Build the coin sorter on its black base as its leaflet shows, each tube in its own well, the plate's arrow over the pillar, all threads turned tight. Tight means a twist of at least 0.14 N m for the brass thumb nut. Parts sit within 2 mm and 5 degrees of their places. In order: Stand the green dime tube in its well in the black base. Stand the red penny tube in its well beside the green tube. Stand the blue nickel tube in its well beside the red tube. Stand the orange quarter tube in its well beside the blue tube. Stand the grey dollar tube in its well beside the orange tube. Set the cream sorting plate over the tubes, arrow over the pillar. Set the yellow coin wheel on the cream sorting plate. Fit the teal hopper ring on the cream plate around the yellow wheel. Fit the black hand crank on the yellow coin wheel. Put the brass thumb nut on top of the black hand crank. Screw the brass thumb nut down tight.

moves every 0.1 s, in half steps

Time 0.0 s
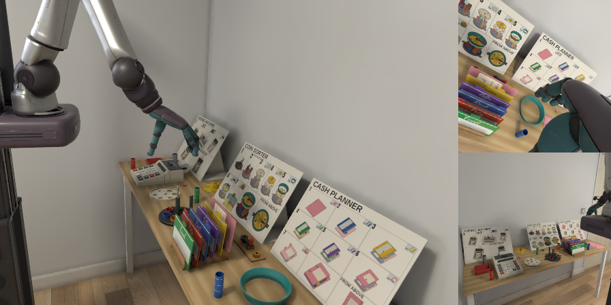C518 R467572473500600500595500532096t515488623i521606624m504606625r487607622l472604602e401450493

R498498500
R498494500
R498480500e498482500
R498460500e498464500
R498442500e496446502
R498432500e494438502
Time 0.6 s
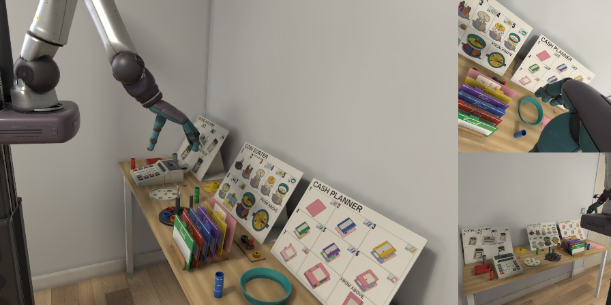C518 R467568473500600500595500532096t515488623i521606624m504606625r487607622l472604602e400446493

R498432500e496438502
R498442498e502440498
R498460498e510454497
hold
hold
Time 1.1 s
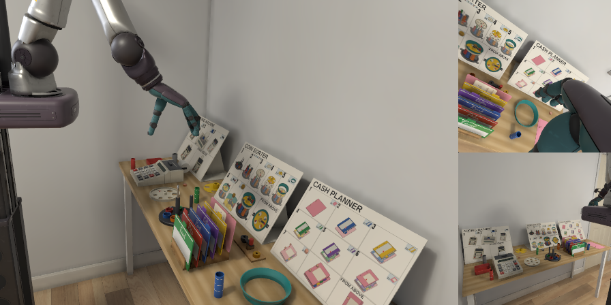C518 R467558473500600500595500532096t515488623i521606624m504606625r487607622l472604602e401435493

hold
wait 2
Rr500498500
Ri501500500m501500500r500475500l501490505
Ri502500500m502500500r501445484l504460505
Rr502440459l507438484
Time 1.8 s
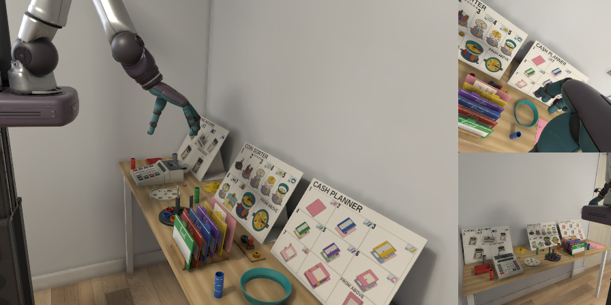C518 R467557473500600500595500532096t515488623i522605624m505606625r488579621l473591608e401435493

Rr503461446l506447457
Ri501500500l503474456
Rl500497472
Rl500500492
R496504504t500506501i500491501m500493500r500500499l501501496
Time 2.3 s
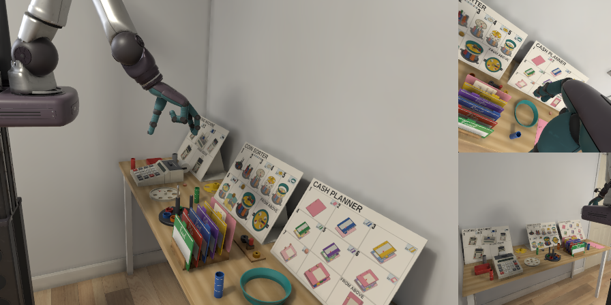C518 R467557473500600500595500532096t515488623i524605624m506606625r491540567l478539562e401435493

R495520514500494500500t500512501i500485501m500488500
R492542529500488500500t500513501i500486501m500488500l500501498
R490566547500480500500t500513500i500489500m500488500
R489586563500474500500t500512500i500489500m500488500
R488606577500468500500t500513500i500490500m501488500
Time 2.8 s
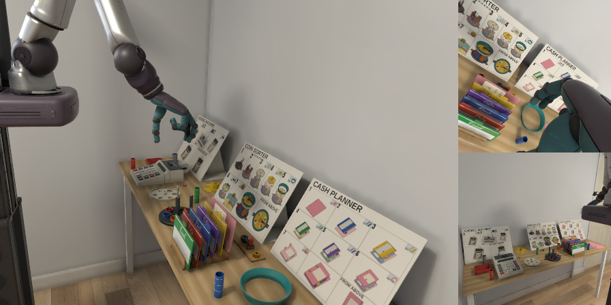C518 R466566479500600500592500540067t515505624i524586626m506589625r490540567l479539560e407438492

R485622589500464500500t500513500i500489500m501488500
R485634595500462498500t500511500i500488500m500488500
R483640601500460498500t500510500i500493500m500488500
R483642601500458498500t500508500i500494500m500495500
R482642603500458498500t500502500m500495500
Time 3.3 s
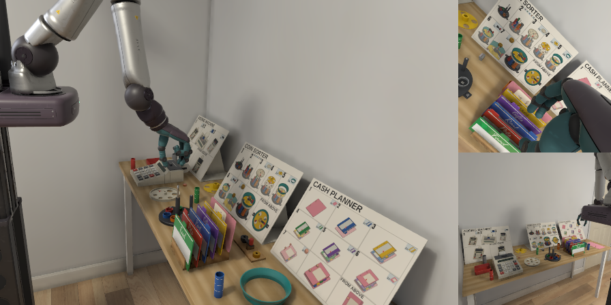C518 R465588495500600500580500559036t515521624i524572626m506572625r490540567l478539560e429455494

R483640601500458500500i500499500m500499500
R483636599502460500500t500505499i500496499m500495499r500500499l500500499e584630554
R483626591502464500500t500500499i500499500m500499500l501500500
R484614581502468498500t500506499i500496499m500497499l501500499
R487594567500472498500t500499500i500501500m500501500l500500501
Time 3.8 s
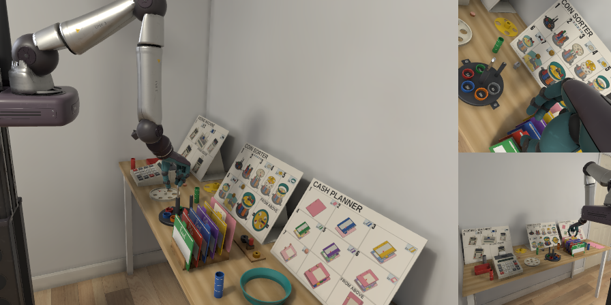C518 R462615515499600500562500579028t515525624i524568625m506568625r491540566l479539559e445478503

R488574553500478498500t500500501
R491546535
R495524518
hold
hold
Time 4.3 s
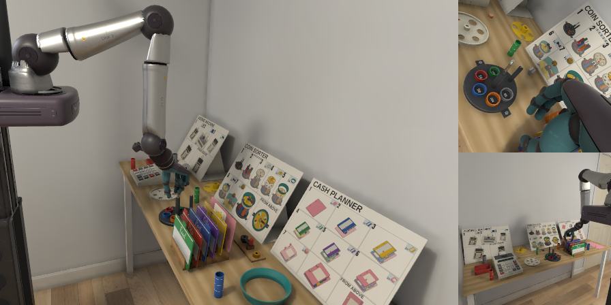C518 R460627523500600500552500585029t515525624i524569625m506569625r491540566l478539560e448488508

hold
hold
hold
R498498498
R498498496
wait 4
B503503501
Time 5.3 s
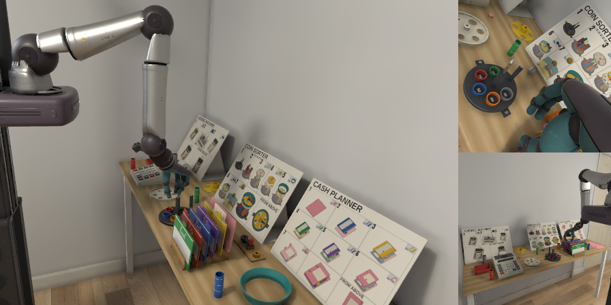C518 R461627523500600500552500585029t515525624i524569625m506569625r491540566l478539560e448488507

B509510505
B519520510
B528530514
B536539517
B541545520
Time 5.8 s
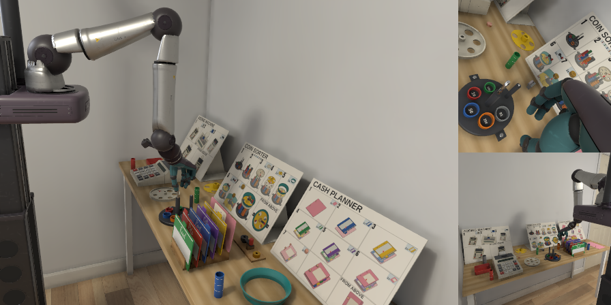C518 R466627541500600500549500587029t515525624i524569625m506569625r491540566l478539560e454488525

B544549523
B544549523
B543547522
B539543520
B533536517
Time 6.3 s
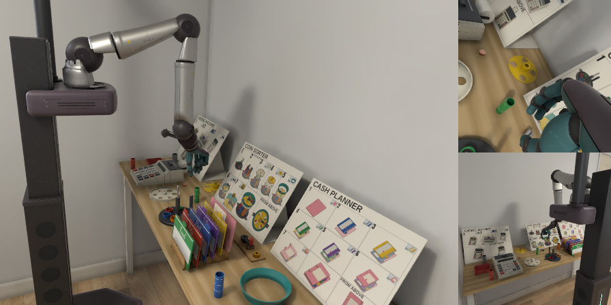C518 R474627580500600500542500591029t515525624i524569625m506569625r491540566l478539560e463488563

B525528513
B517518509
R498498494
R498498496
hold
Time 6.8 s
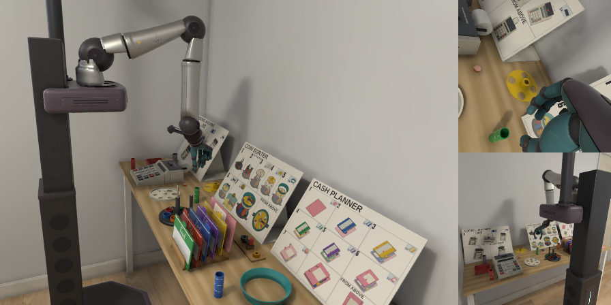C518 R476627594500600500539500592029t515525624i524569625m506569625r491540566l478539560e466488576

hold
hold
hold
hold
hold
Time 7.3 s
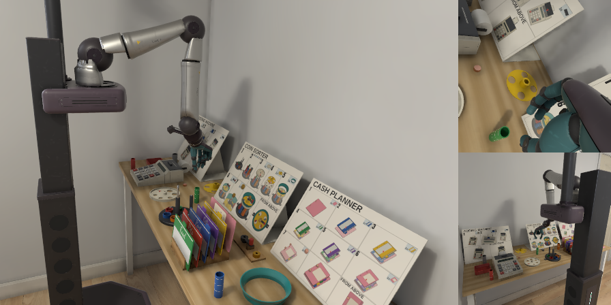C518 R476627593500600500539500592029t515525624i524569625m506569625r491540566l478539560e466488576

hold
R498516500
R498536500
R498560502
R498574502
R500578500
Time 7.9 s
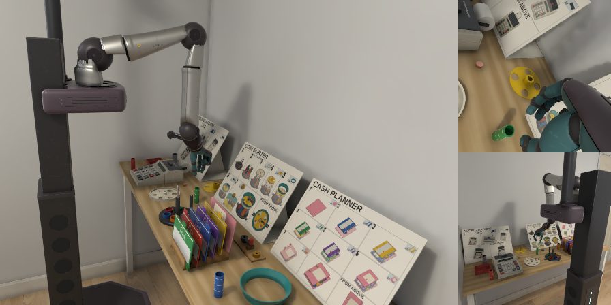C518 R476634594500600500539500592029t515525624i524569625m506569625r491540566l478539560e468495577

R498576500500498500500
R498566500
R498554500
R498536500
hold
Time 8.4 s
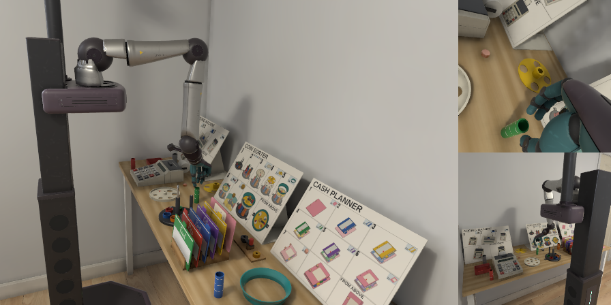C518 R476647594500600500539500592029t515525624i524569625m506569625r491540566l478539560e470508577

hold
hold
hold
R500508502
R502518504
R502530506
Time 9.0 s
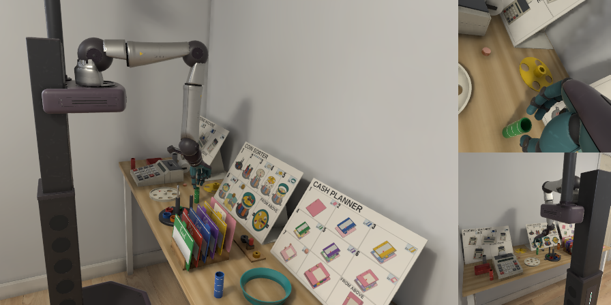C518 R476649594500600500539500592029t515525624i524569625m506569625r491540566l478539560e470510577

R502534504
R498534502
R498528500
hold
hold
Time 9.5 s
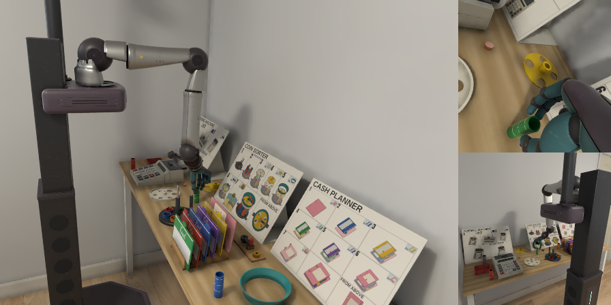C518 R476655595500600500539500592029t515525624i524569625m506569625r491540566l478539560e470516577

hold
R498500498
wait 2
Rt500506500i500496500m500496500
hold
Ri500496500m500496500
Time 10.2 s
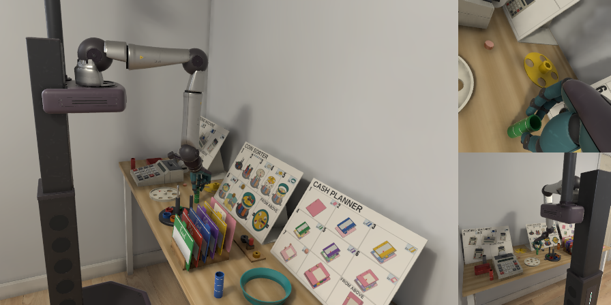C518 R476655595500600500539500592022t515529625i524566625m506566625r491540566l478539560e470516577

Rt500505500i500496500m500496500
Rt500505500i500496500m500496500
Rt500500499i500501500m500496500
Rt500502499i500499500m499500500
Rt501508498i499496499m500498499l501500499
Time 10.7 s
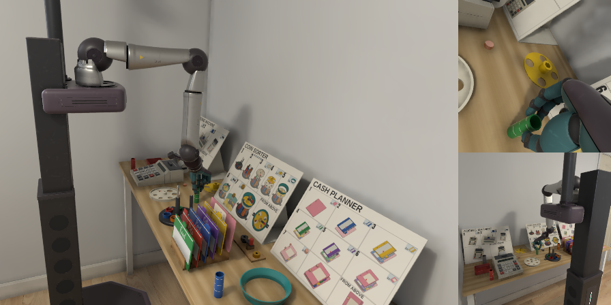C518 R476655595500600500539500592018t515531624i524564626m506563625r491540566l478539560e470516577

Rt501513497i499493498m500496498r500500497l501500497
Ri499494498
R498488498
R498466496500502500500r499500497l501500497
R491444483500506498500
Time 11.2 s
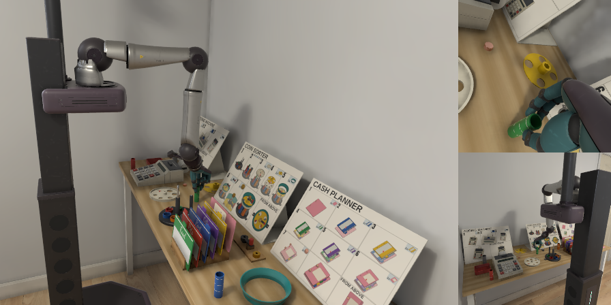C518 R476653595500600500539500592015t514533624i524564625m506562625r490540562l479539556e470515577

R479430462500512498500r500500497
R459430433500522500500t502509497i499493498r500501497l500500498
R441432405500530500500
R430436387500536502500t502511497r500501497l500500498
R425438380500538500500t502512497i499492498m500496499l500501498
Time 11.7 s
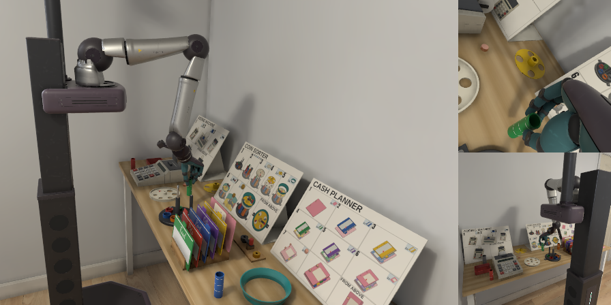C518 R467639580500600500554500584015t515533624i524564625m506561625r490541558l479539553e471504571

R433464397500534500500t502514496i499491498m500495498r500501498
R453508426500524500500
R473546458t502513496i498491497r499501499l500501499
R488564479500506500500t502511497m499497499r499501499
R493554491t502509498i498493498m499498499l500501499
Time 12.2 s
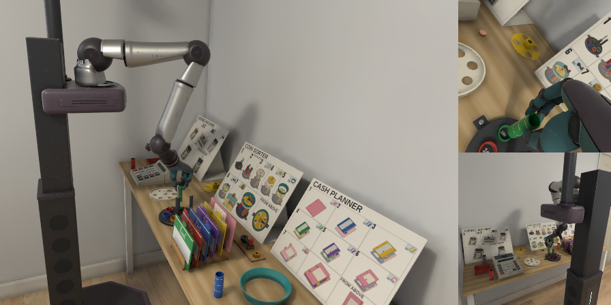C518 R460642568500600500564500577014t515533624i524564625m506561624r490542556l478541551e473509562

R496534498
Rm500498499r500501500
R498504500
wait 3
R498502498504500502500e500506502
R498506498506500504500e501510492
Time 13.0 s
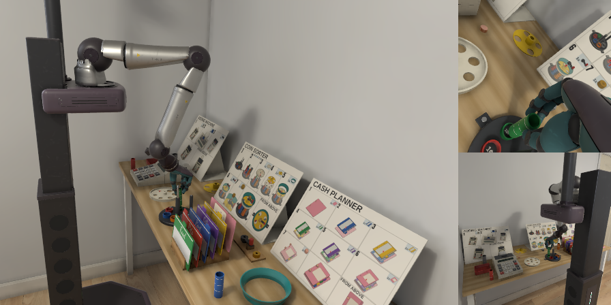C518 R460646568500600500565500576015t515533625i524564626m506561624r490543556l478542551e473514562

R498508496508500505500e501512486
R498510496510500505500
R498510496
R498512498
R498514498
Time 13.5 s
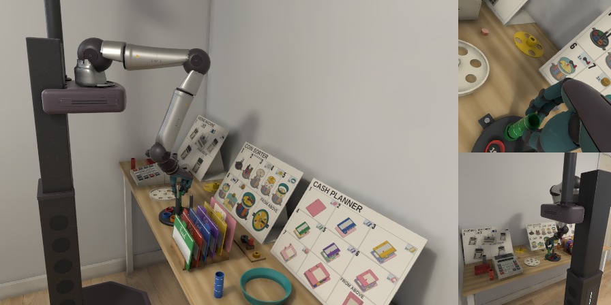C518 R459648568497600505564498576015t515533625i524564626m506561624r490543556l478542551e473516559

R498514500t501509497
R498514500
R498514500
R498512500
R498510498
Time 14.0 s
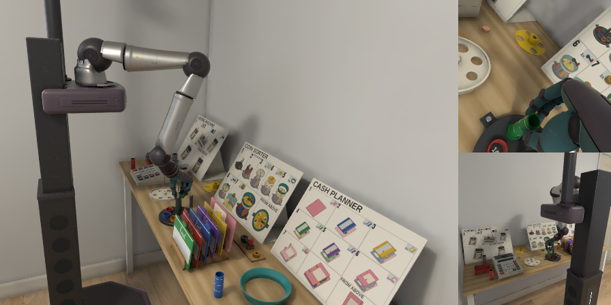C518 R459651568497600506565497576015t515533624i524564626m506561624r490543556l478542551e473519559

hold
hold
hold
R498500500
hold
hold
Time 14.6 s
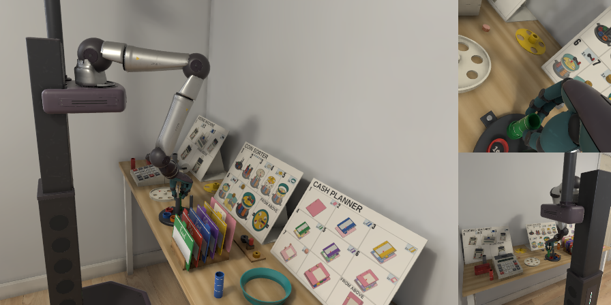C518 R459652568497600506565497576015t515533624i524564626m506561624r490543556l478542551e473520559

hold
Rt500507498i499494498m500499500
Rt500502500i500498500
Rt500499500i500501500m500501500
Rt501497500i500504500m500503500
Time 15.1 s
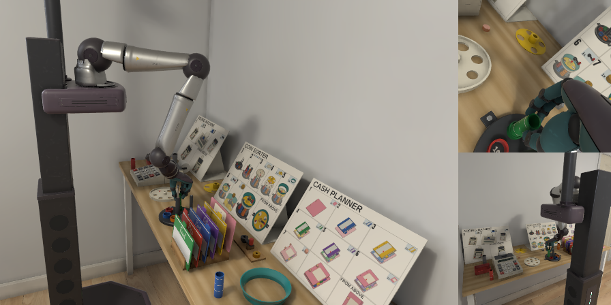C518 R459652568497600506565497576017t514532625i524565626m506561625r490543556l478542551e473520559

Rt501495500i500505500m500505500
Rt501493500i500505500m500507501r500498503l500499504
Rt500495500i500501500m500504501r500497504l500499503
Rr500499505l501498506
R500494500m500501500r500499503l500500503
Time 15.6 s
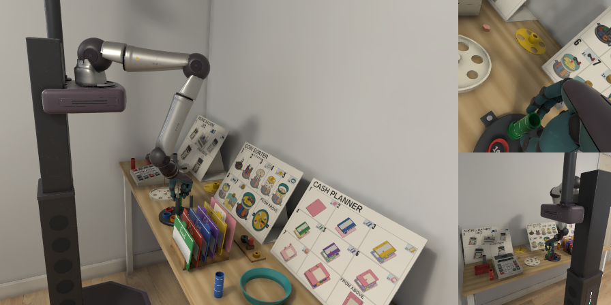C518 R459652568497600506565498576029t515525625i524569626m506568626r490541560l478540554e473520559

R500476500l500500503
R498450502r500500502l500500502
R489426511r500500502
R476414530500498500500r500500502
R451432565500496498500r500500502l501500501
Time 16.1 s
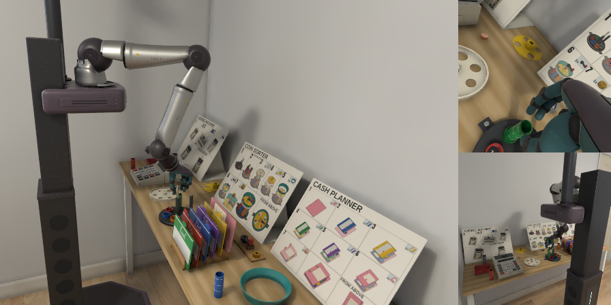C518 R458643569497600506565498576029t515525624i524569626m506569625r490540563l478540558e473511560

R426458601498494498500r500500502
R406482627498494498500r500500502
R396492639498492500500l500499501
R391496642498492500500
R391498644498492500500
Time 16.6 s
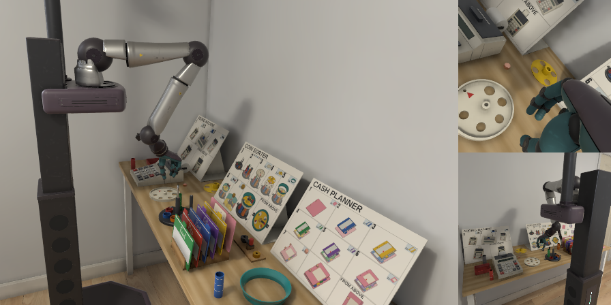C518 R443637592498600504561498579029t515525624i524569626m506569625r490540566l478539560e470510577

R391498644498492498500
R391500644498492498500
R391498644498492498500
R391498644498492500500
R391498644498492500500
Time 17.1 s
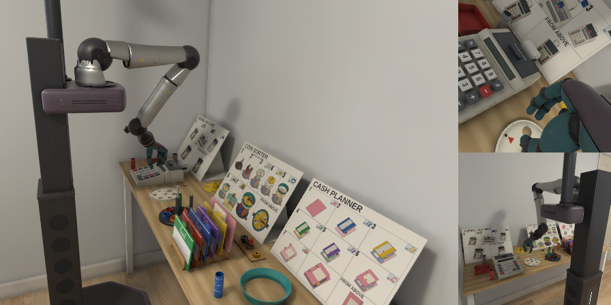C518 R422637621499600503557498582029t515525624i524569626m506569625r490540566l478539560e459514601

R393498645498492500500
R391498644498492498500
R391498644498492498500e409504590
R391498644500492498500
R393498643500492500500
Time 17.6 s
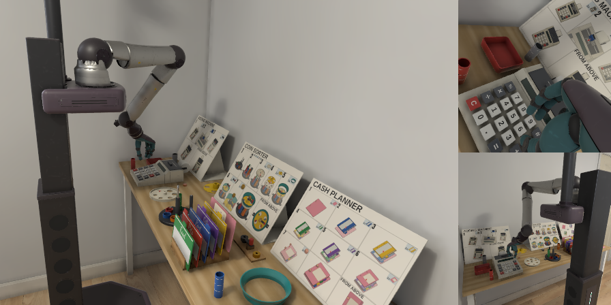C518 R402638649500600501553499585029t515525624i524569626m506569625r490540566l478539560e442515620

R396496639500492500500
R400498633
R413510614498494500500e416524546
R431526591
R456542559
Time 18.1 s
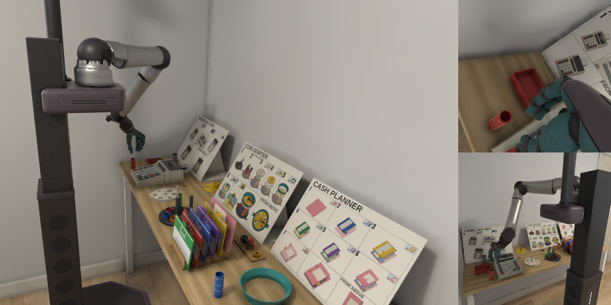C518 R384639674500600500549500587029t515525624i524569626m506569625r490540566l478539560e425518631

R476548532
R489538511
hold
hold
hold
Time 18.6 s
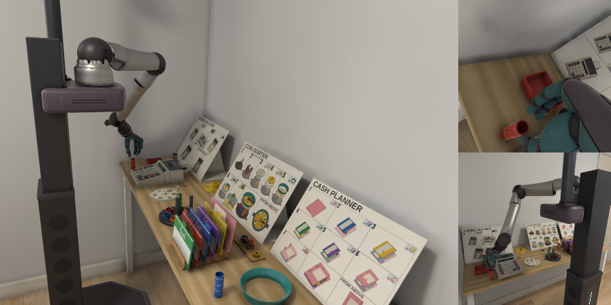C518 R381646678500600500548500587029t515525624i524569626m506569625r490540566l478539560e420524633

hold
hold
R498510498t500499500i500501500m500501500
R498522498
R498534498
R498540500
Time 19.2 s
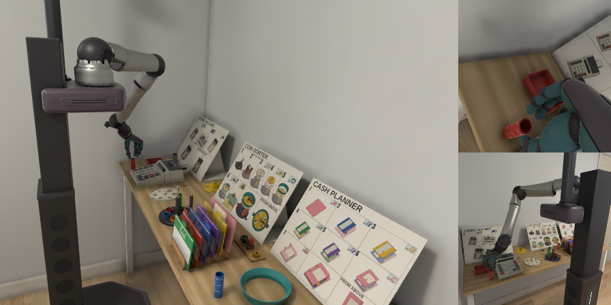C518 R381649678500600499549500587031t515524624i524570626m506570625r490540566l478539560e419526633

R500538500502498500500
R500532498
R500520498
hold
hold
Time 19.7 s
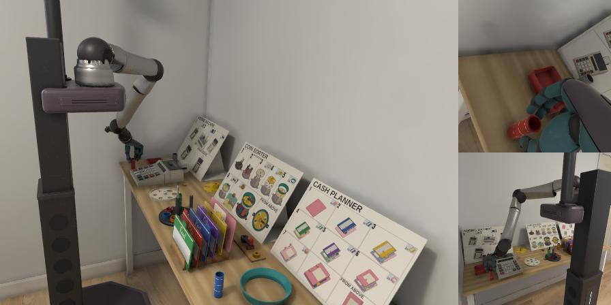C518 R381654679500600500548500588031t515524624i524570626m506570625r490540566l478539560e418531633

hold
hold
Rt500506500i500494500m500495500
hold
Ri500494500m500495500
Rt500505500i500494500m500495500
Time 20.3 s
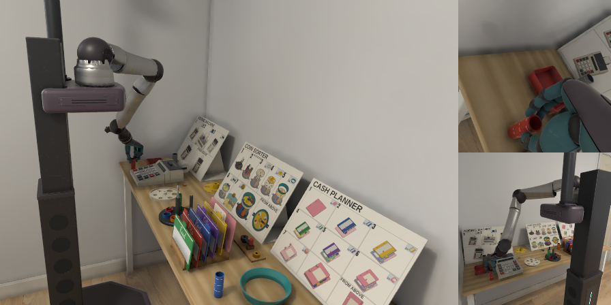C518 R381655679500600500548500588020t515529625i524564626m506565625r490540566l478539560e418531633

Rt500504500i500494500m500495500
Rt500499500i500499500m500495500
Rt501504499i499496499m500499499
Rt501511497i499495498m500497498r500500499l501501498
Rt502516495i499493497m500496497r500500497
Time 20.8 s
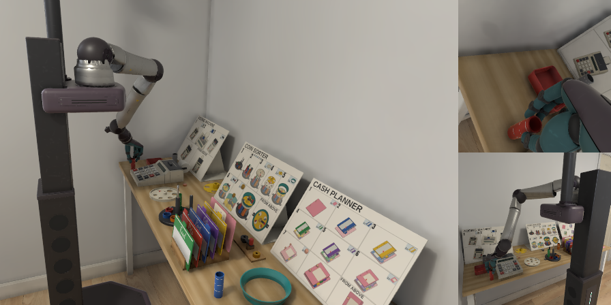C518 R381655679500600500548500588018t515529625i524561626m506562625r490540566l478539559e418531633

Rt501513496i499494498m500496498l501501497
R498486498i499493498m500495498r500500497
R498464498t501511497r500500497l500500498
R500432498l500500498
R500404498r500500497l500500498e524428500
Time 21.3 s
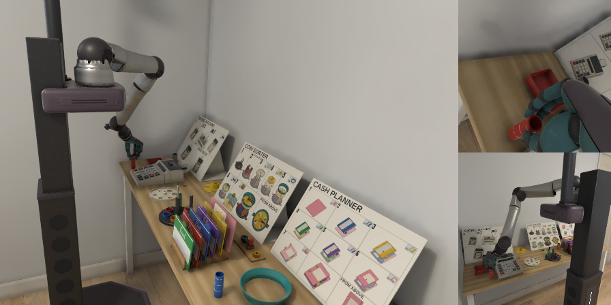C518 R381649679500600500548500588016t515531624i524561626m506562625r490540561l479540555e419528633

R505384486
R516374469500496500500r500501497l500501498
R537388437500490500500t502513497i498492498m500494498l500501498
R559424400498482500500t502515496i498491497m500493498r500501498l500501498e580416454
R578460369498478500500r500501498l500501498e591448440
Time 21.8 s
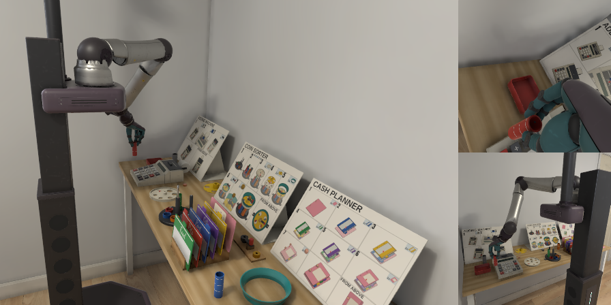C518 R387629669500600500543500590016t514531624i524561626m506562625r490541557l478541552e428509629

R587484352498474500500e599470429
R590494344500474500500r500501499e604480419
R590498344500474500500e605486409
R590502342500474500500
R590504344500474502500
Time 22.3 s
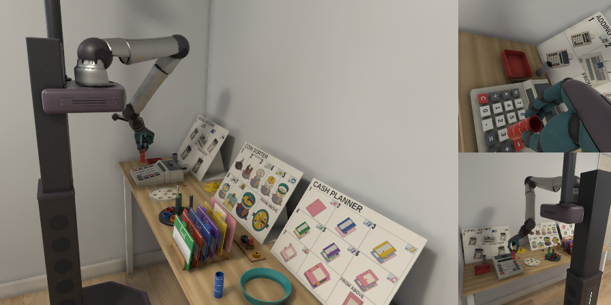C518 R405628640501600500526499596016t514531624i524561626m506562625r490542556l478542551e448504614

R590508342500472502500
R590510344500472502500
R590514344500472500500
R588516344498474500500e571488355
R588518342498474500500e559488350
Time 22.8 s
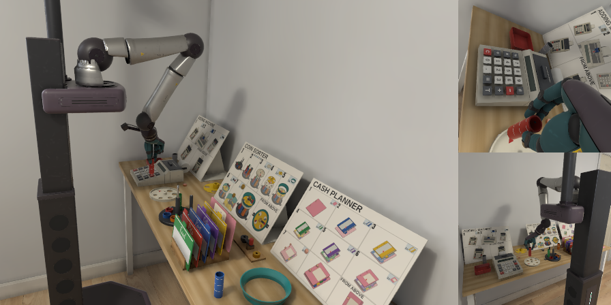C518 R422630611500600500509500600016t514531624i524561626m506562625r490542556l478542551e465503589

R588518342500474500500
R590518342500474500500
R590518344500472500500
R588518346498472500500
R585518352498474500500
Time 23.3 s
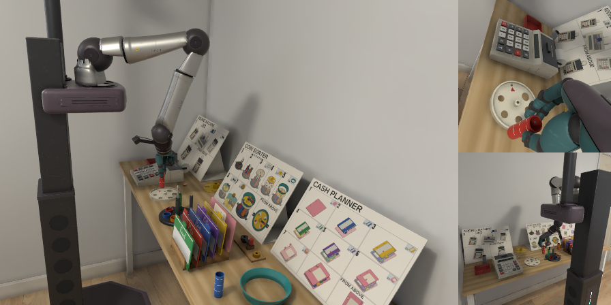C518 R440634581501600501491499600016t514531624i524561626m506562625r490542556l478542551e472499561

R574526367498476502500t503515495m499493497r499501499
R560540390498480502500
R542552423
R523558456
R509550481500496500500
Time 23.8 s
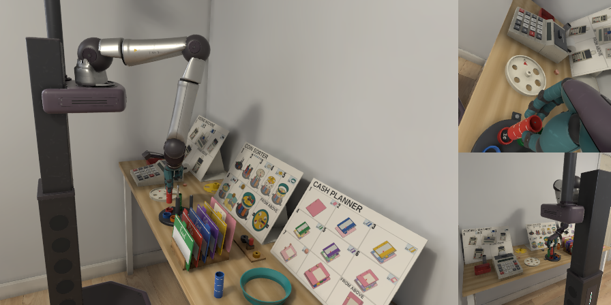C518 R450642564499600500481500598016t515531624i524561626m506561625r490543556l478542551e473505553

hold
R498516498
hold
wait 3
R498500500
R498504500502500500500
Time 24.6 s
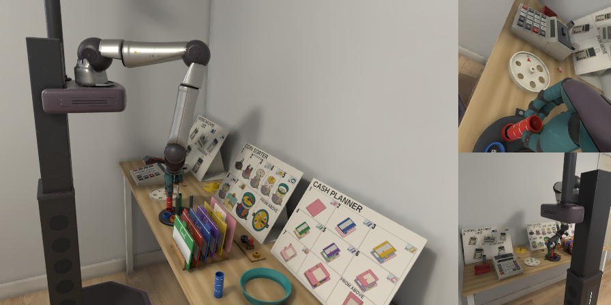C518 R450646563500600500480500598016t515531624i524561626m506561625r490543556l478542551e473509552

R498508500504500502500
R498510500506500502500
R498512498
R498514498
R498514500
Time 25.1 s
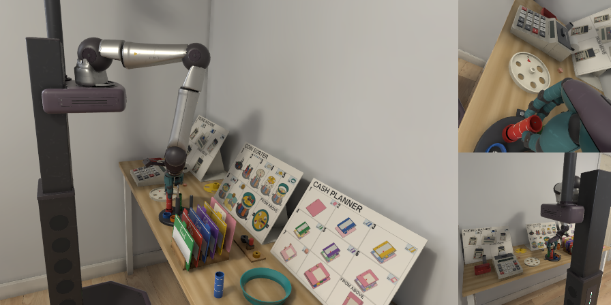C518 R450648563498600503480497598016t515531624i524561626m506561625r490543556l478542551e473512551

R500514500
R500514500
R498516500
R498514500
R498512500
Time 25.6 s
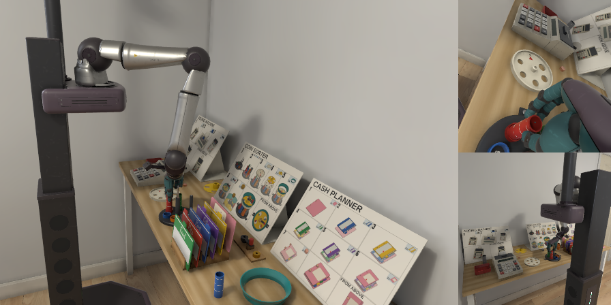C518 R450651563498600503480497598016t515531624i524561626m506561625r490543556l478542551e473515551

hold
hold
hold
Rt501515496m500494497
hold
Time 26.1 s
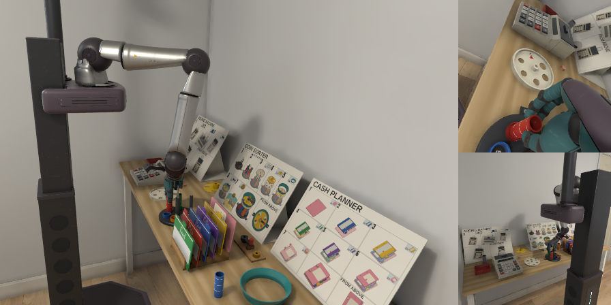C518 R450652563498600503480497598016t515531624i524561626m506561625r490543556l478542551e473516551

hold
hold
Rt501512497i499493498m500496498
Rt501504499i500498499m500498499
Rt500499500i500501500m500501500
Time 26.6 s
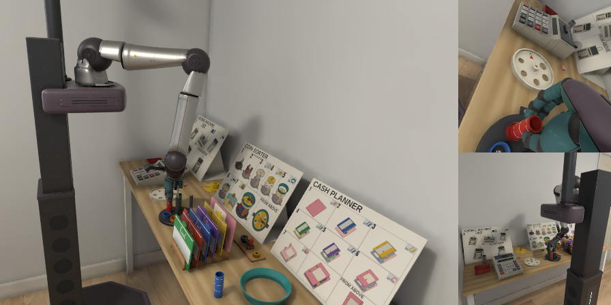C518 R450652563498600503480497598017t514530624i524561626m506562625r490543556l478542551e473516551

Rt500497500i500503500m500503500
Rt500495500i500505500m500505500
Rt501494500i500508500m500507500r500498504l501498503
Rt501496500i499506500m500505500r500499503l500499503
Rt501499500i499503500r500498507l501498506
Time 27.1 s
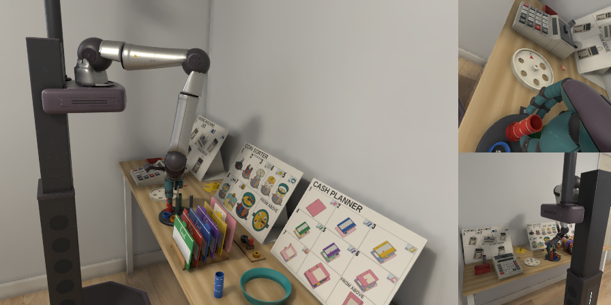C518 R450652563498600503480497598031t515524625i524570626m506569625r490541559l478540554e473516551

R498496500r500499504l500500504
R498478500m501500500
R498452498r500500502l500500502
R500422498r500500502
R500398494500502500500
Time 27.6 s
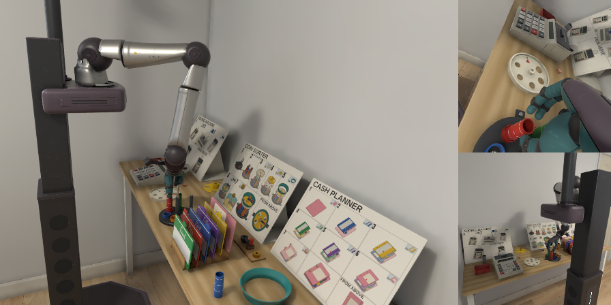C518 R450644563499600503480497598030t515524625i523570626m507569625r490540564l478540558e473511552

R510382475500512500500r500500502l501500501
R522380447500524502500r500500502
R541398409500540502500
R557426378500554502500l500499501
R567454357500564502500
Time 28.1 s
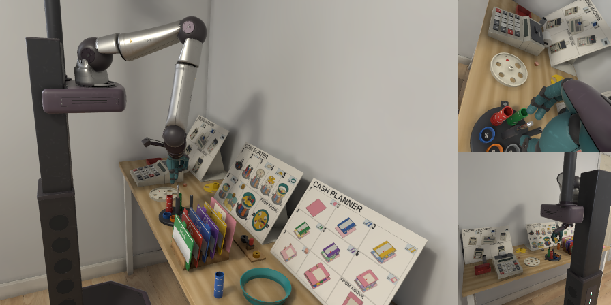C518 R457625550499600503501497600030t515524625i523570626m507569625r490540566l479539560e470491546

R572474345500568502500
R574486341500570500500
R572492341498570500500
R572494341498570500500
R572494341498570500500
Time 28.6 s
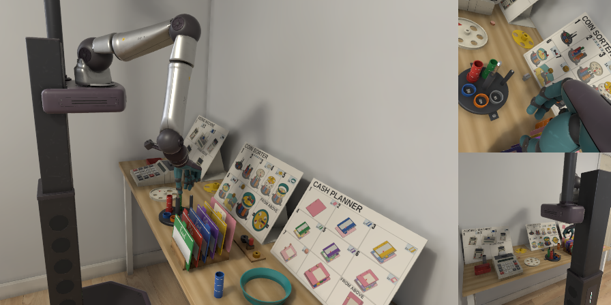C518 R471622520499600503546498589030t515524624i523570626m507569625r490540566l478539560e466491528

R574496343498572500500e474514420
R572496343498572500500
R574496343498572500500
R572496343498570500500
R574502343496570500500
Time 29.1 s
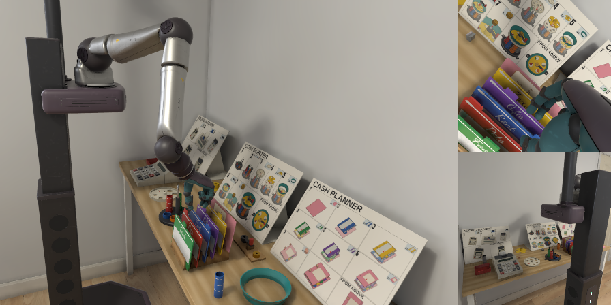C518 R486622489499600503582499558030t515524624i523570626m507569625r490540566l478539560e462495514

R572512345496570500500
R571528349496568500500
R569546353496566498500
R566560362496562498500
R559572376496558498500
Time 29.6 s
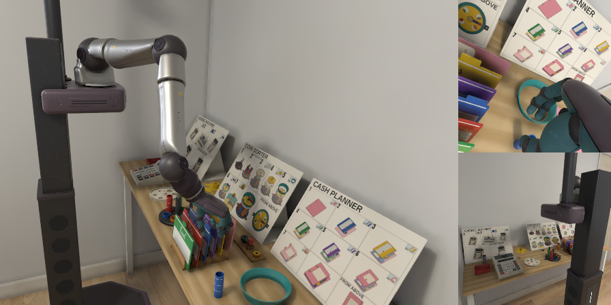C518 R498628462499600502598500521030t515524625i523570626m507569625r490540566l478539560e459507505

R547578401496548500500
R535582426496536500500
R523576456496522498500
R512566479
R505546492
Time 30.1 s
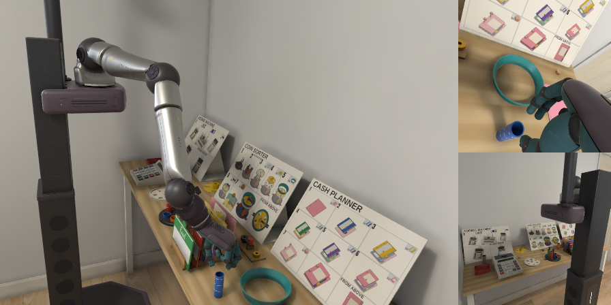C518 R506644447500600501600500497030t515524625i523570626m507569625r490540566l478539560e455527500

hold
hold
R498502502
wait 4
R498498504
hold
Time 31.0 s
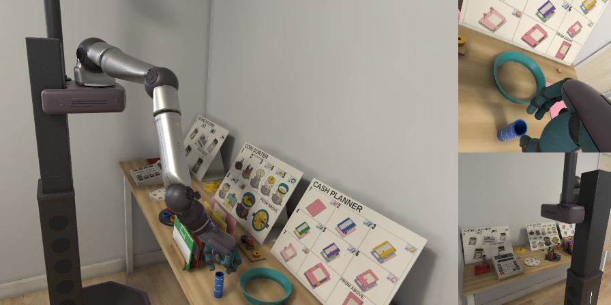C518 R506646447500600500600500497030t515524625i523570626m507569625r490540566l478539560e454530500

hold
hold
hold
R496508504t500499500i500501500m500501501
R496520506
R495534508m500501500
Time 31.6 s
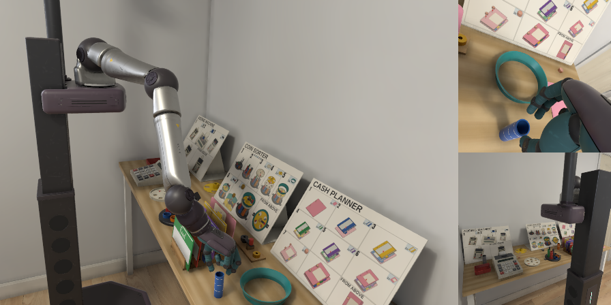C518 R505648448500600500600500497032t515524625i523570626m507570626r490540566l478539560e454531500

R496540506t500499500
R498538504
R496532502
R498520502
hold
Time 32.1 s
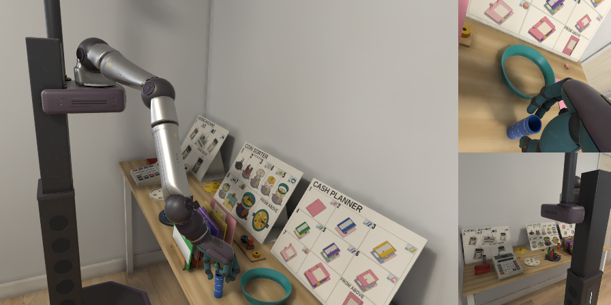C518 R505654449500600500600500497033t515523624i523571626m507571625r490540566l478539560e452538500

hold
hold
hold
Rt500506500i500494500m500495500
hold
Ri500494500m500495500
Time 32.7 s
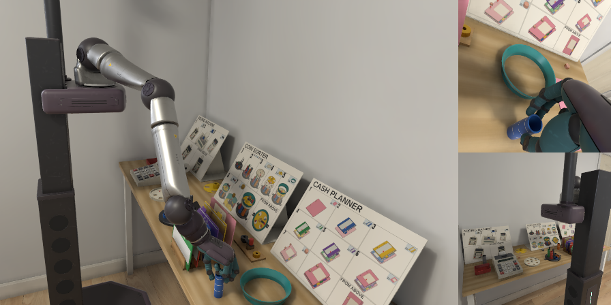C518 R505654449500600500600500497025t515527625i523566626m507567625r490540566l478539560e451538500

Rt500505500i500494500m500495500
Rt500499500i500498500m500495500
Rt500501500i500498500m500499500
Rt501507498i500496499m499499499r500500499l501500499
Rt501514496i499494498m499497498r500500497l501500497
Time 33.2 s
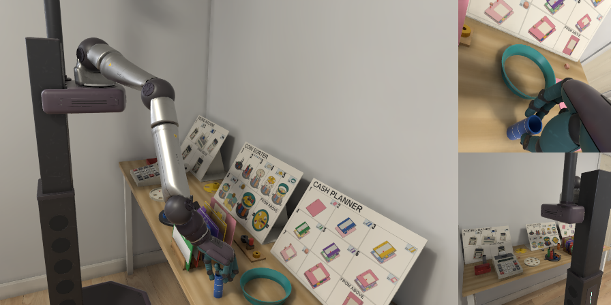C518 R505654449500600500600500497021t515528625i524563626m506564625r490540566l479539559e451538500

Rt501515496i499493498m499495498
Ri499492498m500494498r500500497l501500497
R498486500r500500497l501500497
R498464502
R496434506500496500500t501513496i498492497r500500497l500500498
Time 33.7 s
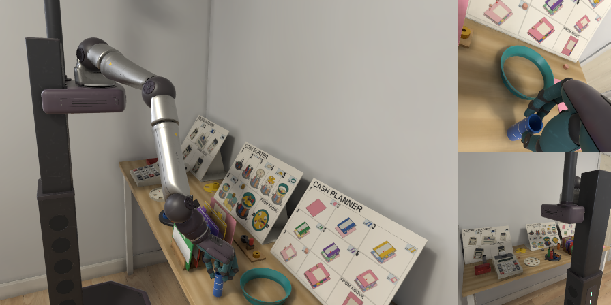C518 R505652449500600500600500497019t515530624i524563626m506564625r490540561l479539555e452537500

R491408515500488502500t501514496m500494498r500501497l500500498
R481386535500476502500l500500498e529380510
R470372556500460502500r500501498l500501498
R458362575502444500500r500501498
R451358589502434500500
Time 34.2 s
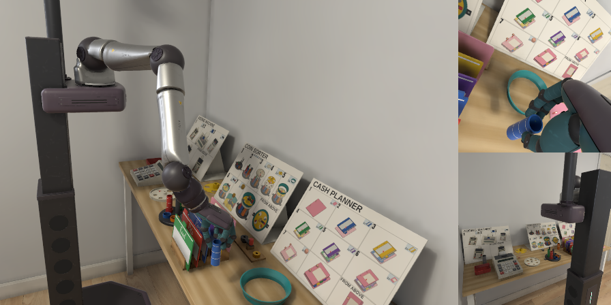C518 R502633455500600499599500514019t515530624i524563626m506563625r490541558l479540552e458514502

R447364594502428500500
R445378600502424500500r500501499l500501499
R442400604502420502500
R440422606502418502500
R440446606502418502500
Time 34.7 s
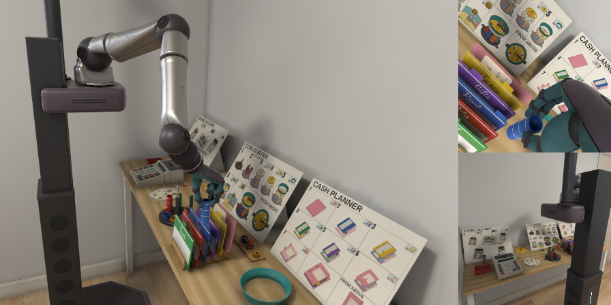C518 R491609476500600499577500564019t515530624i524563626m506563625r490542556l478541551e460493511

R440466606502418502500e509462545
R440482606502418502500
R442492606502418502500
R440496606502418502500
R440498606502418502500
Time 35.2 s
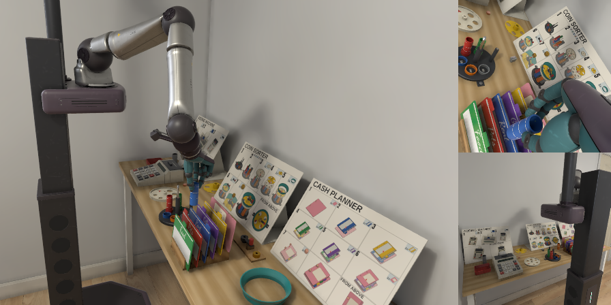C518 R480606496500600499533501594019t515530624i524563626m506563625r490542556l478541551e462486521

R440502606502418502500
R440508606502418500500
R442514606502418500500
R442522604500418500500
R442532604500420502500
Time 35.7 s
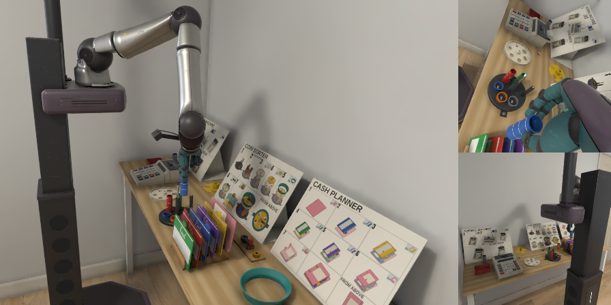C518 R470609516501600500479500598019t515530624i524563626m506563625r490542556l478541551e466484536

R440540604500420502500e518512588
R440550604500420502500e515520589
R440556604500420500500e513526593
R442562604500420500500e511532599
R442566604500420500500
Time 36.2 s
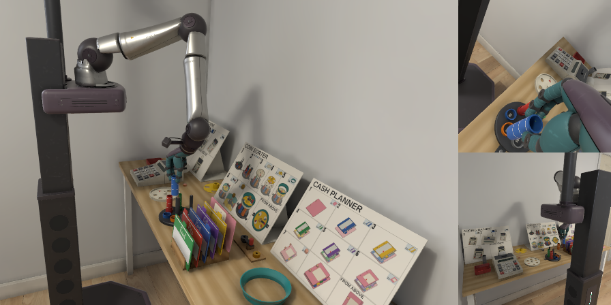C518 R459619537500600500432500573019t515530624i524563626m506563625r490542556l478541551e469488553

R444570602502422500500
R445578596500426500500
R456586577500438500500
R470596552500458500500
R482594527
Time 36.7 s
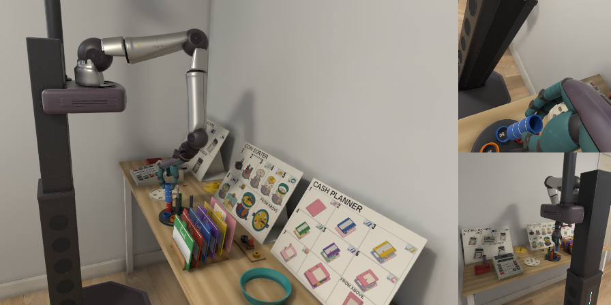C518 R451635552500600500408500539019t515530624i524563626m506563625r490542556l478541551e470499572

R491584509
R496562502
hold
R498516500
hold
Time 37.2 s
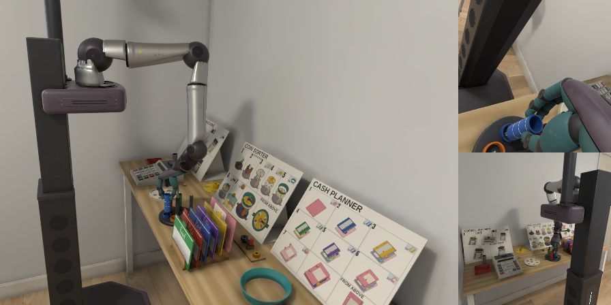C518 R450645553500600500407500537019t515530624i524563626m506563625r490542556l478541551e471510573

hold
hold
hold
hold
R498498498
hold
R498500496
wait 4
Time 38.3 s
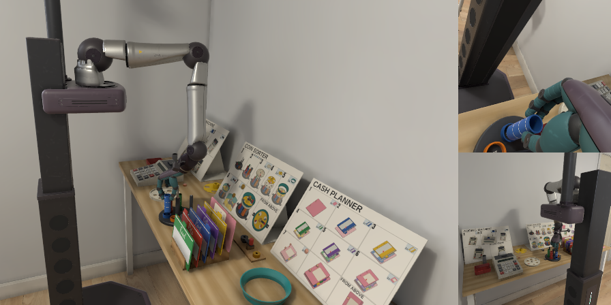C518 R450646553500600500407500537019t515530624i524563626m506563625r490542556l478541551e471511573

R498500500t500514496i499491497m500493497r499501499l500501500
R498504500502500502500
R498508500504500502500
R498512500504500504500
R498512498
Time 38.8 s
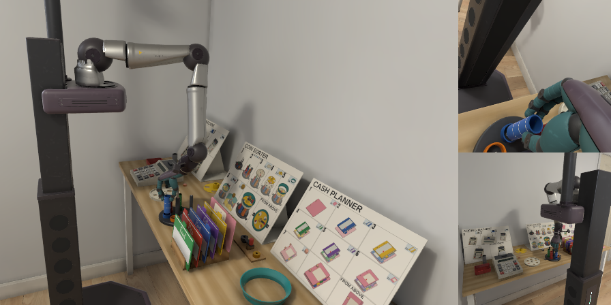C518 R450647553498600502407498537018t514530624i524562625m507563625r490543556l478542551e471512572

R498514498502500502500
R498514498
R498514500
R498514500
R500514500
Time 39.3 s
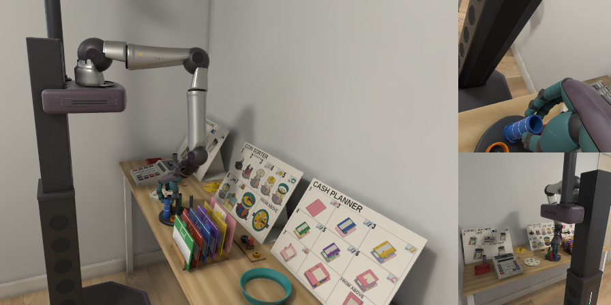C518 R450650553498600502407497537018t514530624i524562625m507563625r490543556l478542551e472515571

R498514500
R498512500e500510494
Rt502514496e503506492
hold
hold
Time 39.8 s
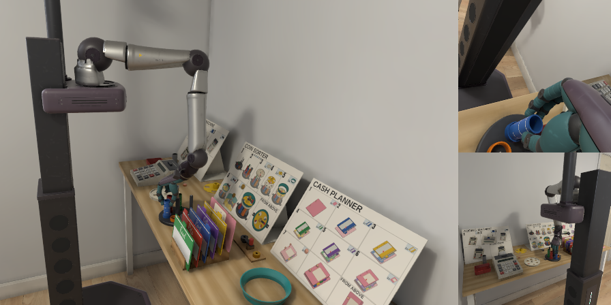C518 R450652553498600502407497537018t515529624i524562625m507563625r490543556l478542551e472517570

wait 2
R498500498
hold
Rt501507498i499496499m500497499
Rt500499500i500499500m500499500
Rt500498500i500502500m500502500
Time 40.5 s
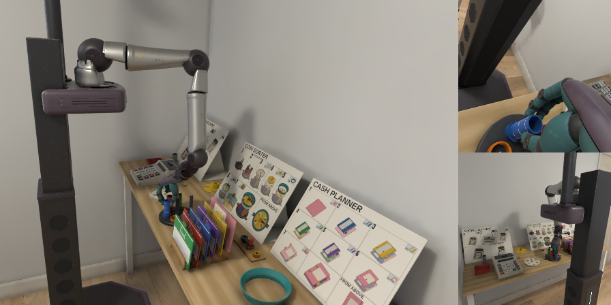C518 R450652553498600502407497537020t515528624i524562625m507563625r490543556l478542551e472517570

Rt500496500i500504500m500505500
Rt500495500i500508500m500507500r500499502l500499501
Rt500496500r501497503l501498505
R498500500t500498500i499504500r500498506l500499503
Rr500499504l501499506
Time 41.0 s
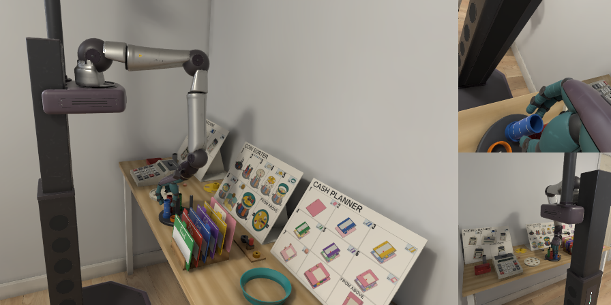C518 R450652553498600502407497537032t515523624i524570626m507570625r490541558l478540554e472517570

R498488500l501499504
R498468500t500501500r500500502
R498442500r500500502
R498418500r500500502l500500502
R508398497500502500500r500500502l500500501
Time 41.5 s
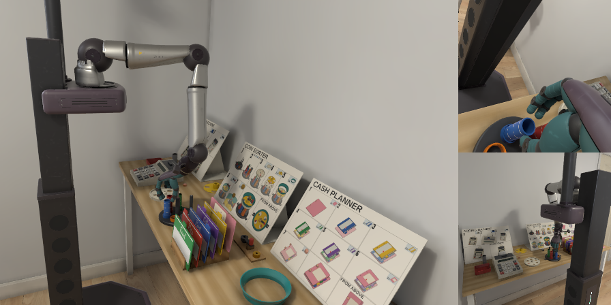C518 R450645553498600502407497537032t515524624i523570626m507570625r490540563l479539559e471511571

R527384490500510500500r500500502
R556386480500522500500r500500502e489406479
R589402468500536500500
R618426456498548500500
R638448450498556500500
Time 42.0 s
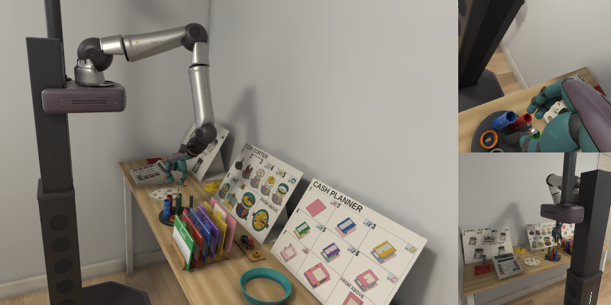C518 R461625549499600502414498551032t515524624i523570626m507570625r490540566l478539559e470494568

R648468447498560500500
R650484445498560500500
R648504447498560500500
R644528448498558498500
R630554453498554498500
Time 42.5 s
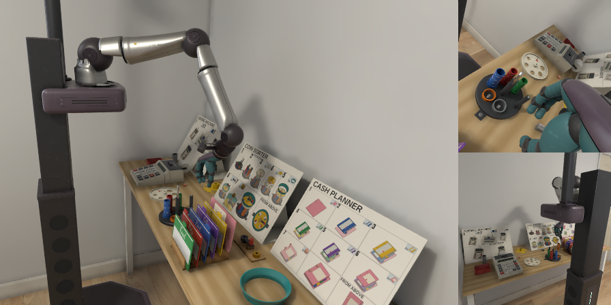C518 R487622540498600501437498578032t515524624i523570626m507570625r490540566l478539559e472501554

R611578460498546496500
R582590470498534496500
R555596482500524496500
R531588490500514498500
R514578497
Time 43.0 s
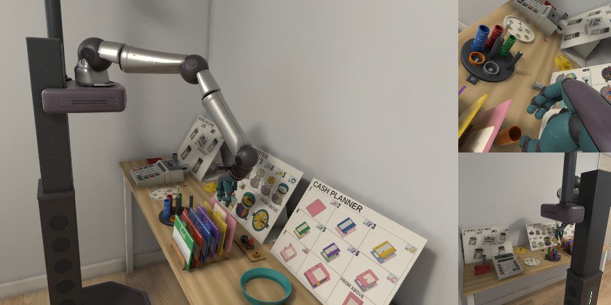C518 R506637533499600500459500591032t515524624i523570626m507570625r490540566l478539559e473523543

R504556500
R498534502
hold
hold
hold
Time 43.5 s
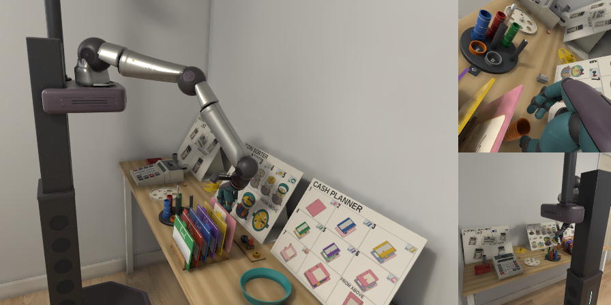C518 R508646533499600500461500592032t515524624i523570626m507570625r490540566l478539559e471531541

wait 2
R498498500
R498504500t500498500i500502500m500502500
R498514502
R498528502t500498500
R498538502
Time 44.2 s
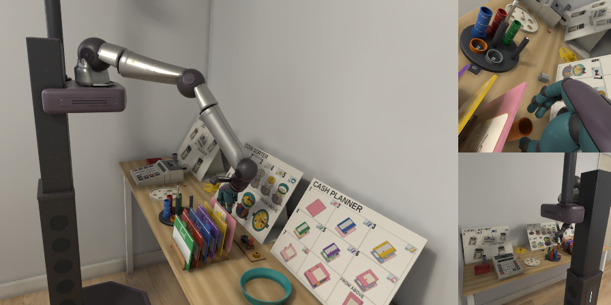C518 R508648533500600500461500592035t515522624i523572626m507572625r490540566l478539559e471532541

R498540500
R498536500
R498526500
hold
R498506502
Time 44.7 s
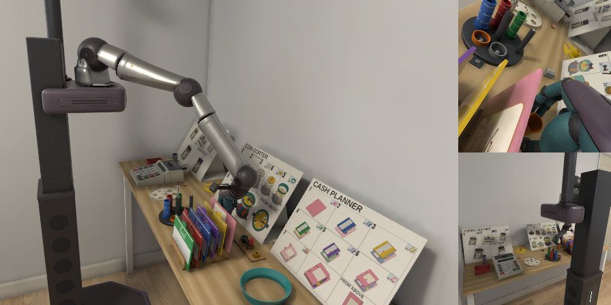C518 R508654533500600500461500592036t515522624i523572626m507572625r490540566l478539559e469540539

hold
hold
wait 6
Rt500505500i500495500m500495500
hold
Rt500505500i500495500
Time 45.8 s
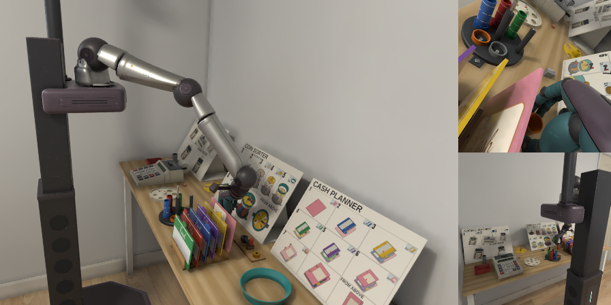C518 R508655533500600500461500592029t515525624i523569626m507569625r490540566l478539559e469540539

Rt500504500i500494500m500495500
Rt500504500i500494500
Rt500499500i500499500m500495500
Rt500504499i500498499m500499499
Rt501511497i499496498m499498498r500500498l501500498
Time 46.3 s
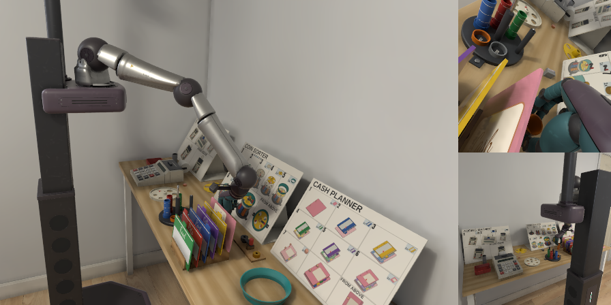C518 R508654533500600500461500592025t515525625i524565626m507565625r490540566l478539559e469540539

Rt502515496i499494498m499497498r500500497
Rt501511497i499495499l501500497
R498486502i499494499m500496499r500500497e504480498
R498462502r500500497l501500497
R498432502i499493498
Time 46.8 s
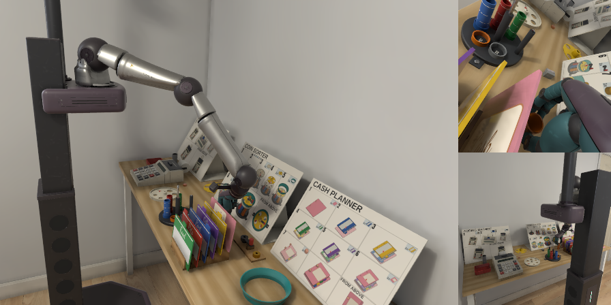C518 R508653533500600500461500592022t515528624i524565626m506566625r490540562l479539556e469538539

R498404500t502510498m500495499r500500497l500500498
R498378500l500500498
R498354500t502512497r500501497l500500498
R490338503500508500500t502514496i499493498m500495498l500501498
R473330506500520500500e494330532
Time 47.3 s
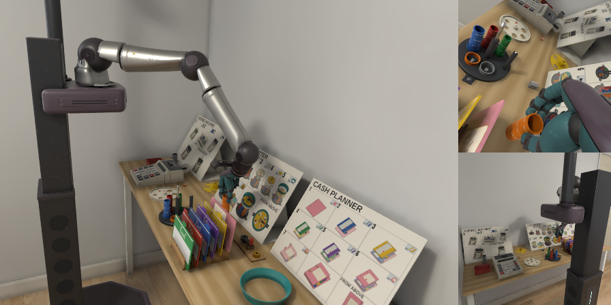C518 R508630533500600500462500592022t515528624i524565625m506565625r490541558l479540553e473515544

R453344515500538500500r500501499l500501499e478322526
R430370519500556500500i499492498l500501499
R416418526500570502500
R406470525500576502500t501513497r499501499l500501499
R404516527502580502500
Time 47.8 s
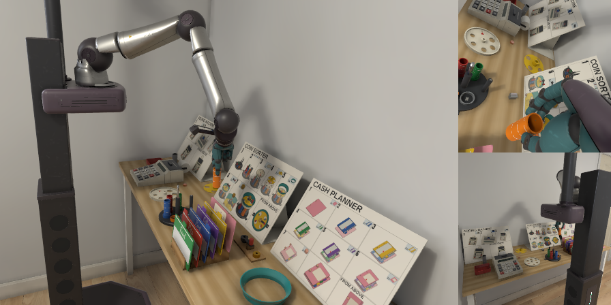C518 R498608536501600500491500600022t515528624i524565626m506565625r490541557l478541551e468485548

R404548525502580502500
R404564525502580502500
R404572525500580500500
R404576525500580500500
R404578525500582500500
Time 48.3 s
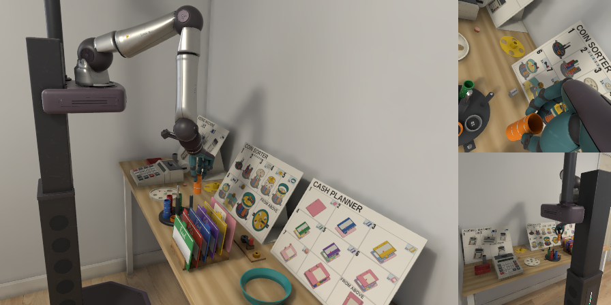C518 R479619542501600501548499588022t514528624i524565625m506565625r490542556l478542551e467484541

R404578525500580502500
R408574523498578502500
R416576518498568502500
R431580513498556500500
R449580508498540500500
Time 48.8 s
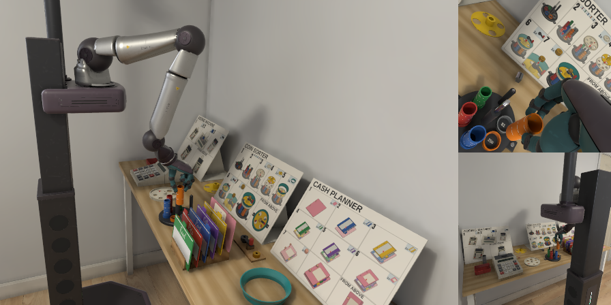C518 R462635547500600501584500555022t514528624i524565625m506565625r490542556l478542551e470501534

R469576506498524500500
R486558503
hold
R496516500
hold
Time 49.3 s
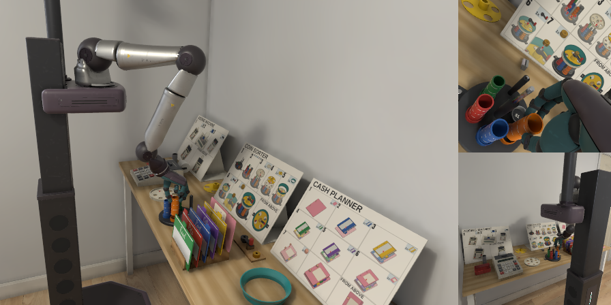C518 R458645547500600500589500546022t514528624i524565625m506565625r490542556l478542551e471514533

hold
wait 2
R498500500
R498504498502500498500t503514497r500501500
R498508498
R498512498502502496500
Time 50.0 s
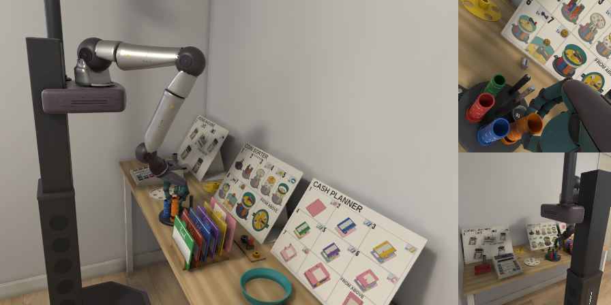C518 R458646547500600501589500546022t515528624i524565626m506565625r490543556l478542551e471515532

R498512498
R496514500
R496514500
R498514500
R498514500
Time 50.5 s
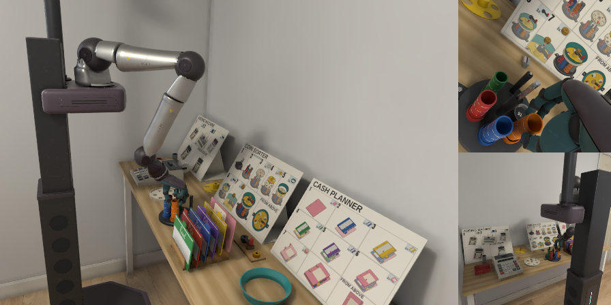C518 R458649547501600501589498545022t515528625i524565626m506565625r490543556l478542551e471518531

R498514500
R498514500
R498512500
hold
hold
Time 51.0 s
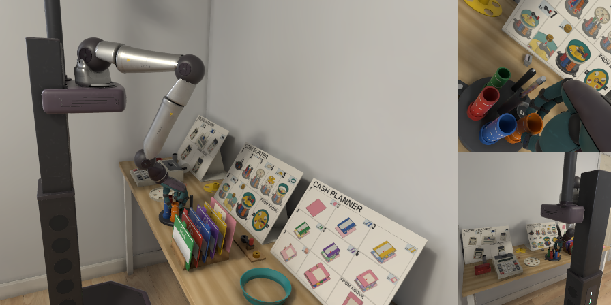C518 R458652547501600501589498545022t515528625i524565626m506565625r490543556l478542551e471521531

hold
Rt501510497i499494498m500496498
Rt500503499i500498499m500499499
Rt500499500i500501500m500501500
Rt500497500i500503500m500503500
Rt500495500i500505500m500505500
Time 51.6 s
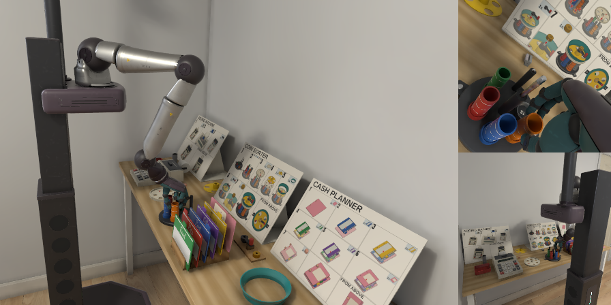C518 R458652547501600501589498545026t515526625i524567625m506567625r490543556l478542551e471521531

Rt500494500i500507500m500507500r500499502l500499504
Rt500496500i500504500m500504501r500498506l500499503
Rr500499504l501498506
R498496500l501500503
R498478500r500498503l500500503
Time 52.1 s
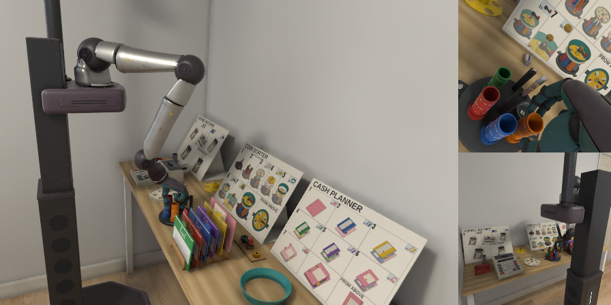C518 R458652547501600501589498545036t515521624i524572625m506572626r490541561l478540556e471521531

R498452500r500498504l500500502
R498422500t500501500
R498400500
R498376504r500501501l501500501
R497366516r500501501
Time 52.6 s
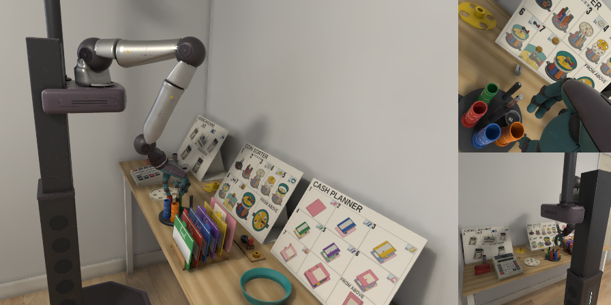C518 R458635547501600501589498545035t515522624i524572625m506572626r490540565l479540559e471507532

R492390560r500501501
R486428607l500499501
R481468647
R478492665
R475504671
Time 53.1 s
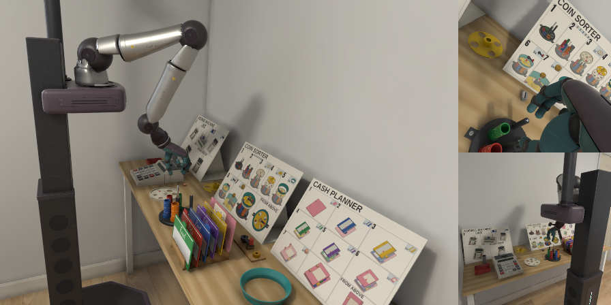C518 R456624570501600501589498545035t515522624i524572625m506572626r490540566l478539560e471494547

R473510671
R471512670
R471512670
R471512670
R471512670500500502500
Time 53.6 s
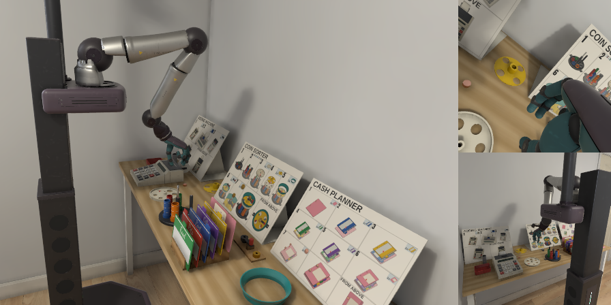C518 R452626603501600501589498545035t515522624i524572625m506572626r490540566l478539560e469498574

R471510670
R469510670e454512613
R469510670e450512607
R468510668e449516599
R468510668e445520594
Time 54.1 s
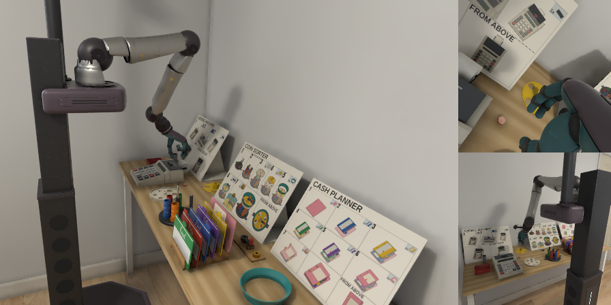C518 R447629636501600500589499545035t515522624i524572625m506572626r490540566l478539560e460500596

R468510666e443522588
R468510666e440528586
R468510666500500500500e436530582
R466510666e434540577
R466510666
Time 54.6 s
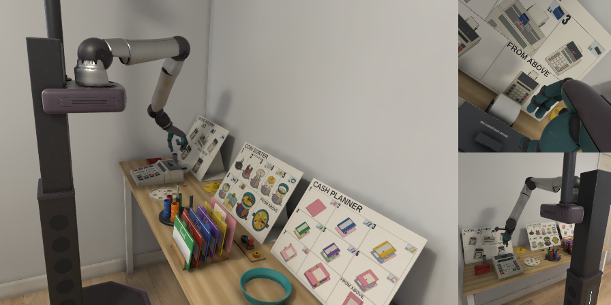C518 R441631668500600500589500545035t515522624i524572625m506572626r490540566l478539560e449506613

R464514664
R466516662
R465520654
R468526642500498500500
R471536618
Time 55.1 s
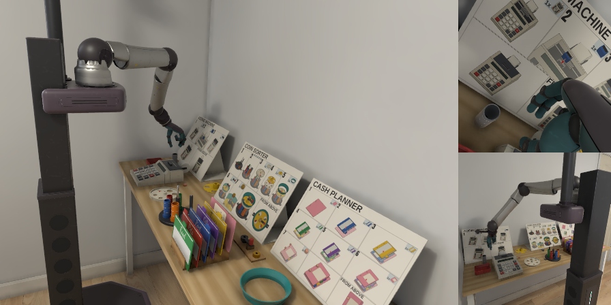C518 R434636699500600499589500545035t515522624i524572625m506572626r490540566l478539560e434518626

R477548591
R486554557502500500500
R494554530
R499540510
R500522500
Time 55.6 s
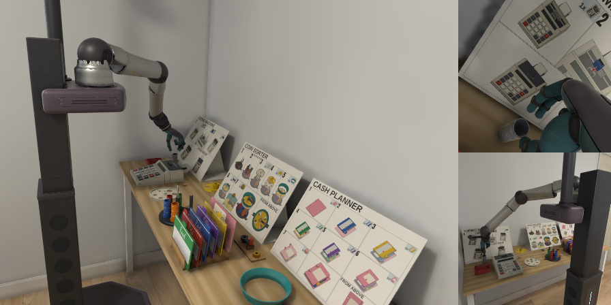C518 R432645709500600499589501545035t515522624i524572625m506572626r490540566l478539560e423533630

hold
hold
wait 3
R500498496
R500496494
hold
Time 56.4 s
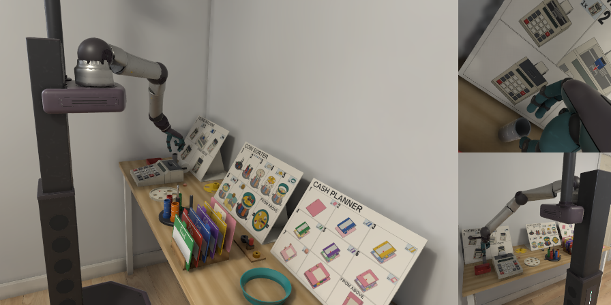C518 R432646709500600500589500545035t515522624i524572625m506572626r490540566l478539560e423534630

hold
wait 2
R500510498t500498500i500501500m500501500
R500522500
R498534500
R498540500
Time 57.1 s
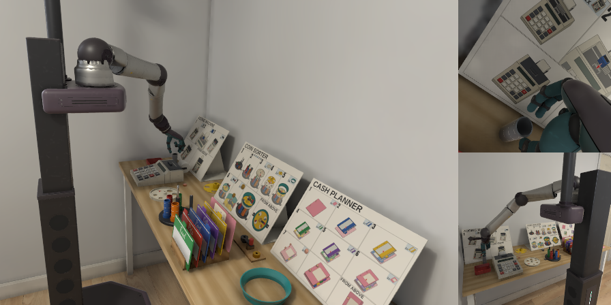C518 R433648709500600500589500545037t515521624i524573625m506573626r490540566l478539560e422536630

R498538498
R500532498
hold
hold
hold
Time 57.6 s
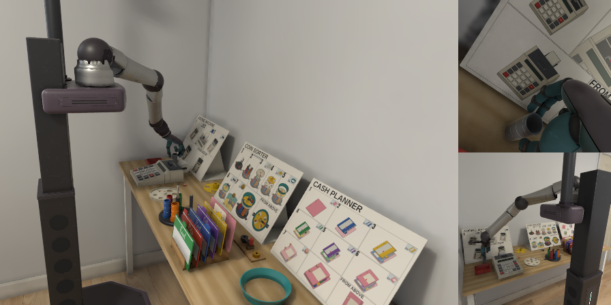C518 R432654709500600500589500545038t515520624i524573625m506573626r490540566l478539560e419542629

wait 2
Rt500506500i500495500m500494500
hold
Ri500495500m500494500
Rt500505500i500495500m500494500
Rt500499500i500495500m500494500
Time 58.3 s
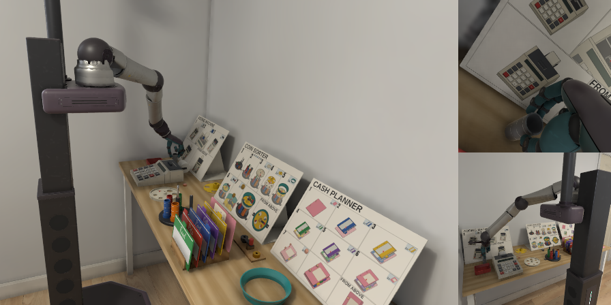C518 R432654709500600500589500545027t515525625i524568626m506567626r490540566l478539560e418542629

Rt500501500i499499500m500498499
Rt501507498i499498499m500497498l500500499
Rt501515497i499497499m500496498r500500497l501500497
Rt501518495i499494498m500494497
Rt501515496i499493498r500500497l501501497
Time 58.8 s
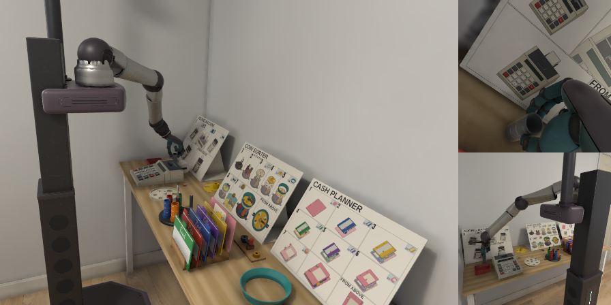C518 R432654709500600500589500545024t515527624i524567625m506566626r490540564l479539557e418542629

R498486496t501515496i499492498m500492497r500500497l501501497
R498464496
R501436492500502500500r500500497l500500498
R503410484500506500500r500500497l500500498
R506390466500510500500
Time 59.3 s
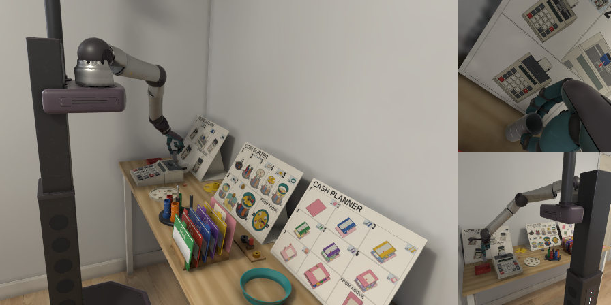C518 R432649709500600500589500545024t515527624i524567625m507565625r490540560l479540554e422535630

R512374445500518500500r500501497l500501498
R518370419500526500500
R524378391498536500500
R530396368498544500500e570390451
R533418350498550500500r500501499l500501499
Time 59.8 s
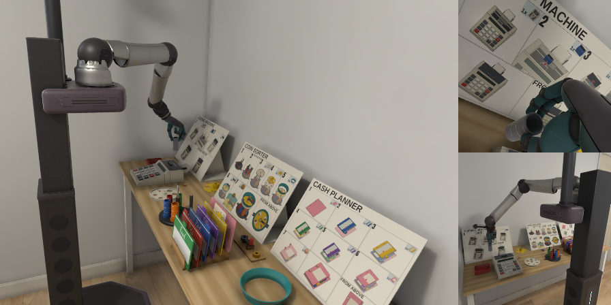C518 R436624694500600501596500528024t515527624i524566625m507565625r490541557l478541552e435510625

R536438338498554500500
R536456332498558500500
R537470328498560500500t500514496r499502499
R539480326498560500500
R539486326498560502500
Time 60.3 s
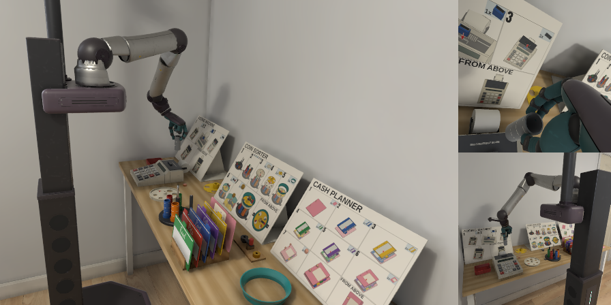C518 R442616666500600500600500495024t515527624i524566625m507565625r490543556l478542551e447498614

R539490326500560502500e558474426
R539492326500560500500e558478420
R537492324498560500500
R537492324498560500500
R537490326498560500500
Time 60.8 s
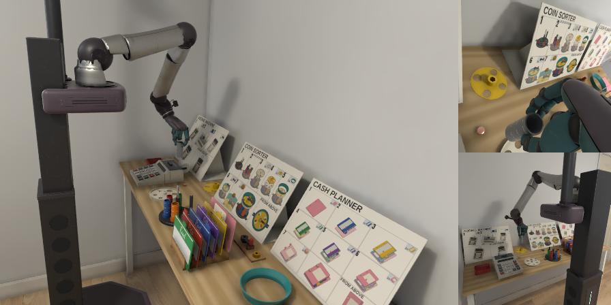C518 R451614630500600500589500454024t515527624i524566625m507565625r490543556l478542551e457492598

R537490326500560502500
R537490328500560500500
R539490326498560500500e539474385
R537492328498560500500e533474382
R539492326498558500500e525472376
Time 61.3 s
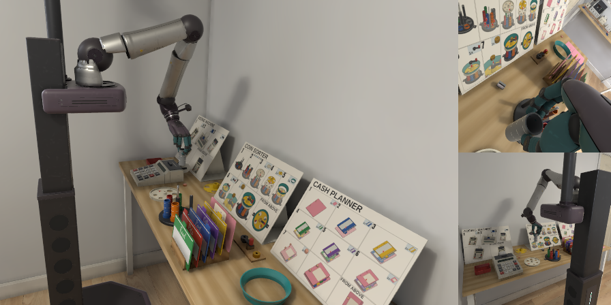C518 R458612597500600500563500423024t515527624i524566625m507565625r490543556l478542551e465487578

R537492328500558502500e515470373
R537494328500558500500e510470370
R537498328500560500500
R534520340500556500500
R528554360500548500500
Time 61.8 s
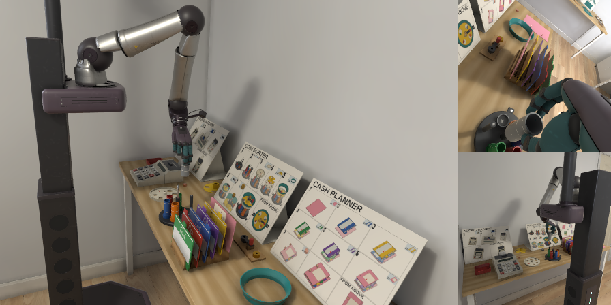C518 R466612564500600501529501404024t515527624i524566625m507565625r490543556l478542551e467482553

R520592397500534500500
R513620439498520500500
R504630472t502515496e532626502
R499626492
R496608498
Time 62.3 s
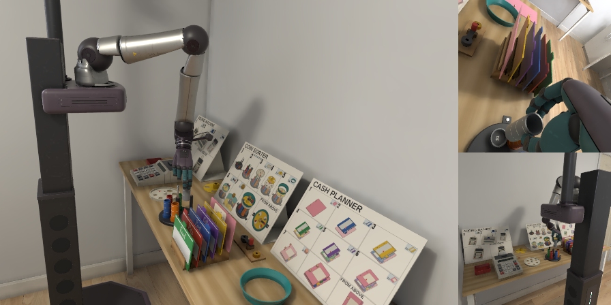C518 R469630552499600500514500401024t515527624i524566625m507565625r490543556l478542551e472500548

R496586498
R498560498
R498534500
hold
R498504500
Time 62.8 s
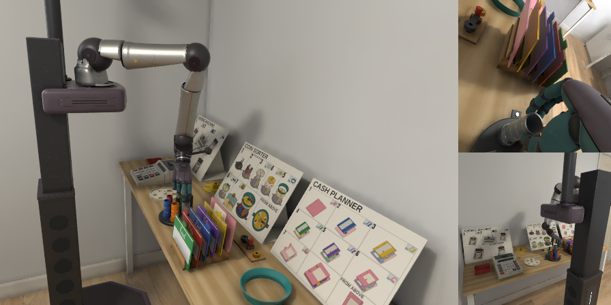C518 R469645551500600500514500401024t515527624i524566625m507565625r490543556l478542551e473512550

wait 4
R498500500
hold
hold
R498502502
R496506502500500498500
R496510502498500496500
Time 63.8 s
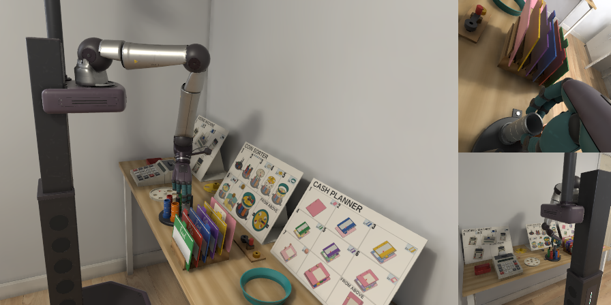C518 R468646552500600500514500401024t515527624i524566625m507565625r490543556l478542551e473512550

R494512500
R496512500
R496514500498500498500
R498514500
R498514500
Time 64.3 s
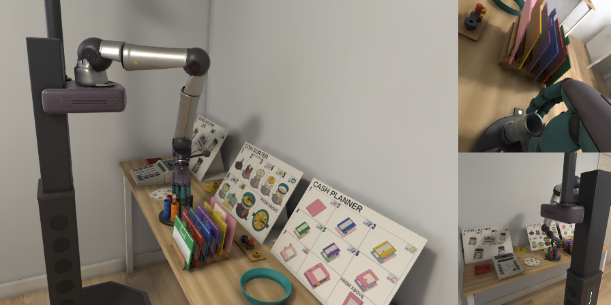C518 R468649552502600499514498401024t515527624i524566625m507565625r490543556l478542551e473515552

R498514500
R498514500
R498514500
R498512498
hold
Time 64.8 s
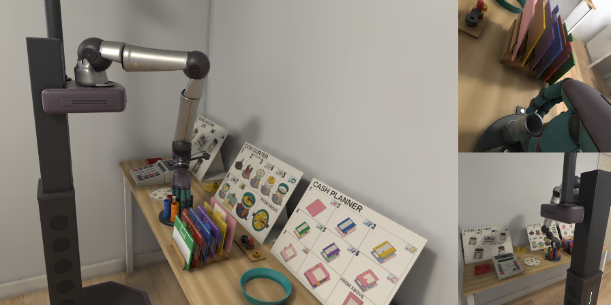C518 R468651552502600498514498401024t515527624i524566625m507565625r490543556l478542551e473518553

R498504498
Rt500515496i500493498m499493498
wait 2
Rt501507498i499496499m500496499
Rt501500500i499500500m501500500
Rt500498500i499502500m501502500
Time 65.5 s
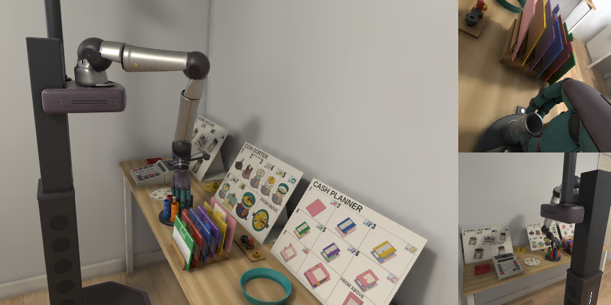C518 R468652552502600498514498401025t515526624i524566625m506566626r490543556l478542551e473518553

Rt500496500i500505500m500504500
Rt500495500i500506500m500507500r500499502l500499501
Rr501496504l501497503
Rt500498500r500499505l500499504
Rr500499503l500499503
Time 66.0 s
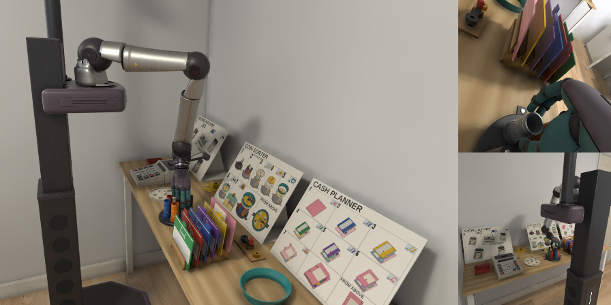C518 R468652552502600499514498401037t515521624i524573625m507573626r490540559l478540553e473519553

R498486500r500501505l500501504
R498466500l501499504
R500438500l501499504
R500412500r500500502
R496388504
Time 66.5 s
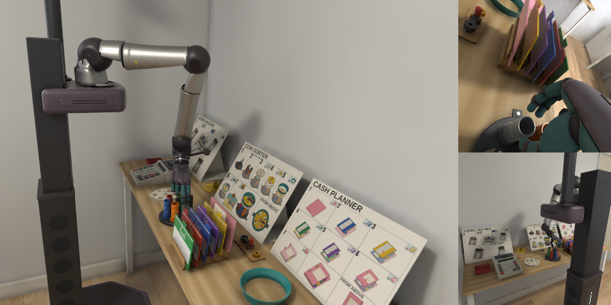C518 R468644552502600499514498401038t515521624i524573625m507573626r490541564l479539559e473512552

R491368509500502500500r500499501e484382479
R477378536500506500500r500499501e482396495
R456414577502512500500
R438464612502518502500
R426510633502520502500
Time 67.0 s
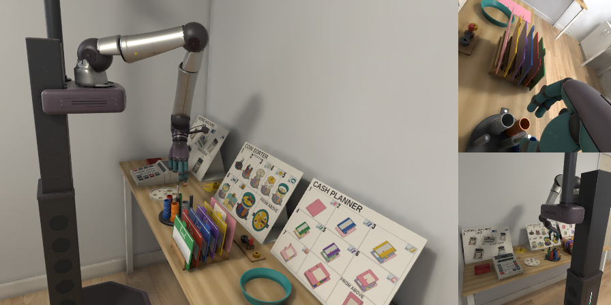C518 R463625561502600499509499400038t515521624i524573625m507573626r490540566l479539559e471495553

R424544639500522502500
R422564637500522502500
R424576633502520502500
R424582631502520502500
R427582625502520502500e475612592
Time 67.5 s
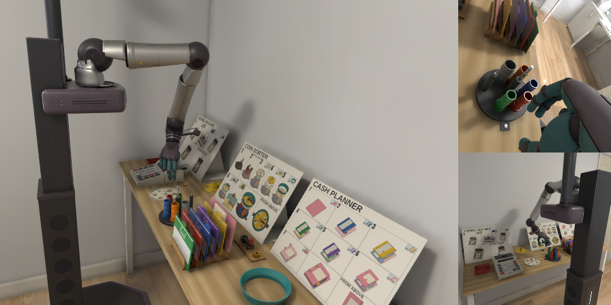C518 R449636587501600499495499400038t515521624i524573625m507573626r490540566l479539559e471513573

R431580619502520502500e468608586
R440580602502516500500e465600572
R454580581502512500500
R468578554502508500500
R482570529
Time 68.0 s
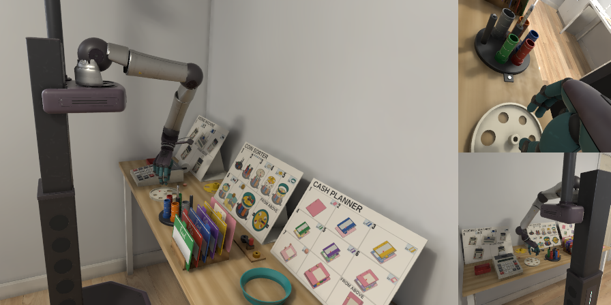C518 R438652607500600499485499401038t515521624i524573625m507573626r490540566l479539559e465532587

R491554511
R496532502
hold
hold
hold
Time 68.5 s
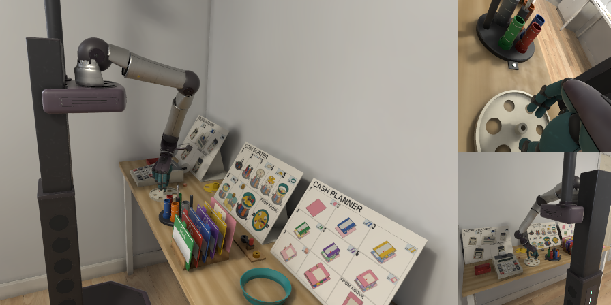C518 R437659609500600500484500401038t515521624i524573625m507573626r490540566l479539559e462538589

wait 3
R500500496
hold
hold
R500508498t500505500i500495500m500494499
R498516498
R498526500i500495500
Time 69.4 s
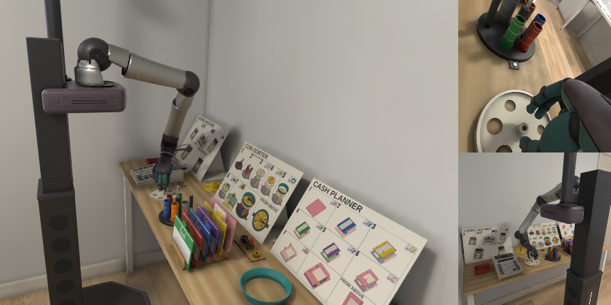C518 R437660609500600500484500401031t515524624i524570625m507569625r490540566l479539559e462539589

R498530498t500501500i499499500m500499500
R498528498t501506499i499497499m499497499r500500499l500500499
R500524498t500501500i500498500m500499500r499500500l501500500
Rt500506499i500496499m500497499r500500499l500500499
R500508498t500501500i501500500m500500501r500500501l500500501
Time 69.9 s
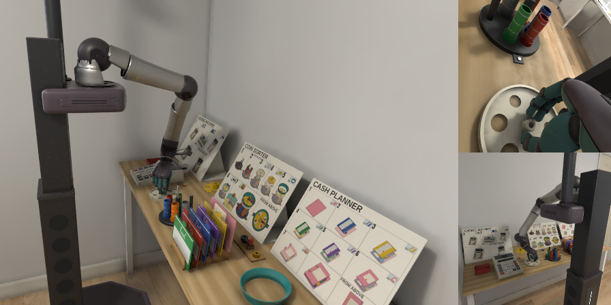C518 R437665609500600500484500401023t515528624i524566625m506566625r490540565l479539559e460543590

Rt500498501m500501501
Rt500497501i500502501
hold
hold
Rt500506500i500494500m500495500
hold
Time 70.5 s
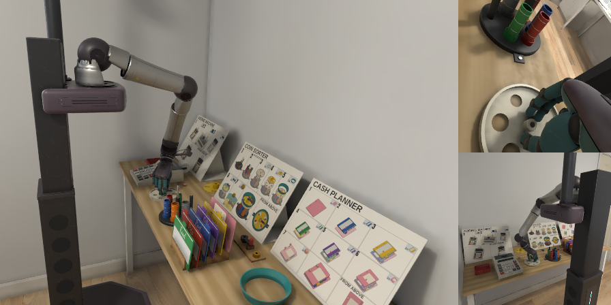C518 R437666609500600500484500401020t515529625i524564626m506565626r490540566l478539560e460543590

Rt500506500i500494500m500494500
Rt500505500i500494500m500494500
Rt500505500i500494500m500494500
Rt500500499m500499500
Rt500508498i499497499m500497498r500500499l501500499
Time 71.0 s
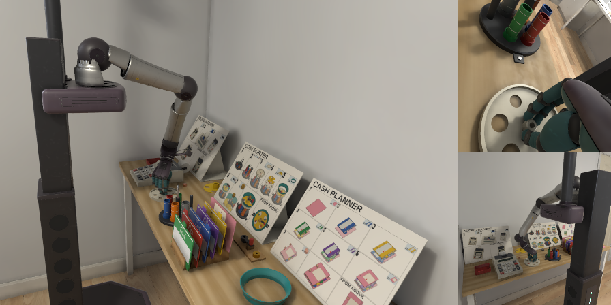C518 R437666609500600500484500401012t515532625i524558626m506560626r490540566l478539560e460543590

Rt501515495i498495497m499494496r500500497l501500497
R500496498
R500474498i499494498r500500497
R500452496500494500500m500493498r500500497l501501497
R503436490500480500500i499493498
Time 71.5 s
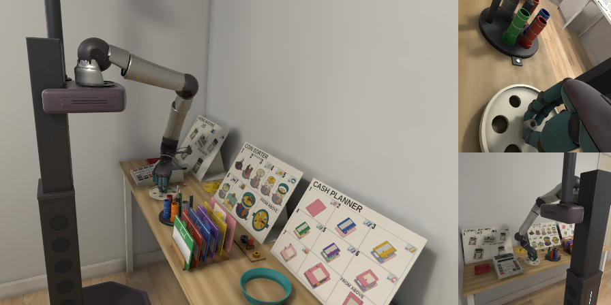C518 R437662609500600500485500401009t515535624i524558626m506560626r490540562l479539556e461541590

R507434484500464500500r500500497
R512442477500446500500t502515495i498492497m500492496r500500497l500500498
R514452473500434500500t502516495m500491496l500500498
R514458469500426500500t502518494i498491497r500501497l500500498
R514460467500422500500l500501498
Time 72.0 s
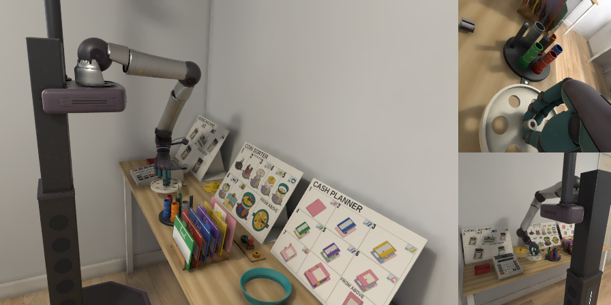C518 R440652604500600500523500403009t515535624i524558626m506559626r490541558l479540552e463529593

R514462467500420500500m499491496
R514462467500418500500r499501499
R514462467500418500500
R517460465500420500500r499501499l500501499
R515462465500420500500
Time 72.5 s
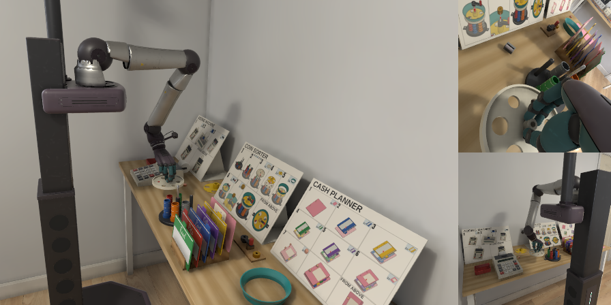C518 R443645598499600500570500429009t515535624i524558626m506559626r490542556l478541551e461518598

R515462465500420500500e491456513
R512462467500420500500e493458510
R514462467500418498500
R514462467500418500500
R513462465500418500500
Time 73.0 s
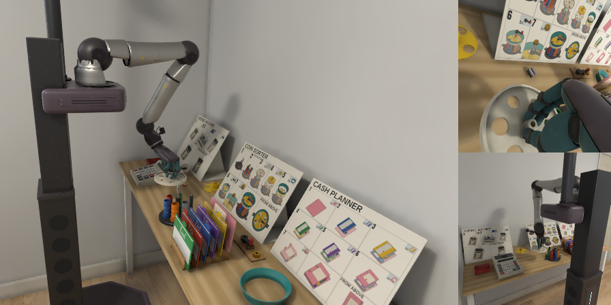C518 R446638592500600500597500476009t515535624i524558626m506559626r490542556l478542551e459510600

R513462465500420500500
R513462465502420500500
R512462467502420500500
R512462467502420500500
R510462467500420500500
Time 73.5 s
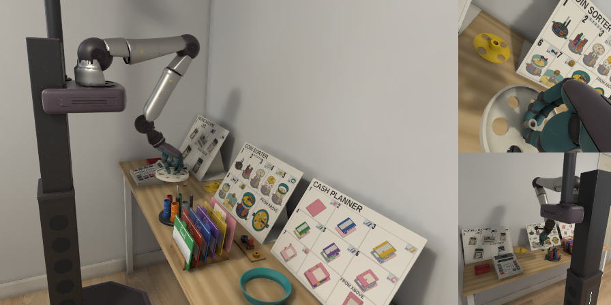C518 R449631586500600500596500529009t514535624i524558626m506559626r490542556l478542551e460504598

R513462465500420500500
R511464465500420500500
R511466465502418500500
R511468465502418500500
R511472465502418502500
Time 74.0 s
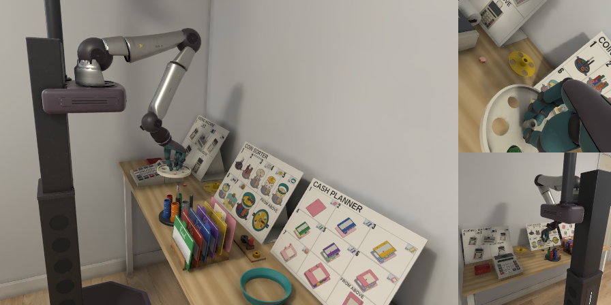C518 R451625581500600500571500571009t514535624i524558626m506559626r490542556l478542551e461498594

R513474465500418500500
R511478465500418502500
R511482465500418500500e498498502
R511486465500420502500e498504506
R511488465500420500500e495512514
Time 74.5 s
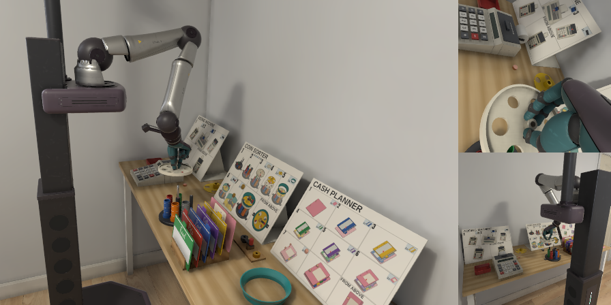C518 R454620574500600500518500598009t514535624i524558626m506559626r490542556l478542551e462496593

R511492465500420502500
R511494465500418502500
R511496465500418502500
R511498465500418500500
R511498465500420500500
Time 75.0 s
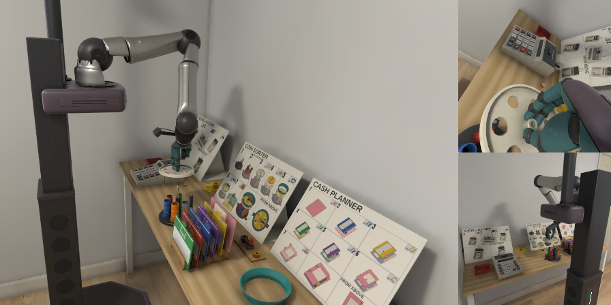C518 R456620568500600500469500595009t514535624i524558626m506559626r490542556l478542551e461499596

R511498465500420500500
R511498465500420500500e488530527
R510498467500422500500
R510500467500426500500
R508510471500434500500
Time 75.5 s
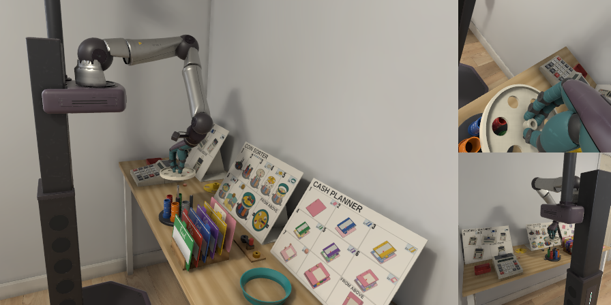C518 R459620561500600500422500563009t514535624i524558626m506559626r490542556l478542551e459504600

R508520475500442500500
R505536482500460500500
R503544488500474500500
R500538494t504517494i498490496m500490495r500501500
hold
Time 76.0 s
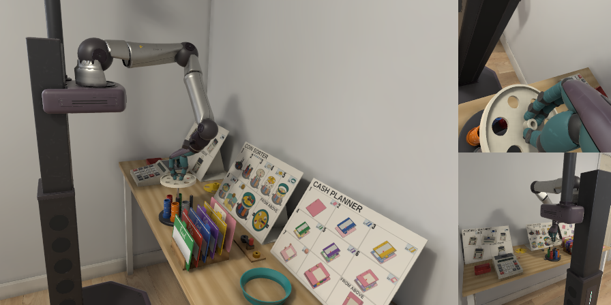C518 R460626558500600500410500544008t515535624i524558626m506559626r490542556l478542551e458511602

hold
hold
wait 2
R498502498500504500500
R498504498500508502500
R498506498502510502500
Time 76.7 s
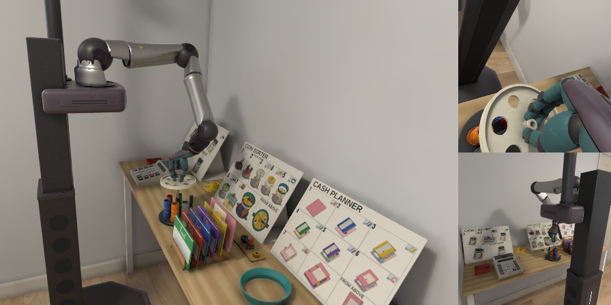C518 R460627558500600500410500544008t515535624i524558625m506559625r490543556l478542551e459512602

R500508498502512502500
R500508498504512502500
R500508496504512502500
R498510496t502517494m500492496
R498512498
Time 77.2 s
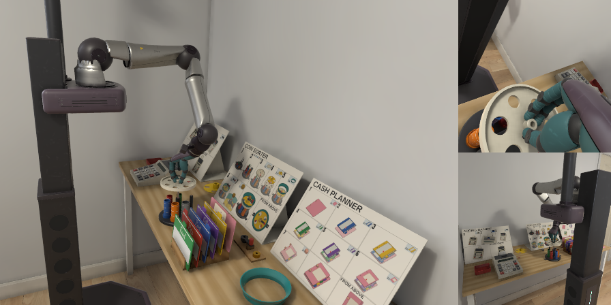C518 R460629558498600502414497551008t515535624i524558625m506559625r490543556l478542551e461514599

R498514500500502500500
R498514500
R498514498
R498514498
R500514498
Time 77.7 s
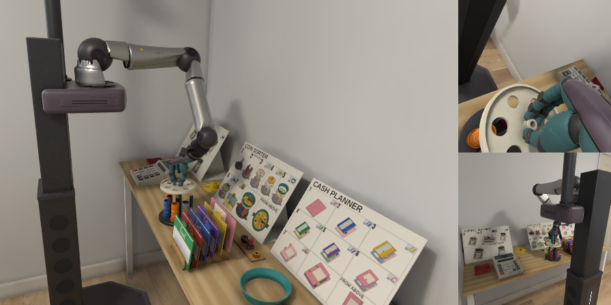C518 R460632558498600502415497552008t515535624i524558625m506559625r490543556l478542551e461516598

R500514498
R498514498
R498514498
R498514498
R500514498
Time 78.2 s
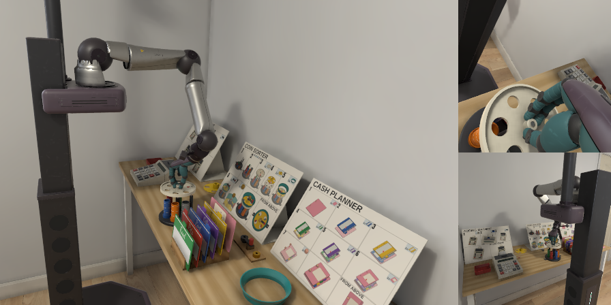C518 R460635558498600502415497552009t515535624i524558625m506559625r490543556l478542551e461518597

R500514500
R500514500
R498514498
R498514498
R498514498
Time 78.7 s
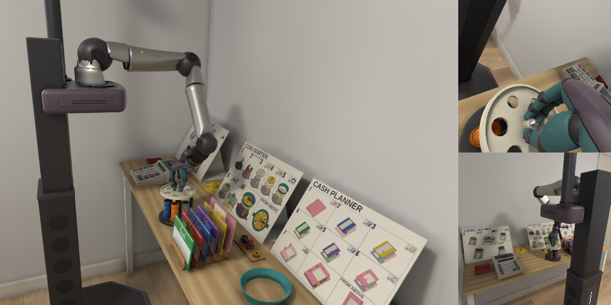C518 R460638558498600502415497552009t515535624i524558625m506559625r490543556l478542551e462521596

R500514498
R500514498
R500514498
R498514498
R498514498
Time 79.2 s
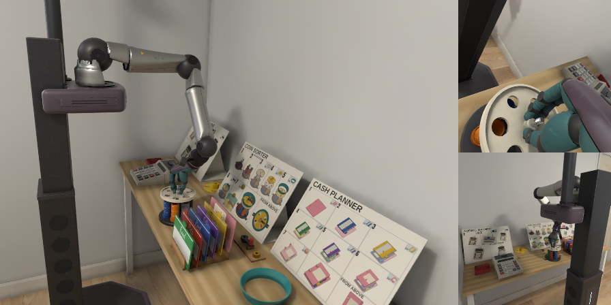C518 R460641558498600502415497552008t515535624i524558625m506559625r490543556l478542551e462523596

R498514498
R500514498
R500512500
R498510498
hold
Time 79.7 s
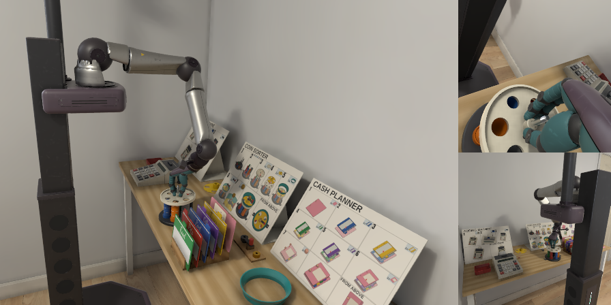C518 R460643558498600502415497552008t515535624i524558625m506559625r490543556l478542551e462525595

hold
hold
R500494500
R500486500
hold
R498488498
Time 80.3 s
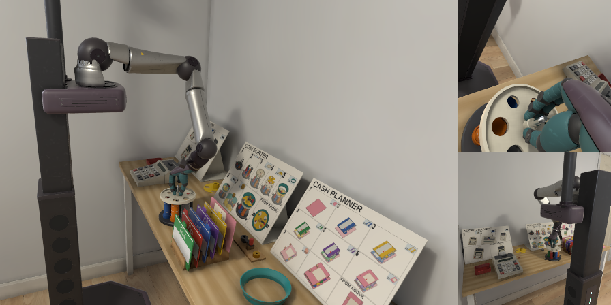C518 R460642558498600502415497552008t515535624i524558625m506559625r490543556l478542551e462524595

R498494498
hold
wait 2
R498498498500506502500
R500500498500508502500
R500502498500508502500
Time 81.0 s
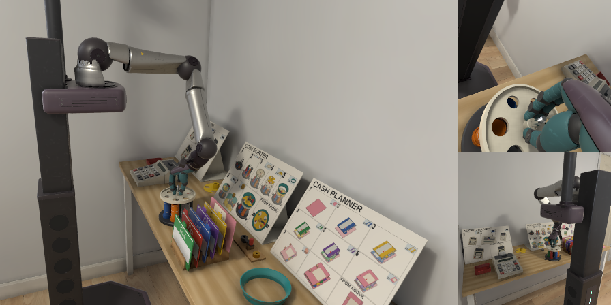C518 R460642558498600502416497554008t515535624i524558625m506559625r490543556l478542551e462524595

R498506500
R498508500
R498508498500502500500
R498508498t504517494
R498508498
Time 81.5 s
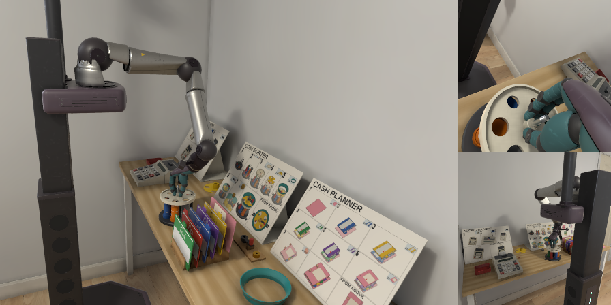C518 R460643558497600502417497556008t515535624i524558625m506559625r490543556l478542551e463525594

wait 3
Rt502508497i499495498m500495498
Rt499500500i500499500m500499500
Rt500498500i500502500m500502500
Rt500496500i500504500m500504500
Rt501493500i500508500m500507500r500499502l500499501
Rt501492500i500509500m500508500r500499504l501498505
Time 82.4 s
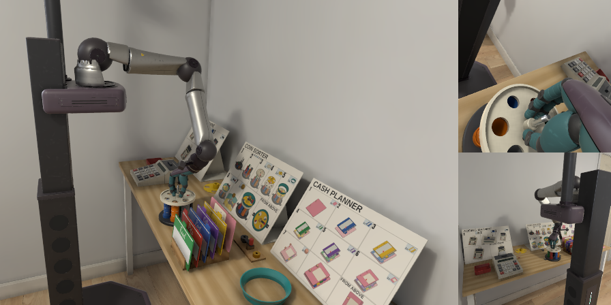C518 R460644558497600502417497556016t515533624i524562626m506564625r490542556l478541551e463525594

Rt501491501i500505500m500504500l500499504
Rm500500499r500499506l501498504
R500490500t500494501i500499500m500498500r500499505l500499504
R500468500r500499505l501499504
R498442500r500500502
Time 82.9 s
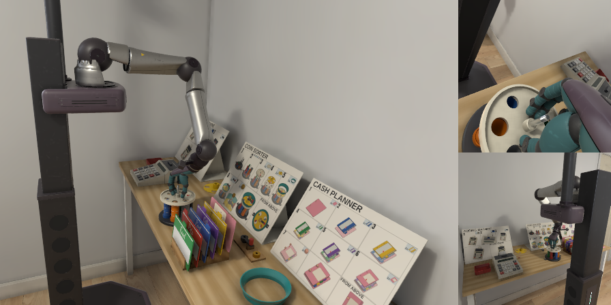C518 R460643558497600502417497556028t515524625i524567626m506567625r490541564l478539558e463524594

R498416500t500502500r500500502
R507416517500506500500t500504500l500500501e488438529
R521440548500518500500e484448529
R538474585500530500500
R552506616498542500500
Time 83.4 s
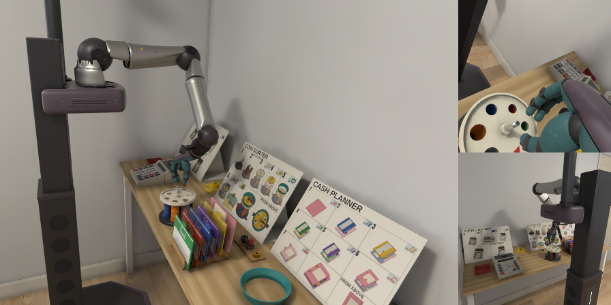C518 R462631562498600502420497560025t515526625i524567626m506566625r490541566l479539559e461514599

R558524635498548500500
R562534643498552500500
R564536645500552500500
R563538647500552500500
R563538647500552498500
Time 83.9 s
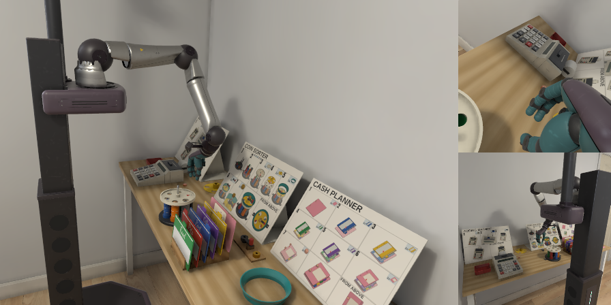C518 R473635587498600501442498582025t515527625i524567626m506566625r490541566l478539559e458514603

R563538647498554498500
R563538647498554498500
R563538647500554498500
R564536643500552496500
R560534637500550496500
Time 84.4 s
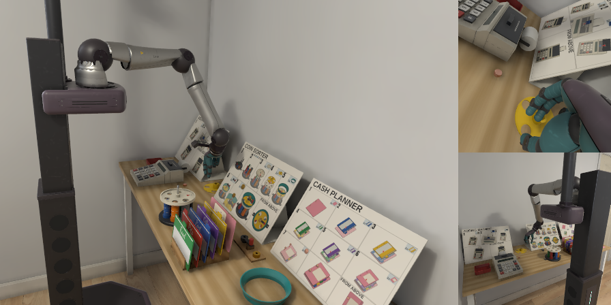C518 R487644619498600500477499597025t515527625i524567626m506566625r490541566l478539559e454518608

R551540618500544496500
R539550593500534498500
R528558560500524498500
R516560533
R507548515
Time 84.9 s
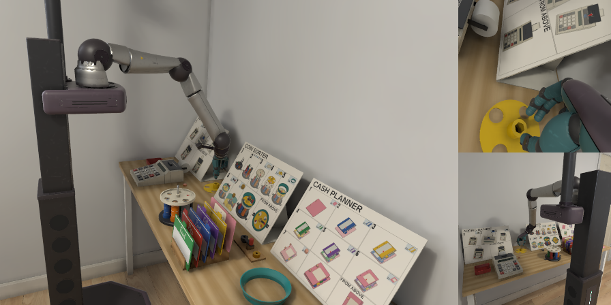C518 R495653636499600500499500600025t515527625i524567626m506566625r490541566l478539559e452528610

R502530502
R500514498
hold
hold
hold
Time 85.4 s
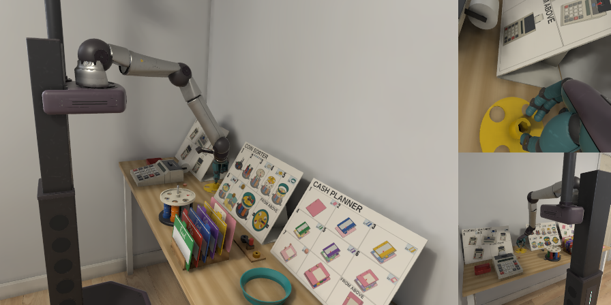C518 R496657637500600500500500600025t515527625i524567626m506566625r490541566l478539559e452532609

hold
R498508498t500494500i500506500m500506500
R498518500
R500530500
R500536500m500502500
R500534498
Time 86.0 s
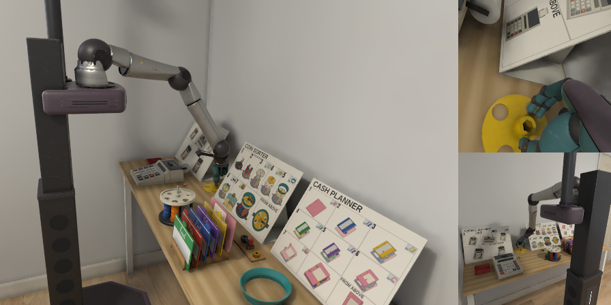C518 R495661637500600500500500600036t515521625i524573626m506572625r490541566l478539559e451536607

R500528498
R498518498
hold
R498502498
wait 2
Rt500507500i500494500m500495500
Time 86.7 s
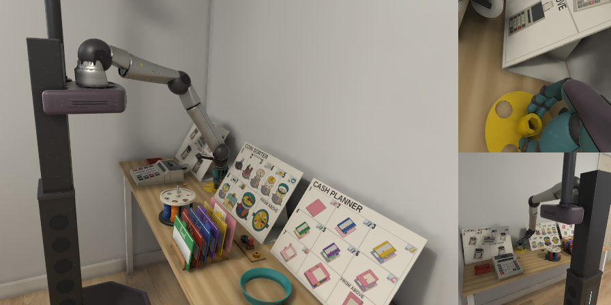C518 R496665637500600500500500600037t515521625i524573626m506573625r490541566l478539559e451540606

hold
Ri500494500m500495500
Rt500505500i500494500m500495500
Rt500501500i500494500m500494500
Rt500502499i499498499m500499499
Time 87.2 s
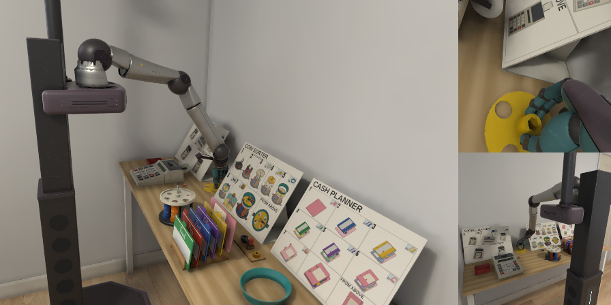C518 R496665637500600500500500600024t515527625i524565626m506566626r490541566l478539559e451540606

Rt500509497i499497498m500498498r500500499l500501499
Rt501517495i499495498m500496497r500500497l501500497
Rt502519494i499492497m500493497
Rt502517495i499491497m500492497r500500497l501501497
R498486498r500500497l501501497
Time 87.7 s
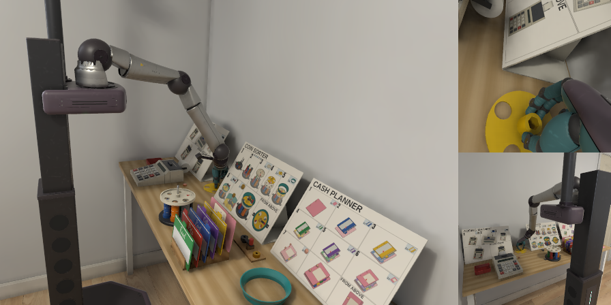C518 R496665637500600500500500600021t515530624i524565625m507566625r490540563l479539557e451540606

R498462498
R498432496i498491498r500500497l500500498
R496404494500498500500m499493498r500500497l500500498
R493380483500494500500
R486358469500486500500r500501497l500501498
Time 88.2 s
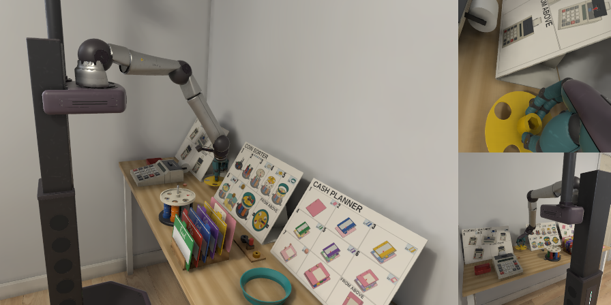C518 R495655637500600500500500600021t515530624i524565625m506565625r490540559l479540553e451527610

R476354446500474500500
R462360417500460500500
R448384386498444502500
R440412361498432502500t503516495r500501499l500501499
R433438347498424502500
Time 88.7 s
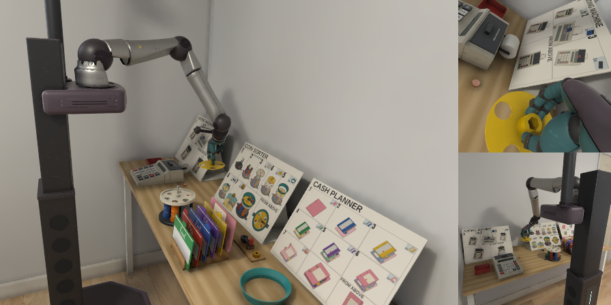C518 R488628622501600500473500596021t515530624i524565625m506565625r490542557l478541551e451504611

R430456338500420502500
R426464336500418504500
R426466334500418504500
R426468334498418504500e506502494
R426468334498418502500
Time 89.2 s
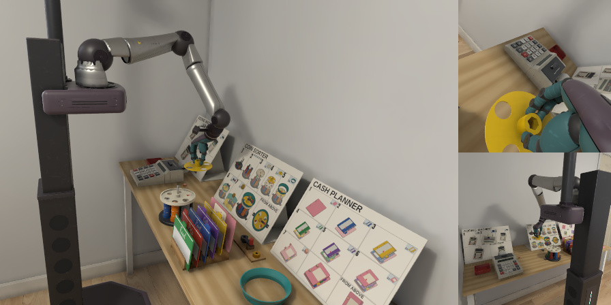C518 R475620591501600500428501569021t515530624i524565625m506565625r490542556l478542551e453500607

R428470336498418502500
R429472342498420502500
R438490361498430502500
R450522390498446502500
R465550425498464502500
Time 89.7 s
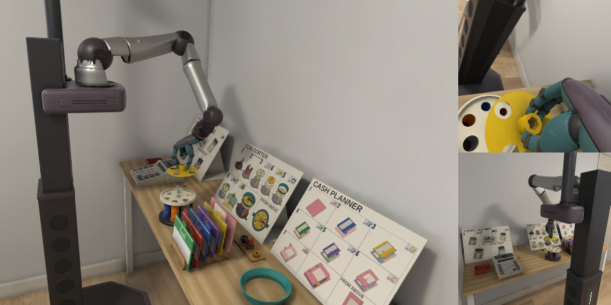C518 R462617563501600500404501527021t515530624i524565625m506565625r490542556l478542551e454501607

R481562457498478502500
R491554479
R497534492
hold
hold
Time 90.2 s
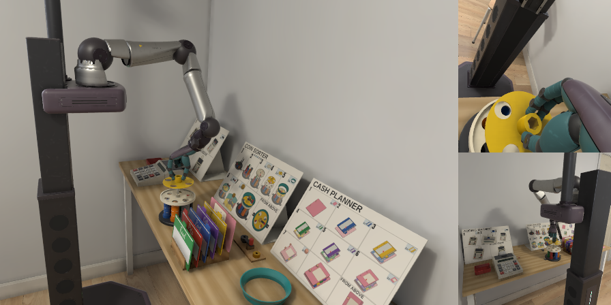C518 R460626558500600499402500518021t515530624i524565625m506565625r490542556l478542551e456509606

hold
hold
R498502498500502500500t501515496i498490497r499501499
R500506500500504502500
R500508500
R500510500500506502500
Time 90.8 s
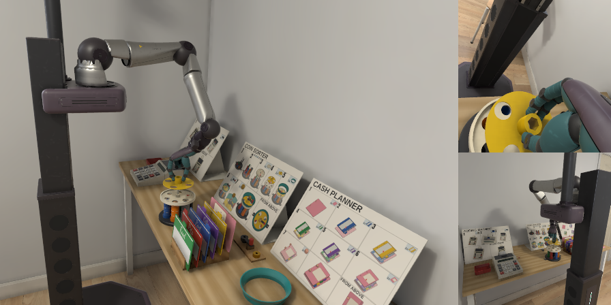C518 R460627558500600499402500519021t515529624i524565625m506565625r490543556l478542551e456510605

R498512500
R498514498
R498514498
R498514498
R500514498
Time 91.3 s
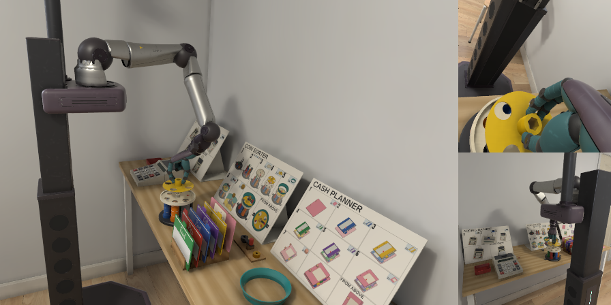C518 R460630558499600499402499521021t515529624i524565625m506565625r489543556l478542551e457512604

R500514500
R498514498
R498514498
R498514498
R498514500
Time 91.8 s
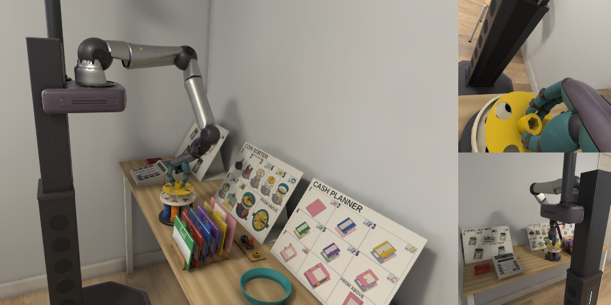C518 R460633558499600499402499521021t515529624i524565625m506565625r489543556l478542551e457515604

R498514500
R498514500
R500516498
R500516498
R498516498
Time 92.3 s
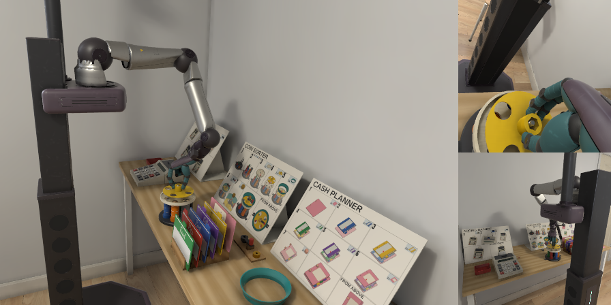C518 R460636558499600499402499521021t515529624i524565625m506565625r489543556l478542551e458517603

R498514498
R498514498
R500514498
R498514498
R498514498
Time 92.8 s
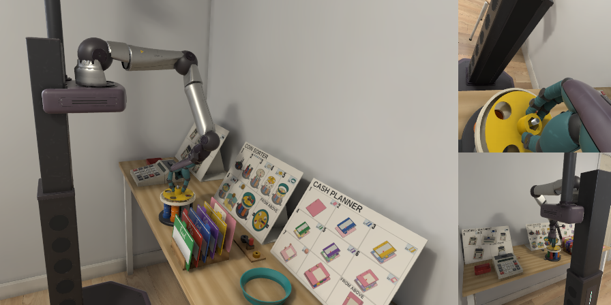C518 R460639558499600499402499521021t515529624i524565625m506565625r489543556l478542551e458519602

R498514498
R498514498
R498512500
R498510500
R498508500
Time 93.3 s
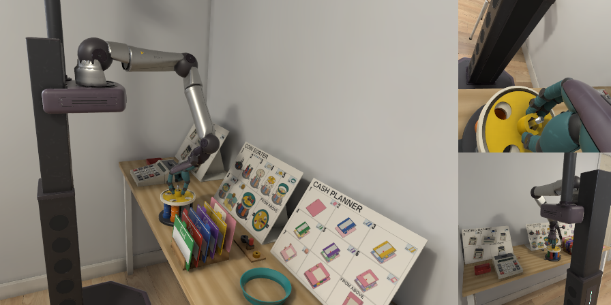C518 R460641558499600499402499521021t515529624i524565625m506565625r489543556l478542551e458521602

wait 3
Rt501508498i499495499m500497499
Rt501500500i500499500m500499500
Rt500498500i500502500m500502500
Rt500496500i500504500m500504500
Rt500493500i500507500m500507500r500499502l500499501
Rt500493500i500507500m500508500r501497503l501497503
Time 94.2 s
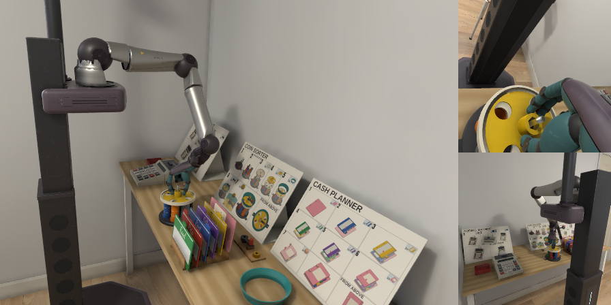C518 R460642559499600499402499521032t515523624i524571626m506570625r490542557l478541551e458522602

Rt500496500i500503500m501504500r500498506l500499504
Rm501501500r500499504l500499503
R500486498r500500503l500500506
R500466498r500500502
R500438498r500500502
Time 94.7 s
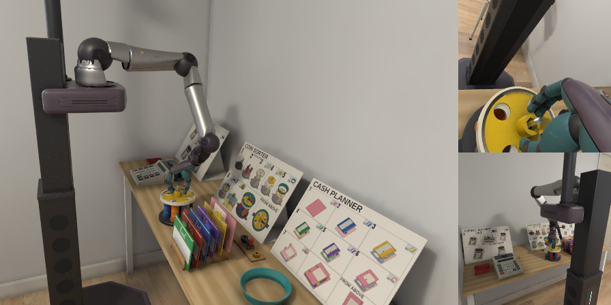C518 R460640558499600499402499521037t515521624i524572625m507573625r490540563l478539558e458521602

R498412498r500500502
R506398494497502492500r500500502
R519398489494504477500r500500502
R533414484491504461500r500500502
R545436481488506449500
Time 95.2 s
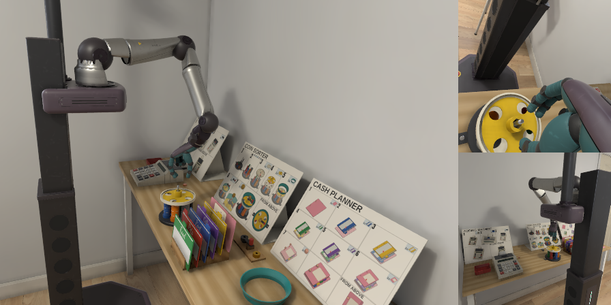C518 R463623557508600497403509522037t515521624i524572625m507573625r490540565l478540559e455505606

R548456479488506443500
R548470479488506445500
R540476479490506451500
R534480480491504459500
R525486486494504471500
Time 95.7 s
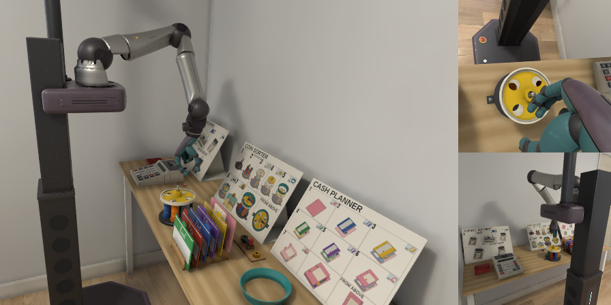C518 R473616553541590489413543524037t515521624i524572625m507573625r490540566l478540559e450493609

R515492491495502482500
hold
hold
hold
hold
hold
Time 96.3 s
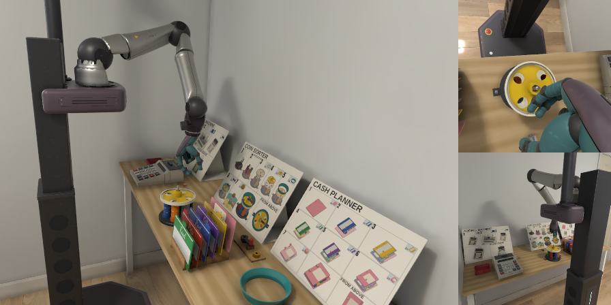C518 R475615553548587486417550524037t515521624i524572625m507573625r490540566l478540559e449492609

B500495500
B500486500
B500476500
R501500492 B500466500
B500457500
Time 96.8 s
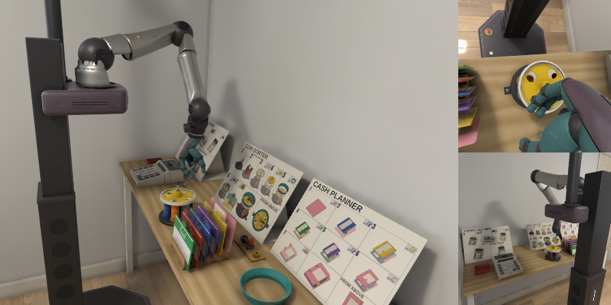C518 R480615543548587486417550524037t515521624i524572625m507573625r490540566l478540559e453492601

B500448500
B500442500
B500436500
B500432500
B500428501
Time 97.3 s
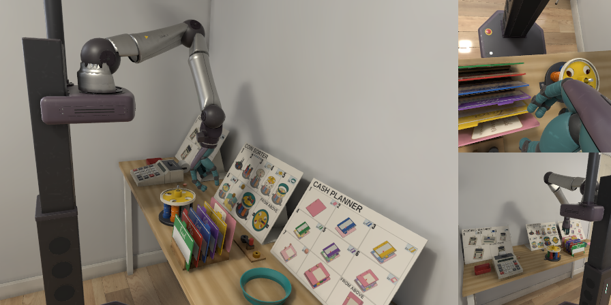C518 R494615515548587486417550524037t515521624i524572625m507573625r490540566l478540559e466492575

B500427501
B500427500
B500429500
B500432500
B500436500
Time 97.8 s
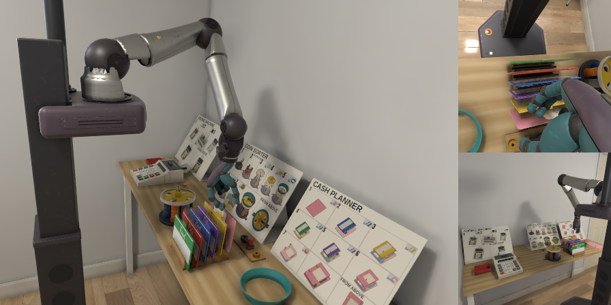C518 R511615482548587486417550524037t515521624i524572625m507573625r490540566l478540559e483492542

B500442500
B501449500
B501457500
B500466500
B500475500
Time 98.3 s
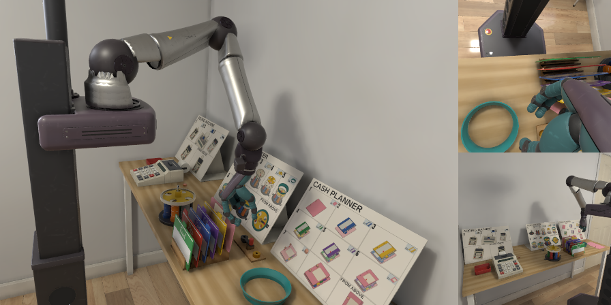C518 R521615463548587487417550524037t515521624i524572625m507573625r490540566l478540559e494492520

B500486500
hold
hold
hold
hold
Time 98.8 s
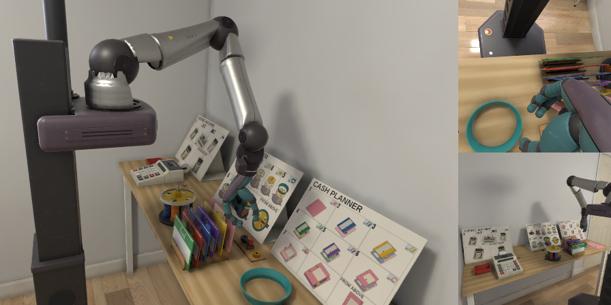C518 R522615460548587486417550524037t515521624i524572625m507573625r490540566l478540559e496492517

hold
R500522496
R498546496
R498578496
R500600494
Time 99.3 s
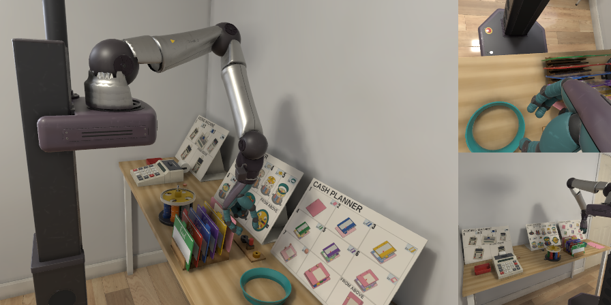C518 R522623460548587486417550524037t515521624i524572625m507573625r490540566l478540559e498496516

R498620496
R498630494
R498626496
R498614496
R498594498
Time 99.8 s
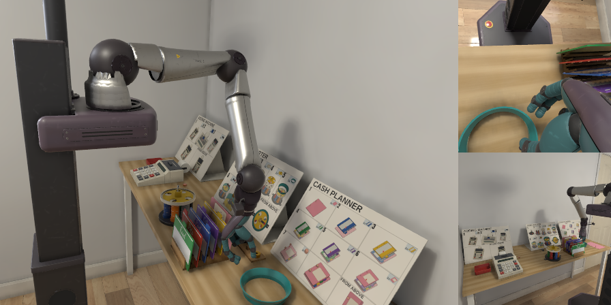C518 R523646459548587486417550524037t515521624i524572625m507573625r490540566l478540559e504515512

R496574498
R496548500
hold
hold
hold
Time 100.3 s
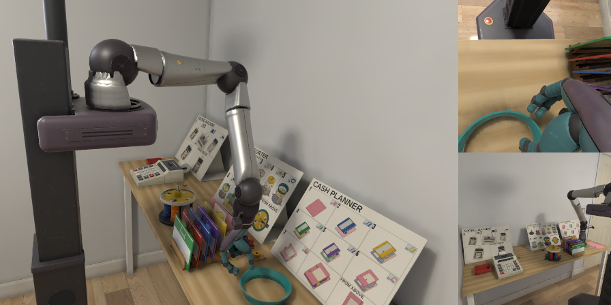C518 R522654459548587486417550524037t515521624i524572625m507573625r490540566l478540559e505523509

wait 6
R498506502t500505500i500495500m500496500
R496516502
R494528504500498502500i500495500m500495500
R494536502t500501500i500499500m500499500
R498540500t501506499i500496499m500497499r500500499l501500499
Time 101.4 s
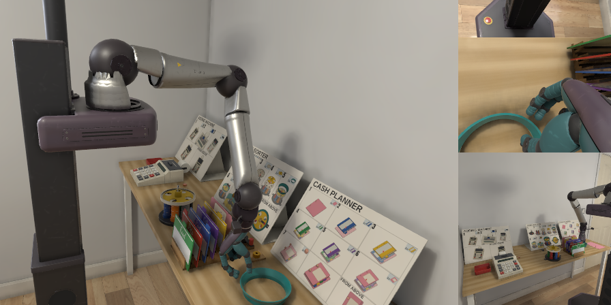C518 R522658460548587487416549523027t515525624i524567626m507568625r490540566l478540559e505526509

R500538498500500500500t501502500i500498500m500499500r500500501l501500500
R502532498t501508498i499495499m500496499r500500498l501500499
R500524498t500501500i500499500m500499500r500500501l500499501
R500516498t500498501i500502500m500500501
Rr500500501
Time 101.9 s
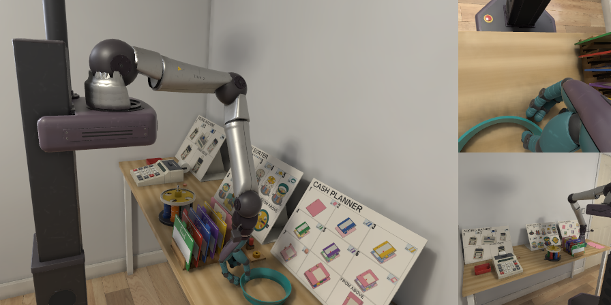C518 R522664460547587486416549523022t515529624i524565625m507566625r490540566l479539560e505531508

hold
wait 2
Rt500506500i500496500m500494500
hold
Rt500506500i500496500m500494500
Rt500505500i500495500m500494500
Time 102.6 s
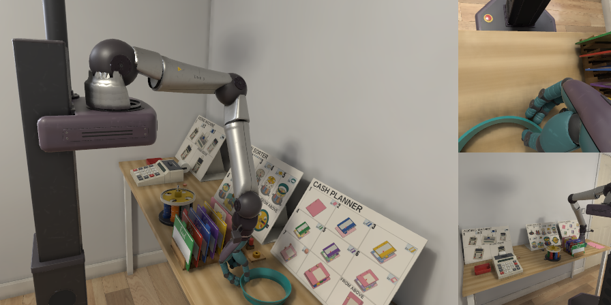C518 R522664460547587486416549523014t515533625i524563625m507561626r490540566l479539560e505531507

Rt500505500m500494500
Rt500505500i500495500m500494500
Rt500505500i500495500m500494500
Rt499505500i500495500m500495500
R498486500t499505500i500495500m500498499
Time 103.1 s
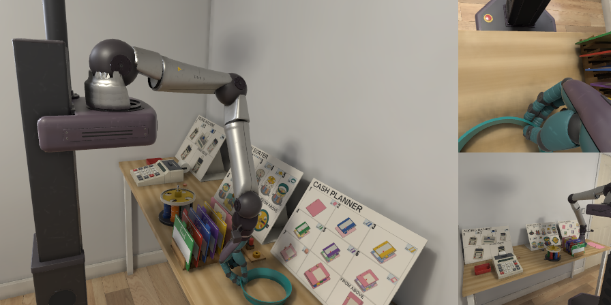C518 R522664460547587486416549523001t515539625i524556625m507553626r490540566l479539560e505531507

R498466500t500501499i500495500
R500438500t501508497i499498499m499495497r500500499
R500412498t501513495i499496498m499491496r500500497l501501498
R500386498t502519493i498495497m499490496
R498364498r500500497l501500497
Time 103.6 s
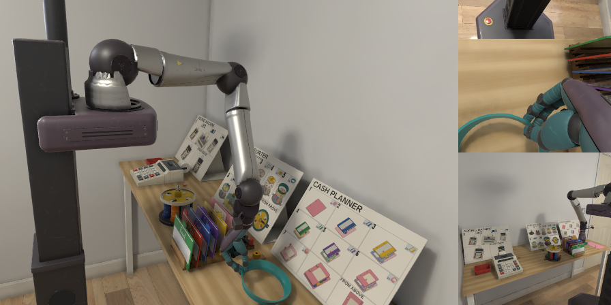C518 R522652460548587487416549523000t515540625i524553625m507552625r490540564l479539558e505521510

R487354511500498500500t501518493m499492496r500500497l501500497e467378542
R470354532500496500500i499493497r500500497e446374554
R448364558500494500500r500500497l500500498
R430376579500492500500t501517494r500500497l500500498
R415394596500488502500
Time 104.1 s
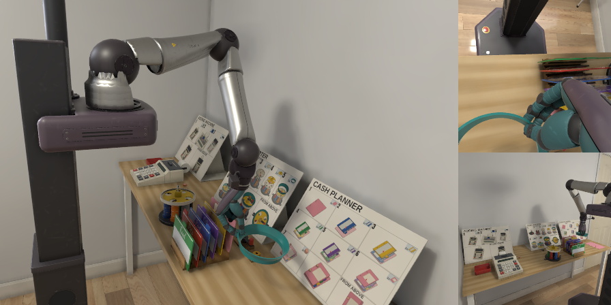C518 R516625467548587488416550521000t516541625i524554625m506551626r490540560l479539554e495497520

R406414607500486502500r500501497l500501498
R399434615500486502500
R393454620500486502500
R391468624500486502500r499501499l500501499e362440548
R389480624500484502500
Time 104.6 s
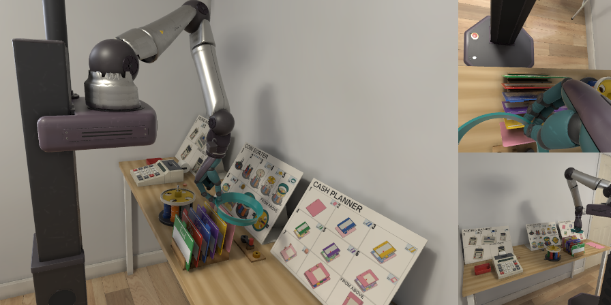C518 R500613487548587492414549514000t516541625i524554625m506551626r490541557l479540552e470479531

R388486626500484502500
R388490626500484502500r500502499l500501499
R388490626500484502500
R388492626502484502500
R388496626502484502500e371484505
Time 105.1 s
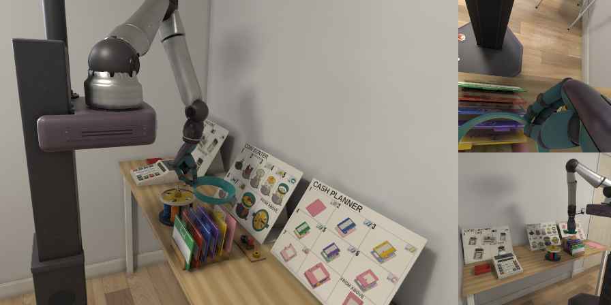C518 R476610515547588497412548503000t516541625i524554625m506551626r490543556l478542551e445472535

R388504626502484502500
R388514626502484502500
R389526624502484502500
R393538620500486502500
R401546613500486502500
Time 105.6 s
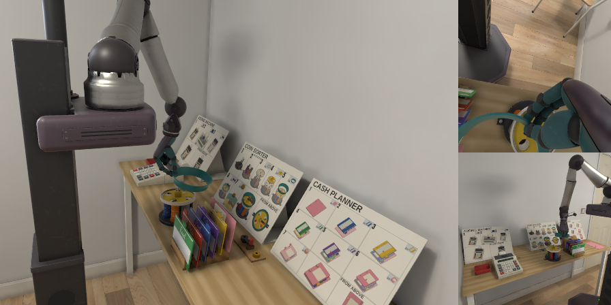C518 R457613537546589502412546495000t516541625i524554625m506551626r490543556l478542551e423474537

R415556598500488502500
R430562577502490502500
R450566552
R472564530502496500500
R487550513
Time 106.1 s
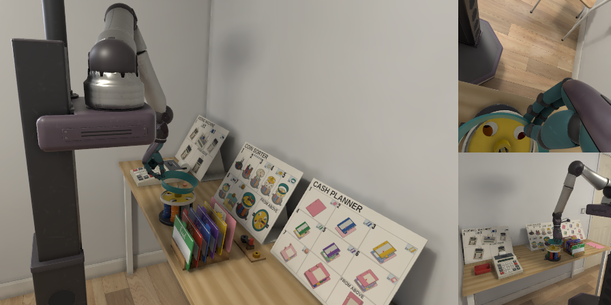C518 R443626555545589505412546489000t516541625i524554625m506551626r490543556l478542551e413486541

R496532504
R498514500
hold
hold
Rt500517493m499493496
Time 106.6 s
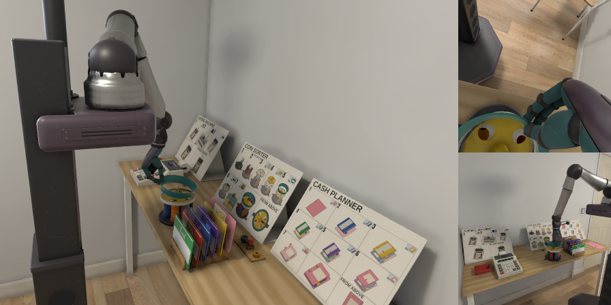C518 R442630556545589505412546488000t516541625i524554625m506551626r490543556l478542551e414490542

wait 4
R500498496
hold
hold
hold
R500500500
R500504502498500498500
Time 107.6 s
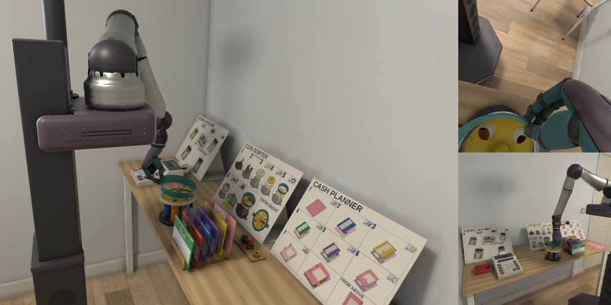C518 R442630556545589505412546488000t515541625i524554625m506552626r490543556l478542551e414490542

R500508504496500498500
R500510506496502496500
R498510506496502496500
R498510506496502496500
R498510506494500498500
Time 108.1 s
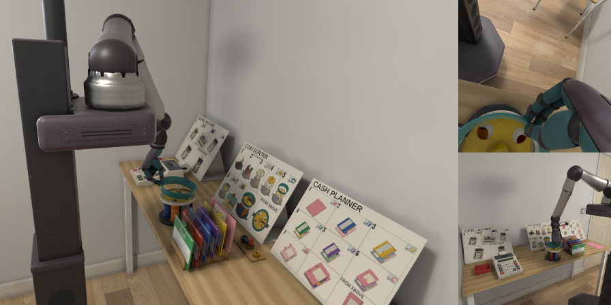C518 R442632557548588503413547488000t515541625i524554625m506552626r490543556l478542551e411493542

R500512506494500498500
R498512506496500498500
R498514502
R500514500
R502514498
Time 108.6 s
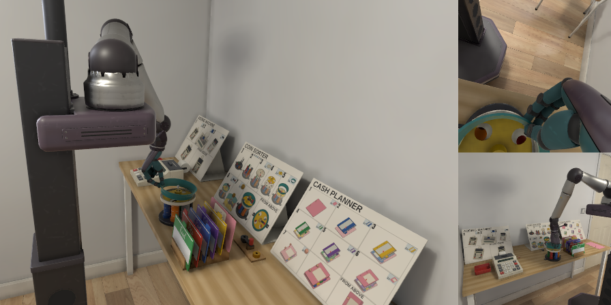C518 R442634558548587500413548487000t515541625i524554625m506552626r490543556l478542551e409497542

R502514498
R502514498
R502514498
R502514498
R502516498
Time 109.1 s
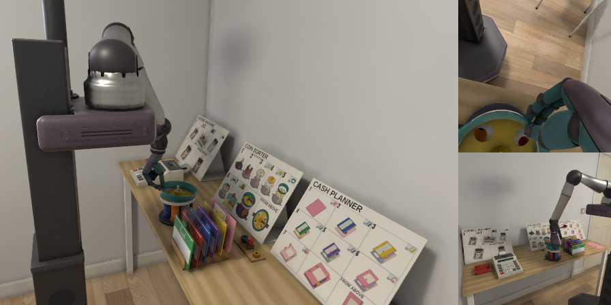C518 R442637558548587500413548487000t515541624i524554625m506552626r490543556l478542551e410500543

R500516498
R500514498
R500512498
R500510498t499516494i498492497m500493497
R500510498
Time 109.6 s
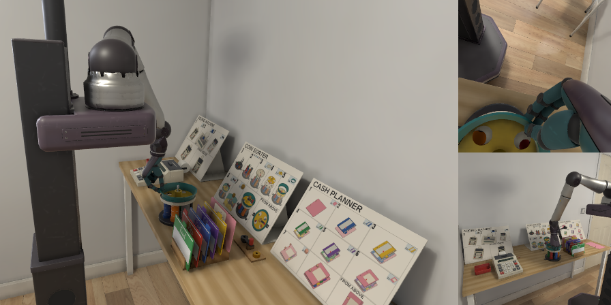C518 R442640558548587500413548487000t515542624i524554625m506552626r490543556l478542551e410502544

hold
R500504498
hold
hold
Rt500508497i499495498m499496498
Rt500501500i500501500m500499500
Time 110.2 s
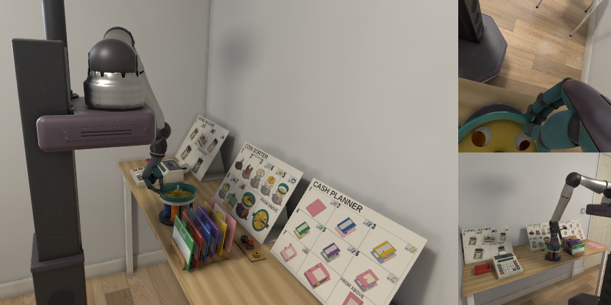C518 R442641558549587501413548487000t515541624i524554625m507553626r490543556l478542551e410503544

Rt500498500i500502500m500502500
Rt500496500i500504500m500504500
Rt500489499i501511500m500511499r500499502l500499501
Rt500486499i500512500m500514499r500500504l501498505
Rt500490500i500507500m500510499r500499503l500499503
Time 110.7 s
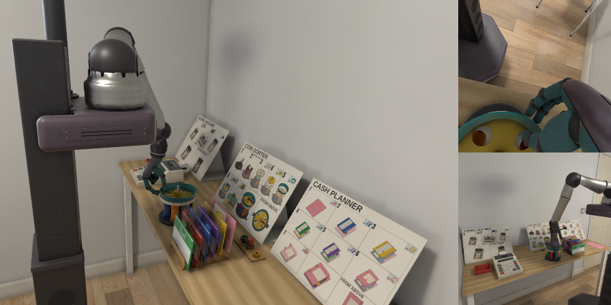C518 R442641558549587501413548487021t515530624i524566625m507565625r490542559l478540554e410503544

Rt500496500m500504500r500498506l501499506
Rr500498505
Rm500499500r500500504l501499504
R498486498r500500502
R500466498r500500502
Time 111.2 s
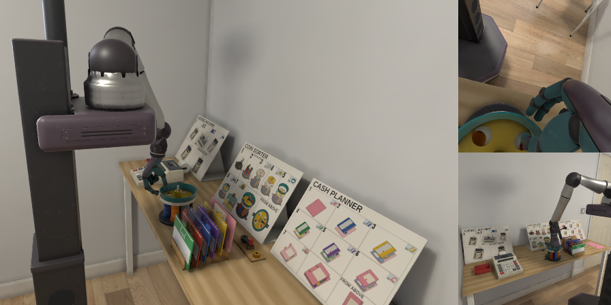C518 R442640558549587501413548487024t515528624i524566625m507566625r490541564l479539559e410503544

R504440494l500500501
R517418489500500502500
R544414475499500508500
R581426458499502514500
R619444441499502520500
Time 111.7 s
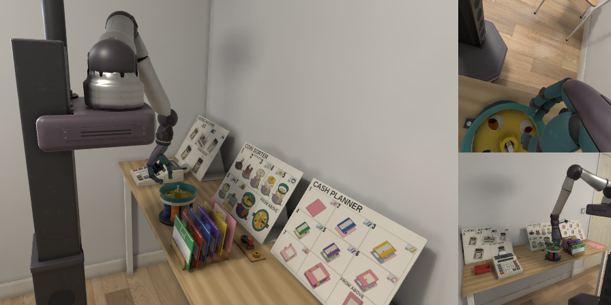C518 R449626555545589500411544487024t515528624i524566625m507566625r490541566l479539560e414491542

R641458430498502524500
R650464427500500526500
R652466423500500526500
R654468423500500526500
R654470421500500526500
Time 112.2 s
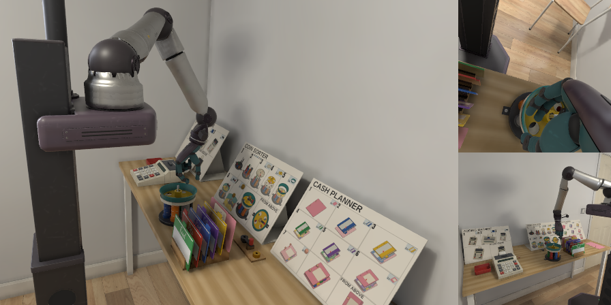C518 R477620541529596500405529487024t515528624i524566625m507566625r490541566l479539560e442487543

R656474421500500526500
R656482421500500526500
R652502423500500524500
R644534426498500524500
R631570431498500522500
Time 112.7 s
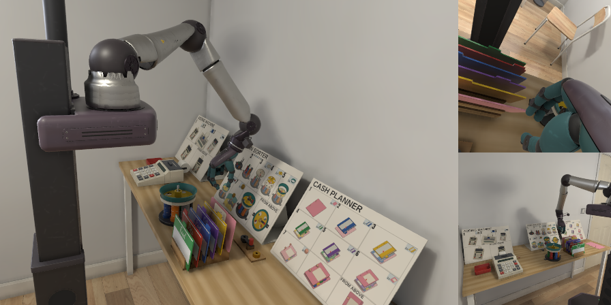C518 R506620527512599500402512487024t515528624i524566625m507566625r490541566l479539560e470494537

R619600439499500520500
R602618445501500516500
R586626454501500514500
R565624463501500510500
R544614473502500506500
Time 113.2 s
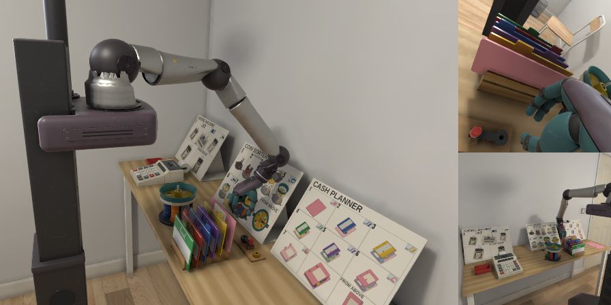C518 R524643518501600499401501487024t515528624i524566625m507566625r490541566l479539560e492523525

R527600482
R513582491
R506558496
R502534498
hold
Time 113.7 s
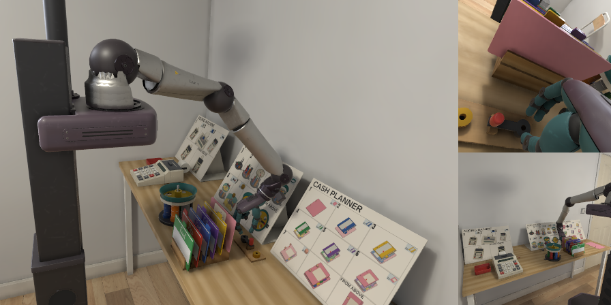C518 R527656517500600500401500487024t515528624i524566625m507566625r490541566l479539560e496539516

hold
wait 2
R498508498500502500500t500494500i500506500m500506500
R496516500500504502500
R496528500
R498532500
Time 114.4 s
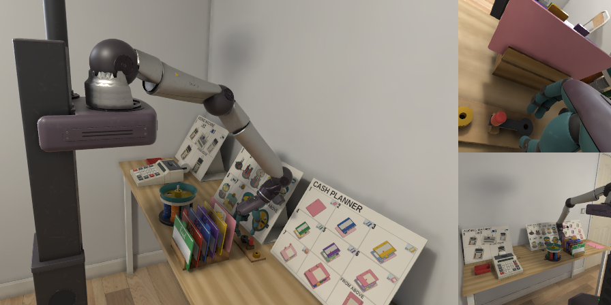C518 R527659517500600500401500488035t515522624i524572625m507572625r490541566l479539560e496542515

R498530500
R498526498
R498516498
hold
hold
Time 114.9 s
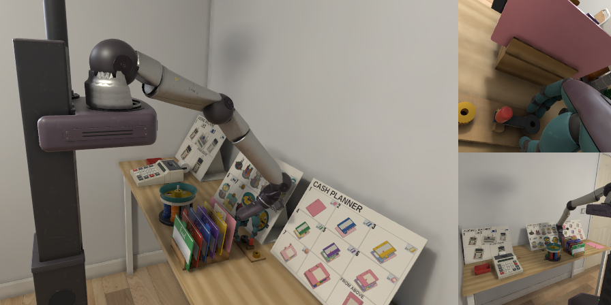C518 R527663517499600500401499489035t515522624i524572625m507572625r490541566l479539560e496548511

hold
hold
Rt500504500i500495500m500495500
hold
Rt500504500m500495500
Rt500504500i500495500m500495500
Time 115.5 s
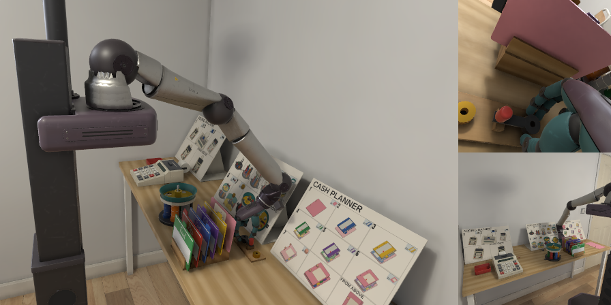C518 R527664517499600500401499489027t515526624i524568625m507567625r490541566l479539560e496548511

Ri500495500m500495500
Rt500503500i500495500m500495500
Rt500499500i499495500m499500500
Rt500504499i499498499m499498499
Rt501511498i499496499m499495498r500500498l500500498
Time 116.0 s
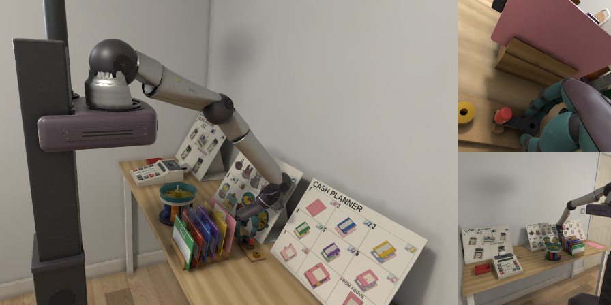C518 R527663517499600500401499489022t515527624i524563625m506564625r490541566l479539560e496548511

Rt501513497m500494498r500500497l501500497
R498488498t501510498m500495498
R498466498t500510497i499495498m500494498r500500497l501501497
R496440500r500500497
R492416503t500512497i499493498m500493498l500500498
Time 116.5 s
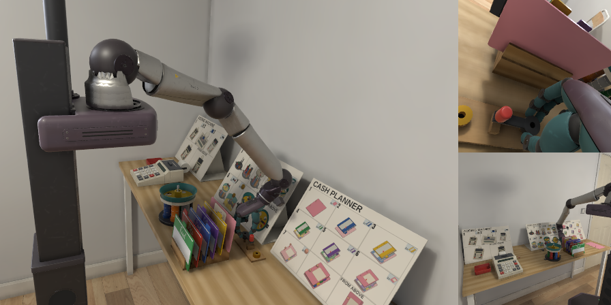C518 R527658517500600500401500489020t515528624i524563625m506564625r490541561l479540555e496544514

R481396509t501513497r500500497l500500498e486388555
R467378518l500500498e473370562
R450366526500500500500t501514496m500492497r500501497l500501498e463360563
R435360535t501516496i499492498l500501498
R421366544t501517495m500491496r500501498l500501498
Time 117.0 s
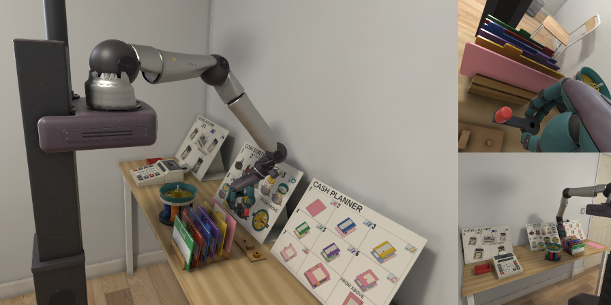C518 R521637521500600500401500489020t515528624i524563625m506563626r490541558l478541553e491519526

R408376553500498502500
R393396560r499501499l500501499
R381418569500496502500
R370446575
R364468578
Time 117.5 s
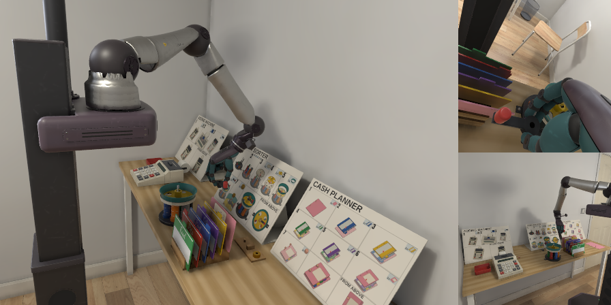C518 R498617535500600500401500487019t515529624i524562626m507563625r490542556l478542551e474498536

R360486580498498502500
R358496582
R360500580500496500500
R366502576500496500500
R381506567
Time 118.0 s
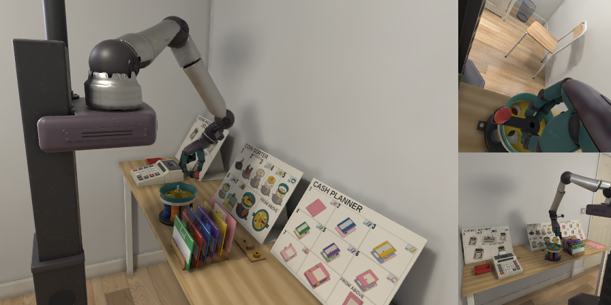C518 R474617549500600500401500485019t515529624i524562626m507563625r490542556l478542551e455492542

R400516557
R425526543
R450538526
R473536514
R488526505
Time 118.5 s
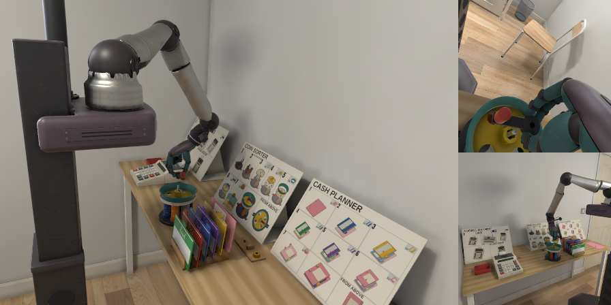C518 R459623558500600499401499485019t515529624i524562626m507563625r490542556l478542551e447495544

R494512500502498500500
hold
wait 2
R500498498
R500500498
R500504498
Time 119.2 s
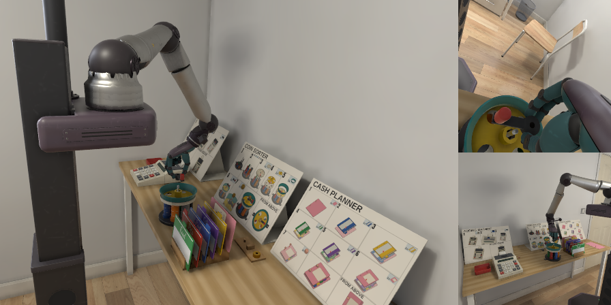C518 R459624559500600500401500484019t515529624i524562626m507563625r490542556l478542551e447497545

R500508496500498498500
R500512496
R500512496t502517495i498492497r500501499
R500512496502498498500
R500512498502496498500
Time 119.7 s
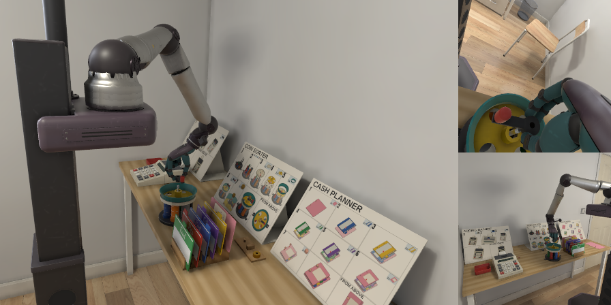C518 R459626558500600500402500483019t516528624i524562625m507563625r490543556l478542551e447498545

R500510498
R500510498500496498500
R500510496
R500512496500498496500
R500512496
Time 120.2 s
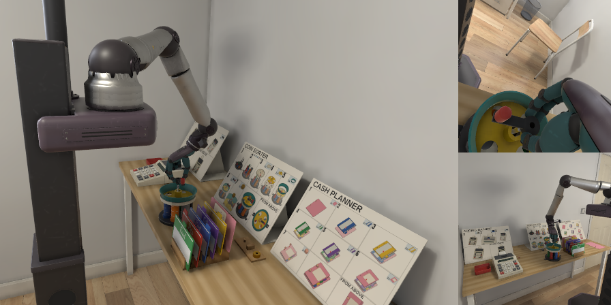C518 R459628558502600500402502481019t516528624i524562625m507563625r490543556l478542551e447500545

R500514498
R498514498
R498512498
R500512498
R500512498
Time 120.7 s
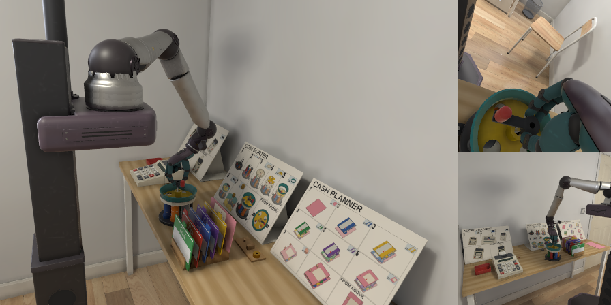C518 R459631558503600500402503480019t516528624i524562625m507563625r490543556l478542551e447502546

R500514498
R500514496
R500514496
R500512498
R500498498
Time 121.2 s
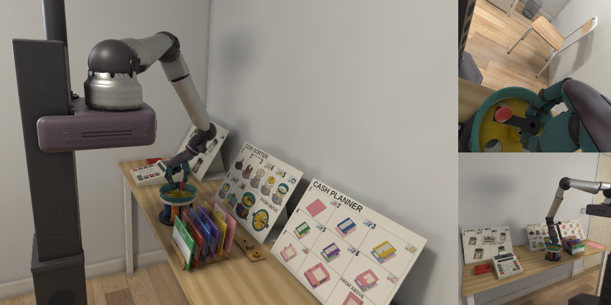C518 R459633558503600501402503480019t516528624i524562625m507563625r490543556l478542551e448504546

hold
hold
hold
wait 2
R498498498502498500500
R498498498502496498500
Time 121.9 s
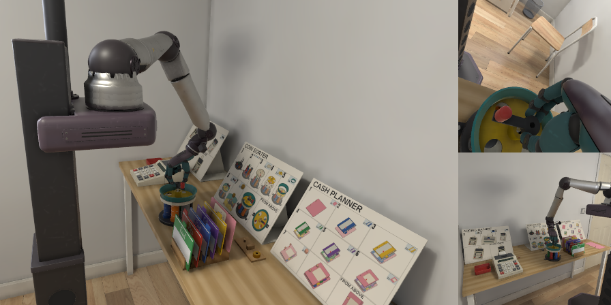C518 R459633558503600501402503480019t516528624i524562625m507563625r490543556l478542551e447504546

R498500498502494498500
R498500496502492496500
R498502496502492496500
R500506496t500518495i499493498m499492498
R500512496
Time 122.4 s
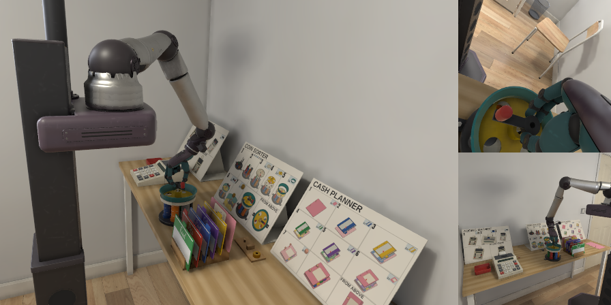C518 R459633558504600502403505476019t516528624i524562625m506563625r490543556l478542551e446503546

R500516496
R500498498
hold
hold
hold
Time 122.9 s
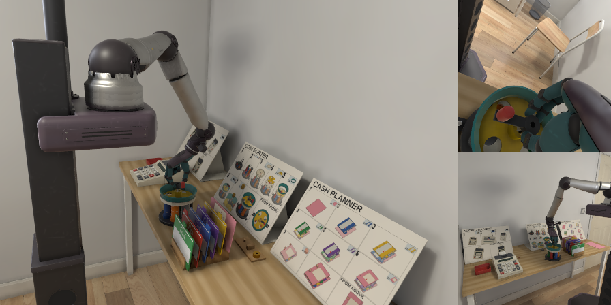C518 R459633558505600502403505476019t516529624i524563625m506564626r490543556l478542551e446504546

hold
hold
hold
R500498496502502504500
R500496494506502506500
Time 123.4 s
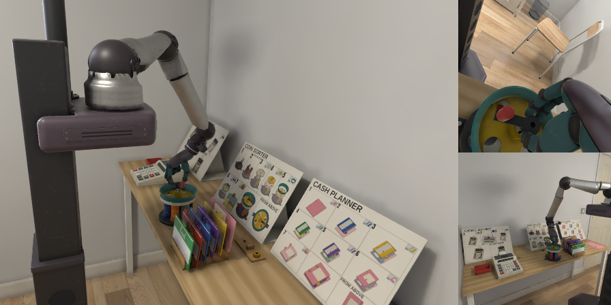C518 R459633558504600503403504476019t516529624i524563625m506564626r490543556l478542551e446503546

R502496494505502510500
R502496494507502511500
R502500496
R500502496
R498506496
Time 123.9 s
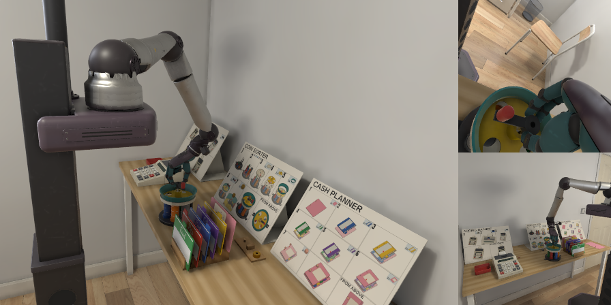C518 R460633558499600506403500477019t516529624i524563625m506564626r490543556l478542551e450504545

R498508498500500502500
R498512498
R500512498
R500512498t500516495i498492498m500490496
R500514496
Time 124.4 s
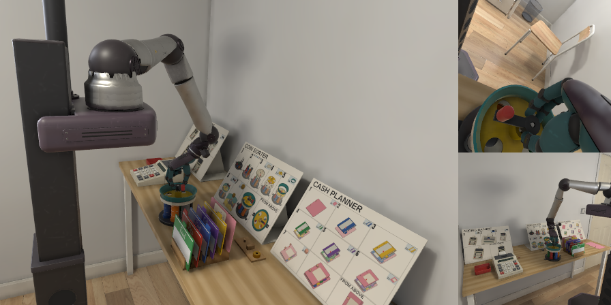C518 R460635558498600506403499477019t515529624i524563625m506564626r490543556l478542551e451506545

R500514496
R500514496
R498512498
R498510498
hold
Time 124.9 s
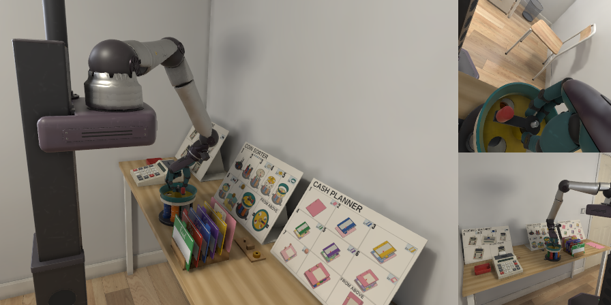C518 R460638558498600506403499477019t515529624i524563626m506564626r490543556l478542551e452508545

R500504498
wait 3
Rt500510498i499495499m500494498
Rt500502500i500499500m500499500
Rt500498500i500502500m500502500
Rt500496500i500504500m500504500
Rt500493499i500509499m500508499r500499501l500499501
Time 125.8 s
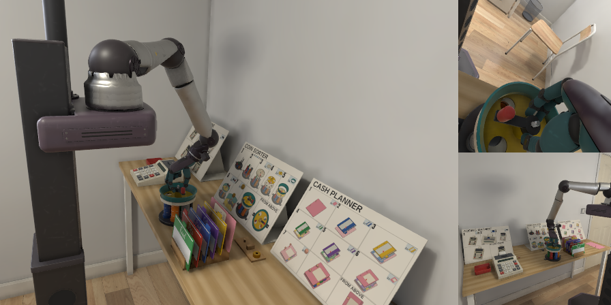C518 R460638558498600506403499477023t515527624i524564626m506565626r490543556l478542551e452509545

Rt500493500i500509499m500508499r500499502l500500503
Rt500497500i500505500m500504499r500498506l500499504
Ri500501500m501500500r500499504l501498506
R498488498i500499500
R498468498r500498503l501499502
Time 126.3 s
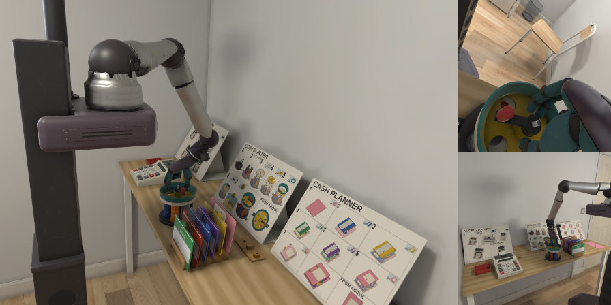C518 R460638558498600506403499477035t515522624i524572625m506572625r490541561l478540557e452509545

R498440496r500498503l500500502
R500412494r500499503
R515400483500506500500r500500502
R549410457500520500500
R583430430498534500500r500501501l501499501
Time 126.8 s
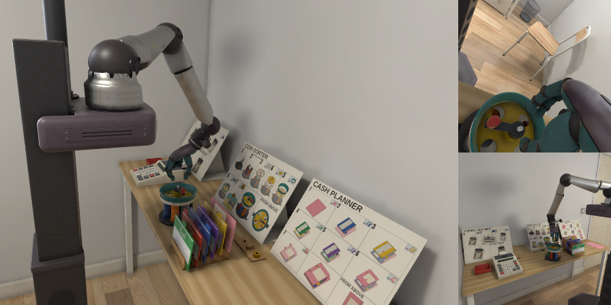C518 R462624556498600506402499480035t515522624i524572625m507571625r490539565l478540559e451496544

R613456406498548502500r500501501
R626474393498554502500r500501501
R633486387498556502500
R635490386496556502500
R635496388496556502500
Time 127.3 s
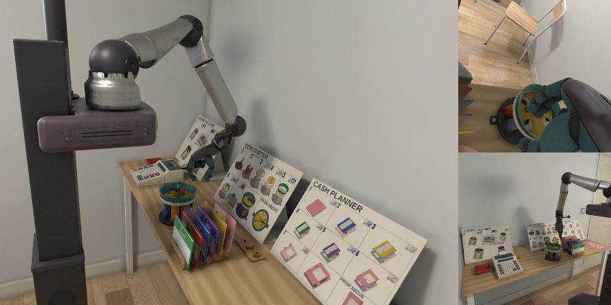C518 R485618537499600505401498514035t515522624i524572625m507571625r490540566l479539560e470491536

R635504386496556502500
R635514388498556500500
R631530387498556500500
R626550393498554500500
R618574398496550500500
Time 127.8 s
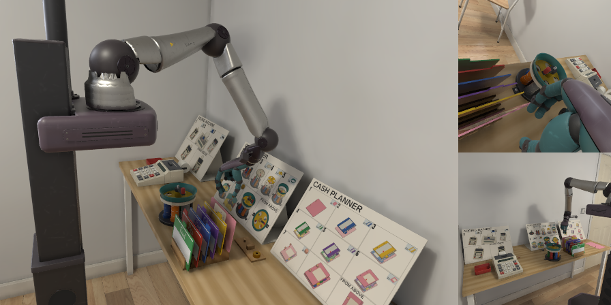C518 R511621516499600503413498549035t515522624i524572625m507571625r490540566l479539560e492498523

R609596408496546500500
R598612415496542500500
R590618422498538498500
R577616431498532498500
R560610446498526498500
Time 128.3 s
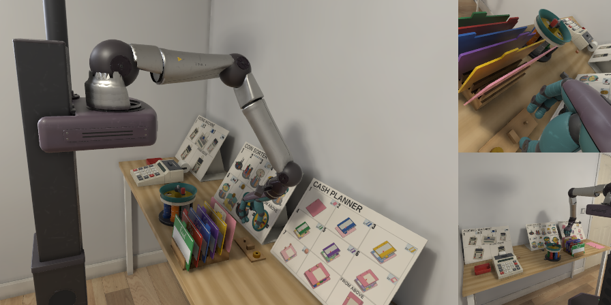C518 R531642500499600501430499571035t515522624i524572625m507571625r490540566l479539560e508519506

R541600463500518498500
R522586480500510498500
R509566491
R502540498
hold
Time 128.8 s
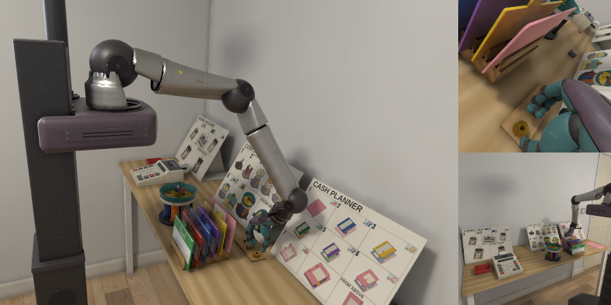C518 R536658495500600500436500577035t515522624i524572625m507571625r490540566l479539560e510535496

hold
hold
hold
R498508500t500501500i500499500
R500516500t500504499i499499500m500497499l500500499
R500526500t501500500i500501500m500499500
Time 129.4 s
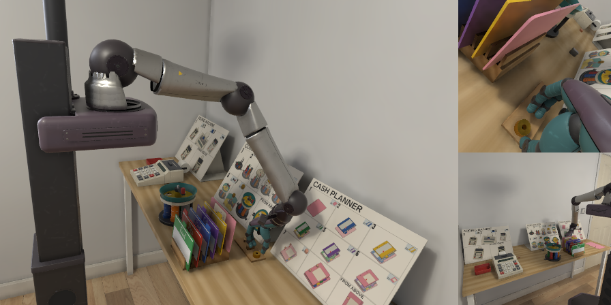C518 R536659495500600500436500577034t515522624i524571625m507571625r490540566l479539560e510537496

R500528502t500500501i500499500l500501500
R498528500l500500501
R498522500i500499500
R500514500
Rt500500499
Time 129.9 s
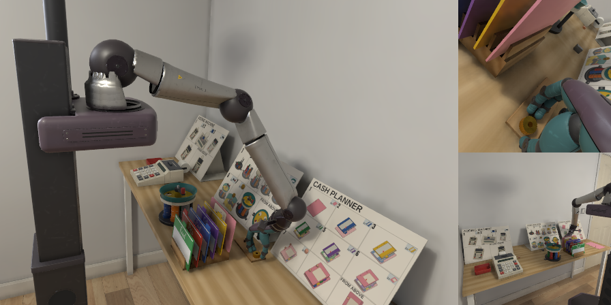C518 R537664496500600500436500577033t515523625i524571625m507570625r490540566l478539560e509542494

Rm500501500l501500500
hold
R498502498
Rm499501500
Rt500504500i500496500m499496500
Rm500496500
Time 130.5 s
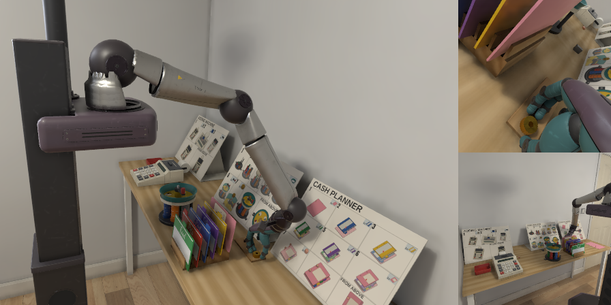C518 R536665496500600501436499577032t515523624i524570625m506570625r490540566l479539560e509542494

Rt500504500i500496500
Rt500504500i500496500m500496500
Ri500496500m500496500
Rt500503500i500496500m500496500
Rt500499500i500496500m500495500
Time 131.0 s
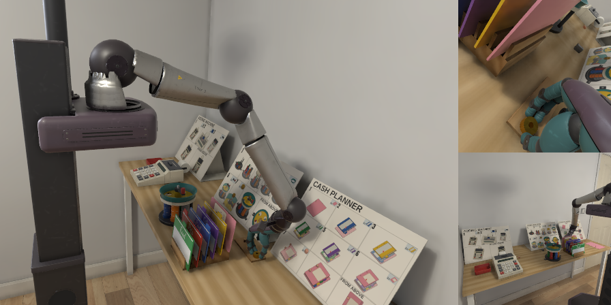C518 R536665496500600500436500577021t515528624i524564625m506564625r490540566l479539560e509542494

Rt500505498i499498499m500498499l500500499
Rt501512497i499496499m500496498r500500497l500500497
Rt502519495i499495498m500495497
Ri499494498r500500497l501500497
Ri499492498m499492497r500500497l501501497
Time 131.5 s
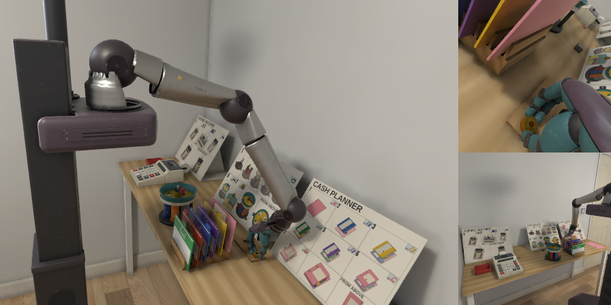C518 R537665496500600500436500577018t516531624i524564625m507564625r490540563l479539557e509542494

Rt501515496
Ri499491498r500500497l500500498
Rr500500497l500500498
hold
Ri498492497r500501497l500501498
R498496500
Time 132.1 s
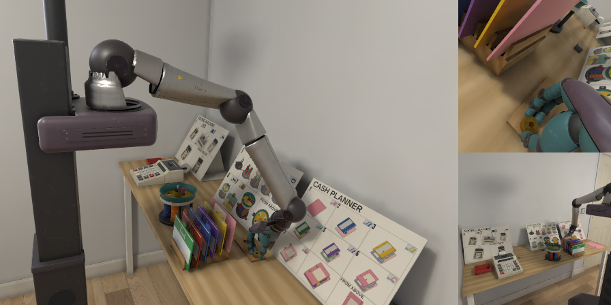C518 R536665496500600500436500577018t516530624i524563625m506563625r490540558l479540553e509542494

R498478500
R498454500t501516495r500501499l500501499
R492426505500498500500
R481406513500494500500
R460390529500488500500r499501499l500501499
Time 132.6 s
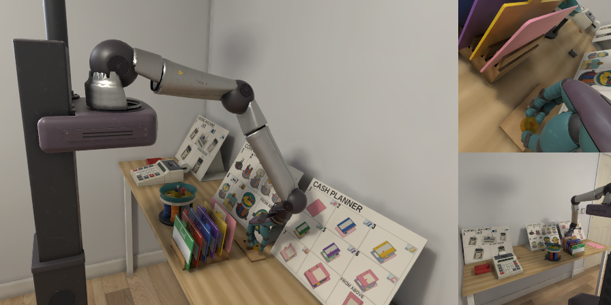C518 R536656496500600500435500576018t515530624i523563625m506563625r490542557l478541551e510533498

R443382544500482500500
R425376559500476502500
R417374566500472502500
R411374570500470502500
R407380571500468502500
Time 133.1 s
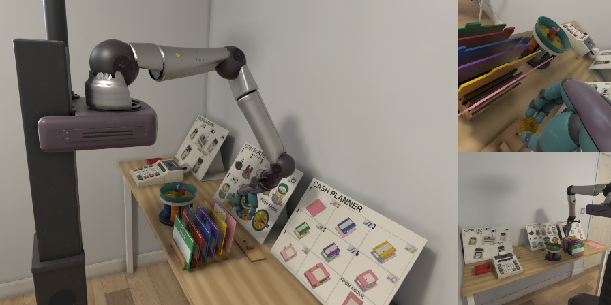C518 R525635506501600501426500567018t515530624i523563625m506563625r490542556l478542551e501510514

R398396579500466502500
R387416586500462502500
R379442593500460500500
R372462599500458500500
R368480601500456500500
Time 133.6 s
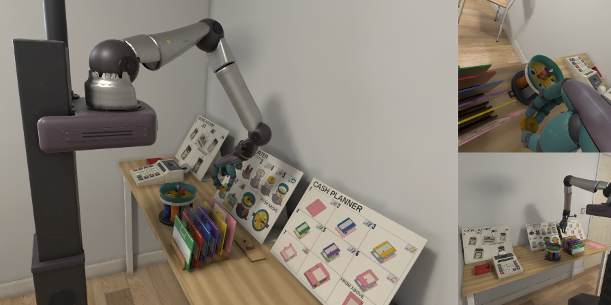C518 R502617524501600501411500545018t515530624i523563625m506563625r490542556l478542551e483492529

R366492602500456502500
R366500602500456502500
R368506603500456502500t500516495r500501500
R374508599500458500500
R381510592500460500500
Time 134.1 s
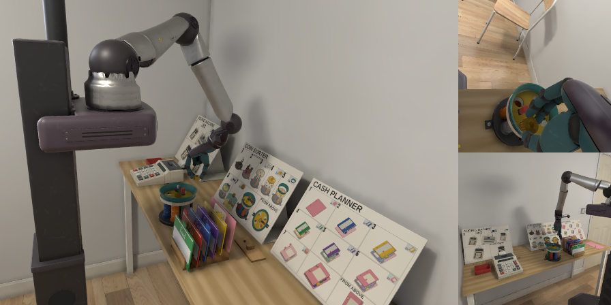C518 R477617545500600500401500517018t515530624i523563625m506563625r490543556l478542551e462489539

R396514579502466500500
R411522564502472500500
R438532546502480500500
R462538527
R481532513
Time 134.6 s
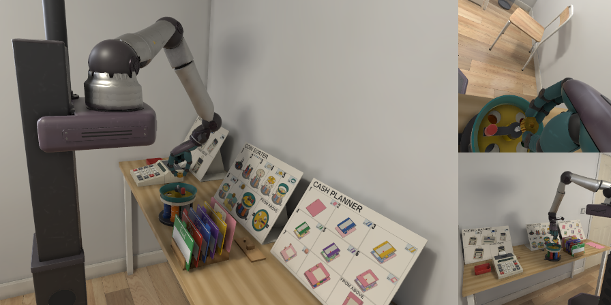C518 R461622557500600501400500499018t514530624i523563625m506563625r490543556l478542551e450494543

hold
hold
hold
hold
hold
R500502496
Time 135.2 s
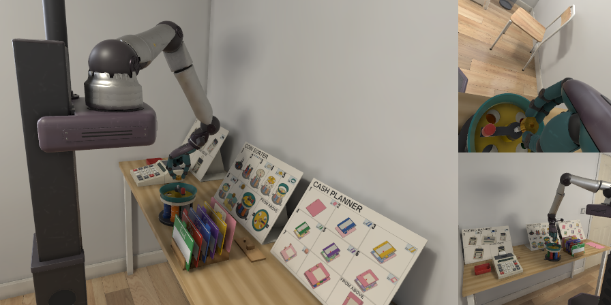C518 R460625558500600501400500498018t514530624i523563625m506563625r490543556l478542551e450496544

R500506496
R498510496
R498512498
R498514498
R498514498
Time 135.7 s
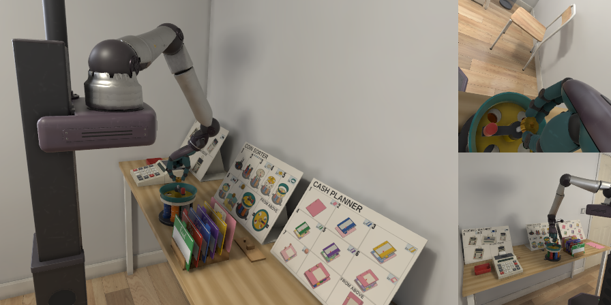C518 R460627558500600501400500498018t514530624i523563625m506563625r490543556l478542551e451498544

R498514498
R498512498
R500512498
R500512496
R500512496
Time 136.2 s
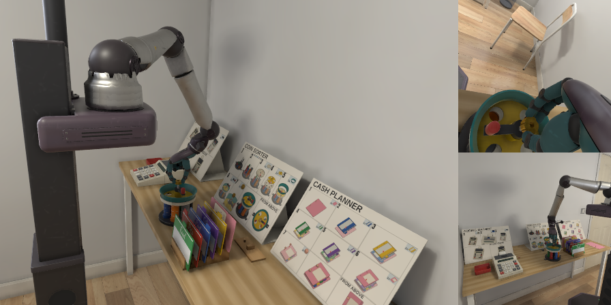C518 R460630558500600501400500498018t514530624i523563625m506563625r490543556l478542551e451500544

R498512496
R498510498
R498510498500498500500
R500508498
R500510498
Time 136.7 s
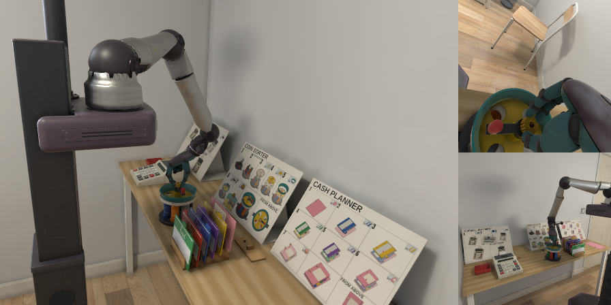C518 R460632558500600501400500497018t514530624i523563625m506563625r490543556l478542551e452502545

R500508498
R498508496
hold
hold
Rt502516495
R500498498
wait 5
R498500496500520500500
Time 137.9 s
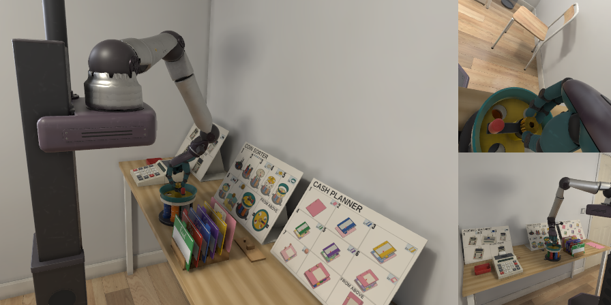C518 R460633558500600501400500497018t515530624i523563625m506563625r490543556l478542551e452503545

R498500496500542500500
R498500496500568500500
R498500498500586500500
R498498498500594500500
R498498496500590500500
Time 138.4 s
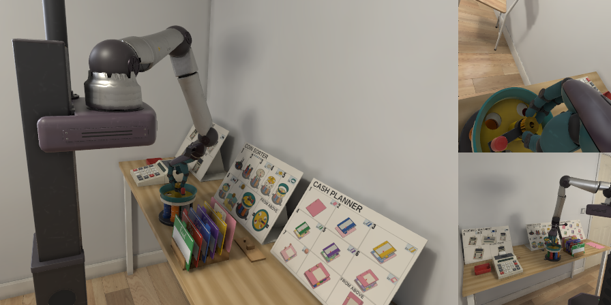C518 R460633558500600500410500544018t514530624i523563625m506563625r490543556l478542551e458499543

R498498496500566500500
hold
hold
hold
hold
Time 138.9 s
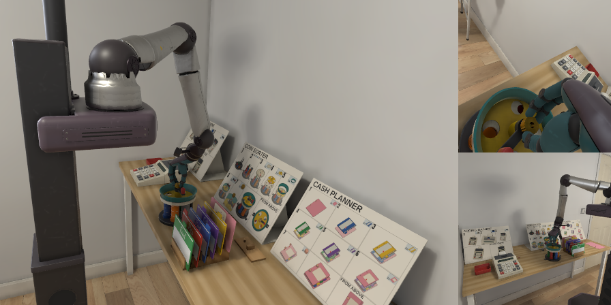C518 R460633558500600500422500563018t514530624i523563625m506563625r490543556l478542551e462496541

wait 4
R498500498t504516495
hold
hold
R498500496t501508498i499496499m500496499
Rt499500500i500499500m500500501
Rt499498500i500502500m500502500
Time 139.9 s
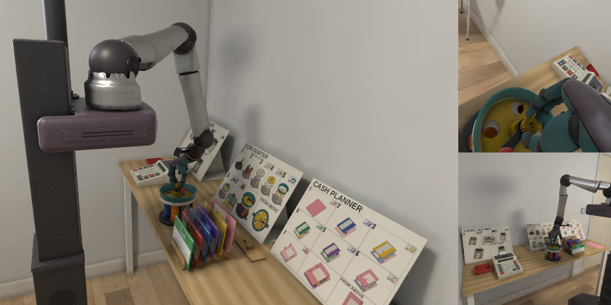C518 R459633558500600500422500562020t514529624i523563625m505563626r490543556l478542551e462496541

Rt500496500i500504500m500504500
Rt500490500i500511500m500511499r500499502l500499501
Rt501484500i500515500m500517499r500497503l501497503
Rt501488500m501514500r500498506l501498506
Rm501507500r500499504l501499504
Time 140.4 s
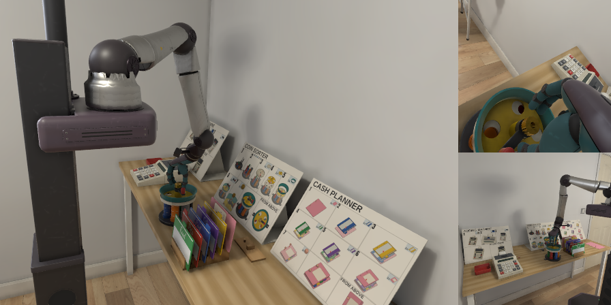C518 R459633558500600500422500562051t515514624i523579625m506581625r490540560l478540555e462497541

Rl500500502
Rr500500502l500500502
R492500505
R479502516498500500500r500500502
R466504520r500500502l500500502
R461502507r500500502
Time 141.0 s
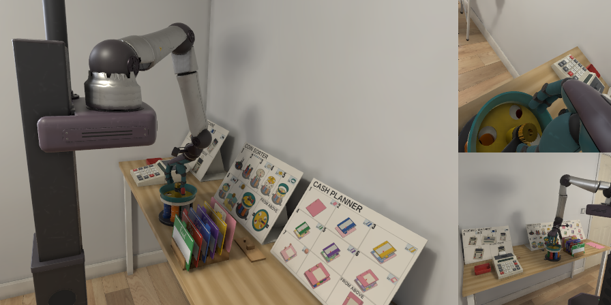C518 R457634560500600500422500562053t515513624i523580625m506581625r490541564l478540558e460497541

R462500499r500500502
R462500497l501500501
R463500507t502505500
R466498522t502507500
R478498532t501509500
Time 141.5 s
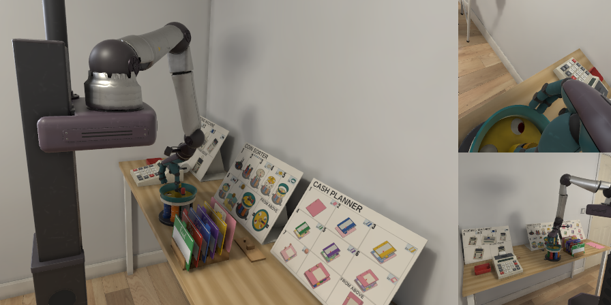C518 R450634561500600499422501563058t519507624i523580625m506581625r490541566l479540560e457496542

R493498538t498510500
R509498535t495510499
R526498528t491507499
R537498515t490503499
R540498497t491498500
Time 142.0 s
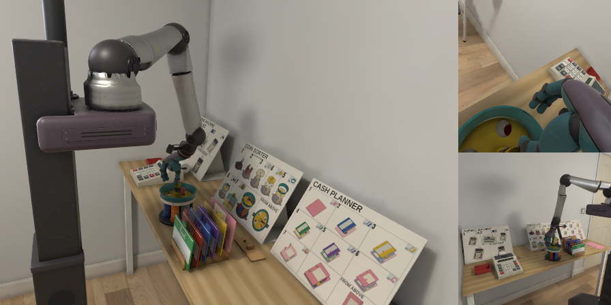C518 R452634567500600499422500563043t515523623i523580625m506581625r490541566l479540560e456497543

R538500481t493494501
R524500468t497492501
R509500461t500491501
R495498462t503492501
R480498466t506494501
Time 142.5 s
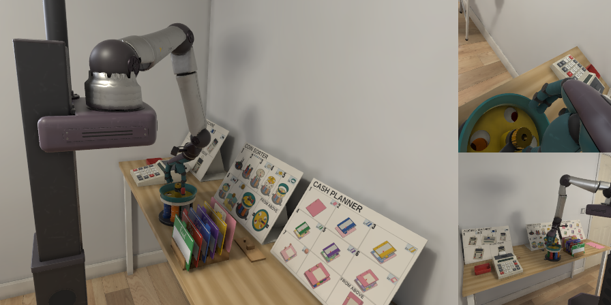C518 R456634562500600500422500562053t507512624i523580625m506581625r490541566l479540560e459497542

R470498476t508496501
R463500489t509500500
R461498507t507503500
R470498522t504506500
R482498533t501507500
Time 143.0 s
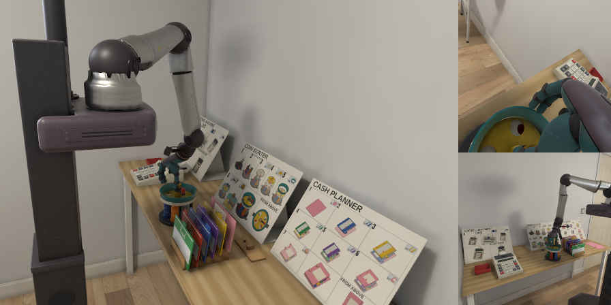C518 R450634561500600499422501563058t520508624i523580625m506581625r490541566l479540560e457496542

R495498536t499507500
R512498533t496507500
R526498526t493506500
R537498513t491503500e506508500
R542500497t489498500
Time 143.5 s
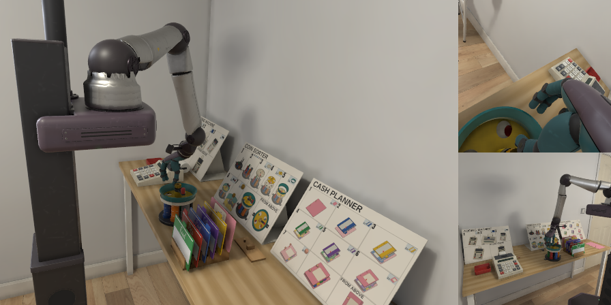C518 R452634567500600499422500563042t520523624i523580625m506581625r490541566l479540560e456497543

R540500481t489493500
R530502468t492489500
R513502459t496486501
R497502458t501487501
R481500464t504492501
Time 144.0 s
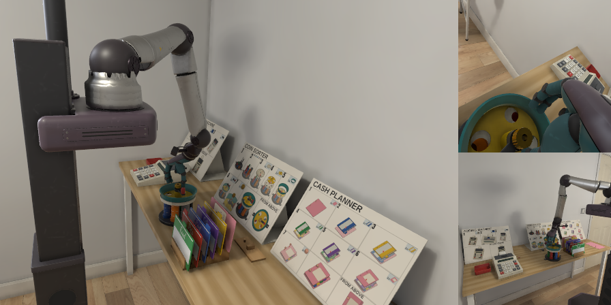C518 R456634562500600500422500562056t508510624i523580625m506581625r490541566l479540560e459497542

R472498478t506496500
R465498491t506500500
R466498505t505503500
R470498520t504506500
R482498531t502508500
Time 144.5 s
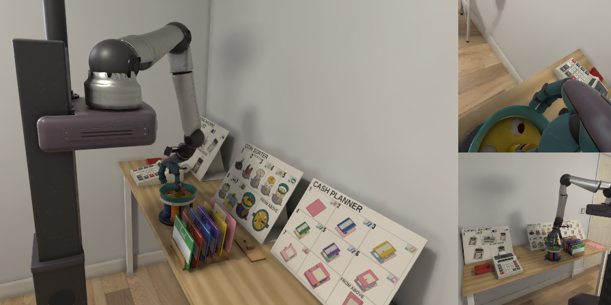C518 R450634561500600499422501563061t518504624i523580625m506581625r490541566l479540560e457496542

R493498538t500510500
R509498535t496511500
R526498528t493510500
R537498517t491508500
R544500501t489503500
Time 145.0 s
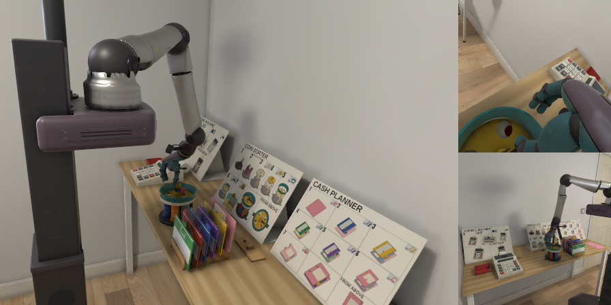C518 R451634567500600499422500563045t522521624i523580625m506581625r490541566l479540560e456497543

R540500481t488497500
R531502466t490492500
R519502463t493488501
Rt499486501
Rt503488501
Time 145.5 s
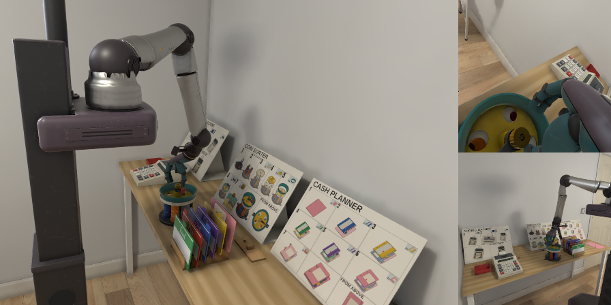C518 R457634563500600499422500562052t507514624i523580625m506581625r490541566l479540560e460497542

Rt506492501
Rt506495501
Rt505501500
Rt504504500
R497498492t502505500
R489498483t502504500
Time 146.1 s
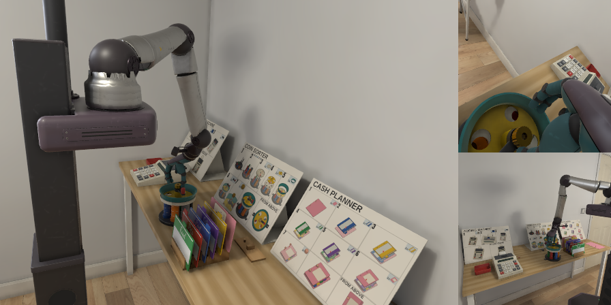C518 R457634562500600499422500562055t514510624i523580625m506581625r490541566l479540560e460497542

R478498478t502504500
R467498482t502505500
R462498493t503506500
R461498507t504507500
R468498522t503509500
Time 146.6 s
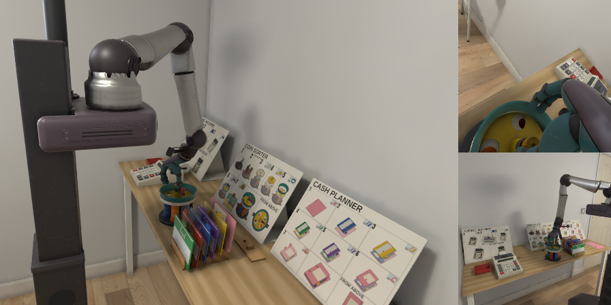C518 R452634560500600499422501563057t516509624i523580625m506581625r490541566l479540560e458496542

R480498533
R495498538t498509499
R511498535t495507499
R526498524t493503499
R535498511t494499500
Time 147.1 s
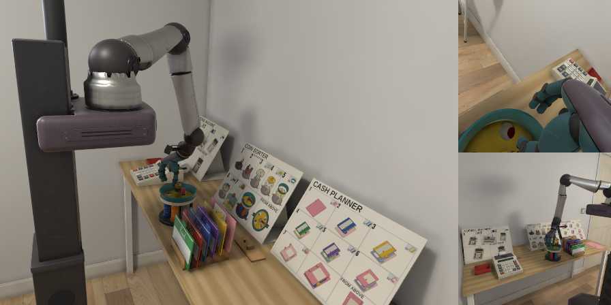C518 R450634566500600499422500563044t517521623i523580625m506581625r490541566l479540560e457497543

R536498495t495495501
R534500480t496492501
R524500468t498489501
R513502459t500488501
R497500458t503487501
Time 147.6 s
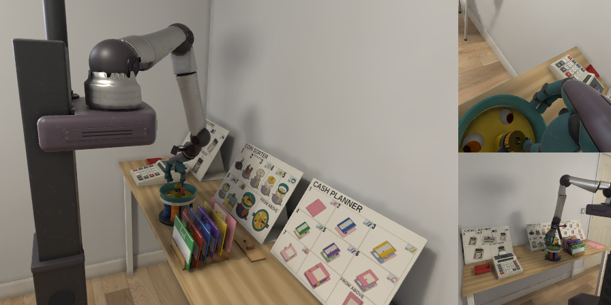C518 R456634564500600500422500562049t509517624i523580625m506581625r490541566l479540560e460497542

R481500464t506491501
R470498476t508496501e486496503
R465498491
R465500507t504502500
R470498522t502504500
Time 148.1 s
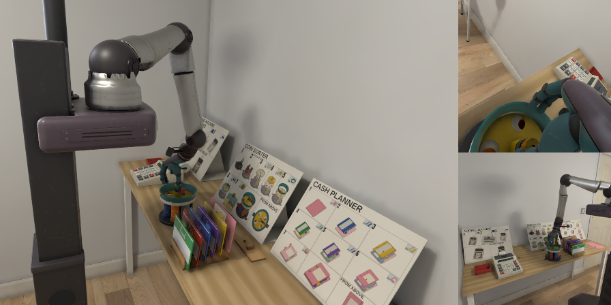C518 R452634560500600499422500563059t516506625i523580625m506581625r490541566l479540560e458497542

R482498531t500506500
R493498536t498508500
R510498533t495509500
R524498526t493508499
R537498515t488508499
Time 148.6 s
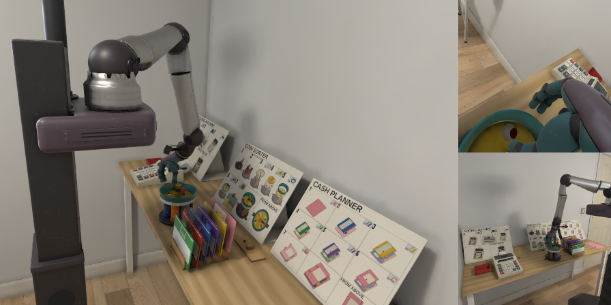C518 R449634565500600499422501563054t527512625i523580625m506581625r490541566l479540560e456497543

R544500499t486502499
R539500483t488496500
R530502468t492492501
R513502461t496489501
R497500458t500488501
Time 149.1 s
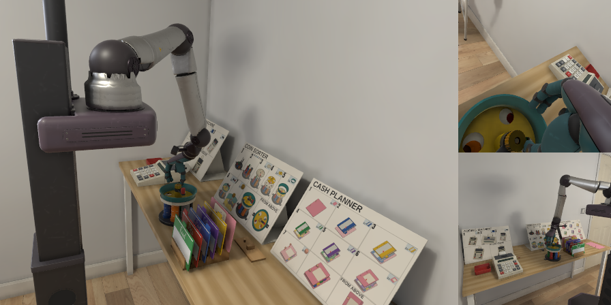C518 R456634564500600500422500562047t507518623i523580625m506581625r490541566l479540560e459497542

R481500464t504491501
R470498474t507494501
R465498491t508499501
R464498505t508503501
R470498522t506506500
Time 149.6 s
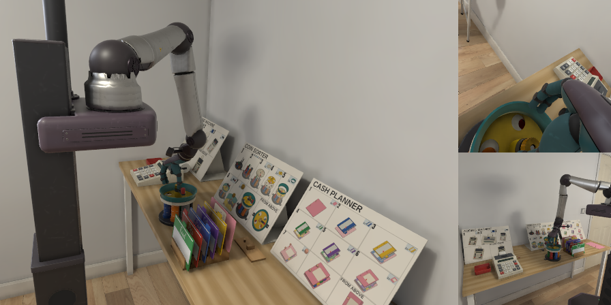C518 R452634560500600499422500563061t515505624i523580625m506581625r490541566l479540560e459496542

R482498531t503508500
R493498536t500510500
R509498535t496511500
R524498526t493509500
R539498517t492507500
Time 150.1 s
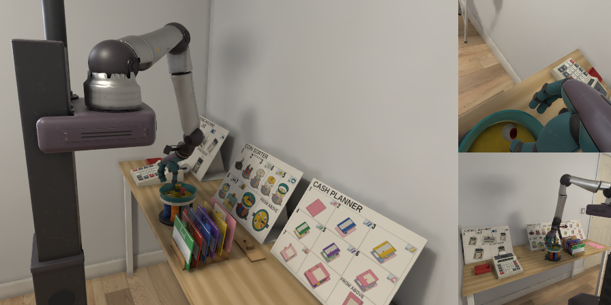C518 R450634566500600499422500563048t524517624i523580625m506581625r490541566l479540560e457497542

R542500499t490501500
R539500483t490496500
R528502468t491491500
R515502459t494488500
R513502455t499486501
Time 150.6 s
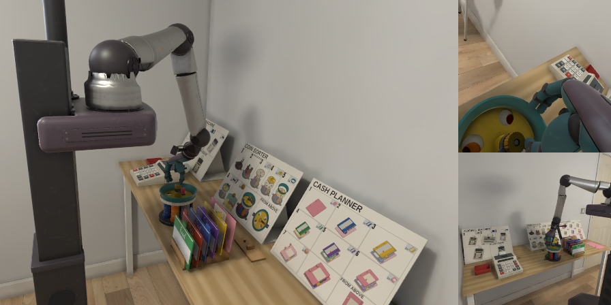C518 R456634564500600500422500562044t508522623i523580625m506581625r490541566l479540560e460497542

R521502453t503487501
R525502460t506491501
R522500474t506498500
Rt505503500
hold
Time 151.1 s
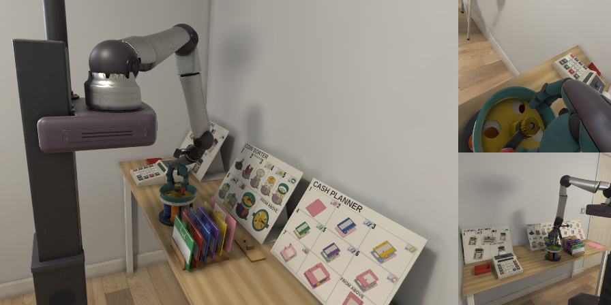C518 R459634558500600500422500563056t513510624i523580625m506581625r490541566l479540560e463497540

hold
hold
R500498498t500505500i500495500m500495500
R502498500500504500500
R502498500500522500500t500505500
R500498500500544500500t500504500i500496500m500496500e510492495
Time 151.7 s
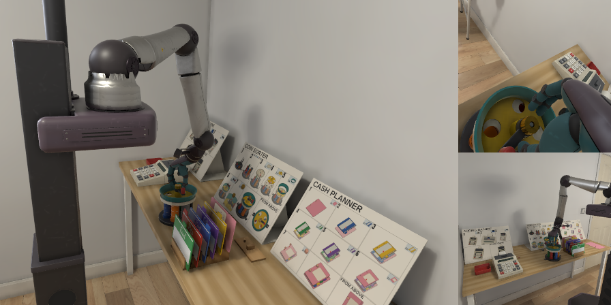C518 R460634558500600499423500564044t515517624i523575625m506576625r490541566l479540560e464497540

R498498498500562500500t500504500i500496500m500496500
R498498498502570500500i500496500m500496500
R500498496500574498500t500503500i500496500m500496500
R500498496500574498500t500503500i500496500m500496500
R500498496500574498500t500504500i500496500m500496500e473498510
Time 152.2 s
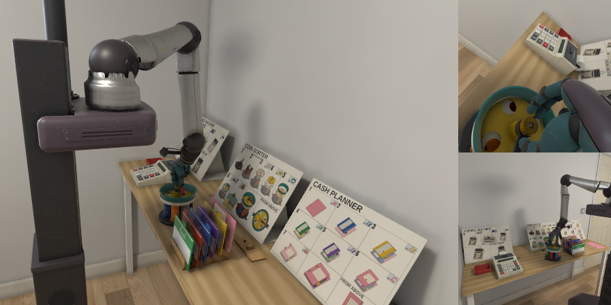C518 R460634559500600500454500589035t515521624i523570625m506571625r490541566l479540560e465496539

R498498496500574500500i500496500m500496500
R498498496500574500500t500504500i500496500m500496500
R500500494500576500500t500504500i500496500m500496500
R500500496500574498500t500504500i500496500m500496500
R500500496500574498500t500504500i500496500m500496500
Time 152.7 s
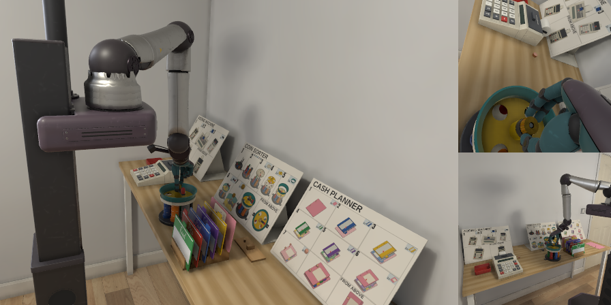C518 R460634558499600499507501600022t515527624i524564625m506564625r490541566l479540560e459496542

R500498496500574498500t500504500i500501500m500496500
R500498496500576498500t500501500i499500500m499500500e431500515
R500498496500576498500t502511497i499495498m500496498r500500499l500500499
R498498498500576498500t503521493i499488496m499491495r500500497l500500497
R498498498500574498500t504527490i498485495m500487494
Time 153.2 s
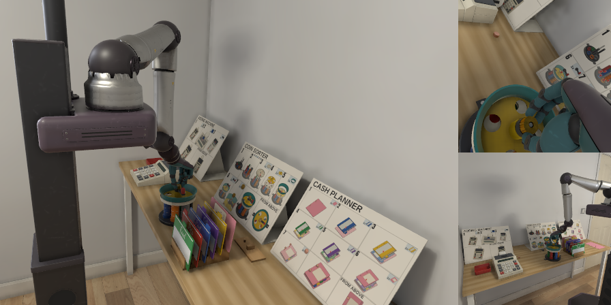C518 R460634558499600500554501584019t513529624i524563625m506562625r490541565l479540558e447496544

R498498500500574500500r500500497
R500496500500574500500t506526490i497486495r500500497l501501498
R500496498500576500500t508526490l501501498
R500498498500576500500r500500497l501501498
R500498498500574498500t511526491i498487496m498487495l500500498
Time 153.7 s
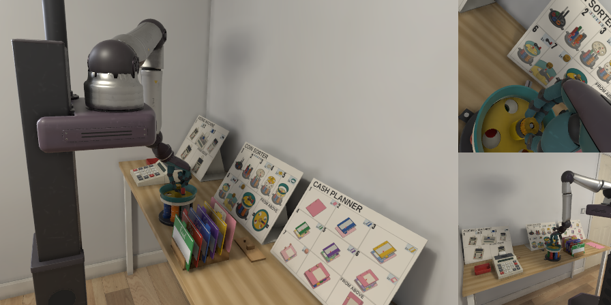C518 R460634558499600500588501548017t509530623i524561625m507562624r490541560l479541555e436495545

R500498498500500500500r500501497l500500498e498500500
Rt514527490l500500498
hold
Ri497487495m500490495r500501498l500501498
hold
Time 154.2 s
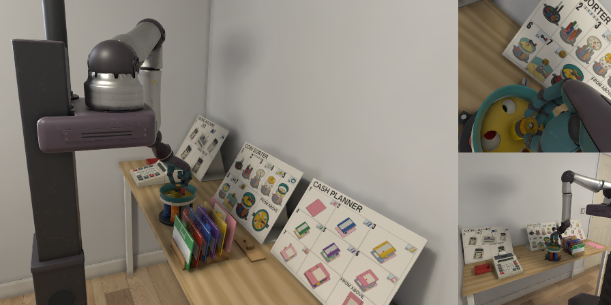C518 R460634558499600500588501548016t511529624i525561625m505560624r490542557l478541552e435495545

hold
R500498500500504500500
R500498500500512500500t513528489i496486494r499501500
R498498500500520500500
R498498498502524500500
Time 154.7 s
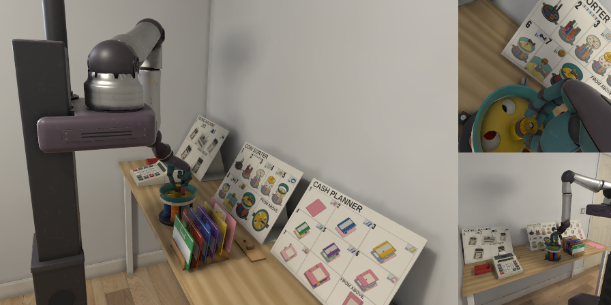C518 R460634558499600500590501544016t511530624i524561625m505560624r490543556l478542551e435495545

R498498500502520500500
hold
R498498500500508500500
Rt515527489i497485494m501492496
hold
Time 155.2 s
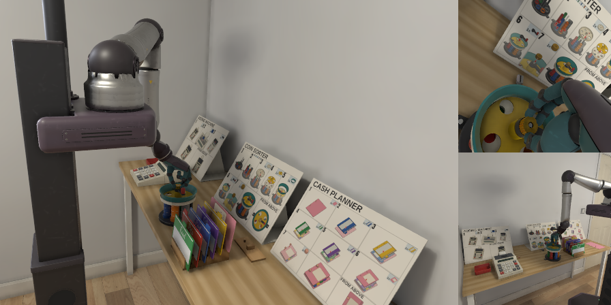C518 R460634558500600500593500536016t511530624i524562625m505559624r490543556l478542551e434495545

hold
R500498498500500500500
hold
hold
hold
Rt515527489i497483493
R500498498500500500500
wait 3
Rt510518494i497489496m499495498
Rt502504499i499497499m500499500
Rt500498500i500501500m500502500
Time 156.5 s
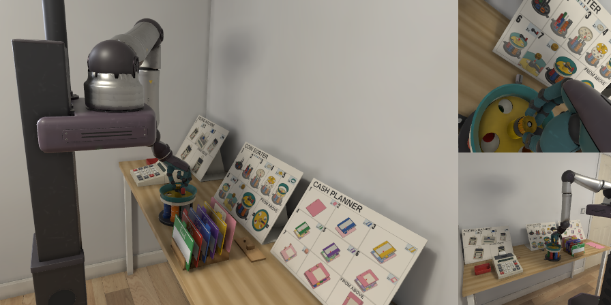C518 R460634557500600500593500537017t513530624i524563625m506559624r490543556l478542551e434495545

Rt500496500i500503500m501504500
Rt501496500i500505500m500505500
hold
Ri500502500m500502500
Rt501500500m500503500r500499504l500499501
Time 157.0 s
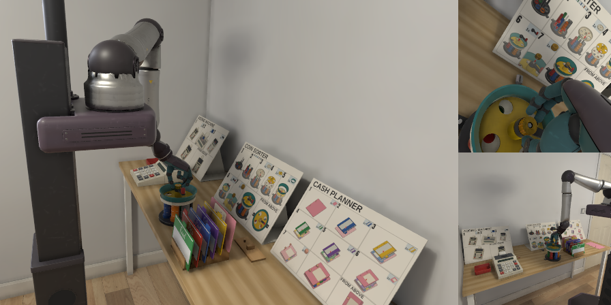C518 R460634558500600500593500536026t513525624i524568625m506564624r490543556l478542551e434495545

R498496496m500503501l501498505
R498482500t502500500m500503501r501497504l500499504
R496464502i500501500r500499505l500499503
R496444504r500499505l501498503
R492426501
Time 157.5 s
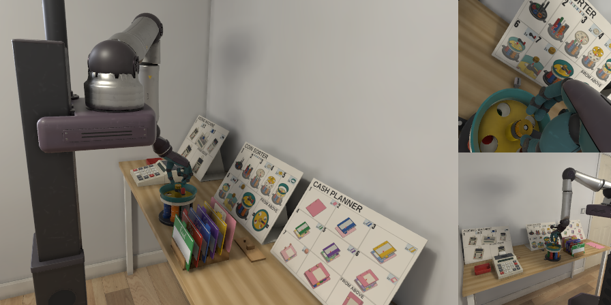C518 R460629558500600500593500536028t515525624i524568625m506568625r490540564l479539557e434491544

R482412503l501499503
R466402503r500500501
R445402506r500500501
R433408507l500501501
R431420509
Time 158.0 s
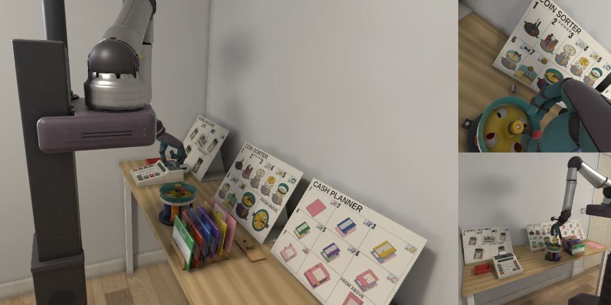C518 R452611560500600500593500536028t515525624i524569625m506568625r490540566l479539559e430474537

R435432509
R447446506
R460458503
R476474502
hold
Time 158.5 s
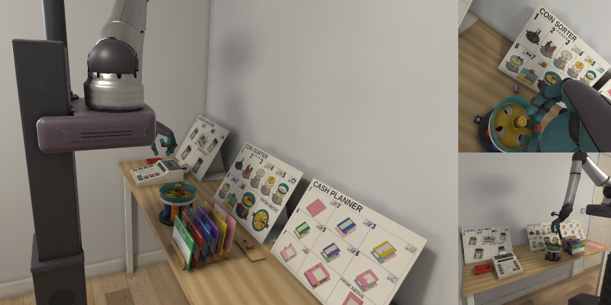C518 R443602561500600500593500536028t515525624i524569625m506568625r490540566l479539559e426465531

hold
hold
hold
hold
hold
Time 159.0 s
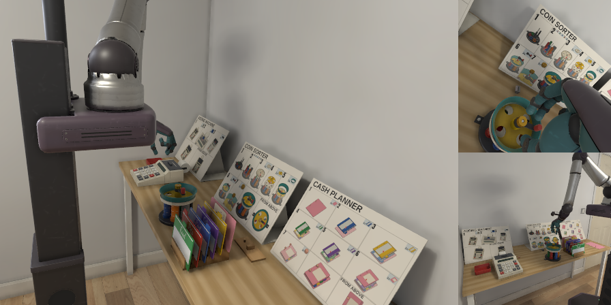C518 R442602562500600500593500536028t515525624i524569625m506568625r490540566l479539559e426464531

hold
hold
hold
hold
hold
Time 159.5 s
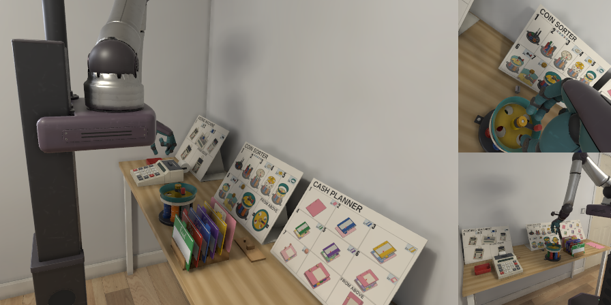C518 R442602562500600500593500536028t515525624i524569625m506568625r490540566l479539559e426464531

done
